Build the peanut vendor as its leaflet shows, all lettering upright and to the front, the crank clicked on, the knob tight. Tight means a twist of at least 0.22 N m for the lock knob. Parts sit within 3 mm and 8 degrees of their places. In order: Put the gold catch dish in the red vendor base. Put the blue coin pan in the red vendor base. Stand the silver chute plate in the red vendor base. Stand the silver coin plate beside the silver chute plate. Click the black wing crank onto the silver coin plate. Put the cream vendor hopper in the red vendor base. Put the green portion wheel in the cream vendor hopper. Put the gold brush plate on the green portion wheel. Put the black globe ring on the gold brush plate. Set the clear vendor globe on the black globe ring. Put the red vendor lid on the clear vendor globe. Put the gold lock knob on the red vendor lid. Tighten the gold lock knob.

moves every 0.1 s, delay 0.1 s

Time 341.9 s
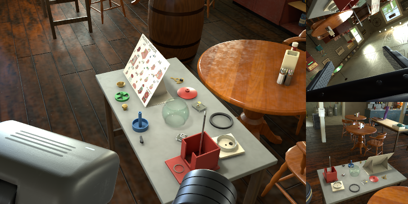C538 R553697380513506599404474514110e524612331

hold
B501501499
B502504496
B504509492
B507513488
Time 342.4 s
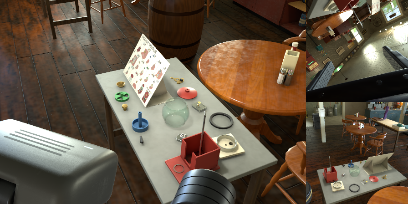C538 R552697380513506599404474515110e523612331

B510517485
R499500501 B512521481
B514526477
B516530473
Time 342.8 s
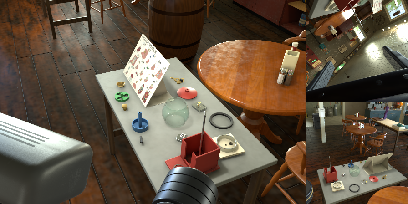C538 R546697380518506598405474520110e515612332

B519533469
B521537466
B523540463
B525544459
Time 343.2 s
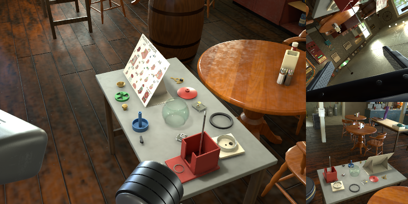C538 R534697380528506596408474529110e500613335

B527546457
B529550454
B531552452
B532554449
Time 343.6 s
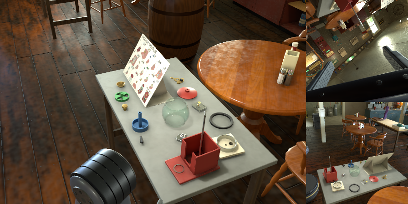C538 R518697383540506591412474541110e479613343

B534557447
B534558447
B536560444
B537561443
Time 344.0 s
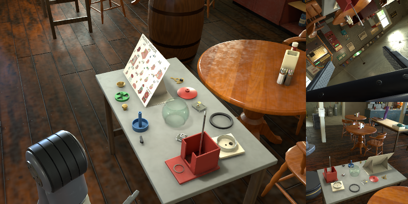C538 R500697389555506584420474554110e455613355

B537562442
B537563441
B538563441
R501500501 B539564440
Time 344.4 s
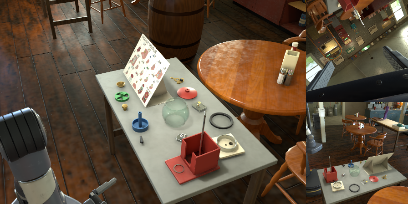C538 R481697399569506572431474568110e431613373

B538564441
B538564441
B538563441
B538562441
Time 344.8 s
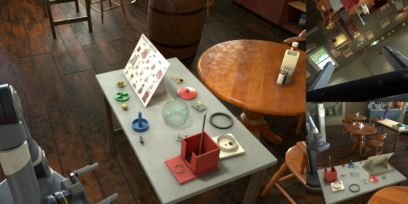C538 R463697412581506559444474579110e410613396

B536561443
B536561443
B535558446
B534557447
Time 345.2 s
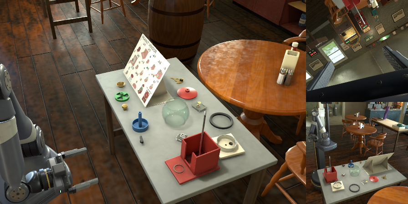C538 R449697428590506544459474587110e394613422

B532555449
B531553451
B529549454
B527546457
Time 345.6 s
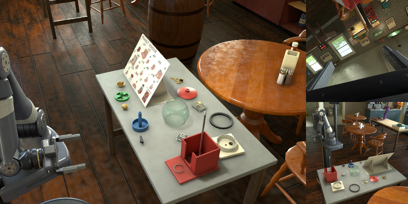C538 R440697444595506530473475593110e384613447

B526544459
B523541463
B521538465
B519533469
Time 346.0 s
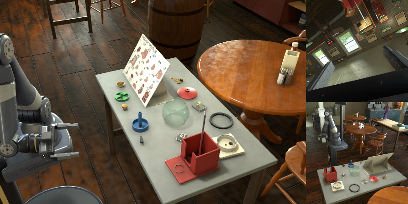C538 R434697457598506518484475595110e378612467

B517530472
B515526477
B512523480
B510518483
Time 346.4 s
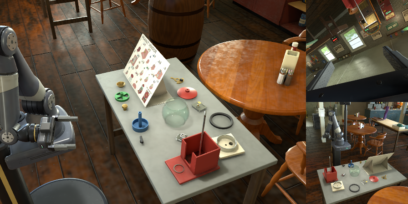C538 R431697466599506510492474596110e376612482

B508513487
B505510491
B502505496
hold
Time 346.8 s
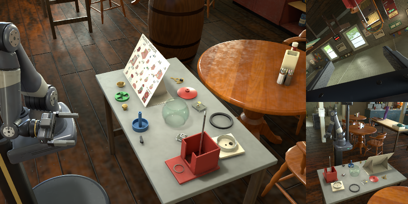C538 R430697470600506507495474597110e376612489

hold
hold
hold
R508499507498493503470
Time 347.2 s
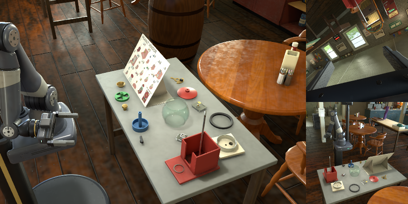C538 R430697470600506507495474597110e376612489

R515499515496486505500
R521504521493480507500
R522511524492477509500
R522514526491475509500
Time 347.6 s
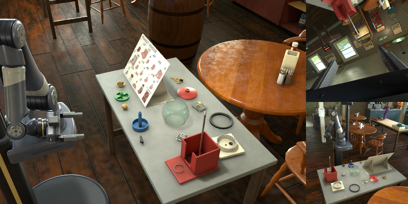C538 R436698477595516528475480595088e380611492

R520515526490475508500
R518516526489475507500
R517517526488475507500
R516518525488475506500
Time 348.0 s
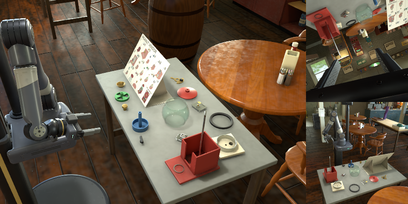C538 R445705488575533557443489581080e388611492

R515517524488475504500
R515517524487475503500
R515517524486476503500
R515517524486476502500
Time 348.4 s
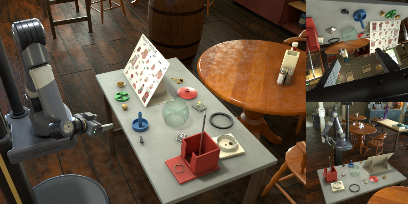C538 R451713499547550573417498555080e398612493

R515516523486475501500
R515516523486475499500
R515516523487476498500
R516515525487476497500
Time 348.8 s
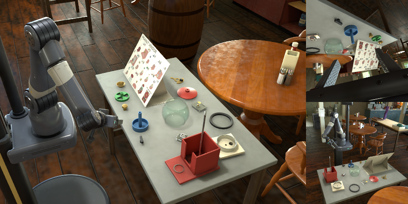C538 R458720509519566573402506520080e407614497

R517515525487476496500
R518514527487475495500
R519513528487476495500
R519513531488476494500
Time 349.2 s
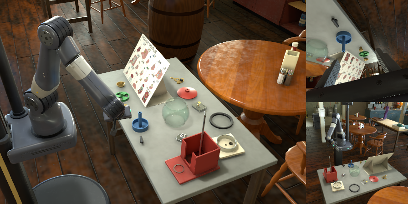C538 R465726520498579561403512481080e417616504

R519512532489476492500
R519512535489475491500
R518511538490475491500
R517510541491476491500
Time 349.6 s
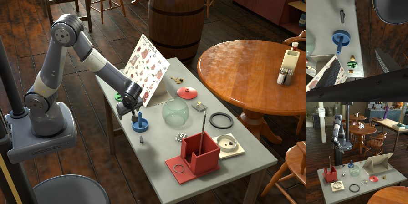C538 R474732535487589543419516444080e424618514

R517510544491476490500
R515509547492476489500
R513509550493475488500
R511508554494475488500
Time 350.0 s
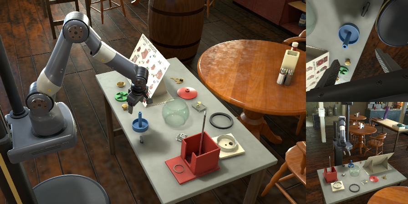C538 R481736554488596526447517417080e429621527

R509508557495476488500
R505507561496475488500
R501507562497476488500
R497507562498477488500
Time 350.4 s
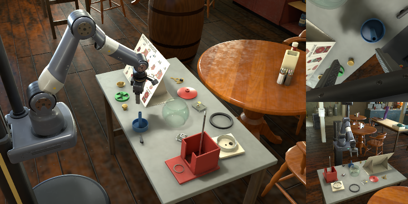C538 R485740580498599516486515402080e431625542

R493506562498477488500
R489506562499478488500
R485507562500479489500
R482507560501479489500
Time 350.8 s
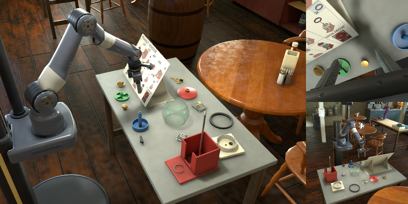C538 R482743608511598514522511403080e428629557

R478507559501480490500
R474508557501481490500
R472510556502481491500
R468513555503481491500
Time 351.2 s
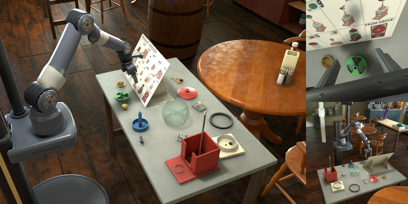C538 R472747634521596519552506415080e422635571

R467515551503482492500
R464520549503483492500
R466524543503485493500
R473529531503488495500
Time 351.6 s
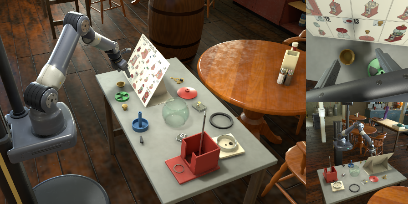C538 R457755657526592529573501431080e415642584

R483530519502492497500
R492519508
R497506501
hold
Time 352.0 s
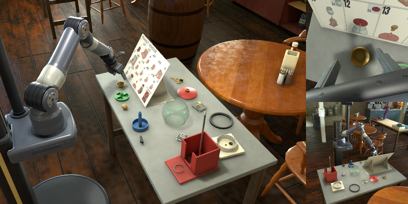C538 R451765665526591533579499439080e412651592

hold
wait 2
R500498498
hold
hold
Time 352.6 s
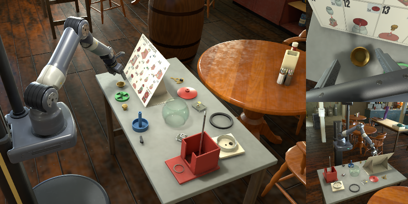C538 R451765664526591533579499439080e412651592

R500499499
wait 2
R496507494500499500500
R493516491500498500500
R496521495500498500500
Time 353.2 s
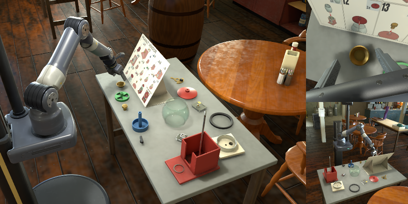C538 R450768663526591533579499439080e413651592

R501522501
R504519503
R503514503
R502512503
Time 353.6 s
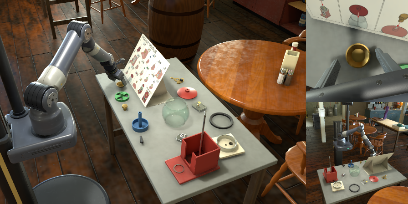C538 R450777664525591533580499440080e414658595

R502511502
R501507501
hold
hold
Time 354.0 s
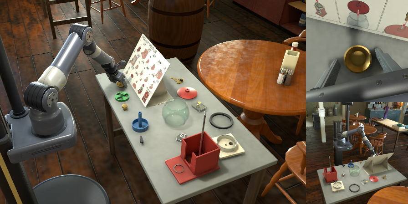C538 R451781665525591533580499440080e415662597

hold
R500499498500500500460
R500499499500500500460
R500499499500500500460
R499499499500500500460
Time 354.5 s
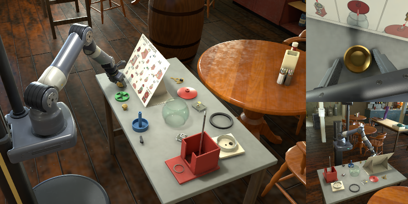C538 R451781665525591533580499440066e415662597

R499499499500500500460
R500499499500500500490
R500499499500500500490
R500499499500500500490
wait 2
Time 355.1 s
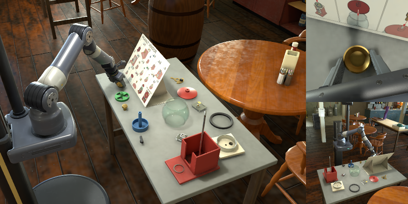C538 R451781665525591533580499440057e415662597

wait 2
R499487496
R499475492
R500463481500501500500
R503458468
R511459457499503501500
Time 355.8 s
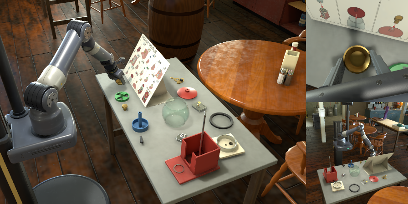C538 R451772661526591533580499440057e414653593

R520464450498504501500
R526471447498505501500
R529476445498506501500
R532482444498506501500
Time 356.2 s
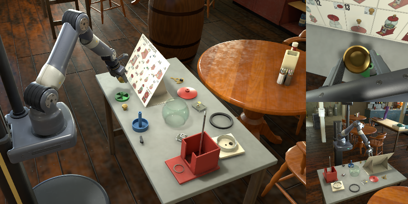C538 R458756641526592530577499436057e416637578

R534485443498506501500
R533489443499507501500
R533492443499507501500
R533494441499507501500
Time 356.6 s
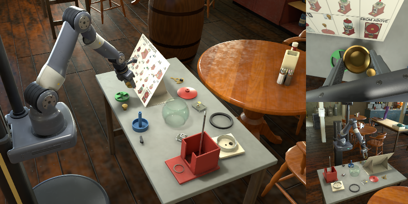C538 R472750617527593526571500429057e422629564

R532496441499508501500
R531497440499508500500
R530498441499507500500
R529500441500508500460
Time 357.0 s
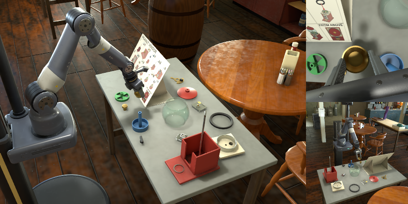C538 R486748591528593522562500422047e428626551

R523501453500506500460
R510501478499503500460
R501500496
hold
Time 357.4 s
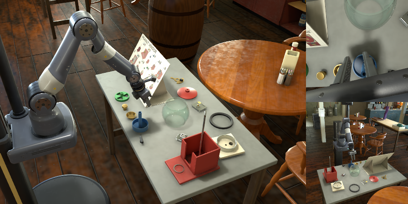C538 R495748573529594520556500417024e433626542

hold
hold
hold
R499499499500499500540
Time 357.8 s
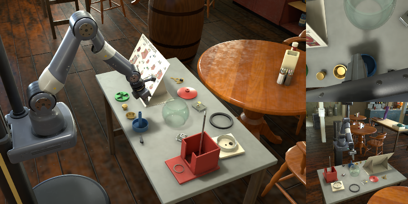C538 R495748573529594519556500417000e432626542

R497496500499494500540
R493493502497488500540
R488497505495481500540
R483503508494477501540
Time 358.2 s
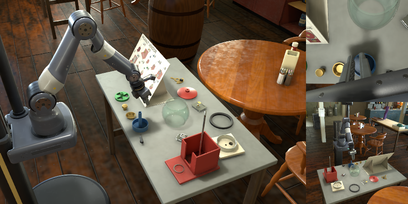C538 R493747574527594520563498422018e431625542

R479510509495476503540
R477515510495475503540
R475519510496474503536
R474521510497475504500
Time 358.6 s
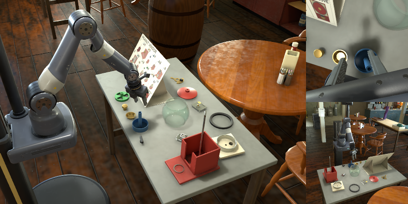C538 R485751578517596520587495450054e432626545

R474522510497475504500
R475522509498476503500
R480519507499481502500
R485514505500486502500
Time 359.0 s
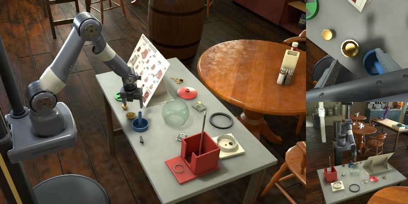C538 R474761582504598520599498486081e435631550

R492507502500492501500
R497502500
hold
hold
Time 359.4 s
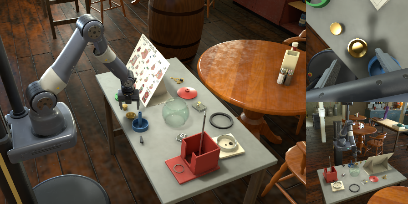C538 R470765584500598520600500500081e437633553

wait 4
R499500500
hold
hold
hold
R500511501
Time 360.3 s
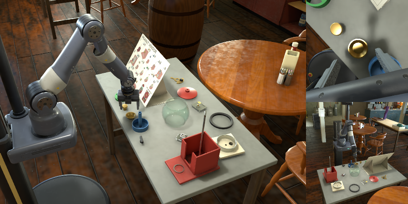C538 R470765584500598520600500499081e437633553

R500522503
R500524504501499501500
R500519503
R500515502500500500500
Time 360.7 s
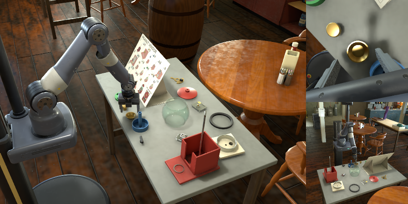C538 R470772586499598521600501500081e441639556

R499513501
R499513501
R499512501
R500506500
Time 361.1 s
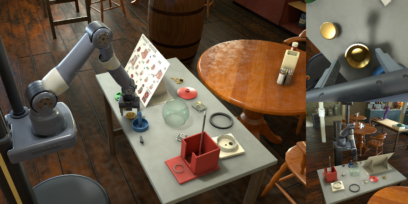C538 R470779587499598521600501500081e444644558

R500501499
hold
hold
R500499500500500500460
R500499500500500500460
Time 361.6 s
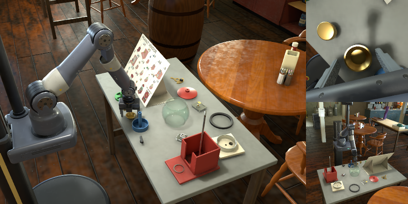C538 R470781587499598521600501500081e445645559

R499500499500500500460
R499500499500500500460
R499499499500500500460
R499499499500500500490
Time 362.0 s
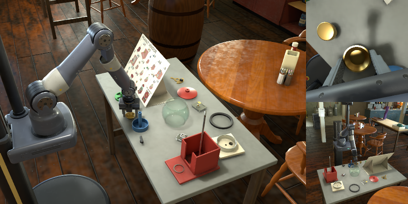C538 R470781587499598521600501500057e445645559

R500499499500500500490
R500499500500500500490
hold
hold
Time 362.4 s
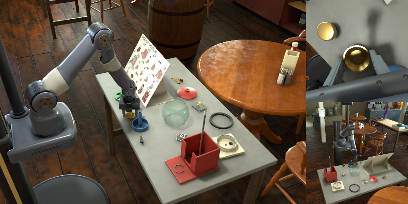C538 R470781587499598520600501500056e445645559

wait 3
R497490497501501500500
R493480492500503500500
R486474480499508501500
R482473468499515503500
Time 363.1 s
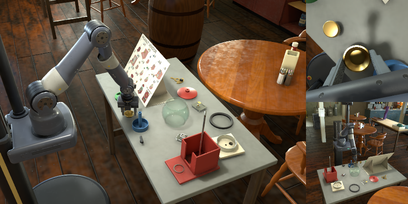C538 R468775585500598520600501496056e443641557

R489477459499521503500
R501482454498526502500
R514489455498528502500
R524494457499527501500
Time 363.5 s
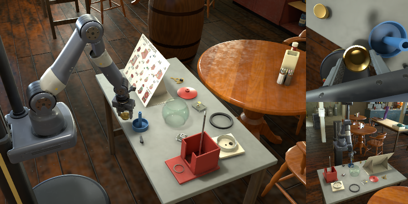C538 R466766567503598518593504463056e437631546

R533497457499528500500
R539499456499528500500
R542502454499527499500
R544504453499527499500
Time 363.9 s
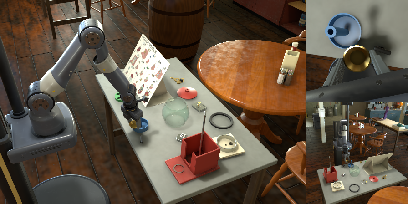C538 R481765548509598515570505429056e441631534

R544505453499525499500
R545505452499523498500
R544505450499522498500
R543506450499521498500
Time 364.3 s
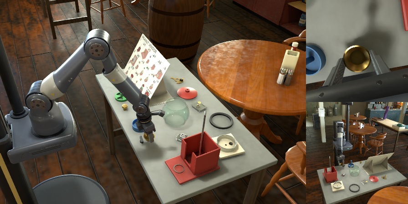C538 R500768528515598510540503408056e449636523

R542506450500519498500
R541506450500518498500
R539505451499517498500
R539505453499516499500
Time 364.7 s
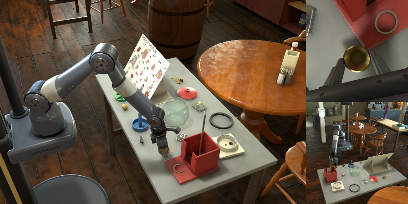C538 R518770506519598505512502401056e455645511

R534503459499513499500
R526502469499510499500
R514500483499505499500
R505500494
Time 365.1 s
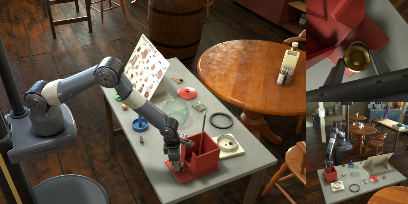C538 R532772490520598500494501400056e460656503

hold
hold
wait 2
R499498501
R499498502
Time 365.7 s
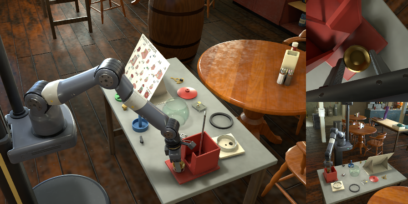C538 R532772489520598499494501400056e461657503

hold
hold
hold
R499506500
R500512501
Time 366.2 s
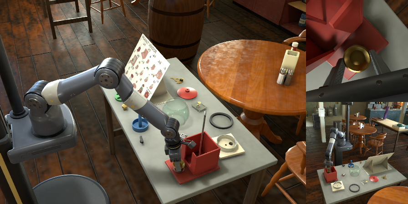C538 R532772490520598499494501400056e461657503

R500512501
R500509501
R499505500
hold
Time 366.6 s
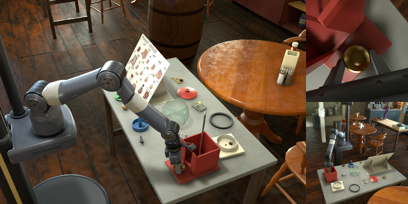C538 R533776490521598499494501400056e463660503

hold
hold
R499499500500500500500
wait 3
R499499500500500500516
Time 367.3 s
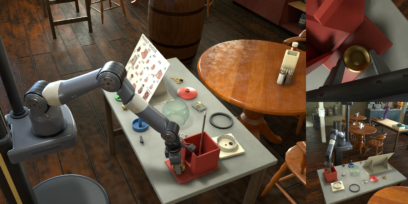C538 R533777490521598499494500400056e463660503

hold
hold
hold
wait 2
R497488500
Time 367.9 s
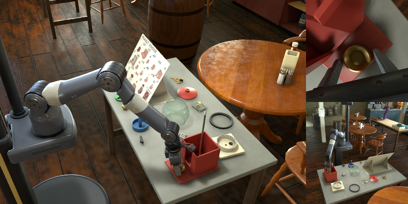C538 R533777490520598499494500400072e463660503

R492478501
R482476506
R472480513500500499500
R466480527500498498500
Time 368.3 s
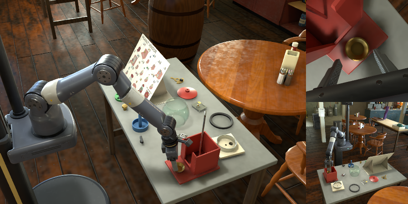C538 R527769492521598499494500400072e459653504

R463480540501495496500
R464482549501494494500
R467483552501493494500
R470483554501492493500
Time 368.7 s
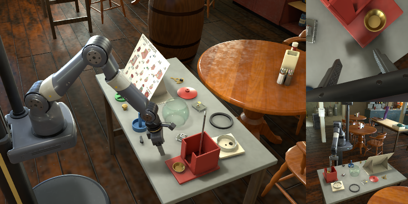C538 R512761510528596502501501400072e450638512

R471484554501492492500
R471485553501492492500
R469485554501491492500
R468484554501491491500
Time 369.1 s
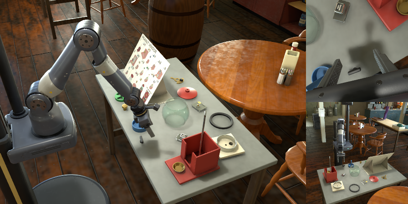C538 R499755533539592507513502401072e439628524

R468484552502491490500
R468485550502490490500
R469487547502491491500
R476491538502493492500
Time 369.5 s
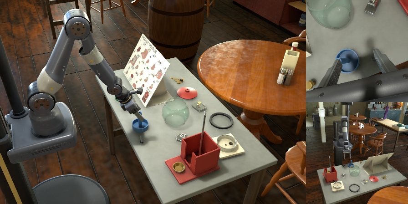C538 R485749555550585515527501404072e428621535

R485496526501494494500
R493499514
hold
hold
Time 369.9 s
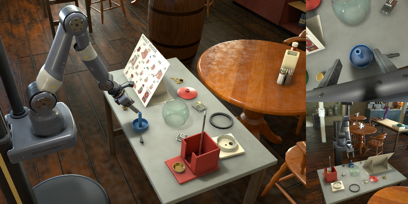C538 R479747565555581519534499406072e424620541

R500499499501500500500
hold
hold
R505511501500499500470
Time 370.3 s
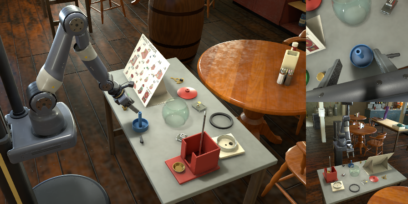C538 R479747564555581520534500406072e424620541

R509521503
R510522503
R508518502
R507514501
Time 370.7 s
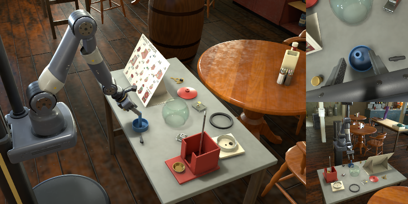C538 R483755566555581520534500406047e431626544

R505512501
R505511502
R504510502
R502506500
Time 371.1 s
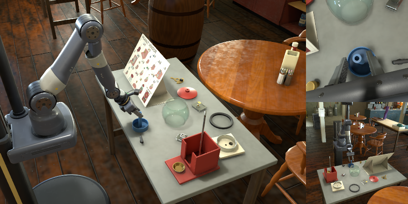C538 R486761567555581520534500406042e437631547

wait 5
R500499499
hold
hold
R500499499
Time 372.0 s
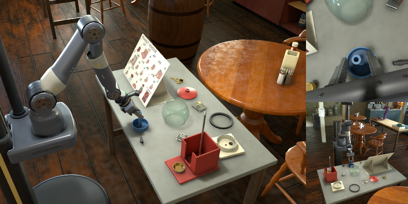C538 R486762567555581520534500406042e438632547

hold
R500500499500500500460
R500500500500500500460
R500500500500500500463
R499499499
R499499499
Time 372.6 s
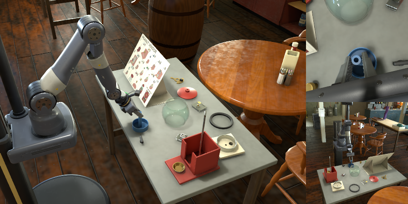C538 R486762567555581520534500406019e439632547

hold
hold
hold
R499491498499499501500
R500482497499499503500
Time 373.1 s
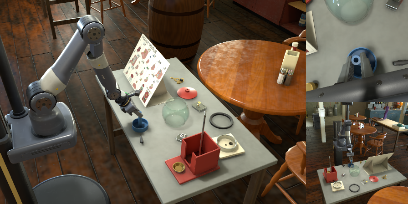C538 R486762567555581520534500406017e438632547

R509475493499500505500
R522470490498500506500
R533465487499501506500
R540461485501501504500
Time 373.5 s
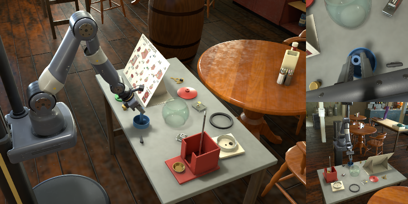C538 R491752564549585519535500406017e432625541

R541459482502502502500
R540458481502502500500
R538457478502502499500
R535458476
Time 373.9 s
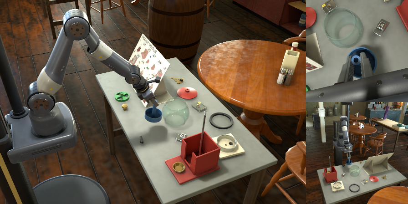C538 R508734557546587519533504406017e428620532

R533456474501501499500
R532455472501501498500
R530455470501501498500
R528455469501502498500
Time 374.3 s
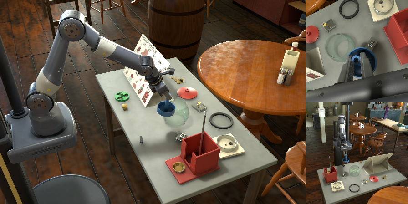C538 R523715546547586520532505405017e426619526

R526455467501502497500
R523455466500501497500
R522456464499501497500
R521456462
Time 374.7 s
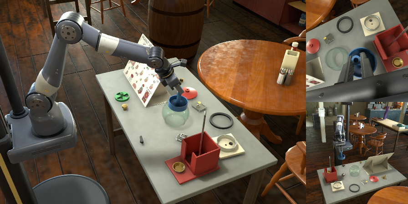C538 R534696532550584520530505405017e426618520

R521458459499501497500
R522463458499501497500
R527472458499502497500
R532484460498502497500
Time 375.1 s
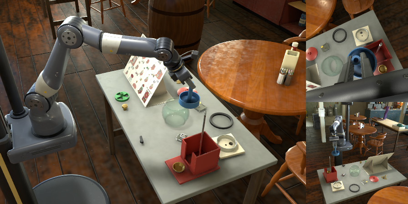C538 R544678515553582518529503404017e430621514

R531501472
R525512485
R514510495
hold
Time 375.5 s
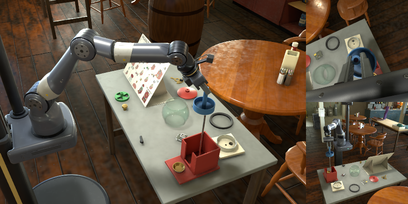C538 R557677502555582516527501404017e442631509

hold
hold
hold
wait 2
R498499501
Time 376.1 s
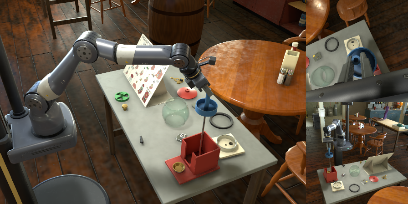C538 R558678502556581516527500404017e443632508

hold
hold
hold
R499500500
R499502500500500499500
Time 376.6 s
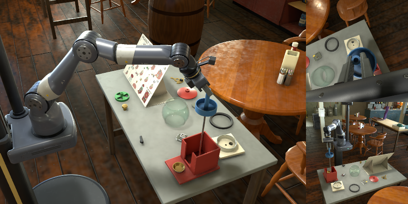C538 R558678502556581516527500404017e443631509

R499504500
R499504500
R499505500
R499505500
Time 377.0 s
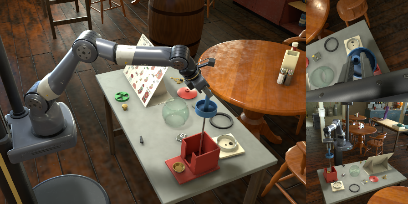C538 R558680502556581516527500404017e442631509

R499503500
hold
hold
hold
R498511500
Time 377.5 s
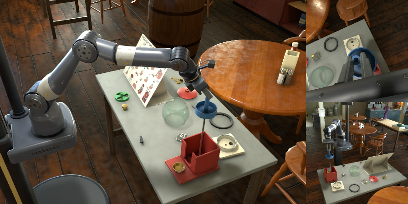C538 R558681502556581516527500404017e443631509

R498524500
R499530500
R499530500
R498530500
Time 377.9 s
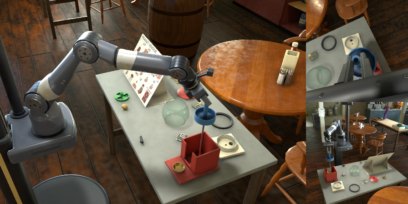C538 R558692502556581516527500404017e443632508

R498530500
R498531500
R499531500
R499530500
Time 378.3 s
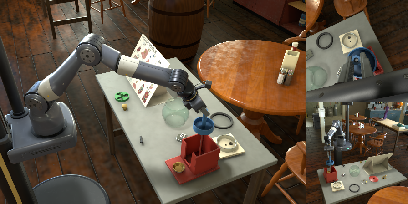C538 R558706502556581516527500404017e445634508

R499530500
R498531500
R498530500
R498531500
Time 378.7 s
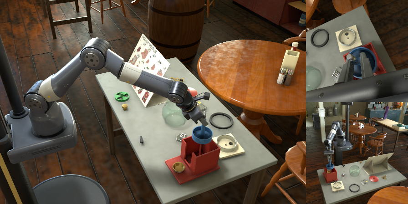C538 R558720502556581516527500404017e449638507

R499530500
R499531500
R499530500
R499530500
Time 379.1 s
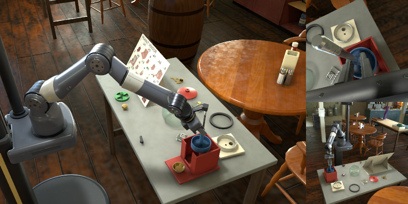C538 R558733503556581516528500404017e453643507

R498530500
R498530500
R499530500
R499528500
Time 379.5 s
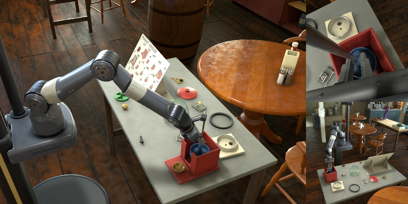C538 R558747503557581516528500404017e458650506

R498523500
R498518500
R499512500
R499506500
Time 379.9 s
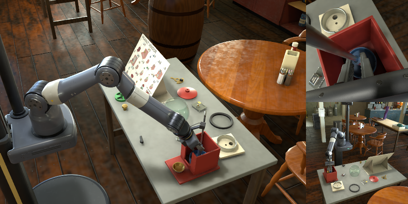C538 R558757503557581517528500404017e461656505

hold
hold
R499499500
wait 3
R499499500500500500517
hold
hold
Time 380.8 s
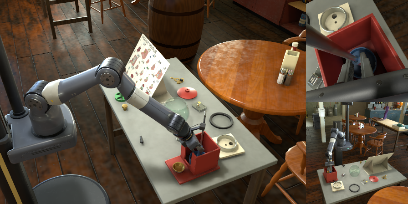C538 R558758503556581516528500404017e462657505

hold
hold
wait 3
R492490498500500500522
R486480497
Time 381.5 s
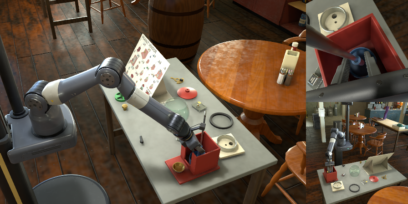C538 R558758503556581517528500404034e462657505

R482471497
R480467500
R474458503500499501500
R468453507500497501500
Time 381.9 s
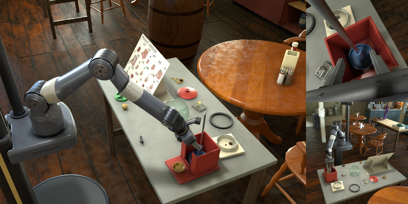C538 R551747502557581516528500404056e455646505

R463453512499495502500
R462459519498491503500
R468476530497484504500
R479497538496478506500
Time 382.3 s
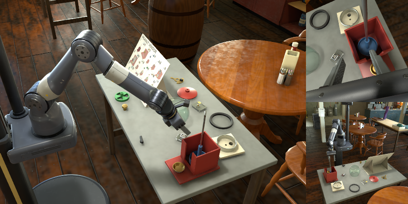C538 R536727507553582519535499406056e440629509

R495519540495475506500
R509535538496476506500
R515547536497477505500
R516550533498480504500
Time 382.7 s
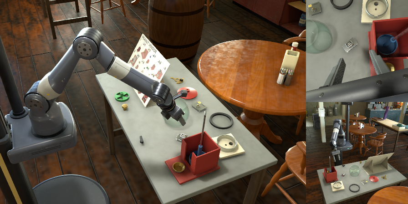C538 R533734523537588529565498424056e444632513

R513549529498483503500
R510546525499486502500
R506538518500490501500
R503527512500494500500
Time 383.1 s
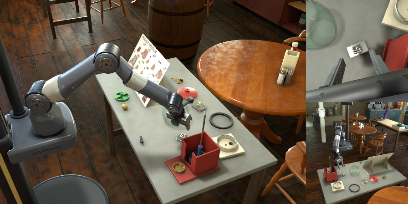C538 R539755536524591535583500444056e459651518

R501513506500497500500
hold
hold
hold
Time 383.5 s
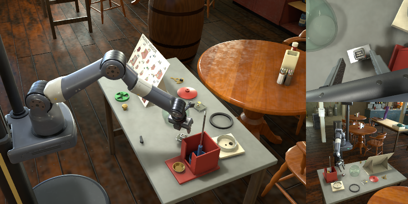C538 R540763540521591536586501449056e463657519

hold
R502510503500499499500
R504521505500498499500
R504523506500498500500
R503518505
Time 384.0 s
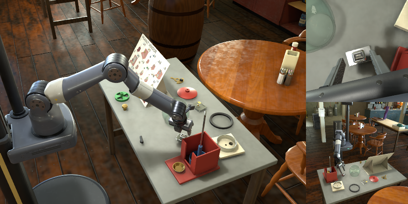C538 R542769541521591537587500451056e465661520

R501515505
R501513504
R502511503
R501510502
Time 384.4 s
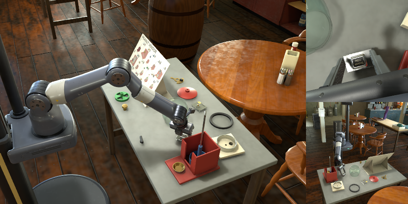C538 R543775543520591537587500451056e467667521

R500506502
hold
hold
hold
R499499499500500500460
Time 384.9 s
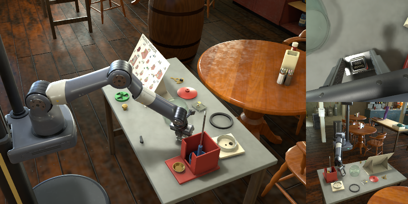C538 R544778544520591537587500451056e468670521

R499499499500500500460
R499499500500500500460
R499499500500500500460
hold
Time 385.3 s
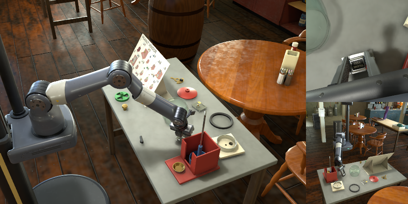C538 R543778544520591537587500451034e468670521

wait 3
R499491500501501500500
R499483501502504501500
R499480502505511504500
R498482503509518507500
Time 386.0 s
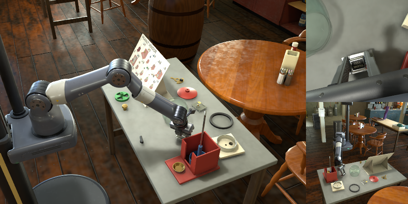C538 R543774544521590538586502449034e467667521

R496483501511522509500
R494484499512522510500
R493486497512522510500
R493486496512522510500
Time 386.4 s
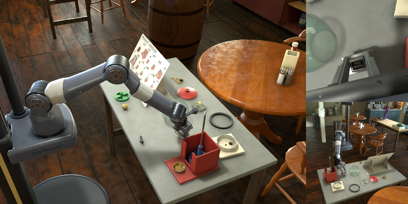C538 R542768545522587545565521427034e465662519

R492486495513522510500
R492486495513522511500
R492487494513521511500
R492487493513521511500
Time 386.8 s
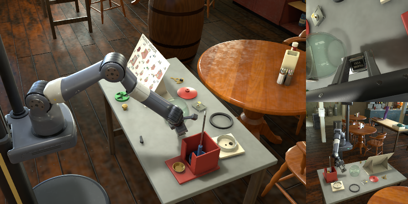C538 R539762543525581553533544416034e463657515

R492487492513521511500
R493487491513521511500
R493487491513521511500
R493487491513521511500
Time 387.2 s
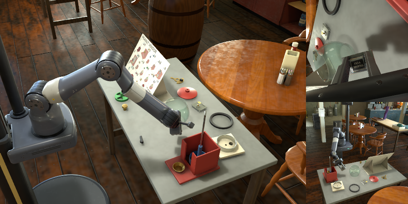C538 R536757540530575559498562422034e460653511

R493487490513520511500
R493487489514520511500
R494487488514520511500
R495488488514520511500
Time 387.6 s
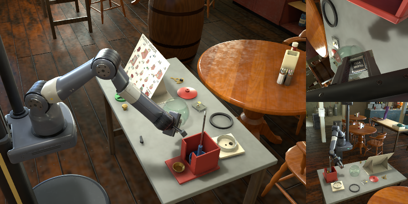C538 R533752535537568563464573442034e457649507

R495489487515521511500
R495489487515520511500
R495489486515520511500
R495489485515520510500
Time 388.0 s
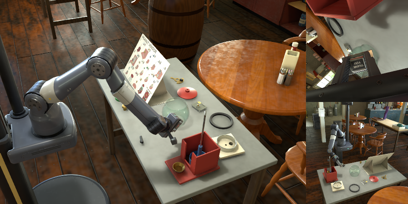C538 R532747530546561565438574474034e454646503

R496490484515520510500
R496491483515519510500
R496491483515519510500
R497491482516520510500
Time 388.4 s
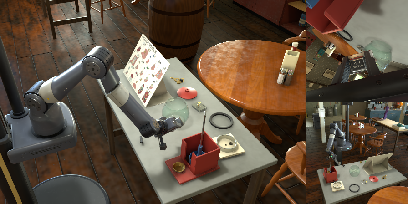C538 R530743523556555563424564511034e451643500

R498493481516520509500
R498494480516520509500
R499494479517519509500
R499495478517519508500
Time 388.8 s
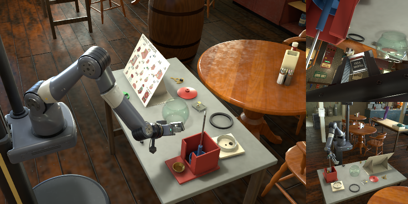C538 R529740515566549557425546548034e448641496

R501497477517519508500
R504499476517520508500
R509503474517519507500
R514506473516518506500
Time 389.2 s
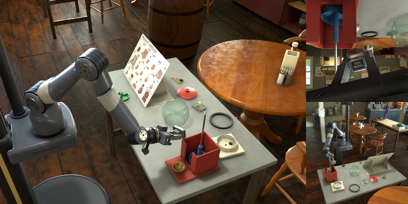C538 R530739505575545548439520577034e447641493

R520510477513514504500
R523512485507508502500
R515508492503503501500
hold
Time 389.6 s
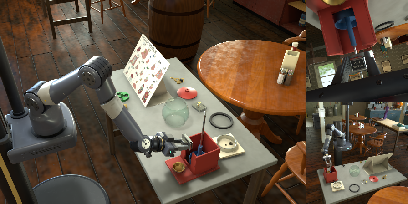C538 R539744495581542540455500590034e451648489

hold
hold
R499499501
R499501501500500500500
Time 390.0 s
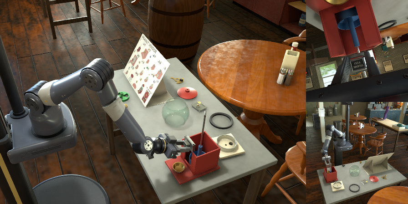C538 R540744494581542540456500590034e452649489

R499502500
R500502500
R499502500
R499501500
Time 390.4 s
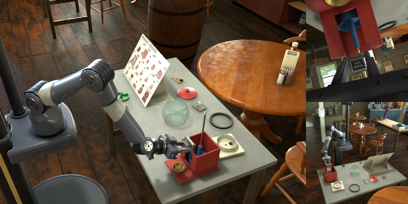C538 R540746494581542540456499590034e452650489

R499501500500501500500
R499501500
R499502501
R499502500
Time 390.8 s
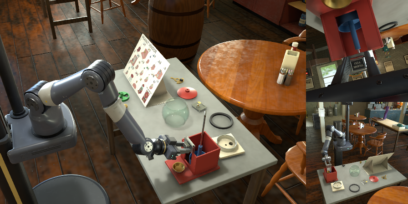C538 R540747494582542539457499590034e453650489

R499502500
R499501500
hold
hold
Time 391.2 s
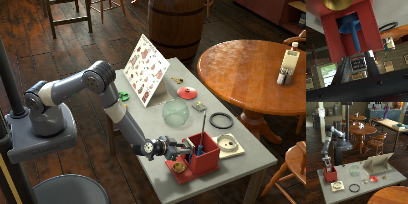C538 R540748494582542540457499590034e453651488

R499510500
R499521500
R499527500
R498526500
R498527500500499500500
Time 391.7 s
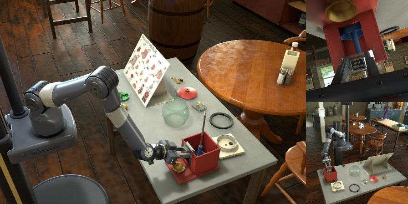C538 R541756494581542540457499590034e456657487

R499527500
R499524500
R498519500
R498514500
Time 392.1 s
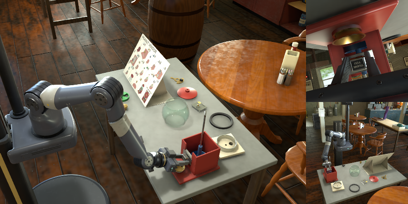C538 R541767494581543540456499590034e460667485

R499510500
R499505500
hold
R498499500500500500500
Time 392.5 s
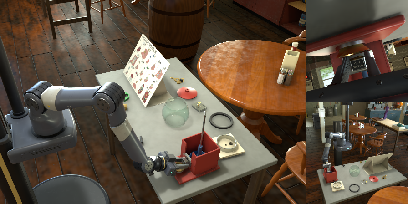C538 R541772494581542540456499590034e461672485

hold
hold
R499500500500500500514
hold
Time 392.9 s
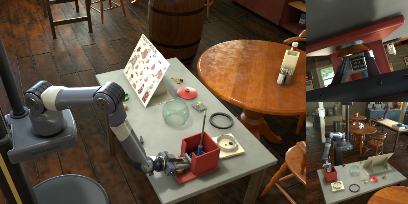C538 R541772494581542540456499590034e461672485

hold
hold
hold
hold
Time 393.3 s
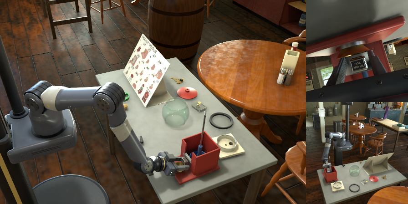C538 R541773494581542540456499590048e461672485

R490494496
R480487491
R478478490
R479470493
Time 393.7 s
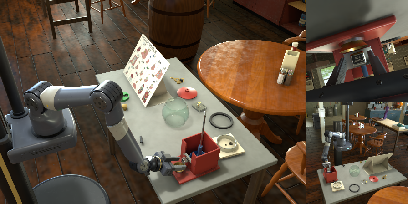C538 R535769491581542540456499590048e459669483

R478457496
R476449501
R476448506
R477452510
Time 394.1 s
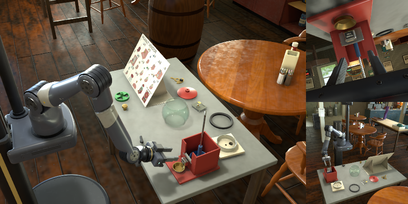C538 R525750491582542540456499590048e450651483

R480464511
R484478509
R491490505
R497497502
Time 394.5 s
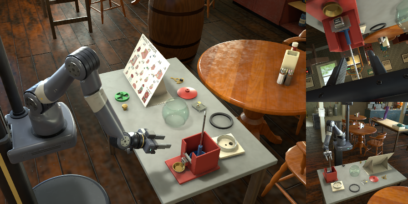C538 R517737495581542540456499590048e440637487

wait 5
R500500500
hold
hold
hold
B502502500
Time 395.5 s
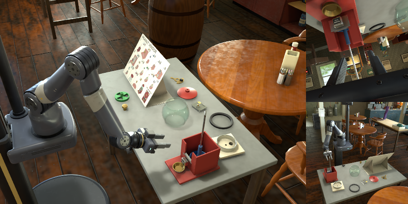C538 R517737495581542540456499590048e440636488

B508506500
B517513500
B526521500
B533527500
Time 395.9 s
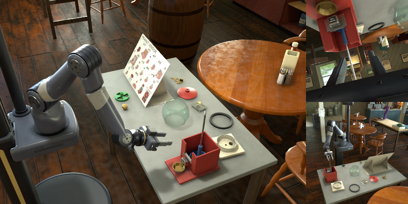C538 R520737500581542540456499590048e442636491

B539532499
B544536499
B549540500
B551541500
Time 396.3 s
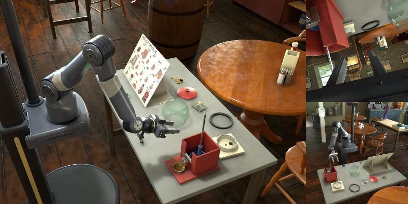C538 R531737520581542540456499590048e452636510

R500499501 B551541499
B550540499
B548539500
B543535500
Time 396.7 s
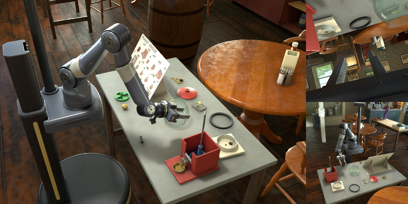C538 R544737545581542540456499590048e465636536

B538531500
B531525500
B524520500
B516513500
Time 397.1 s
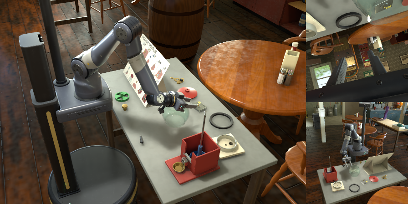C538 R554737563581542540456499590048e475636555

hold
hold
hold
hold
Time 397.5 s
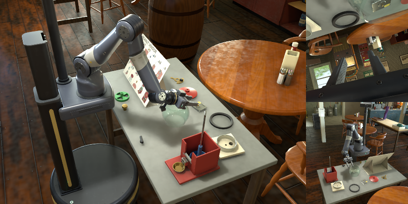C538 R555737566582542540456499590048e478636559

hold
hold
hold
R497486507504498504540
R495474516508496508540
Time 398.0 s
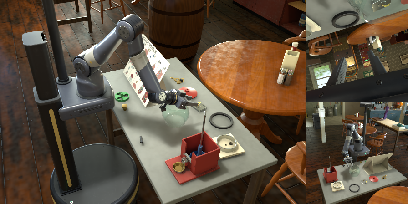C538 R555737566581542540456499590048e478636559

R496472527509493513540
R498480536508489516500
R501491539505486519500
R503503539501485521500
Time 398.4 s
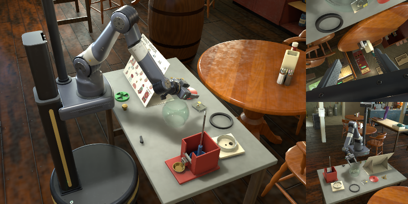C538 R554727577568550554449480583079e472628566

R504514537497485521500
R504522534494486521500
R505528530490487520500
R506532527486488519500
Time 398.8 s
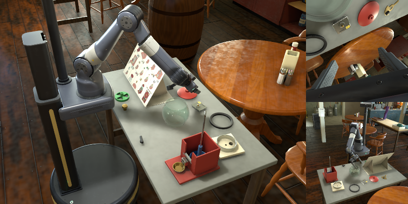C538 R555732593535569563441465572092e479632573

R508534523483490518500
R510535520481492516500
R512536517478494512500
R514535515476495510500
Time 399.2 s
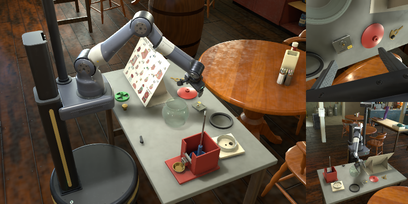C538 R559747603505588547439466571092e491643583

R516530512476498506500
R518527509475500503500
R518518506479502500500
R515509503484502498500
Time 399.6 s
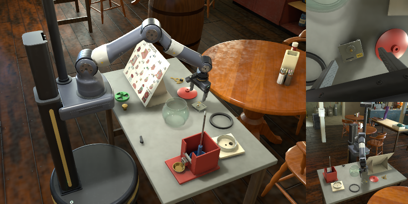C538 R567761608493599512439487578092e501657597

R508503501491502497500
hold
hold
hold
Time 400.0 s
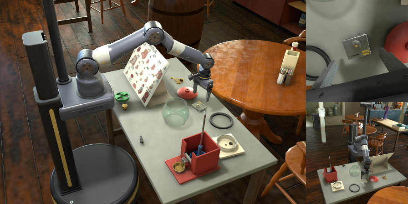C538 R571764610496600496441500581092e502662603

hold
hold
R499499499
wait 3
R498511499500500501500
R498523499
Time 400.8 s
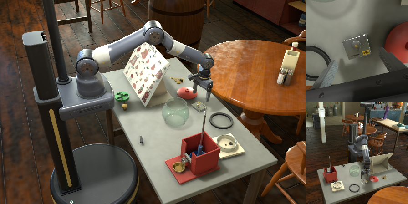C538 R571764609496600497441500581092e502661602

R498525499
R498520499
R498516499
R499513499
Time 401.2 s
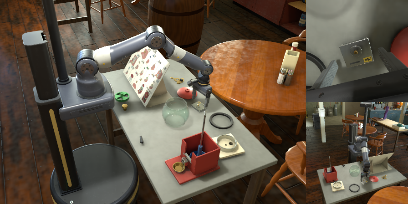C538 R571774609495600497441500581092e505668603

R499512499
R499512499
R499507500
hold
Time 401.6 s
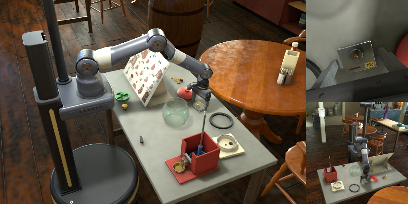C538 R571780609495600497441500581092e506671603

hold
hold
hold
R499498500
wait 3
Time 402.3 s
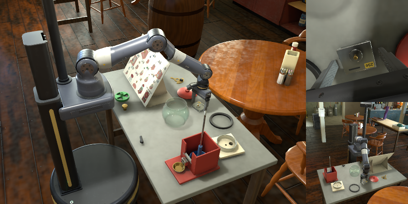C538 R570780609495600497441500581092e506672603

R499499500500501500460
R499499500500501500460
R500499500500500500460
R500499499500500500460
R499500499500500500460
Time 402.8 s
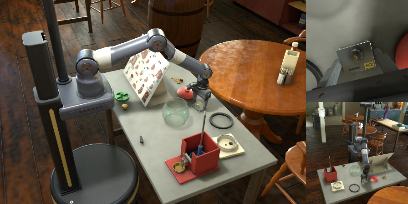C538 R571779609495600497442500581072e506672603

R499500499500500500490
R499500500500500500490
R499500500500500500490
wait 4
R498487500500499500500
R497473501501498500500
R495456501504496501500
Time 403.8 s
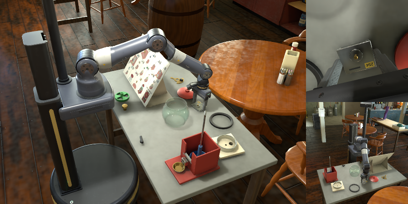C538 R570778609494600496441500581072e506670603

R489446499508493504500
R481443493512491505500
R473445486516491506500
R468451478521492506500
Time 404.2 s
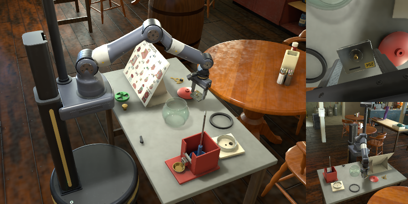C538 R565757608490599507434488574072e500655598

R467458472526492504500
R470468470527494501500
R474474468528497497500
R479479467527500493500
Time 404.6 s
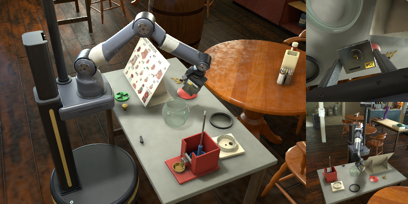C538 R552740598483590539428461557072e491643583

R483482465526503490500
R488485464524505487500
R491487462522507485500
R494489459519510483500
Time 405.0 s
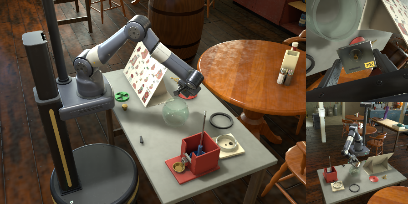C538 R545732583496570571423453542072e485640566

R496490456516512481500
R497491452513514480500
R497494449511516480500
R497496445509518480500
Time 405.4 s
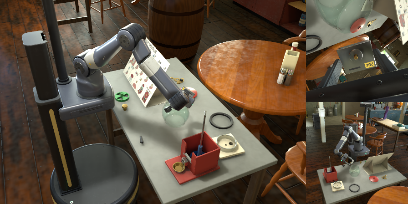C538 R543728564527547584418465546072e478643550

R496498442507518481500
R495501437504520482500
R494504437502520483500
R492507436500520484500
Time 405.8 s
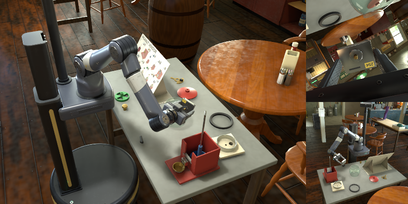C538 R542728538560525576426482565072e470649535

R493510437499519486500
R495514437499518488500
R498517442499516491500
R504518453499512494500
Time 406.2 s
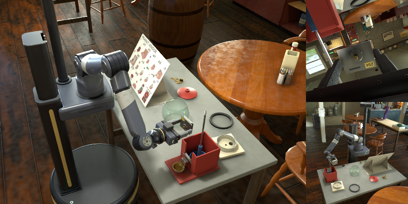C538 R539732510583510555445497584072e463660522

R510516468499506497500
R509509484499503499500
hold
R501499501500500500500
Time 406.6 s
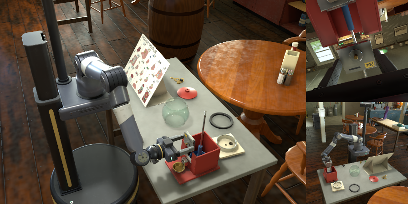C538 R542739494589505544455501590072e462672516

hold
R500499502
hold
R500500502501500499500
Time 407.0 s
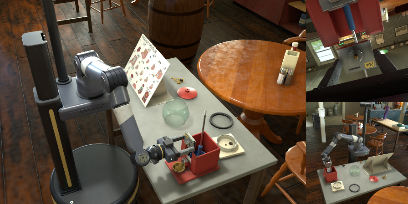C538 R542739494589506544456501590072e462672516

R500502503
R500502503501500500500
R500501502
R500501501
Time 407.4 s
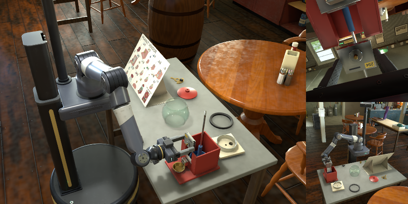C538 R542740495590505544456500590072e463673516

R500502501
R500502501
hold
R499501501
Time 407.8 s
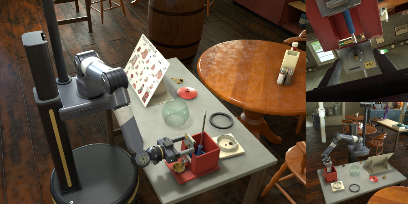C538 R542741495589505544456500590072e463674516

R499501501
R500502500
R500502500
hold
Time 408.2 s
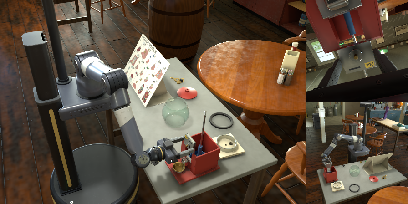C538 R542742495589505544456500590072e463675515

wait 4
R500499502
R500499503
hold
hold
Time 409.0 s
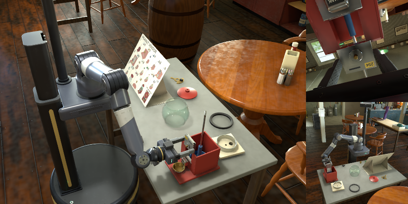C538 R542743495590505544456500590072e463675515

R500506501
R500514501
R499519500
R499518500
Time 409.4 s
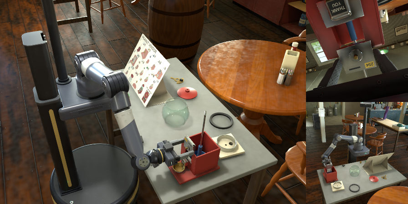C538 R542747495589505544456500590072e464678515

R499517500500501500500
R500516500
R500513501
R500510501
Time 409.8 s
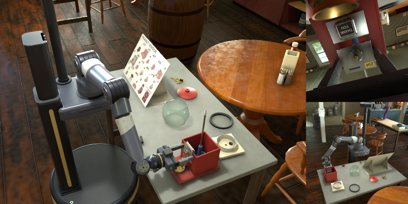C538 R542755495590505544456500590072e464685514

R499505501
hold
hold
hold
R500499500499500500512
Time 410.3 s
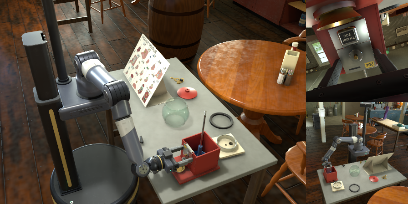C538 R542757495590505544456500590072e464687513

hold
hold
hold
hold
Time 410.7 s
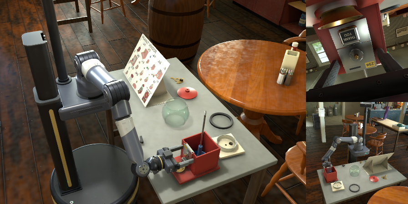C538 R542757495590505544456501590084e464687513

hold
R489499496
R477498492500500501500
R467499498498501502500
R461502511495503503500
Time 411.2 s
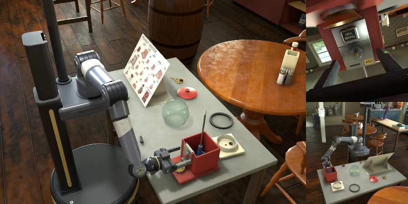C538 R537757493590506543456500590084e461686512

R456503524492506508500
R452504534491508514500
R453504541492508520500
R455506544493508525500
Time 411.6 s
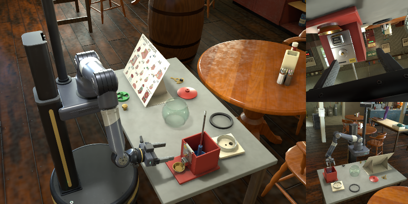C538 R519758501592520534464505593084e452669512

R455508544493507527500
R455509543494506527500
R455510543495505527500
R456510543496503525500
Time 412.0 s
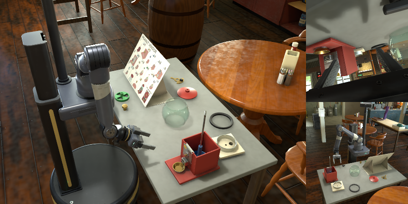C538 R499762520581556519475503597084e447646522

R462508537497501519500
R472505528499500513500
R485503516500499508500
hold
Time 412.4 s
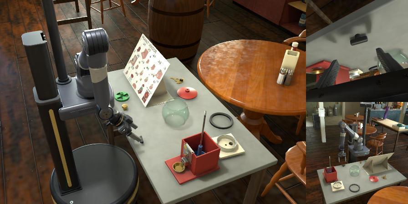C538 R483765535563577514477501597084e445636530

R500500501
R500500500500500500500
hold
hold
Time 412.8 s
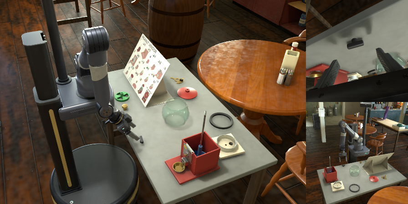C538 R482765537560578515476500597084e446636531

hold
hold
hold
R501500500
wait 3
R504510502500500500486
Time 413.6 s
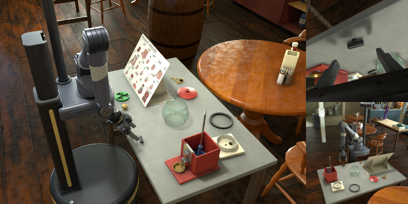C538 R482766537560578515476500597084e446636531

R509520503
R510522502500501500500
R509518502
R507515502
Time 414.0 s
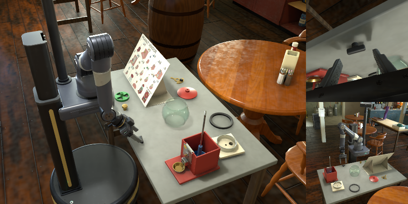C538 R485772537560578514477500597070e451642527

R506512502
R506511502
R505510502
R503506502
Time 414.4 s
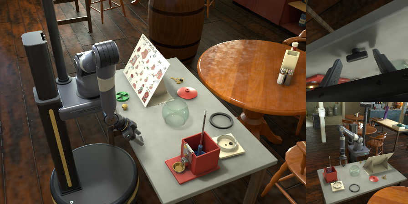C538 R488778538561578514477500597070e456649524

hold
hold
hold
R500499500499500500460
R500500500499500500460
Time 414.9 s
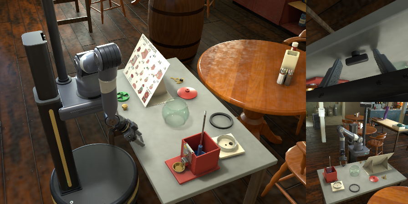C538 R489780538561578514477500597070e457650524

R500500500500500500460
R500500500500500500460
R500499500500500500460
R500499501500500500490
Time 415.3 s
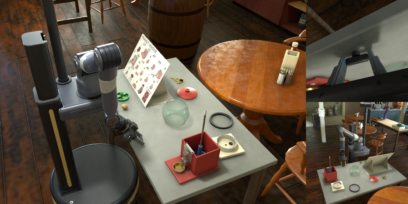C538 R489780538561578514477501597048e457650524

R500500501500500500490
R500500501500500500490
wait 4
R501490499499499499500
R503481497498497498500
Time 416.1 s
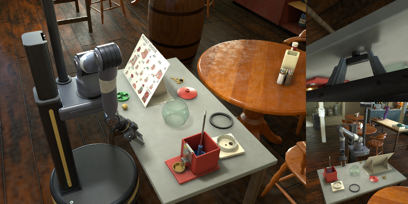C538 R489780538560578514477500597047e457650524

R508481492493490496500
R514486486488484494500
R518489482485481492500
R518492482484480491500
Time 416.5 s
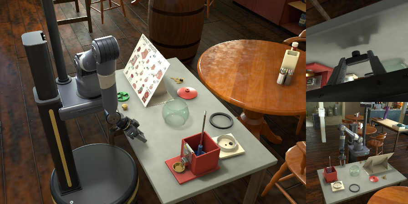C538 R493772534563576514464512593047e455644528

R517493483483480491500
R517494483482480492500
R517494483482480492500
R516495484483480492500
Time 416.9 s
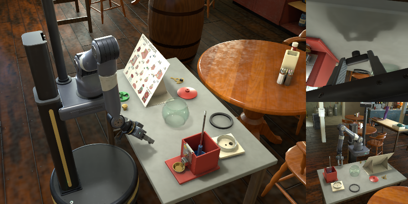C538 R500769527568572515442540571047e455644528

R516495483482480492500
R516495484482481492500
R515495485482481492500
R515495485482480492500
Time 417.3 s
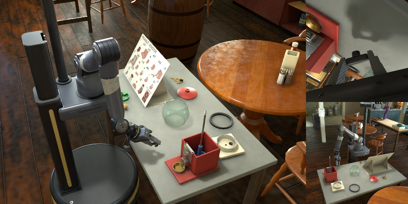C538 R507767519571568517432562538047e456646527

R514495485482481492500
R513495486482481492500
R513495487481481492500
R513496487481481492500
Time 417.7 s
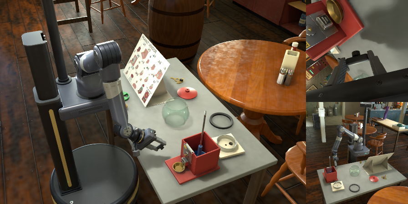C538 R514765513574564521434576499047e457649525

R512496487481482492500
R512496487481482492500
R511496488481481493500
R511496488481481493500
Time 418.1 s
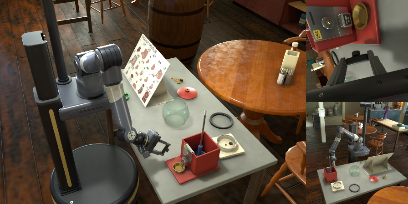C538 R519764507575562523450577459047e458652524

R511496489481482492500
R510496489481482492500
R510496489481482492500
R510497489481481492500
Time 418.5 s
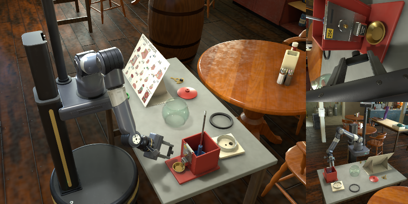C538 R524762501575560527475564428047e459655522

R509497490481481492500
R509497490481482493500
R509497490481482493500
R509497490480482492500
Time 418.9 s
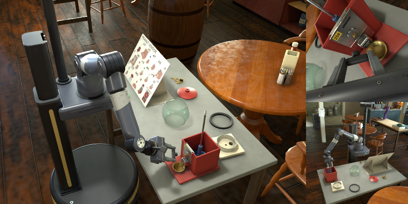C538 R528761497574560531505541409047e460658521

R509498491481482492500
R509497492482482492500
R509498494485485494500
R508499497489489495500
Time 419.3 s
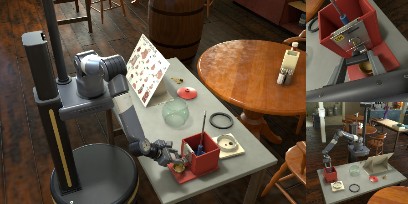C538 R532760492572561534534512407047e462662520

R505499499494494497500
hold
hold
hold
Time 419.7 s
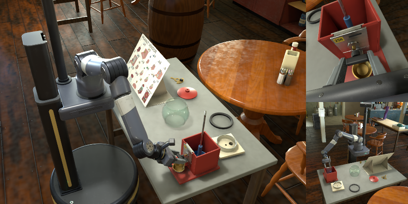C538 R534760491571561535544501410047e463664520

hold
R499499501
R499498501
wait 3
R500499502499500500500
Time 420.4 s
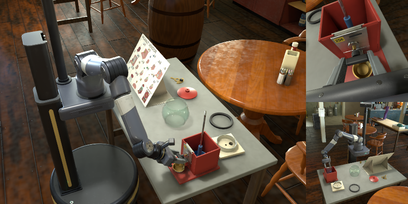C538 R534760491571561535544501410047e463663520

R501499503
R503499503499500501500
R504499503
R504499503
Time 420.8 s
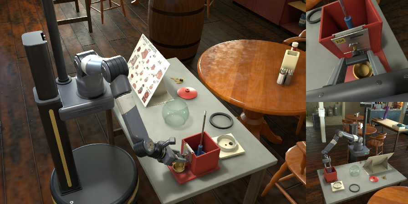C538 R535760492570562535544500410047e463663520

R504500503
R504500503
R504499503
R503499503
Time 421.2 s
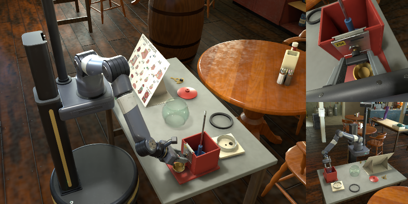C538 R537760493570562534544500410047e464663521

hold
hold
R500499501
R502499502
R503500503
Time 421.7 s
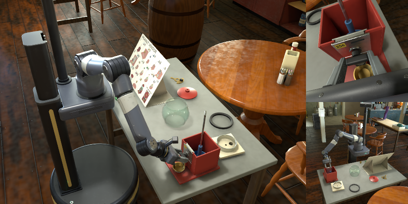C538 R538760493570562535544500410047e465663521

R504500503
R506500504
hold
hold
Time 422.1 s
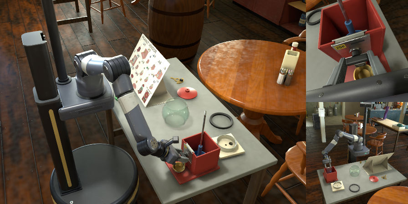C538 R538760493570562535544500410047e465663522

R502500502
R500500501
R497500500
R495500499500500500500
hold
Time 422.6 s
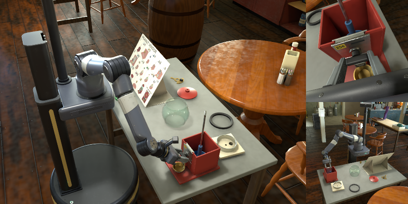C538 R538760493571562535544500410047e465663521

R496500500
hold
hold
R499499501500500500500
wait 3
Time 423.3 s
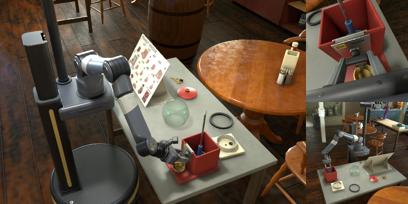C538 R538760493571561535544500410047e465663521

R499499501
hold
hold
hold
R499499501500500500515
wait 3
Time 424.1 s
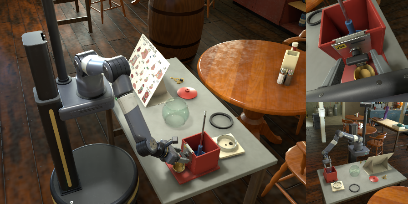C538 R538760493571561535544500410062e465663521

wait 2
R490493496
R481485492500500501500
R481476492
R487470495
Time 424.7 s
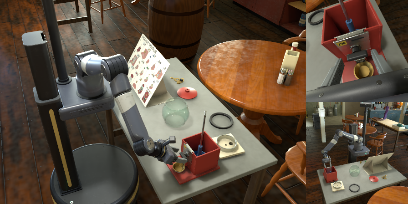C538 R534757491571562535544501410062e462660521

R492462498
R497458500
R503465502
R506476502
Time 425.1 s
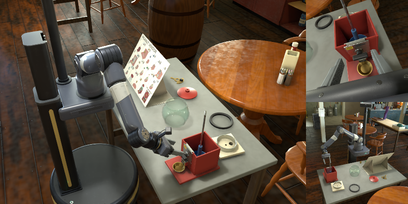C538 R530741490570562535544501410062e458650524

R504488502
hold
hold
R500500501
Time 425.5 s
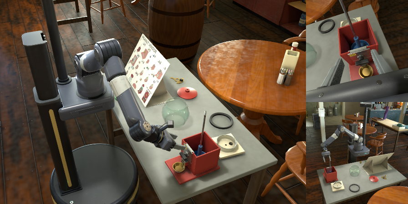C538 R532735490570562535544501410062e457647527

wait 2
B501497500
B504488500
B507475500
B511462500
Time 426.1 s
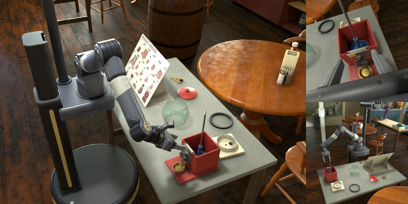C538 R533735489570562535544501410062e459647525

R501501499500500500500 B514452500
B516446500
B517443500
B517442500
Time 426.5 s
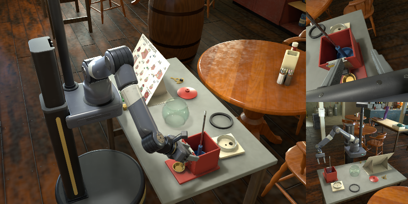C538 R546735473570562535544501410062e472647509

B516445501
B514452501
B511462500
R499498502 B508474500
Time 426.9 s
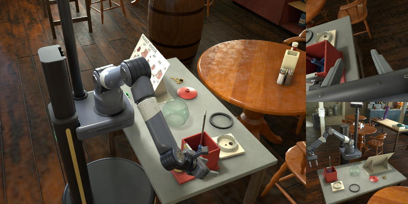C538 R562736454570562535544501410062e487647490

B504487500
hold
hold
hold
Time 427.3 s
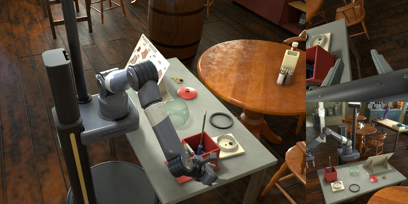C538 R567735448570562535544501410062e492647485

hold
R499489509499503499540
R502478518498507498540
R521475519498514498540
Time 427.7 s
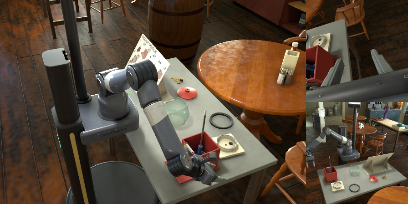C538 R566734450571562533542500409063e492645486

R542479515498520498538
R552484512499524498500
R552489508500526497500
R549494507502527497500
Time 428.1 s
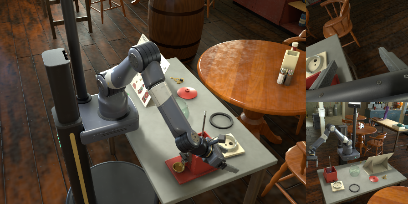C538 R582725456579560511516497401100e495635499

R545497509504527498500
R540500512505526498500
R535503514505526498500
R528506519506526499500
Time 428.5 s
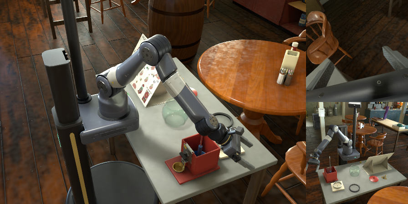C538 R602723460580557482477502403110e506634509

R523509523508526500500
R518512528508525500500
R513515533508525501500
R507518538508525502500
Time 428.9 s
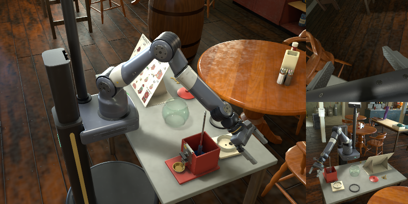C538 R612728470569560460442513420110e515637521

R502521544509525503500
R495523549508524504500
R490525552507523505500
R485525554506522506500
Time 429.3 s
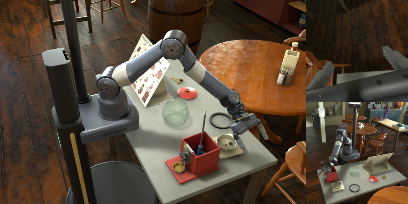C538 R614737488548569446416518449110e524642534

R482524554506520507500
R479523553505518507500
R477522551504517508500
R475523551503516508500
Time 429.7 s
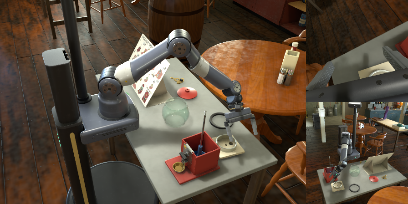C538 R607748512523577441403513479110e530647548

R475523546502514508500
R480522533501510506500
R485520522501507504500
R492512510
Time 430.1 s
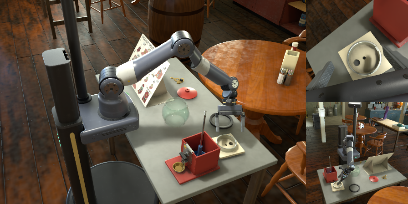C538 R597758531503581441400503499110e534655559

R497503503500501501500
R499500499
hold
hold
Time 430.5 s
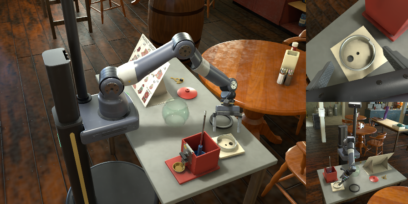C538 R595761534499581441400501503110e535657561

hold
R500499499
R499499498
hold
hold
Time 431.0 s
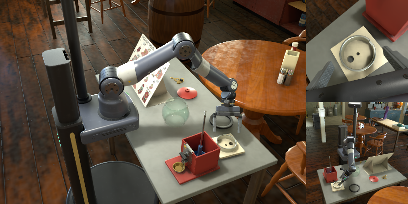C538 R595761533499581441400500503110e535657560

hold
R500509495
R501519491
R500521490
R499517491
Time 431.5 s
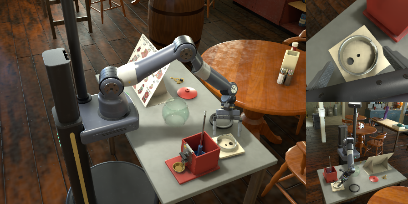C538 R596767531499581441400500503110e537660559

R499514493501499499500
R499511494
R499510494500500500500
R499510495
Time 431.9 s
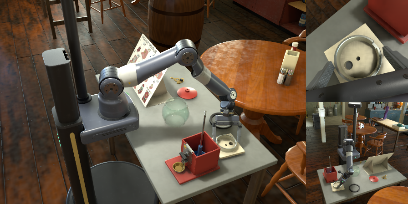C538 R596773528500581442400501502110e538664557

R499506497
hold
hold
hold
R500499500500500500460
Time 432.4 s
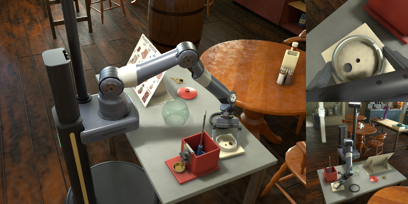C538 R596775527499581441400501502110e539666557

R500499500500500500460
R499499500500500500460
R499499500500500500490
R499499500500500500490
R499499500500500500490
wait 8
R495490501500498499500
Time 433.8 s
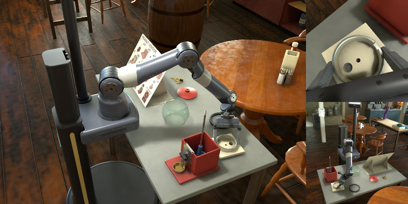C538 R596775527499581441400501502104e539666557

R492480502501494498500
R492472504502486495500
R492469507503479493500
R498469510504476491500
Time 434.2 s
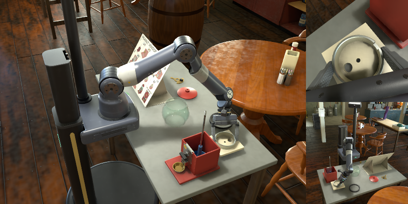C538 R594769528509582443400504491104e535657557

R507472511505476491500
R513473513506475491500
R516472515506475491500
R518469517505474490500
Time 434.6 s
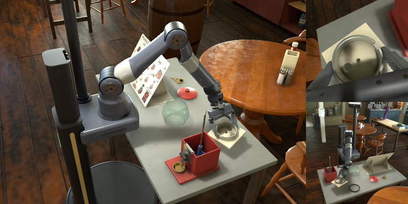C538 R596758533539582459412519456104e525641554

R519468518504474490500
R519466518504474490500
R518464518503474490500
R515463517501474490500
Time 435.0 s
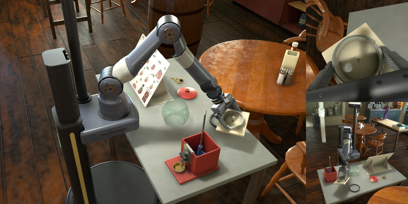C538 R603745541562577486440534428104e517632550

R513463517501474490500
R511462516500474490500
R508461514499474490500
R505461511497474489500
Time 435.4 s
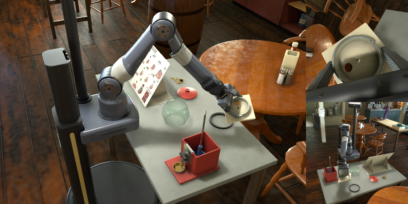C538 R609730549572568514479541411104e512627545

R501462509496474489500
R497463506496474490500
R494464503495474490500
R491466499494475490500
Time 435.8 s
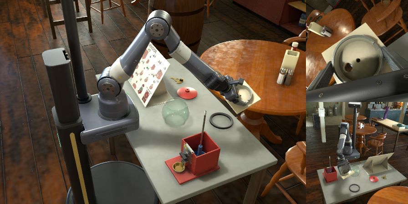C538 R608715554570559540521536409104e507624541

R487468497493475490500
R484470492492474490500
R481473488491475491500
R477475482491475492500
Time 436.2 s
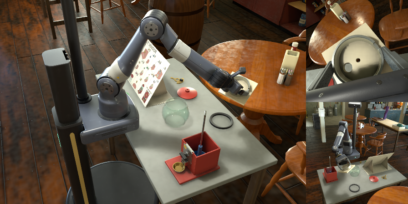C538 R602703553558556559559521422104e503622536

R474476478490476493500
R471478471489475494500
R468479466489475495500
R465482460489476496500
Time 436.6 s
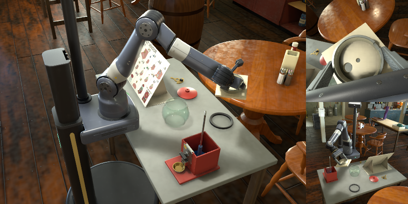C538 R590694544538562569586504449104e499621532

R461483455489476497500
R459484452489477499500
R461487452490480501500
R461492451492482502500
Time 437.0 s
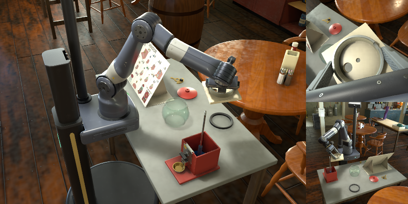C538 R573687525514573566599496484104e496620526

R462498452493483503500
R470509463495488502500
R483517478497493501500
R493513490
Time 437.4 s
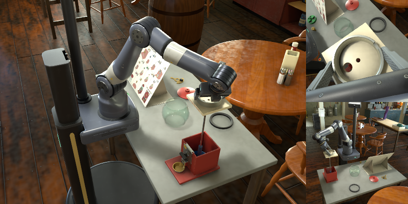C538 R558688506496581559600500508104e495622520

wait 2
R500498500
hold
R499498500
hold
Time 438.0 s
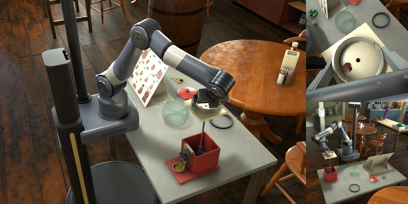C538 R556692503494581558599500510104e495623518

R499498500
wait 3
R500499501501499500500
R500501501
R500503501
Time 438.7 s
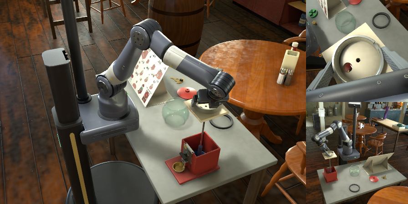C538 R556692503493581558599500511104e496623518

R499503501
R499503501
R499503500
R499502500
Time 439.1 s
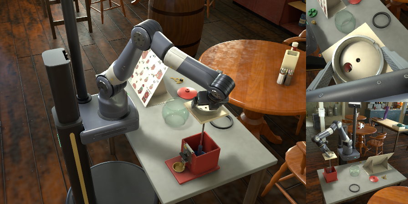C538 R556694503493581558599500511104e496624518

hold
hold
hold
R499510500
R499522500
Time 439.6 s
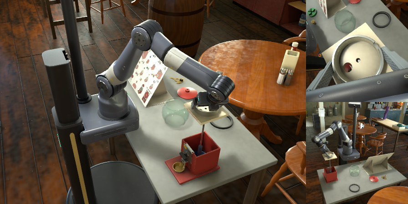C538 R556696503493581558599500511104e496624518

R499527500501501500500
R499527500
R499528500
R499527500
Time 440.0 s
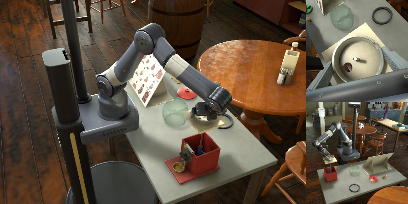C538 R556709503494580559599500510104e499627515

R499527500
R499528500500500499500
R499528500
R499527500
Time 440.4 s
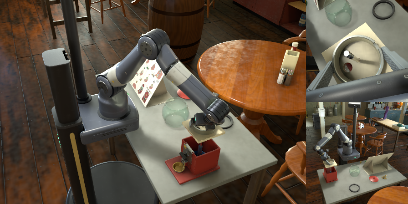C538 R556722503495581559599499510104e503631513

R499528500
R499528501
R499526501
R499522500
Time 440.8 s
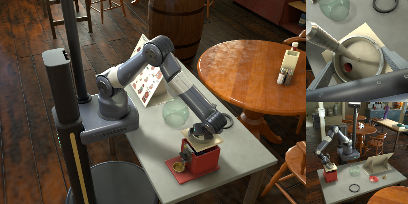C538 R557735503495581559599499510104e507636509

R499512500
R499503500
hold
hold
hold
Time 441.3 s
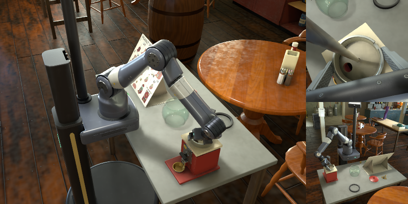C538 R557741503495581559599499510104e509639508

hold
R499496500
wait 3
R500499501500500500500
R500501501
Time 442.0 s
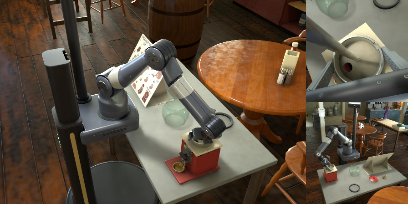C538 R557740503495581559599499510104e509639508

R499503500500500501500
R499503500
R499503500500500500500
R499503500
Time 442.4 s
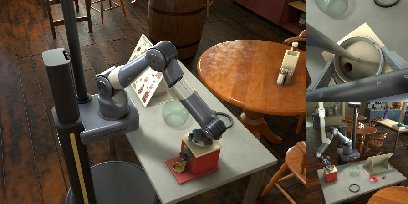C538 R557743503494581559599500510104e510640507

R499502500
R499498500
hold
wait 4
R499499501500500500510
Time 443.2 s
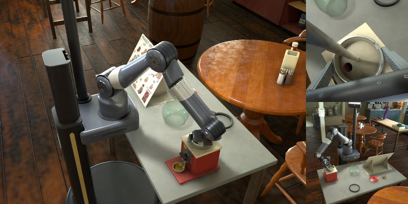C538 R557743503494581559599500510104e510641507

hold
hold
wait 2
R500491493499500500500
R500480487
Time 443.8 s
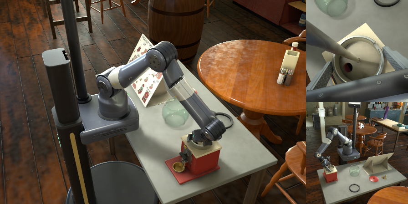C538 R557743503494581559599500510110e510640507

R497468489499501501500
R492460496499501502500
R487453506498502504500
R483454517498503505500
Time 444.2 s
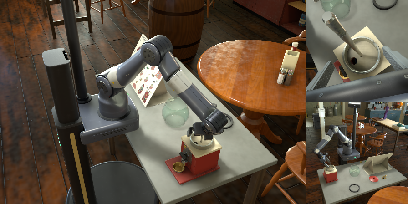C538 R554728499493582557600502509110e505635509

R482460530498504505500
R482468538498505506500
R482477545498505507500
R482485549498505507500
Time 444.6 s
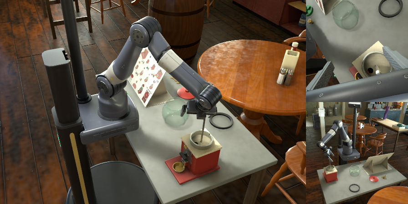C538 R547712513490583554599511502110e495622520

R481492554498505507500
R480497558498506507500
R479503559498506506500
R478508557498506506500
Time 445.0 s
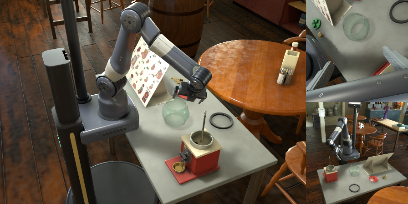C538 R538710537486584552598521492110e486614534

R477512556497506506500
R475514554497506506500
R473516553497507505500
R472519552496508505500
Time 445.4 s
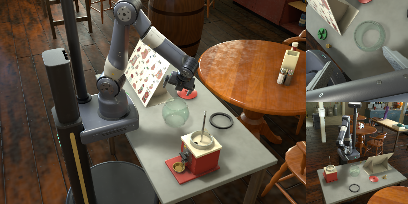C538 R528716561483585549594529482110e478610544

R470521550496508505500
R469522548496508504500
R467523545495509503500
R464525543494510503500
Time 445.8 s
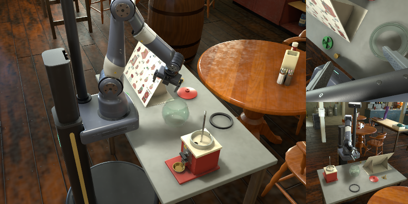C538 R515725582483588545589533469110e473609551

R462527541494511502500
R461528539494512500500
R461528536493513498500
R461528533493514496500
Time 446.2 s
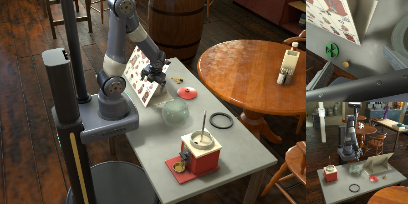C538 R498737600489592538582530451110e471609558

R465526530494514493500
R470523528496513491500
R473520529498512488500
R473517530500511486500
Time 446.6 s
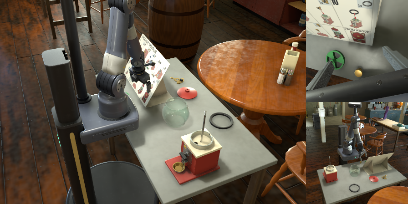C538 R484749613507595531573516433110e470611573

R472514532502510484500
R466511533504508484500
R461510532506506484500
R454512525507504486500
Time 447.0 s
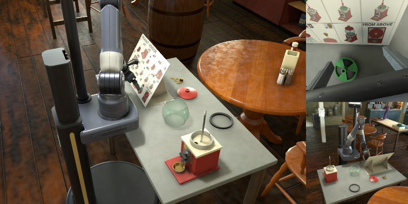C538 R470755627533589531564502423110e455618594

R450515516507501490500
R459517501505499494500
R473518489
R487512489501498500500
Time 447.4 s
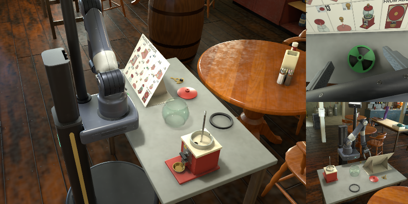C538 R452762631545581536563500422110e430629605

R497504495
hold
hold
hold
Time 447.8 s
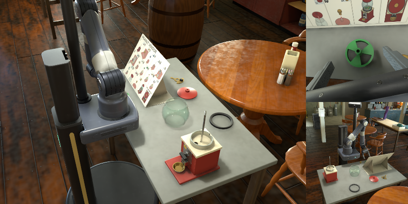C538 R450764629545581538564500423110e424633606

hold
R500500499
R501501499
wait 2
R501499499
hold
R502503500500501500460
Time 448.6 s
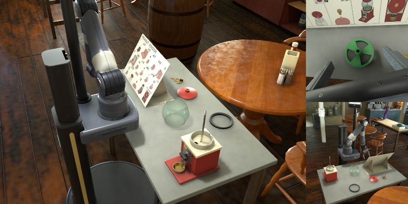C538 R450764629545581538564500423110e424633606

R506513503500501500460
R509519506500501500460
R509519506500500500460
R507516505500500500460
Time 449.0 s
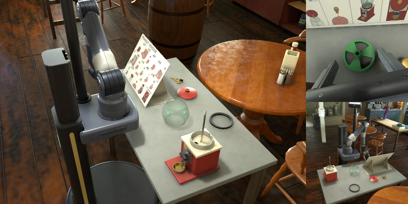C538 R452770631545581537563500422084e424638612

R506514503500500501462
R505512503
R505511503500500500500
R504509502
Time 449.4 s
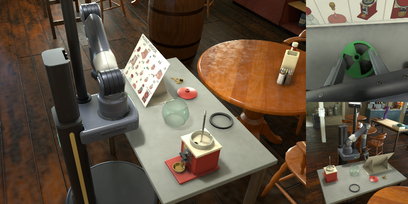C538 R455776633545582537563500422048e426644618

hold
hold
hold
R500500500500500500460
R501500500500500500460
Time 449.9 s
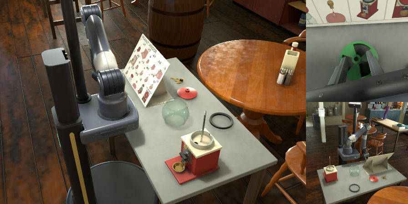C538 R456778634545581536563500422042e426647620

R501500499500500500462
hold
hold
hold
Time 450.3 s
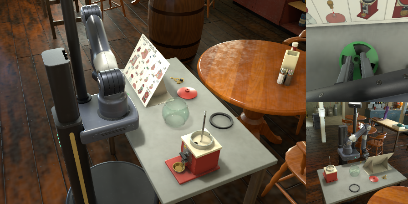C538 R456778634545581536563500422018e426647620

hold
hold
R500487498
R501472495
R504458488501501501500
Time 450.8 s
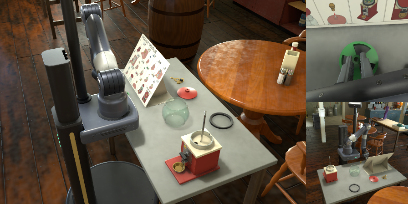C538 R455774633545581536563500422017e426645619

R508450483501502501500
R514446478501504500500
R521446474501506501500
R528449472501508501500
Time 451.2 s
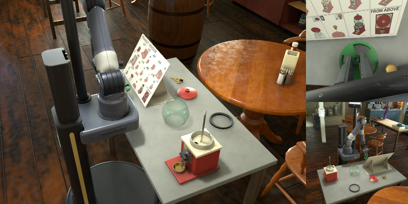C538 R460753625545582536560502420017e434624600

R534454472502511501500
R541458471502515501500
R545462471502518501500
R548466471502520500500
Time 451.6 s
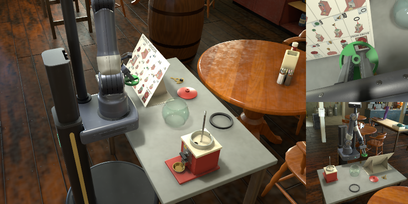C538 R475733613549582530544506411017e451609567

R551468471501522499500
R552469470501524499500
R550471469501524499500
R550471466500524499500
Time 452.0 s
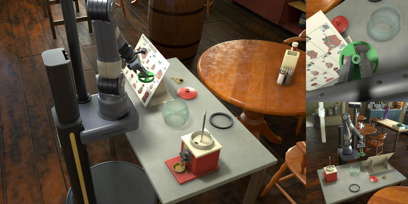C538 R497720600556581515513509401017e453607542

R548472463499524500500
R546472460499524500500
R544472457499524499500
R542474454498523499500
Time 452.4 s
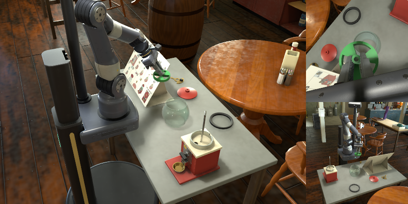C538 R517708584557582495478509403017e443609535

R539475452498521500500
R535476449498521500500
R532477446498521500500
R529479444497520500500
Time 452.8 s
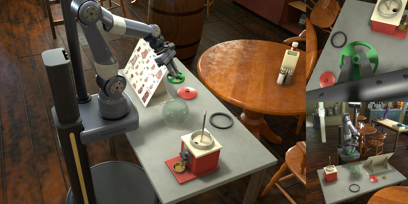C538 R532697563552582476449508414017e438609540

R527481442497519501500
R524483440498519501500
R522486438497519501500
R520489437497518501500
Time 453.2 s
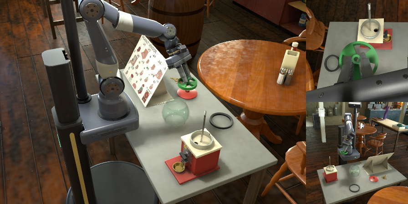C538 R543690538542582461427505431017e442608547

R519494437497516501500
R519501437497515501500
R521508441498514501500
R522515455498510501500
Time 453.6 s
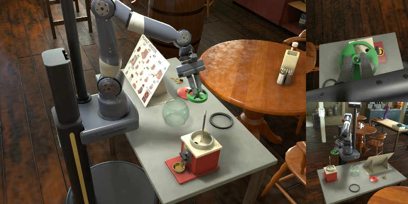C538 R551688512530581450413501450017e455607550

R520518469498505500500
R512513484
hold
R501501499
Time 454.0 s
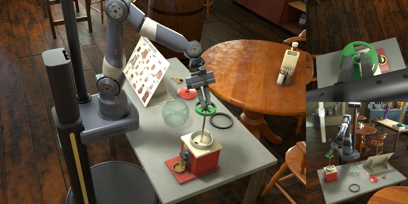C538 R557694501526581447410501456017e469608547

hold
R501500499500501500500
R501501500
R501503501
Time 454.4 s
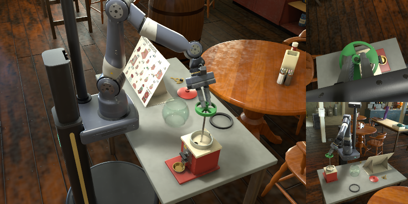C538 R558694501526581447410501456017e469608547

R500504500
R500504500
R500504500
R500504500
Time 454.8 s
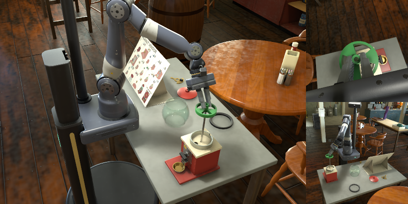C538 R558696501526581447410501456017e471608547

R500504500
R499504500
hold
R500500500
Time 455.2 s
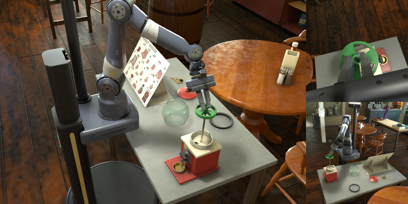C538 R558698501526581447410501456017e472609546

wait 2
R499511500
R499522500
R499527500
R499528500
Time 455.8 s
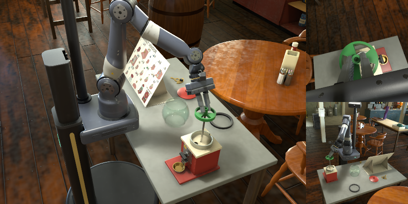C538 R558703501526581447410501456017e474609546

R499529500
R499528500
R499528500
R499528500
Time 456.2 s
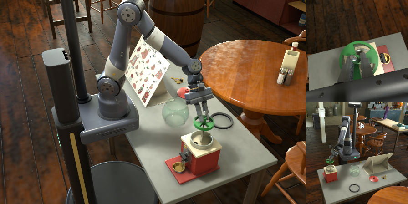C538 R558715501526581447410501456017e482611544

R499529500
R499528500
R499527500
R499523500
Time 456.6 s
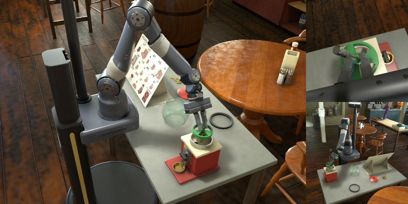C538 R558728501526581447410501456017e491615542

R499513500
hold
hold
hold
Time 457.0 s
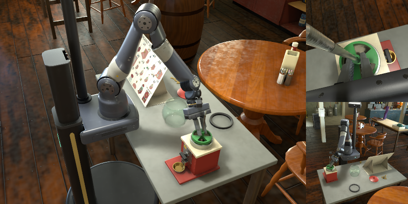C538 R558734501526581448410501456017e496618541

R499500500
R499502500
R499504501
R499505501
R499505500
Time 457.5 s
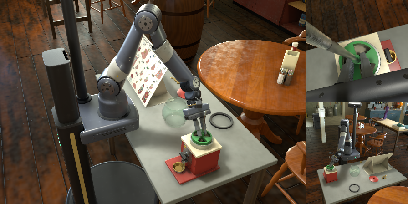C538 R558735501526581447410501456017e497618541

R499505500
R499505500
R499504500
R499504500
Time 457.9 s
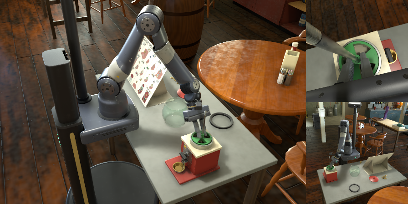C538 R558738501526581447410501456017e499619541

R499505500
R499506500
R499505500
R499503500
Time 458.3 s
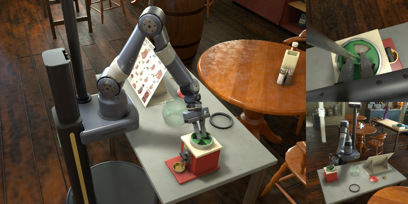C538 R558740501526581448410501456017e501620541

hold
hold
R499500500
hold
R499500500500500500515
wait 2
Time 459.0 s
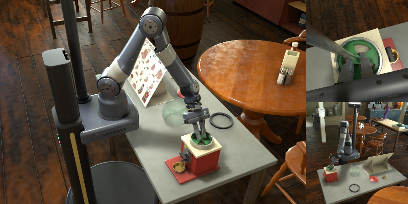C538 R558741501526581448410501456017e502621540

hold
hold
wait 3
R496490507
R493481514500499500500
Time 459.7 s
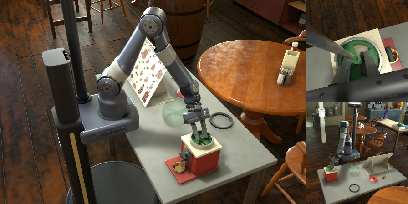C538 R558741501526581448410501456032e502621540

R493480523499492500500
R495485529499484499500
R501491535500478499500
R507495539500474500500
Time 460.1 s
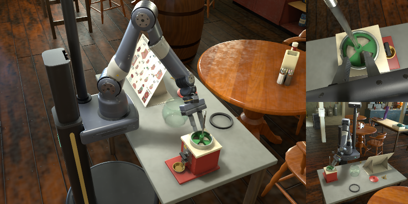C538 R555734511533580450416501445032e492615545

R513498542499472500500
R516499544499472500500
R517500544499473501500
R518501545499472501500
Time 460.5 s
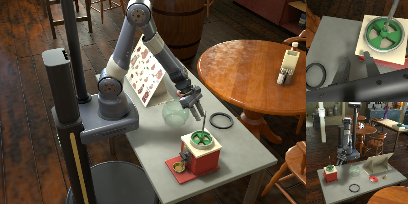C538 R560732529550580466444499417032e488613549

R518502547499471500500
R516502548499472500500
R514502550499472501500
R513503551499472500500
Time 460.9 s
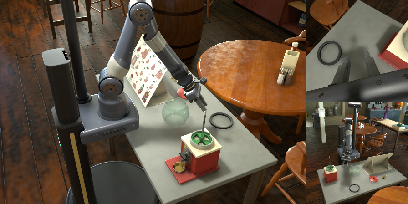C538 R567733549559580487483496401032e490614553

R512503551499472500500
R510503551499472500500
R507504552499472500500
R505504552499472500500
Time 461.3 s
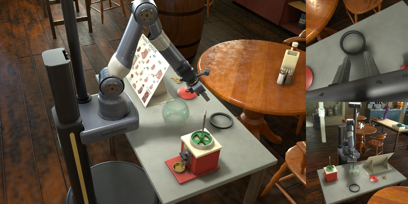C538 R572735572559580511526494404032e494617558

R504504553499471500500
R501505552499472500500
R499506552499472500500
R497506552499471500500
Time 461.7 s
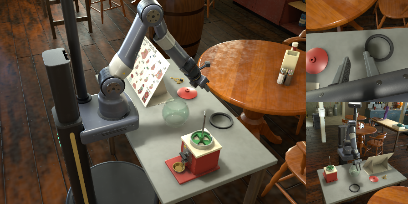C538 R573737595550581532563492423032e500620563

R495507550499472500500
R493508549499472499500
R491509548499472499500
R490510547499472500500
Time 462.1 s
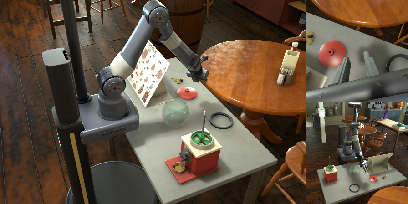C538 R571741617533582548589490457032e506626571

R488511545498472500500
R487512543498472500500
R486512542498472500500
R485514541498472500500
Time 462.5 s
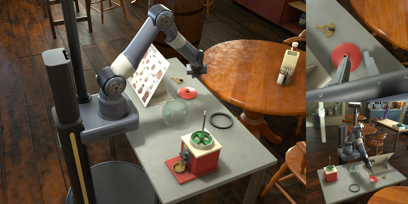C538 R566746637511583554599489498032e511633580

R485515539498473500500
R485515537497473501500
R485517536497472501500
R486518535496472500500
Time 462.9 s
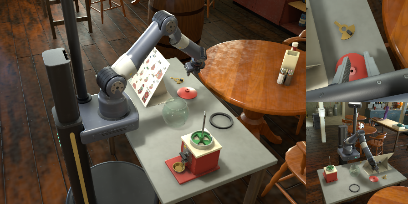C538 R560752654488586550592490539032e516645591

R487519534495473500500
R488520533494474501500
R490519529493477501500
R493515524494482500500
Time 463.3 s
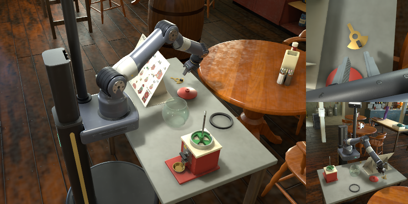C538 R554761670469589533568496573032e519663604

R496507513497490499500
hold
hold
hold
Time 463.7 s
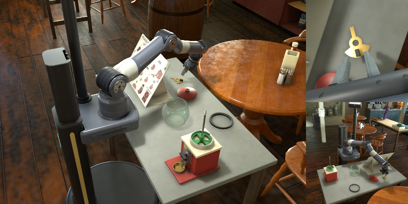C538 R552766676464591522554501584032e518676611

hold
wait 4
R496509499
R493520501
R492522502
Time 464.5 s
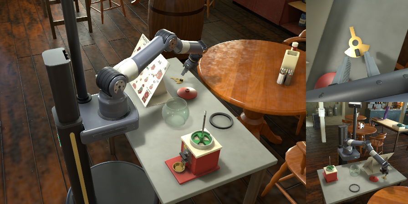C538 R552767676465591522554501584032e518676611

R494517502501501500500
R495514501
R496512501
R496511501
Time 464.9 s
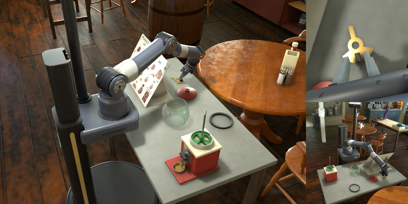C538 R549776677465591523555500583032e518681613

R496510501
R498505500
R499501499
hold
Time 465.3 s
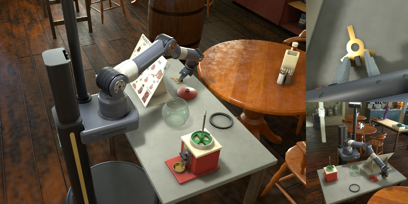C538 R548780678465591523555500584032e518684614

hold
R500499499500500500468
hold
hold
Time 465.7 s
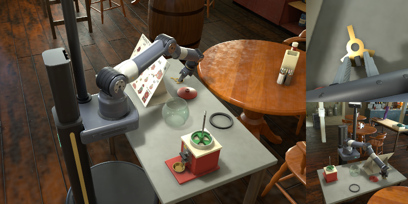C538 R548780678465591523555500583025e518684614

hold
hold
hold
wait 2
R497491494
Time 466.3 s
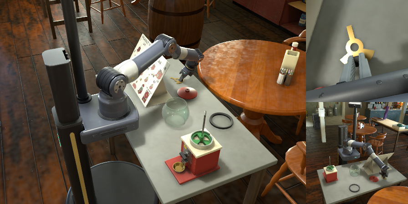C538 R548780678465591523555500583011e518684614

R493483487500501500500
R487479472499504500500
R482480457498506500500
R483477446498508500500
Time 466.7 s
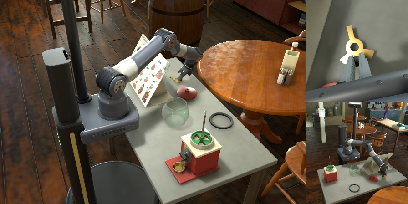C538 R545775672465591523557501582011e517672611

R487474442498509499500
R491472440497511499500
R494471442497512500500
R498471443498514500500
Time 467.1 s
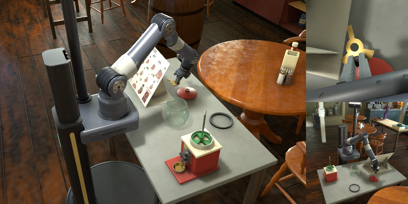C538 R539765648470592526569502573011e513648598

R502470444498515500500
R505470445498516500500
R507469445498518499500
R509468445499520499500
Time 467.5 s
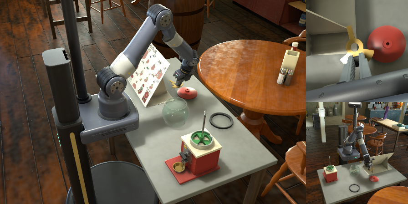C538 R539752624477593529583503556011e509632581

R512468444499521500500
R515468444500522500500
R516467445500523500500
R517467445500524500500
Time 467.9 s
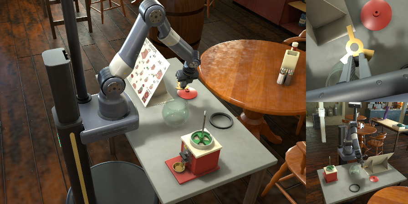C538 R544739600488593534596503527011e500620564

R517467444500524499500
R517468444500523499500
R516467443501524500500
R515467442501524499500
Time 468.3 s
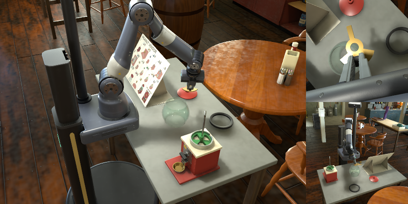C538 R550725576501593537600502492011e489614552

R512467442500523499500
R510467442500523499500
R508467441501523499500
R505468439501523499500
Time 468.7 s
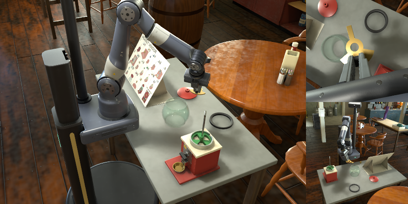C538 R555712552515592535591501458011e479610545

R501469440500523499500
R498470439500523499500
R495472439500522499500
R492477438500523499500
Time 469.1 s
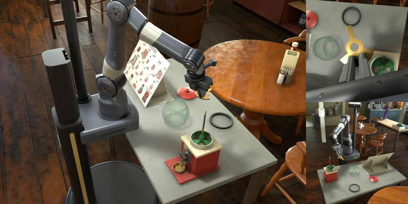C538 R556699526528592529571501430011e471609542

R489484441500522499500
R491500455500516499500
R495513471500510499500
R499513486
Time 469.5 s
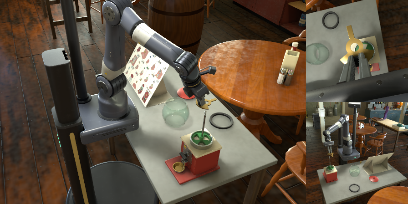C538 R551693503536591520548500412011e469609539

R500504495500502500500
hold
hold
hold
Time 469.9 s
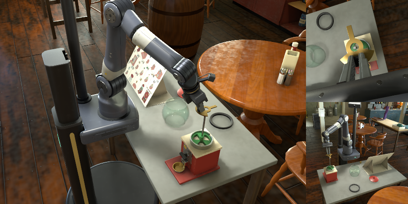C538 R551696499537591518544500410011e470609537

hold
R500500501
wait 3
R499513501
R499526501
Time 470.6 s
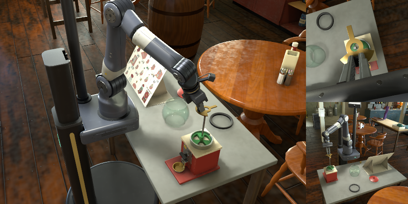C538 R551697500538591518544500410011e470609537

R498534501500499499500
R498535500
R498535500
R499535500
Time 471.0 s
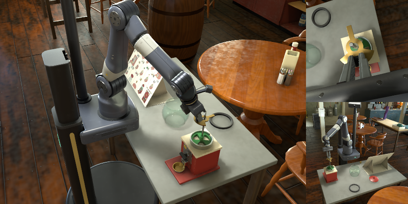C538 R551712500538590519545500411011e475611533

R499536501
R499535501
R499532500
R499527500
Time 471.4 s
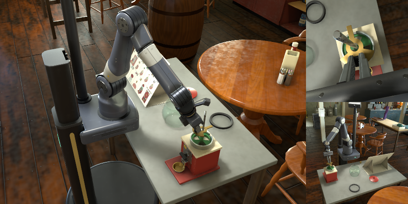C538 R551728500538590519545500411011e482614527

R500516500
hold
hold
hold
R499501500501500500500
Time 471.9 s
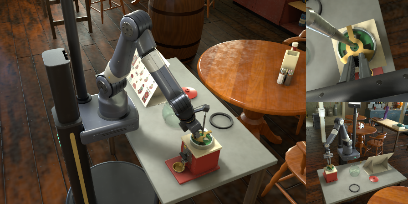C538 R551733500538590519545500411011e486617523

R499503500
R500504500501500501500
R500504501
R500505501
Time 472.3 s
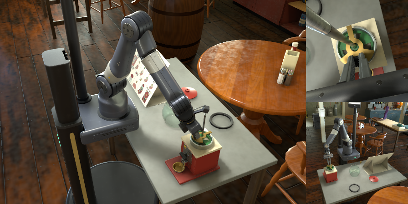C538 R551735500538590520545501411011e487618522

R499505501
R499505500
R499505500
R499504500500500500500
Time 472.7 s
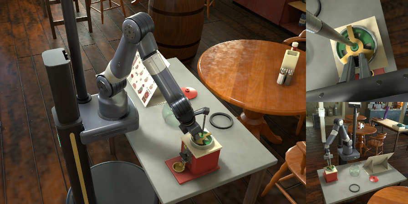C538 R551737500538590520545501410011e489619521

R499504501
R499505501
R499505501
R499504500
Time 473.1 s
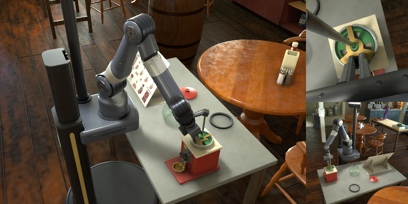C538 R551739500538590520544501410011e490620520

hold
R499499500
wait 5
R499500501500500500510
R499500501500500500509
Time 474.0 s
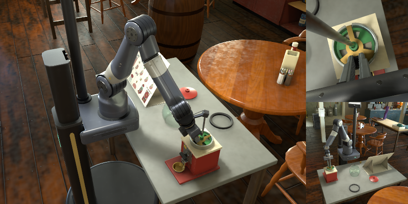C538 R551740500538590520544501410011e490620520

hold
R500499500
hold
hold
R495489498
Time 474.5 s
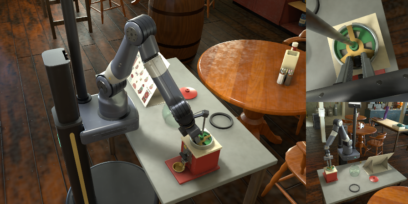C538 R551740500538590520544501410020e490620520

R492479496
R493478496
R496482498
R498489499
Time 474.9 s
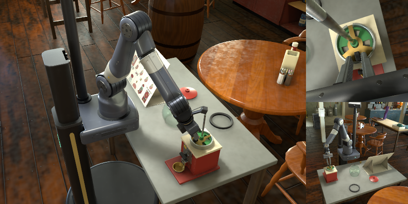C538 R548733499538590520544501410020e485617522

hold
hold
hold
B497499500
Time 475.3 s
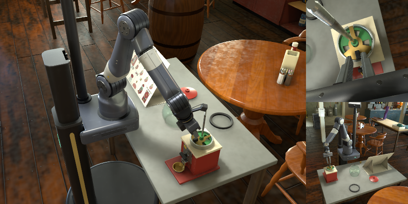C538 R548731498538590520544501410020e484616524

B487495500
B473490500
B461485500
B452482500
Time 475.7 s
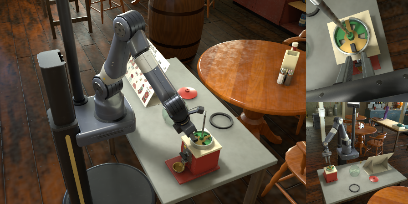C538 R542731493538591520544501410020e479616519

B446480499
B446479499
B449480500
B455483500
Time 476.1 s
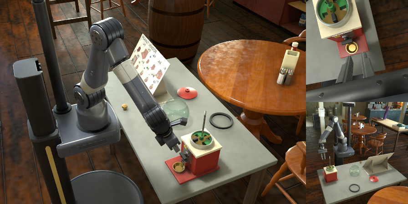C538 R524731475538590520544501410020e462616503

B464487500
B476491500
B490496500
hold
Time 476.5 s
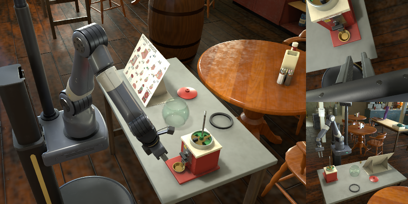C538 R513731465538590520544501410020e450616491

hold
hold
hold
R500497512501501501512
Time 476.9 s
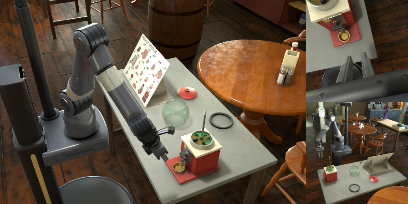C538 R514731465538590520544501410020e450616491

R501497525501502502500
R502504540500500502500
R504512550499497502500
R505518555498495502500
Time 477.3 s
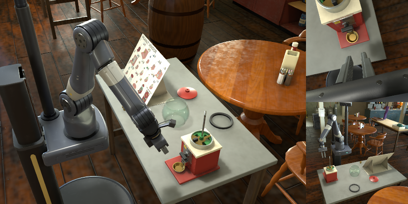C538 R514732478535591520544503410025e449614496

R507520556498493501500
R511522557498491501500
R516521555497490501500
R520520551498490500500
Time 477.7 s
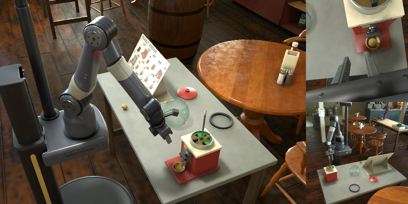C538 R518741502531593520554501416032e456615503

R525518548499490499500
R530516546500491498500
R534515546500492498500
R537515545501492498500
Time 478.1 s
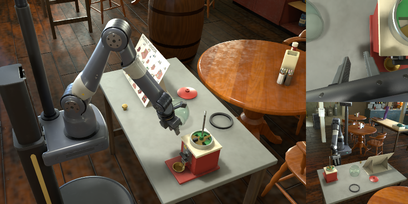C538 R530749523529593522565498424032e469621512

R539514545502492498500
R540513545502493498500
R541512545502494498500
R540511545503495498500
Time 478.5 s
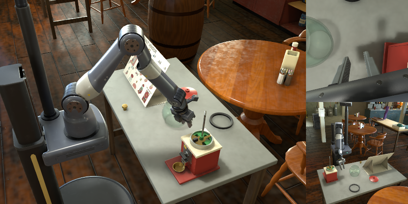C538 R547755543528592527573498431032e482631522

R541511545503495499500
R541511545503495499500
R540511544503495498500
R540511545503495498500
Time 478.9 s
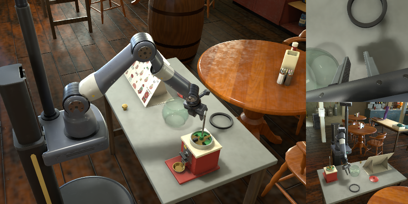C538 R564760563527591532578499437032e492644531

R540510544503496499500
R537508539502497499500
R531506532501498499500
R518503518
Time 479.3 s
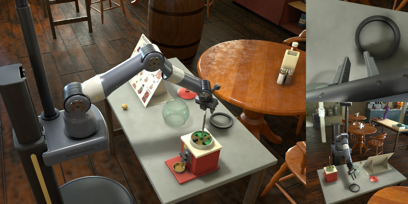C538 R580765581526590536581500442032e500660540

R507500505
hold
hold
hold
hold
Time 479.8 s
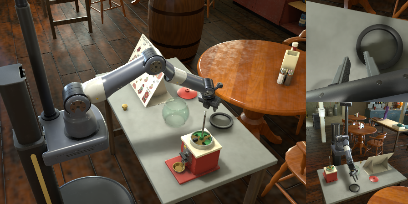C538 R584765584526589536581500442032e502666542

R499499498
hold
R500499498
R500499499
hold
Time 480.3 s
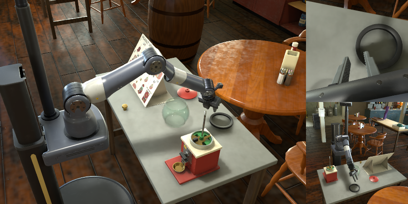C538 R584765584526589536581500442032e502666542

hold
R501510503
R503520506501500500500
R504523506
R503518505
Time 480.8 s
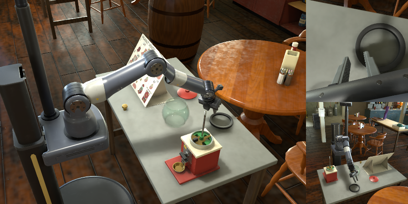C538 R585770585526589537581500442032e503670543

R502515505
R502512504
R502512503
R501510502
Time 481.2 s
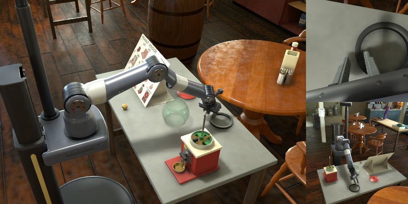C538 R586777587526589537581500442032e505678544

R500506501
R500501500
hold
hold
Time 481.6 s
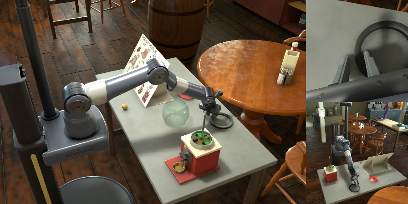C538 R587780588526589537581500442032e505681545

R499499499500500500468
hold
hold
hold
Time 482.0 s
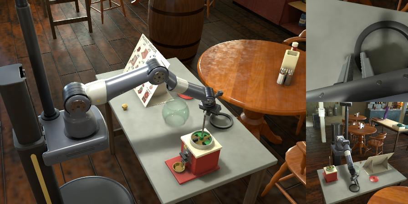C538 R587780588526589537581500442014e505681545

hold
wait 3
R500487499
R500473499500501500500
R499458495500503501500
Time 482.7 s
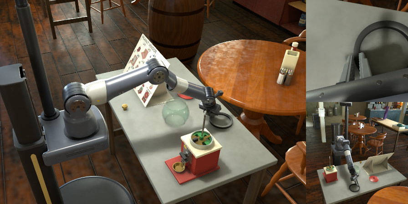C538 R587779588526589537581501442013e505680545

R499447491500504502500
R498440485500506502500
R497439480499508501500
R495440475499509501500
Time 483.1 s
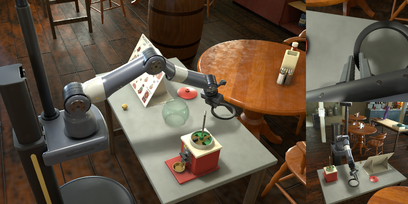C538 R586757584527590535577502436013e501664542

R494442471500510501500
R492443466500510501500
R490446464499511501500
R488449460499512500500
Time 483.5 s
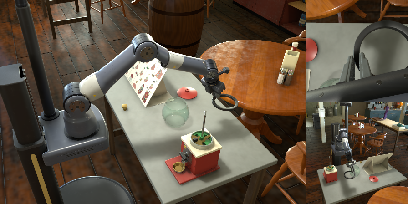C538 R584732572530590531567503426013e492645535

R485451458499513500500
R483454456499514500500
R481456454499514500500
R477460452500515500500
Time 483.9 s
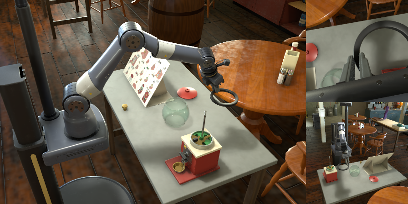C538 R577711554536590523551502414013e479629527

R474463450500516499500
R471468449499516499500
R469476450499516499500
R470490453500516498500
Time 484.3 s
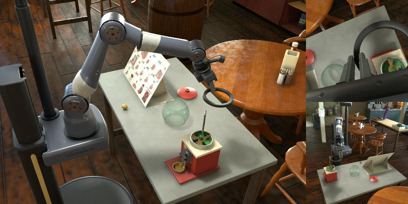C538 R567696533541590514530501405013e463618520

R473507460500515498500
R483524476499509500500
R494534492
R500538499
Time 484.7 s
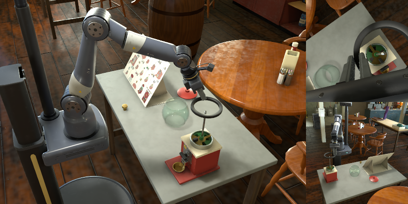C538 R556698517545589505510501401013e452613516

R500538500
R499539500
R499538500
R499538500
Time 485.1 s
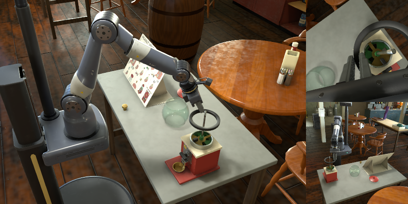C538 R556715517545589505510500401013e460616516

R499537499
R499535499
R499530500
R499517500
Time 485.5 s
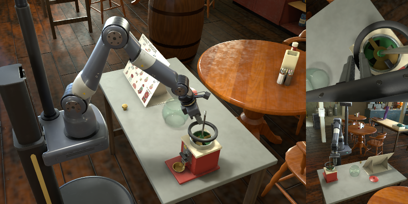C538 R556731517545589505511500401013e469621516

R499505500
hold
hold
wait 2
R499499500
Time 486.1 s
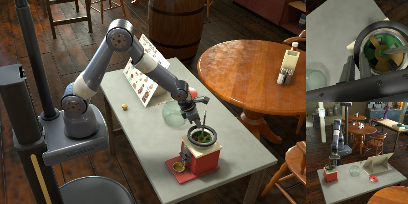C538 R556736517545589505510500401013e472623516

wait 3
R499501500
R499503500500501500500
R499504500
R499504499
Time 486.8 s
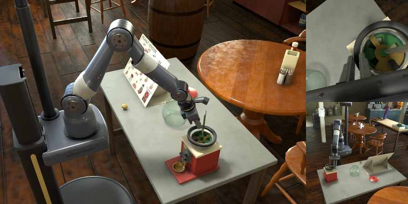C538 R556737517545589505510500400013e472623516

R499504499
R499504500
R499504500
hold
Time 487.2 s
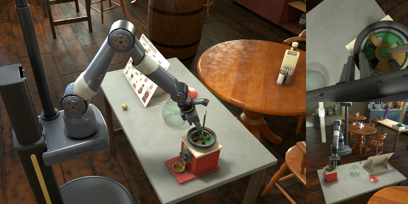C538 R556739517545589505510500400013e473624516

R499500500501500500500
hold
hold
hold
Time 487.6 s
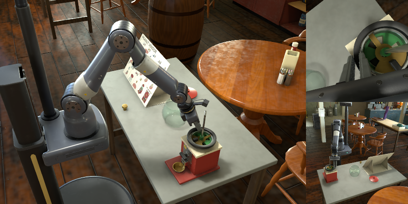C538 R556739517545589505510501400013e474624515

R500499500500500500510
R500499500500500500509
hold
hold
hold
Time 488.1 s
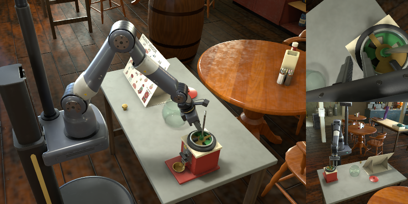C538 R556739517545589505510501400022e474624516

hold
R494489499
R488479500500499500500
R485475508499495500500
R485478520499490501500
R486488538499484502500
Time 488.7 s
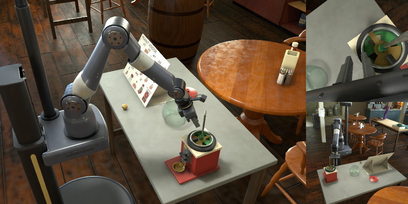C538 R552732518545589506513500401022e467620516

R487499554498480503500
R487507562498478503500
R486512562500479502500
R486515558500480502500
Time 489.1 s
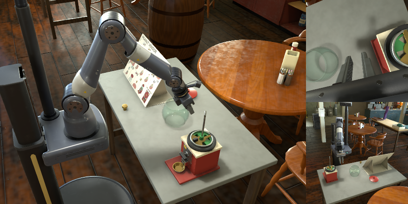C538 R546730539538591515540498408022e464619523

R486516553500482502500
R488514541500486501500
R490511529501490501500
R494506515501494500500
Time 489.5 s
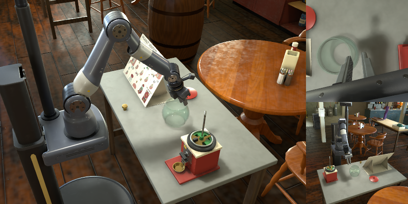C538 R541737562531592524562499422022e468622531

R498502504500498500500
hold
hold
hold
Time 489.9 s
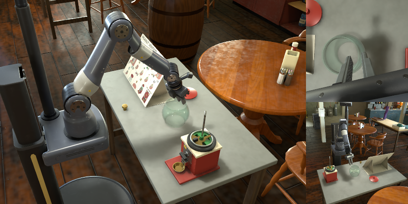C538 R539739566529592525566500425022e469623533

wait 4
R502511501501500500509
R505521503501499500500
R506523503
R504519503
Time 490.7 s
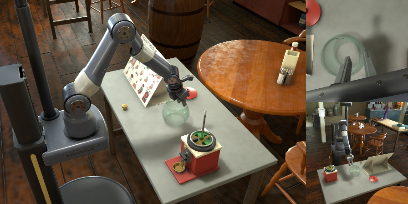C538 R540744567529592526567500425031e472625534

R503515502
R502512502
R502512502
R502511502
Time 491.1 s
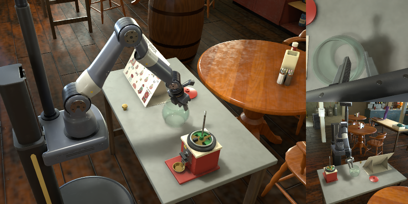C538 R542751568529592526567501426031e478630536

R501506501
hold
R499499499
hold
R499499499500500500470
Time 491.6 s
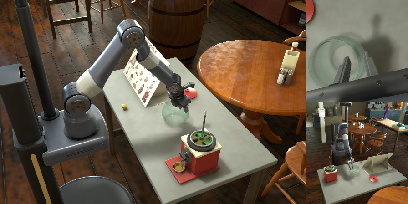C538 R543754569529592527567501426031e480632537

hold
hold
hold
hold
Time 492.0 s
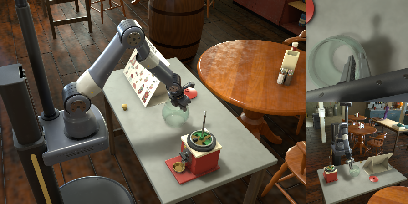C538 R543754569529592526567501426007e480632537

hold
hold
hold
R499489499500501501500
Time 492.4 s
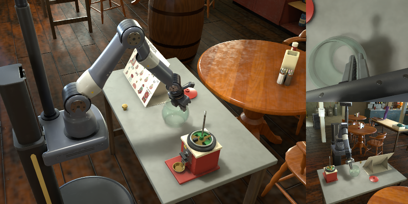C538 R543754569529592526567500426006e480632537

R499477497501502503500
R502464489502504504500
R506454480502507504500
R510448473502509503500
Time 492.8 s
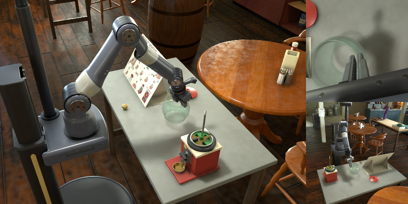C538 R543743565526593526563504423006e475628535

R513446468501510502500
R512446464501510501500
R511446461501510500500
R509447460500511500500
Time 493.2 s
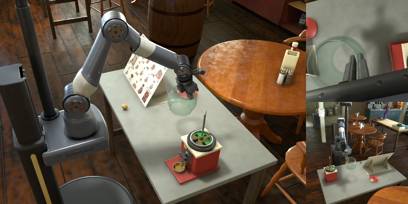C538 R548720551527593523551506414006e465620526

R507447458500511500500
R504448457500511499500
R501449457500512499500
R498450456499512499500
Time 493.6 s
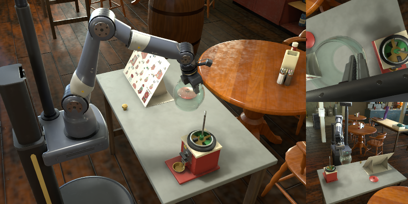C538 R551698533531593518536506407006e456614519

R497451454499512498500
R495452453499513498500
R493453451499514498500
R494457450499514498500
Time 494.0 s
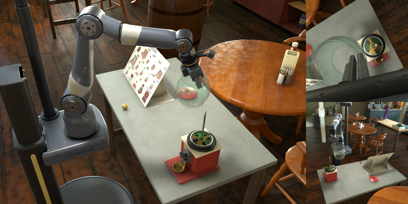C538 R549677513535593510518503402006e447611515

R498463448498514498500
R512484452498513498500
R524505458499511499500
R521524475500506499500
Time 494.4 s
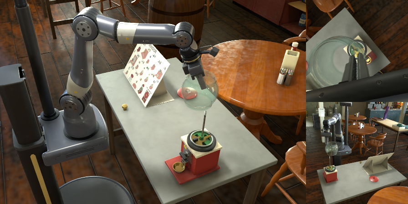C538 R551666492538592500498500400006e445611511

R511534491
R503537500
R500538501
R499538501
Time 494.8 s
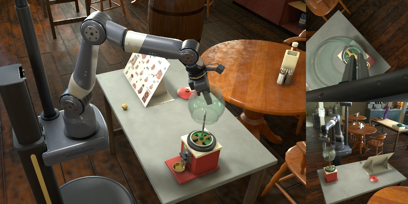C538 R556681487539592498495500400006e452613509

R499537500
R498538501
R498537500
R499534500
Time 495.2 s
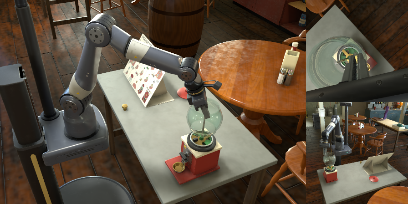C538 R556698488539592498495500400006e456615508

R499530500
R499518501
hold
hold
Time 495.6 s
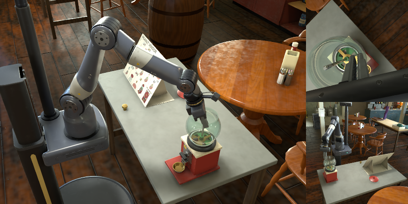C538 R556709488539592498495500400006e461617507

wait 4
R499498501
hold
hold
hold
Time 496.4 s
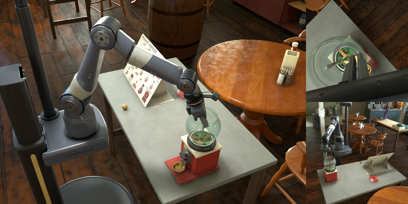C538 R556709488539592498495500400006e461617507

R499500500501500500500
R499502501501501501500
R499504501
R499504501
R498504500
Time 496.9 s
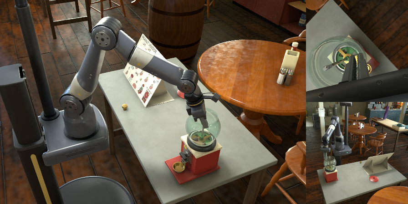C538 R556710488538592498494501400006e461617507

R499504500
R499504500
R499504500
R499504500
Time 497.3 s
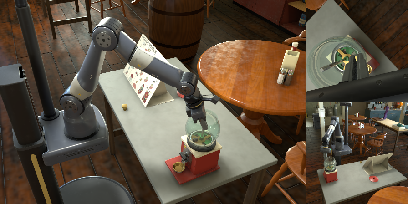C538 R556713488538592498494501400006e462618507

R499504500
R499503500
R499499500
hold
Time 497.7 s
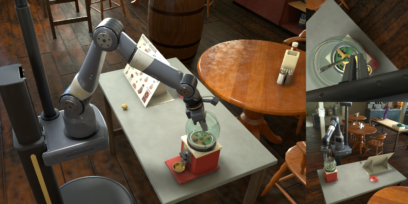C538 R556714488539592498494501400006e463618506

hold
hold
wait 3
R498500500
R498501500
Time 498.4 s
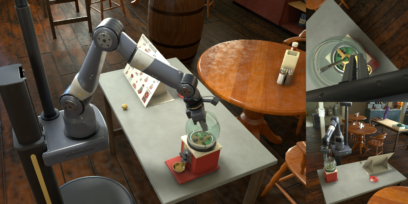C538 R556714488538592498494501400006e463618506

R499502500
hold
hold
R500499500500500500500
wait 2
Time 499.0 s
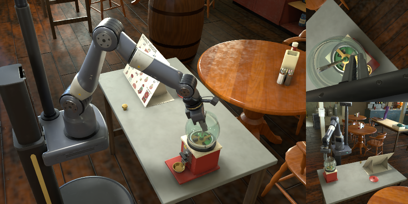C538 R556714488539592498494501400006e463618506

R499499500
hold
R499500500500500500514
hold
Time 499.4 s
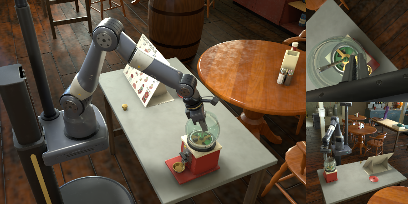C538 R556714488539592498494500400006e463618506

hold
hold
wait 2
R495489501500500501530
R489479502
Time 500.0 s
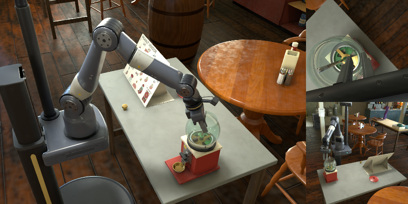C538 R556714488539592498494500400020e463618506

R481471506500499500500
R475470514501496500500
R476475533501490500500
R481485551501485500500
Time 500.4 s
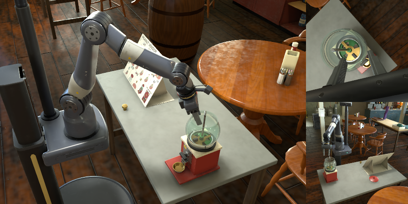C538 R547702493539592501499501400050e453613509

R492499561501481500500
R501509564502479499500
R507516564502479499500
R509519562502480499500
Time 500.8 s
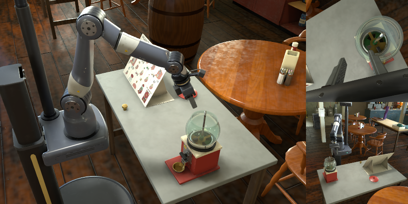C538 R545702519538592513527502404050e447611515

R509522563502480499500
R509524561502481499500
R508526561501482498500
R507526560501483498500
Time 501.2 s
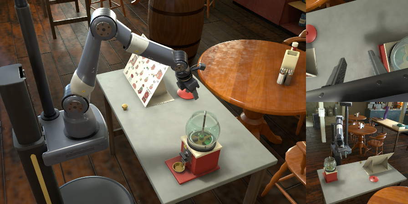C538 R549712546533591525554504416050e457615521

R505527560502484498500
R504528559502484498500
R503530558501485499500
R501531559501486499500
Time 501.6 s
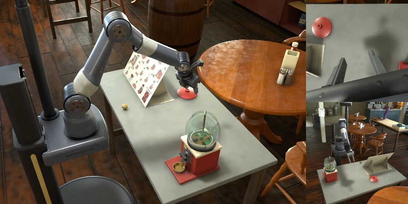C538 R551724572528590534572503431050e468622531

R500531557501486498500
R498531556501487498500
R497533556501487498500
R497533556501488498500
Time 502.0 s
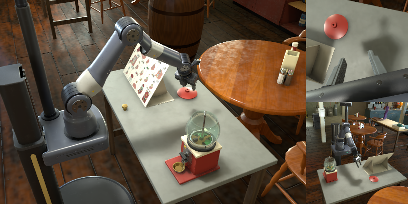C538 R551738597522589539585502447050e477632543

R497533556501488499500
R497533555501489499500
R500533554502490499500
R503530552502491499500
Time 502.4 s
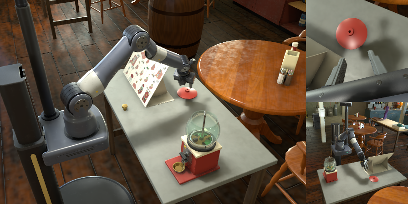C538 R550752621516589543593501463050e484647557

R508524544501494499500
R512515532501497499500
R509507517
hold
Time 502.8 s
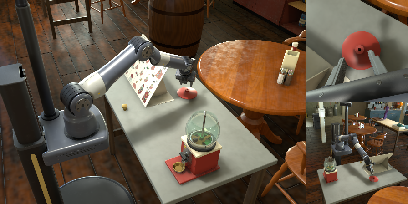C538 R554761638513588545596501470050e488665568

hold
hold
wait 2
R500500498
hold
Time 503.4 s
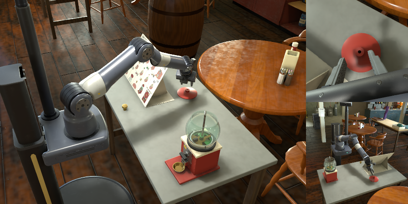C538 R554761639514588546595501470050e488666568

hold
hold
R502509503
R504519506501499499500
R503522507
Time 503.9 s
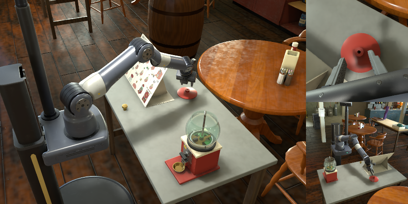C538 R555763639514588546595501470050e489668569

R503516506
R502514504
R501512503
R500510504
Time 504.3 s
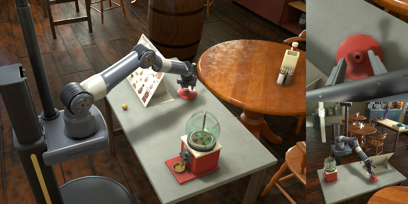C538 R556771642514588546596500471050e490677571

R500510503
R500505501
R500501499
hold
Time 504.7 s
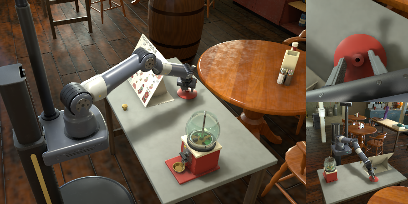C538 R556776643514588546596500471050e491681572

R500499499
R500499499500500500460
R499499499500500500460
R499499499500500500460
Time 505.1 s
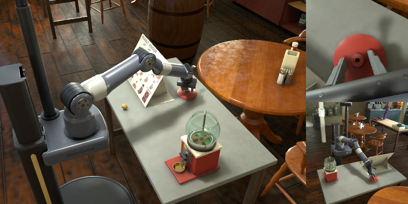C538 R557776644514588546596500471044e491682572

R500498499500500500461
R500499499
hold
hold
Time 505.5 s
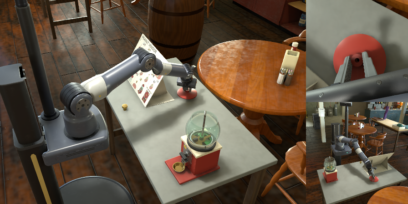C538 R556776643514588546596500471026e491682572

hold
R498491496500501500500
R495482491500503501500
R492473478500507502500
R490468464499510503500
R494463455499513503500
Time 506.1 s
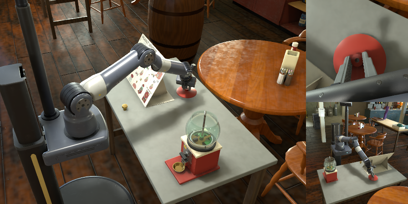C538 R554770639515588545594502466025e490672570

R500460451499515503500
R505459450499515503500
R508458451499515503500
R509457450500515502500
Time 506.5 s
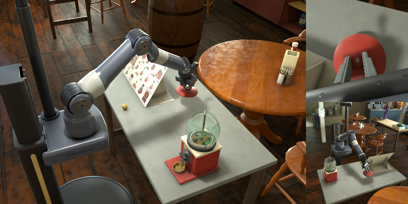C538 R554754619520589540585505447025e486651559

R510458450500516502500
R510459450499516502500
R510459449499516502500
R510460448499516501500
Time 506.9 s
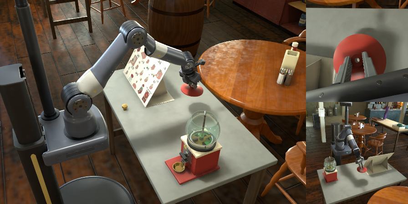C538 R558737598526590534570507429025e480637547

R509461448499517500500
R508462447499517500500
R506462446499518500500
R505462444499519500500
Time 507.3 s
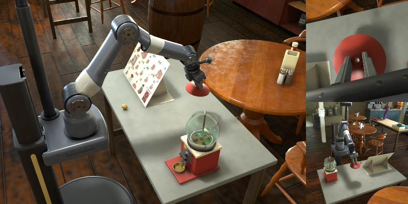C538 R561721576532591526550506414025e473627536

R504463444499519499500
R502464443499519499500
R500465443498519499500
R498466443498520499500
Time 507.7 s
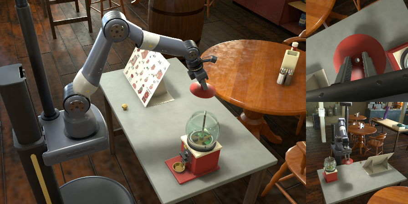C538 R563705552539591514524505403025e465619527

R496468441498521498500
R494470440498522497500
R492473440498522497500
R490479440497523497500
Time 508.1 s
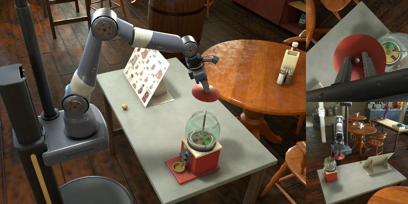C538 R561692527543590499493502400025e456615520

R490488442497522496500
R492503457498517497500
R495515475499510498500
R498513489499505499500
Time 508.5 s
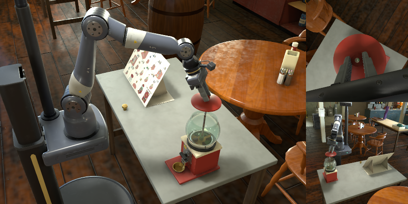C538 R557688504544588483464500407025e451612516

R499504496
hold
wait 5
R499500501
R499502501500499500500
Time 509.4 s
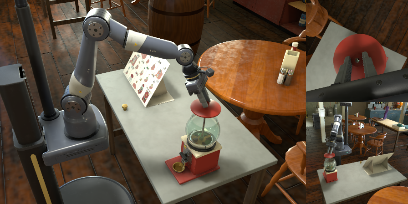C538 R557692501544587480460500409025e452613516

R499503501
R500504500
R500504500
R499504500
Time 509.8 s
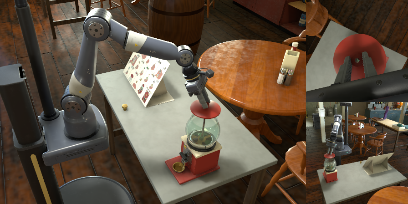C538 R557694501544588481460500408025e453613516

R498504500
R499504500
R499504500
R499504500
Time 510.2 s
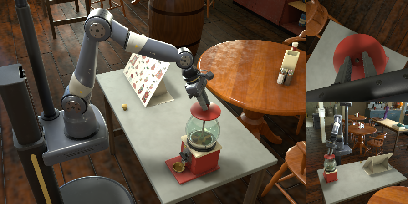C538 R557696501544587480460499408025e454613516

R499503500
R498503500
R498504500
R498504500
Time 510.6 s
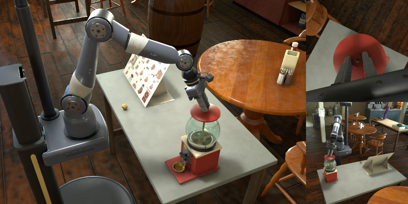C538 R557698501544587480460500408025e455614516

R499504501
R499504501
R499504501
R498504500
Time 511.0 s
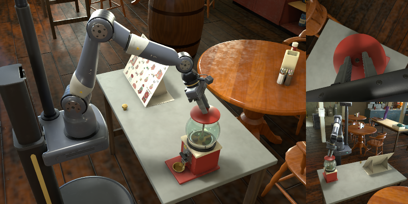C538 R557701501544587480460500408025e456614516

R498504500
R498504500
R498504501
R498504501
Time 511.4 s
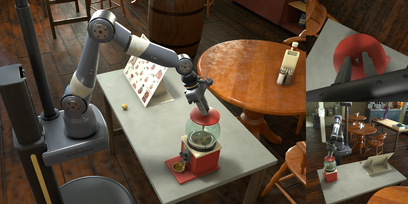C538 R557703501545587480460500408025e456614516

R498504501
R498503500
R498503500
R498503501
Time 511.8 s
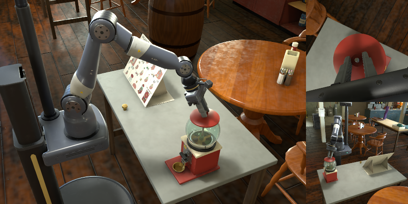C538 R557706501544587480460500408025e457615516

R498503501
hold
hold
hold
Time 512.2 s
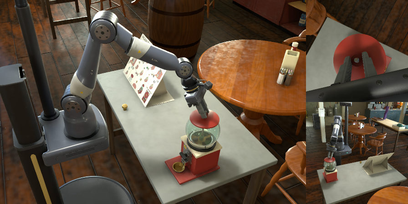C538 R557707501545587480460500408025e458615516

R499498500500500500500
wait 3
R499499500500500500517
hold
hold
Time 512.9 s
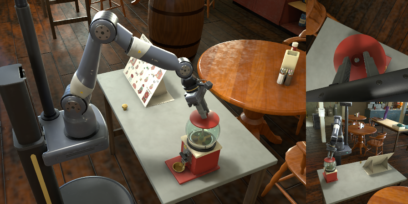C538 R557707501544587480460500408035e458615516

R499500500
hold
hold
R494490502500500500514
R487482505
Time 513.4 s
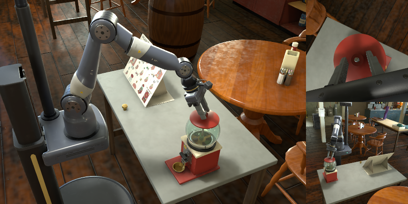C538 R557706501544587480460499408042e458615516

R477482510500497501500
R469489516499493502500
R464500528499488503500
R461511540498484504500
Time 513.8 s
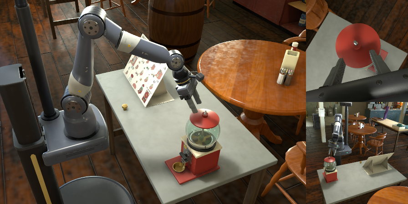C538 R546700507544588483467498406056e448611517

R463520546498481505500
R466524548499480506500
R468526549499480506500
R469527549499479506500
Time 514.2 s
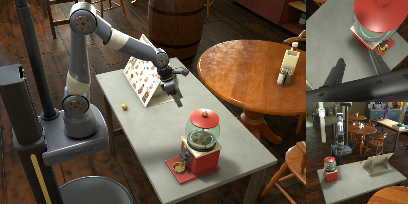C538 R531709527541591492495494400056e439609520

R468529549498478507500
R467529548498478507500
R466529546498479507500
R464529546498478507500
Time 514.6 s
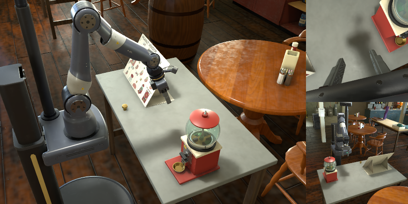C538 R517722548533594501528491404056e440609524

R462529544498477507500
R460529542498477507500
R460529540498477507500
R458529539497477507500
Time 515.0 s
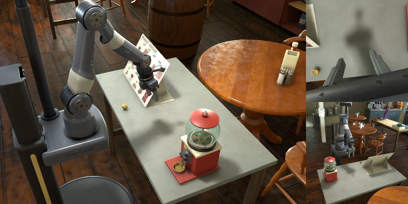C538 R501734567522597506558492419056e444611532

R456529538496476507500
R455529537496476507500
R456530536496476506500
R456530535496476506500
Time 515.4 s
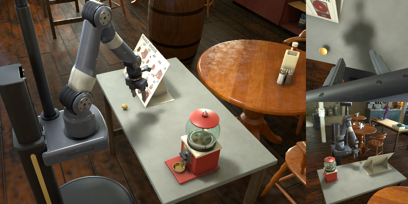C538 R482747583511599506584494445056e447616546

R458529535496477506500
R462527535496479505500
R469523532497482504500
R478517526498486503500
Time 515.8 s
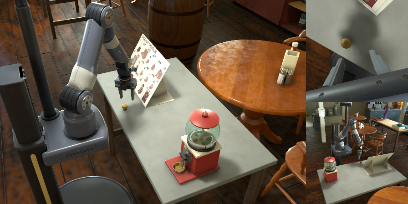C538 R465759598502600501597498476056e446624563

R489509515
R497503505501498501500
hold
hold
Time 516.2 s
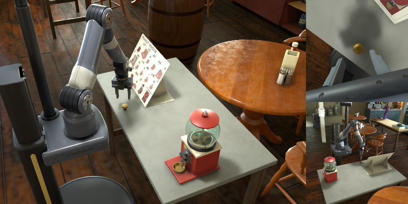C538 R461762604500600500599500485056e445628570

hold
hold
R501499499
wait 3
R501512499499499500500
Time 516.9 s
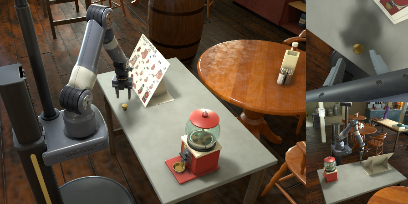C538 R461762604500600500599500485056e445628570

R501523499
R501525498500499500500
R501521498
R500517498
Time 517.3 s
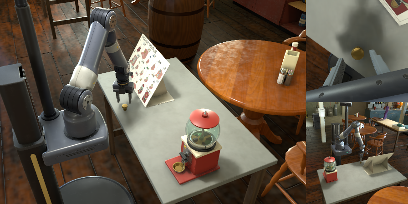C538 R461771604500600499599500486056e448634575

R499514499
R500512499
R500512498
R500507499
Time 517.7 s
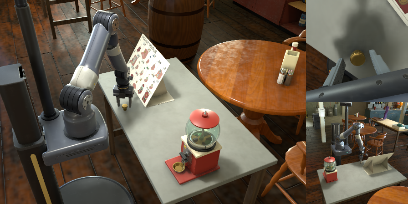C538 R461777604500600499599500486056e450639580

hold
hold
hold
R500499499500500500460
R500499499500500500460
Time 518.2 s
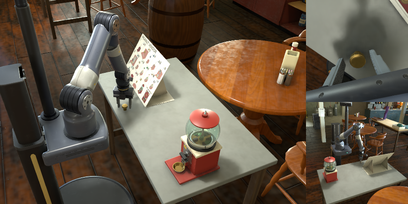C538 R461779603500600499599500486056e450640581

R500499499500500500460
R500499499500500500460
R500499499500500500464
hold
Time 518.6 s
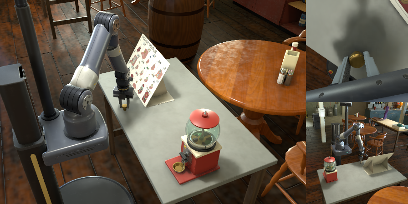C538 R461779603500600499599500486031e450640581

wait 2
R499491496
R499482491500499500500
R504475480500496500500
R512472470500493500500
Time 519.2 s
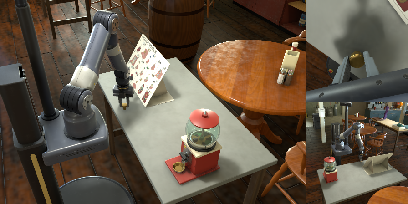C538 R461775602500600499599500487031e450637578

R527468469500490500500
R540466473500487500500
R548466476499485500500
R549468477499486500500
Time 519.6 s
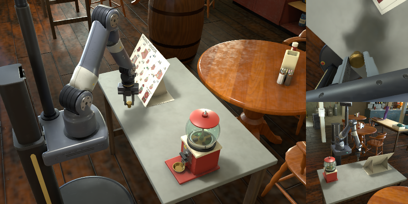C538 R472762590500600500600500502031e453626563

R549468476500486500500
R549468475500486500500
R547468473500487499500
R547468470500487499500
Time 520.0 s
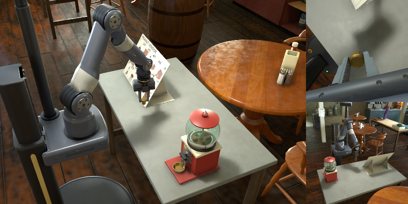C538 R493748580499600500597501523031e457621549

R544468467499487500500
R542468465499487500500
R540466463500488499500
R537467462500488499500
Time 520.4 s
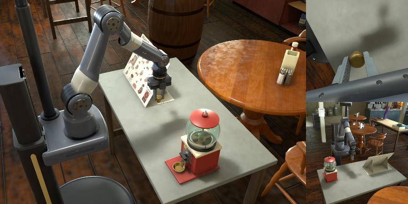C538 R512734566499600499591501542031e459618538

R535467460499488500500
R533467458499489500500
R530467456500489500500
R527467454500489500500
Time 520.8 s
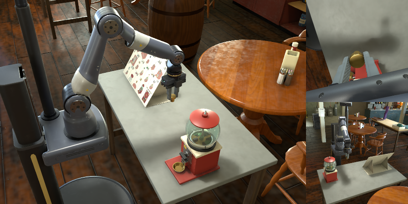C538 R527720549499600499582501557031e460617529

R526467453500489499500
R524468453500489499500
R523468451500489500500
R522470450500490500500
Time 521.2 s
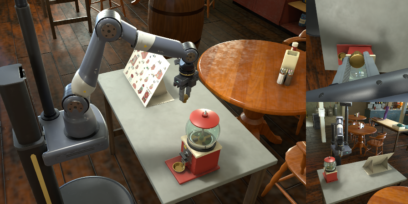C538 R539706528499600500571501570031e461617521

R524475451499490500500
R527480454499491500500
R528491465500494500500
R525500478500496500500
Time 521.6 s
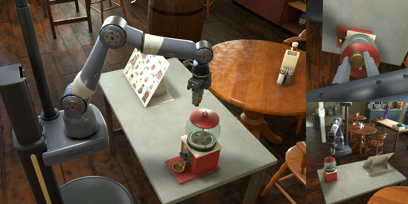C538 R549694508499600500560501580031e468621514

R515503491
R505501498
hold
hold
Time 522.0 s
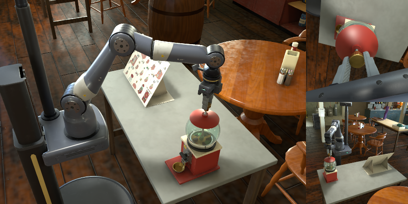C538 R557695502499600500557501582031e475626511

hold
hold
R498499501
R497499501
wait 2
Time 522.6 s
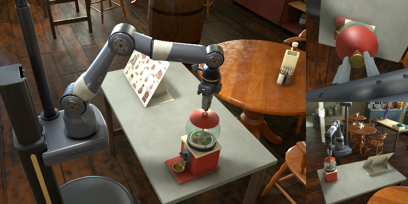C538 R556695502499600500557501582031e475625511

hold
R499500499500500499500
R499502499
R499503499
R499504499
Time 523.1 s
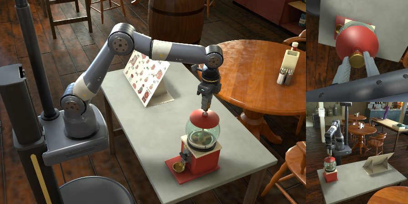C538 R556695502499600500557501582031e474625511

R499505499
R498505500
R499504500
R499504500
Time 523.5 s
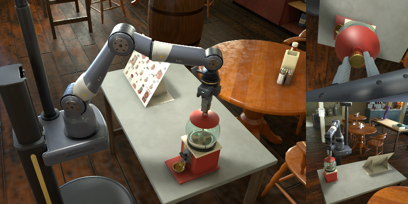C538 R556698502499600500557501582031e474625511

R499503500
hold
hold
R498500500500524500500
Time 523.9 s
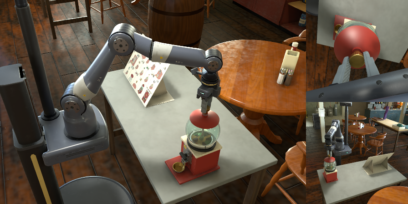C538 R556699502500600500557501582031e475625511

R498500500500548500500
R498500500500557500500
R498500500500558500500
R498500500500558500500
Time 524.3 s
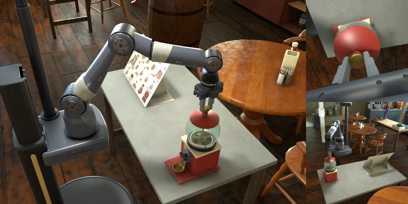C538 R556699502500600499592500539031e475625511

R498500500500558500500
R498500499500558500500
R498500499500558500500
R498500500500557500500
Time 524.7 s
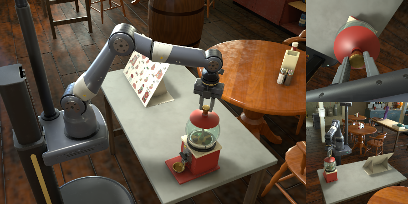C538 R556699502500600499589500455031e475625511

R497500500500557500500
R497500500500558500500
R497500500500557500500
R497500500500557500500
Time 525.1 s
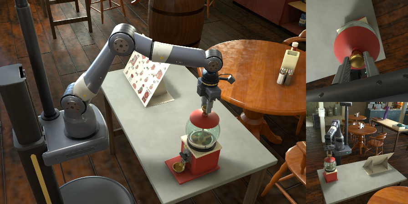C538 R557699502500600500523500403031e475625511

R497500500500557500500
R497500500500558500500
R497500500500558500500
R497500500500558500500
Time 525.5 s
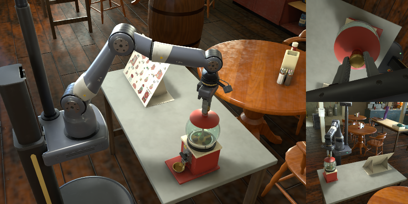C538 R557699502500600499442499418031e475625511

R497500501501557500500
R497500501501557500500
R498500501501557500500
R498500501500558500500
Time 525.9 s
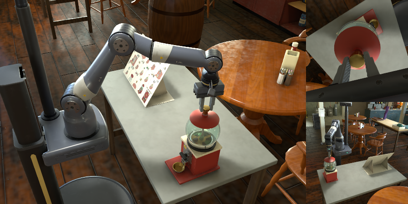C538 R556699502500600499400500490031e475625511

R498500501500557500500
R498500501500557500500
R498500501500558499500
R498500500500558499500
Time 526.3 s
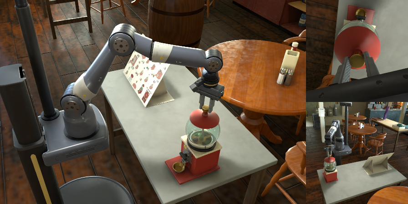C538 R556699502499600499428500569031e475625511

R498500500500555500500
R498500500500534500500
R498500500500512500500
hold
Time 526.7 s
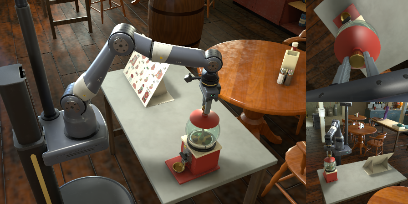C538 R556699502500600500491500600031e475625511

hold
R499499500500500500500
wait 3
R499499500500500500511
hold
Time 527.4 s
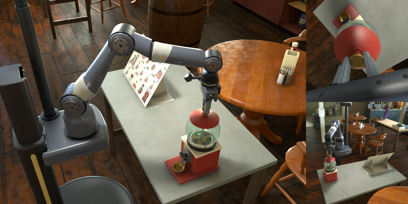C538 R556699502500600500494500600031e475625511

hold
hold
R499500500500498500500
R499500500500480500500
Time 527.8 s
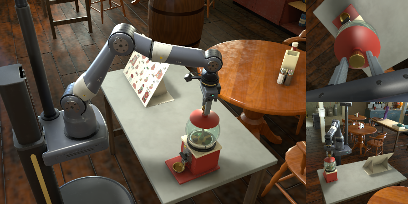C538 R556699502500600499494500600042e475625511

R499500500500458500500
R499500500500447500500
R499500500500445500500
R499500500500444500500
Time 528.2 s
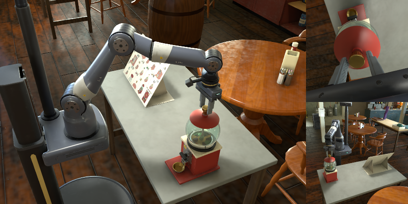C538 R556700502500600499445500584042e475625511

R499500500500444500500
R499499499500444500500
R499499499500444500500
R499499500500443500500
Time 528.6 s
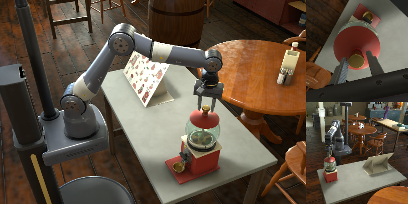C538 R556700502500600499401500515042e475625511

R499499500500443500500
R499499500500444500500
R499499500500444500500
R499500500500443500500
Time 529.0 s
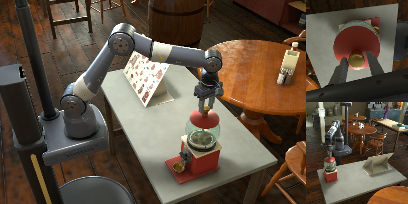C538 R556700502500600499423499436042e475625511

R499500500500445500500
R499499500500445500500
R499499500500445500500
R499499499500444500500
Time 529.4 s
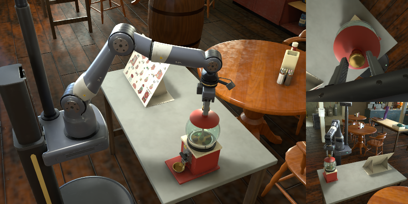C538 R556700502500600500497500400042e475625511

R499499499500443500500
R499500500500444500500
R499500500499444500500
R499499500499444500500
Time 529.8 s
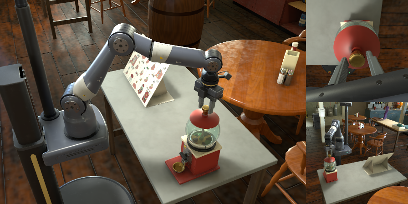C538 R556700502500600500573500432042e475625511

R499499500500444500500
R499499500500444500500
R499500500500444500500
R499499500500444500500
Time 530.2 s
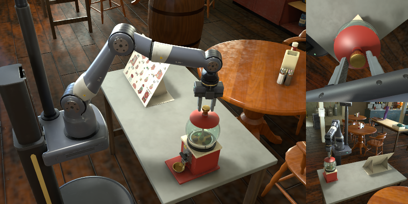C538 R556700502500600499600501509042e475625511

R499499500500444500500
R499499500500444500500
R499500500500445500500
R499500500500463500500
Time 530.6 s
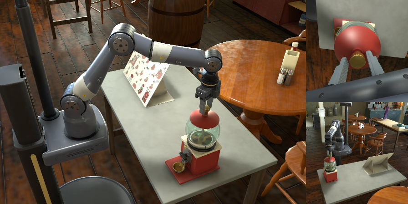C538 R556700502499600499559501580042e475625511

R499499500500486500500
hold
hold
R499500499500500500460
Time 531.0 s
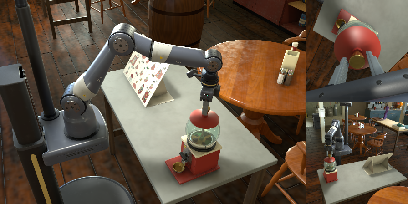C538 R556700502499600499529501596042e475625511

R499500499500500500460
R499499500500500500462
hold
R499499500500502500500
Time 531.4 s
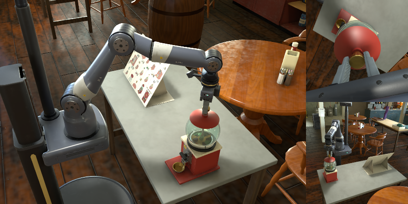C538 R556700502499600499529501596031e475625511

R499499500500519500500
R499499500500541499500
R499499499500553499500
R499499499500556500500
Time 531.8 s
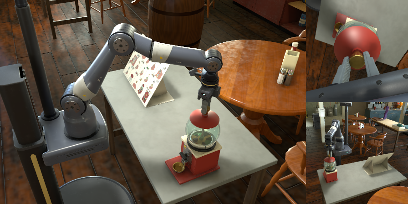C538 R556700502500600499557501582031e475625511

R499499499500556500500
R499499499500555500500
R498499499500557500500
R498499499500557500500
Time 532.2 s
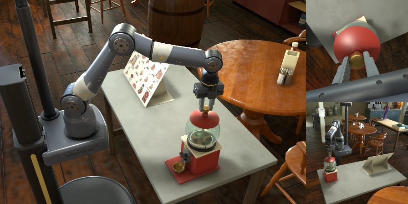C538 R556700502499600499599501514031e475625511

R498499499500556500500
R497499499500557499500
R497499499500556499500
R497499499500556500500
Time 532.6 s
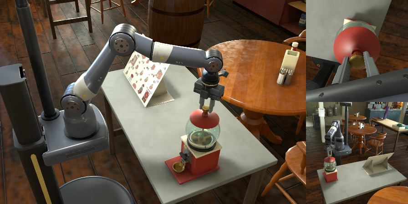C538 R557700502500600500575500434031e475625511

R497499499500555501500
R497499499500556501500
R496499499500557501500
R496499500500557501500
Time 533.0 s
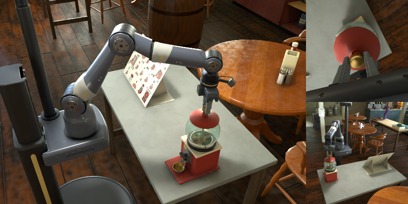C538 R557700502500600500502500400031e475625511

R496499500500556501500
R496499500501556500500
R497499501501556500500
R497499501501556500500
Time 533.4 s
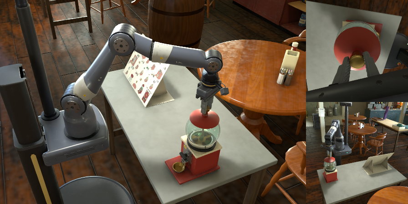C538 R557700501500600499426500433031e475625511

R497499501501556500500
R497499501501557500500
R498499501501557500500
R498499501501556500500
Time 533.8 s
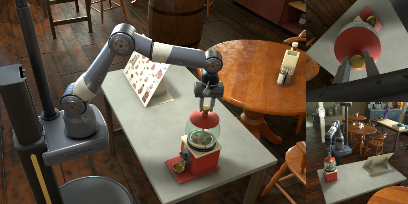C538 R556700501500600499401500511031e475625511

R498499501500555500500
R498499501500556500500
R499499501500556500500
R499499501500555500500
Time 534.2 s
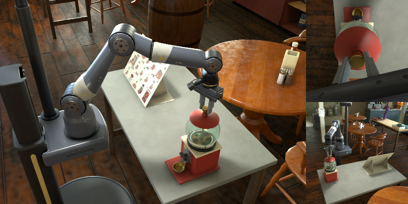C538 R556700501499600499442500581031e475625511

R499499501500537499500
R499499500500515499500
hold
R499499500500500500500
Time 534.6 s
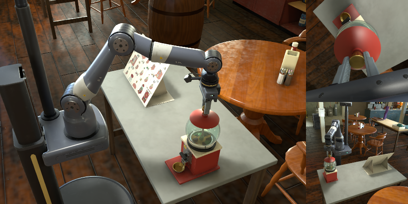C538 R556700502500600499493501600031e475625511

hold
R499499500500500500511
hold
hold
hold
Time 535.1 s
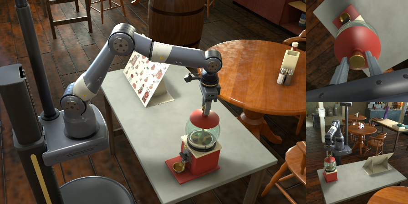C538 R556700502500600499493501600042e475625511

R499500500500498500500
R499500500500481500500
R499499500500459500500
R499499500500447500500
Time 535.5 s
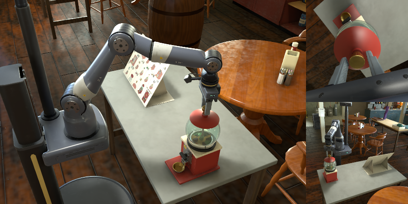C538 R556700502500600499481501598042e475625511

R499499500500444500500
R499499500500444500500
R499499500500444500500
R499500499500444500500
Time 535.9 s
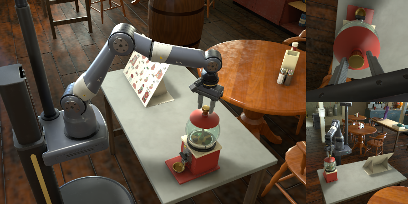C538 R556700502500600499415500553042e475625511

R499500499500444500500
R499499500500445500500
R500499500500444500500
R500499500500444500500
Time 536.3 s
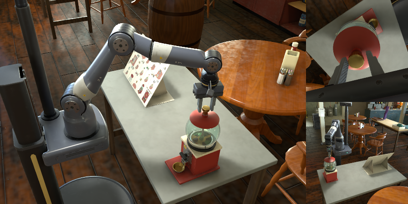C538 R556700502500600499404500472042e474625511

R499499500500445500500
R499499500500444500500
R499500500500444500500
R499500500500444500500
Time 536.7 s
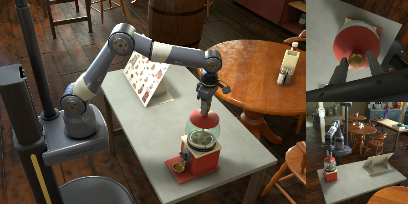C538 R556700502500600500457500410042e475625511

R499499500500444500500
R499499499500444500500
R499500499499444500500
R499500500499444500500
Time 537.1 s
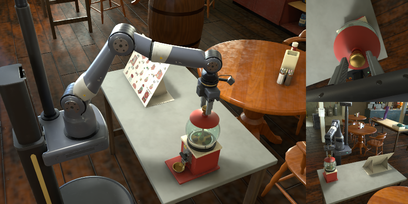C538 R556700502500600500539500408042e475625511

R499499501500443500500
R499499500500444500500
R499499499500445500500
R499499500500445500500
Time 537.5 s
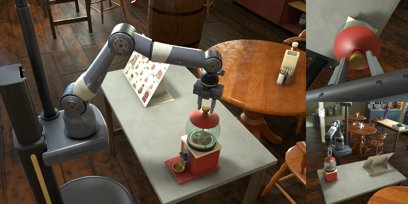C538 R556700502500600500595500468042e475625511

R499499500500444500500
R499500500500444500500
R499500500500445500500
R499499500500445500500
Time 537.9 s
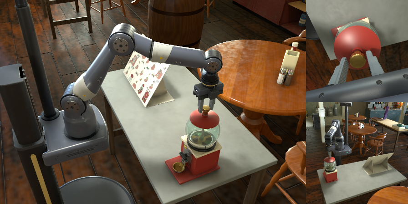C538 R556700502499600500586501550042e475625511

R499499500500446500500
R499499500500463500500
R499500500500485499500
hold
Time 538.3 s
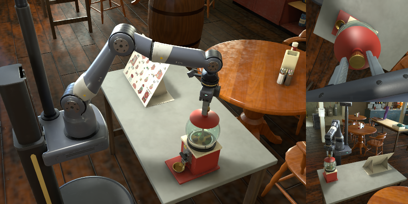C538 R556700502499600500531501595042e475625511

hold
R499499499500501500460
R499499499500500500460
R499499500500500500463
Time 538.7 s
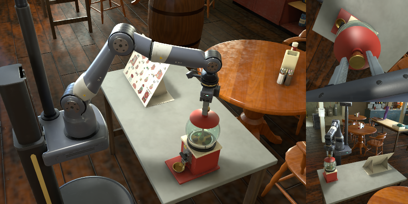C538 R556700502500600500529500596038e474625511

hold
R499499500500502500500
R499499500500519500500
R499499499500541500500
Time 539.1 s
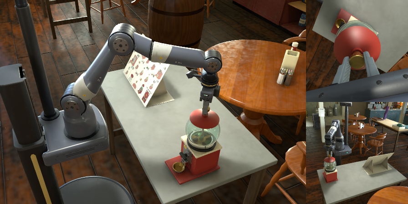C538 R556700502500600500530500595031e474625511

R499499499500553500500
R499499499500556500500
R499499499500556500500
R499499499500555500500
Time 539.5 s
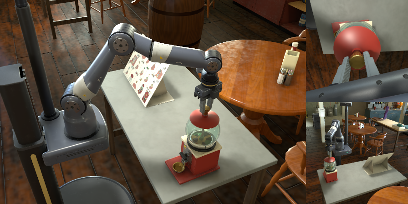C538 R556700502500600500585500552031e475625511

R498499499500557500500
R498499498500556500500
R498499498500556500500
R497499498500556500500
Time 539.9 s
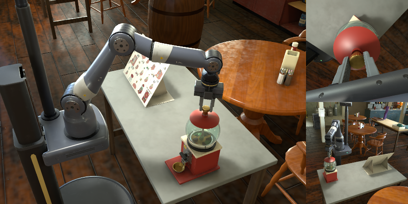C538 R557700502500600500596500471031e475625511

R497499499500557500500
R497499499500557500500
R497499499500556501500
R496499499500556501500
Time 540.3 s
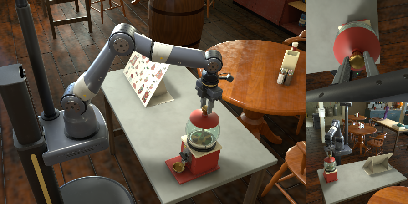C538 R557700502500600500541500409031e475625511

R496499499500556501500
R496499500500556501500
R496499500501556501500
R496499500501556500500
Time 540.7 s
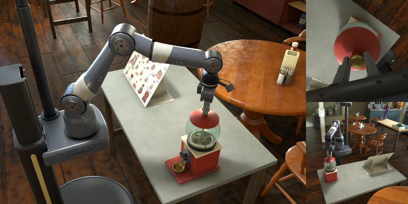C538 R557700501500600499459499409031e475625511

R496499501501555500500
R497499501501556500500
R497499501501556500500
R497499501501557500500
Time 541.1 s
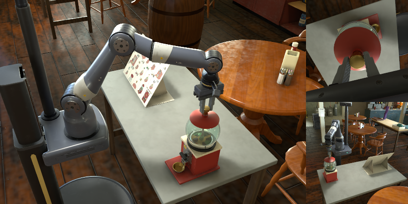C538 R557700501500600499405499469031e475625511

R498499501501556500500
R498499501500555500500
R498499501500556500500
R498499501500556500500
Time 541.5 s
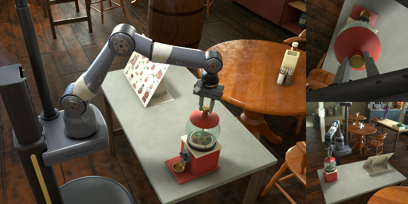C538 R556700501499600499414500551031e475626511

R499499501500556499500
R499499501500555499500
R499499501500537500500
R499499500500515500500
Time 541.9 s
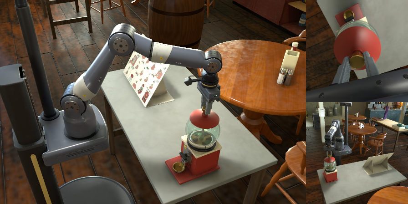C538 R556700502500600500480500598031e475625511

hold
hold
R499499500500500500511
hold
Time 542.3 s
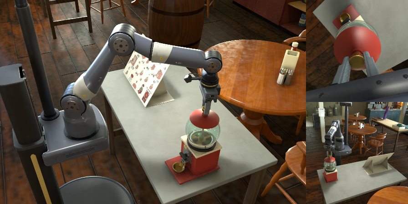C538 R556700502499600500493500600031e475625511

hold
hold
R499499500500491500500
R499499500500470500500
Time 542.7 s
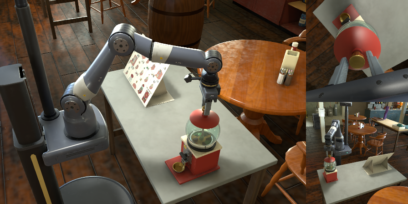C538 R556700502499600500493500600042e475625511

R499500500500452500500
R499500500500445500500
R499499500500444500500
R499499500500444500500
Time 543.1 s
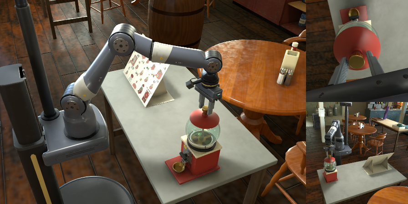C538 R556700502499600499437500578042e475625511

R499499500500444500500
R500500499500444500500
R500499499500444500500
R499499500500444500500
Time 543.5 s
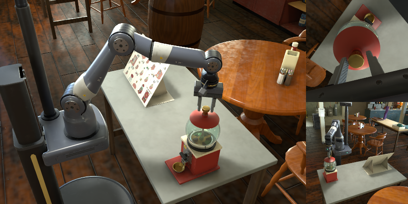C538 R556700502500600499400500504042e475625511

R498499500500444500500
R499500500500444500500
R499499500500444500500
R499499500500445500500
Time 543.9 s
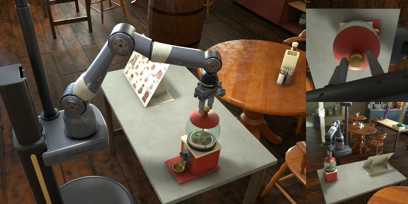C538 R556700502500600499431499428042e475625511

R499499500500445500500
R499500500500444500500
R499500500500443500500
R499499499500444500500
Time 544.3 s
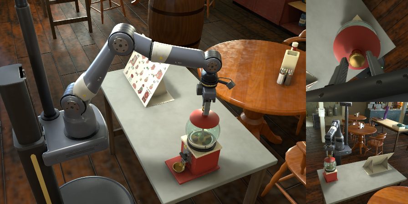C538 R556700502500600500507500400042e474625511

R499499499500444500500
R499499500499444500500
R499499500499444500500
R499499500500444500500
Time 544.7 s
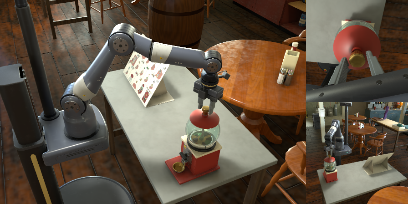C538 R556700502500600500579500439042e475625511

R500500500500444500500
R500500500500443500500
R499499500500444500500
R499499500500445500500
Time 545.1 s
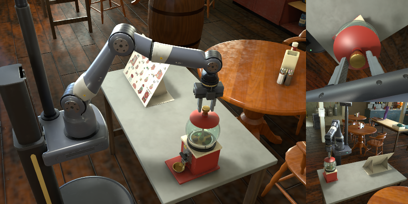C538 R556700502500600500598500520042e475625511

R499499500500445500500
R499500500500444500500
R499500500500453500500
R499500500500474500500
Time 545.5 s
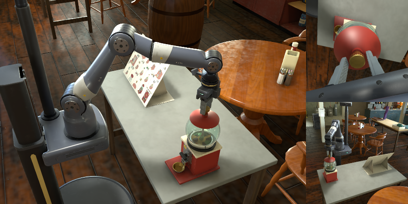C538 R556700502499600500551501586042e475626511

hold
hold
R499499499500500499460
R499499499500500499460
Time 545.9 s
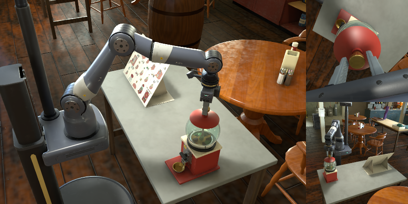C538 R556700502499600500530501595042e475626511

R499499500500501500463
hold
R499499500500502500500
R499499500500519500500
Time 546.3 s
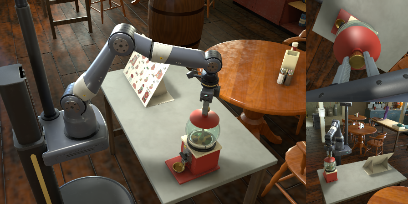C538 R556700502500600500530500595031e475625511

R499499500500541500500
R499499499500553500500
R499499499500555500500
R499499499500556500500
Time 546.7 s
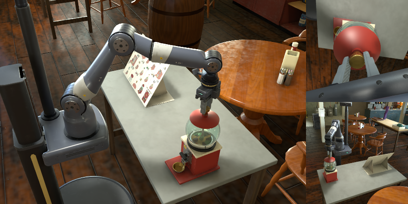C538 R556700502500600500573500568031e475625511

R498499499500556500500
R498499499500556500500
R498499499500556500500
R498499499500556500500
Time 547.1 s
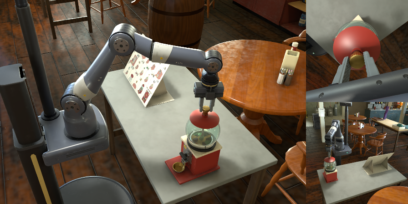C538 R556701502500600500600500491031e475625511

R498499499500556500500
R497499499500555500500
R497499499500556500500
R497499499500556500500
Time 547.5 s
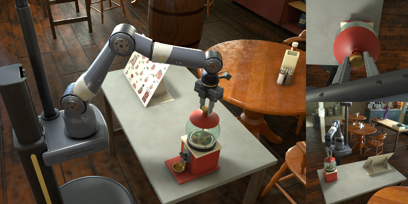C538 R557701502500600500560500420031e475625511

R497499499500556500500
R497499500500556501500
R497499500500556501500
R497499500500556500500
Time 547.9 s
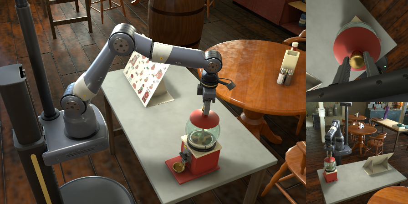C538 R557701502500600499479499402031e475625511

R497499500501556500500
R497499500501555500500
R497499501501556500500
R497499501501556500500
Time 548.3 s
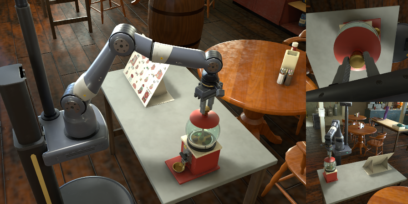C538 R557701501500600499413499450031e475625511

R497499501501556500500
R498499501500556500500
R498499501500556500500
R498499501500556499500
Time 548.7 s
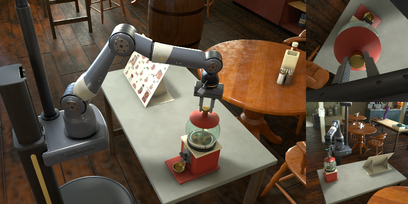C538 R556701501499600499405500532031e475626511

R498499501500555499500
R498499501500556499500
R499499500500554500500
R499499500500538500500
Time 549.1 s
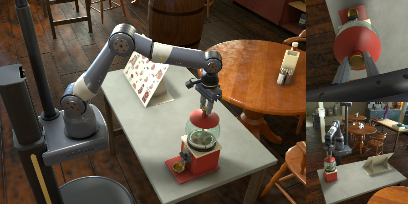C538 R556701502500600500460500592031e475625511

R499499500500515500500
R499499500500503500500
hold
R499499500500500500511
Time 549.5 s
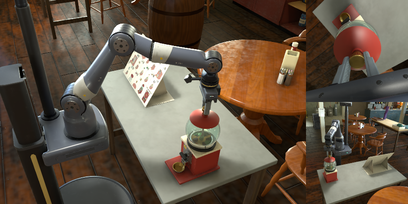C538 R556701502499600500493500600031e475626511

hold
hold
hold
R499499500500498500500
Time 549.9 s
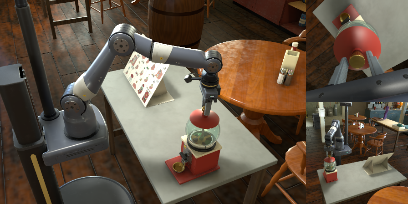C538 R556701502499600500493500600042e475626511

R499499500500482500500
R499500500500460500500
R499500500500449500500
R499500500500446500500
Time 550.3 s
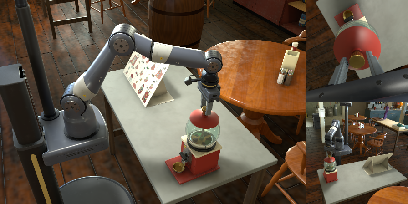C538 R556701502499600499464500593042e475626511

R499499500500446500500
R499499500500447500500
R499499500500447500500
R499499500500446500500
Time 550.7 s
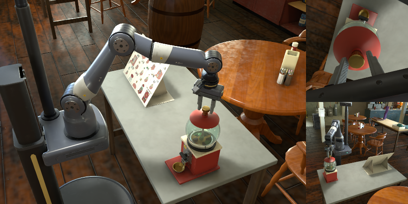C538 R556701502499600499407500538042e475625511

R499499499500445500500
R499499499500446500500
R499499500500447500500
R499500500500445500500
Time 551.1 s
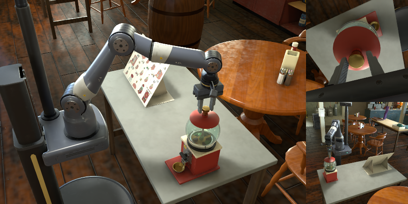C538 R556701502500600499409499459042e475625511

R499500500500446500500
R499499500500448500500
R499499500500464500500
hold
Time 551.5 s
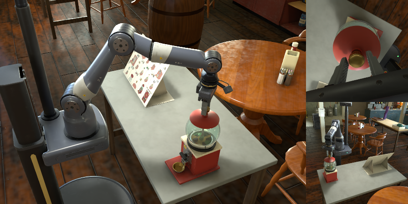C538 R556701502500600499467499406042e475625511

hold
R499499500500500500500
hold
R499499500500500500460
R499499500500500500460
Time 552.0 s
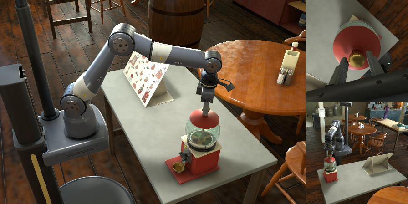C538 R556701502500600499480500402042e475625511

R499500500500500500462
hold
R499500500500502500500
R499500500500517500500
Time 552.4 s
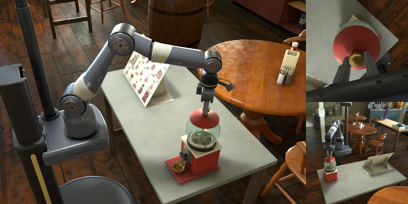C538 R556701502500600499479499402031e475625511

R499500500500536500500
R499500499500546500500
R499500499500550500500
R499500499500549500500
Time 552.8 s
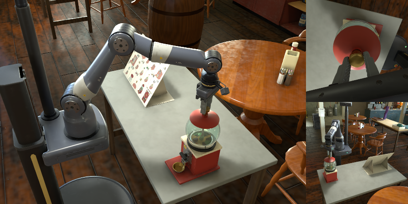C538 R556701502500600499432499427031e475625511

R499500499500549500500
R499500499500549500500
R498500499500549500500
R498500498500550500500
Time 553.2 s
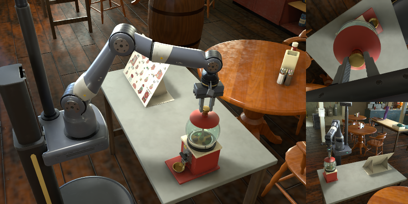C538 R556701502500600499400499493031e475626511

R498500498500549500500
R498500498500550500500
R497500498500549500500
R497500499500533500500
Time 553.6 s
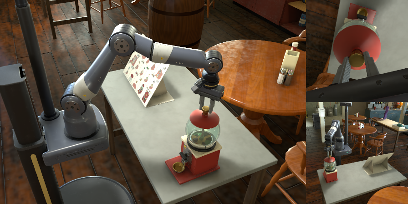C538 R557701502500600500421500562031e475626511

R497500499500514500500
hold
hold
R499499500500500500500
hold
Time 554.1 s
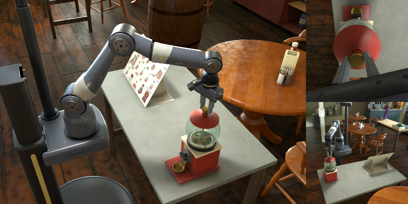C538 R557701502500600500435500576031e475625511

hold
hold
R499499500500500500515
hold
hold
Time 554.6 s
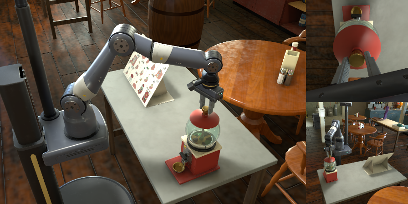C538 R557701502500600500435500576039e475626511

hold
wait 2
R498488499499501500500
R496477499
R492470500500500500500
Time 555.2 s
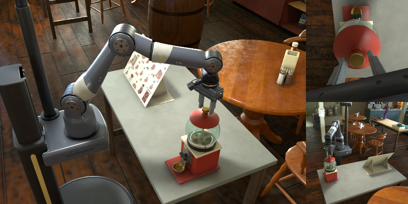C538 R557699502500600500436500577046e475625511

R487470501
R475477503
R463485504
R457491504
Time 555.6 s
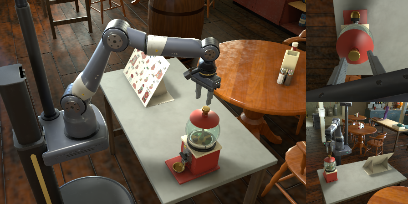C538 R550688502500600500436500577046e467620512

R457494504
R463496504
R471496503
R483498502500500501500
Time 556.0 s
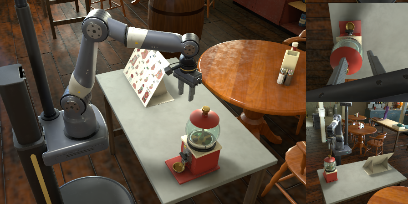C538 R533685504501600500436501577046e451612514

hold
hold
hold
hold
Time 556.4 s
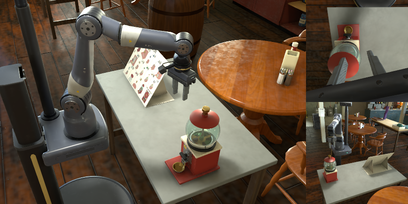C538 R529685505500600499436500577046e447611514

hold
hold
R500499499
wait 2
R500500500
hold
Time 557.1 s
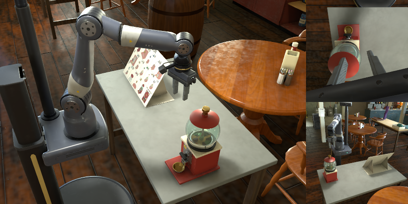C538 R529684505500600500436500577046e447611514

hold
hold
hold
hold
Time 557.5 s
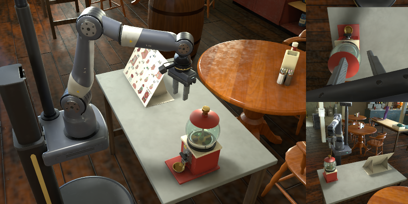C538 R529684505500600499436500577046e447611514

hold
hold
hold
hold
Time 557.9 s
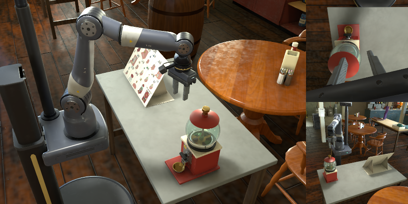C538 R529684505500600499436500577046e447611514

done
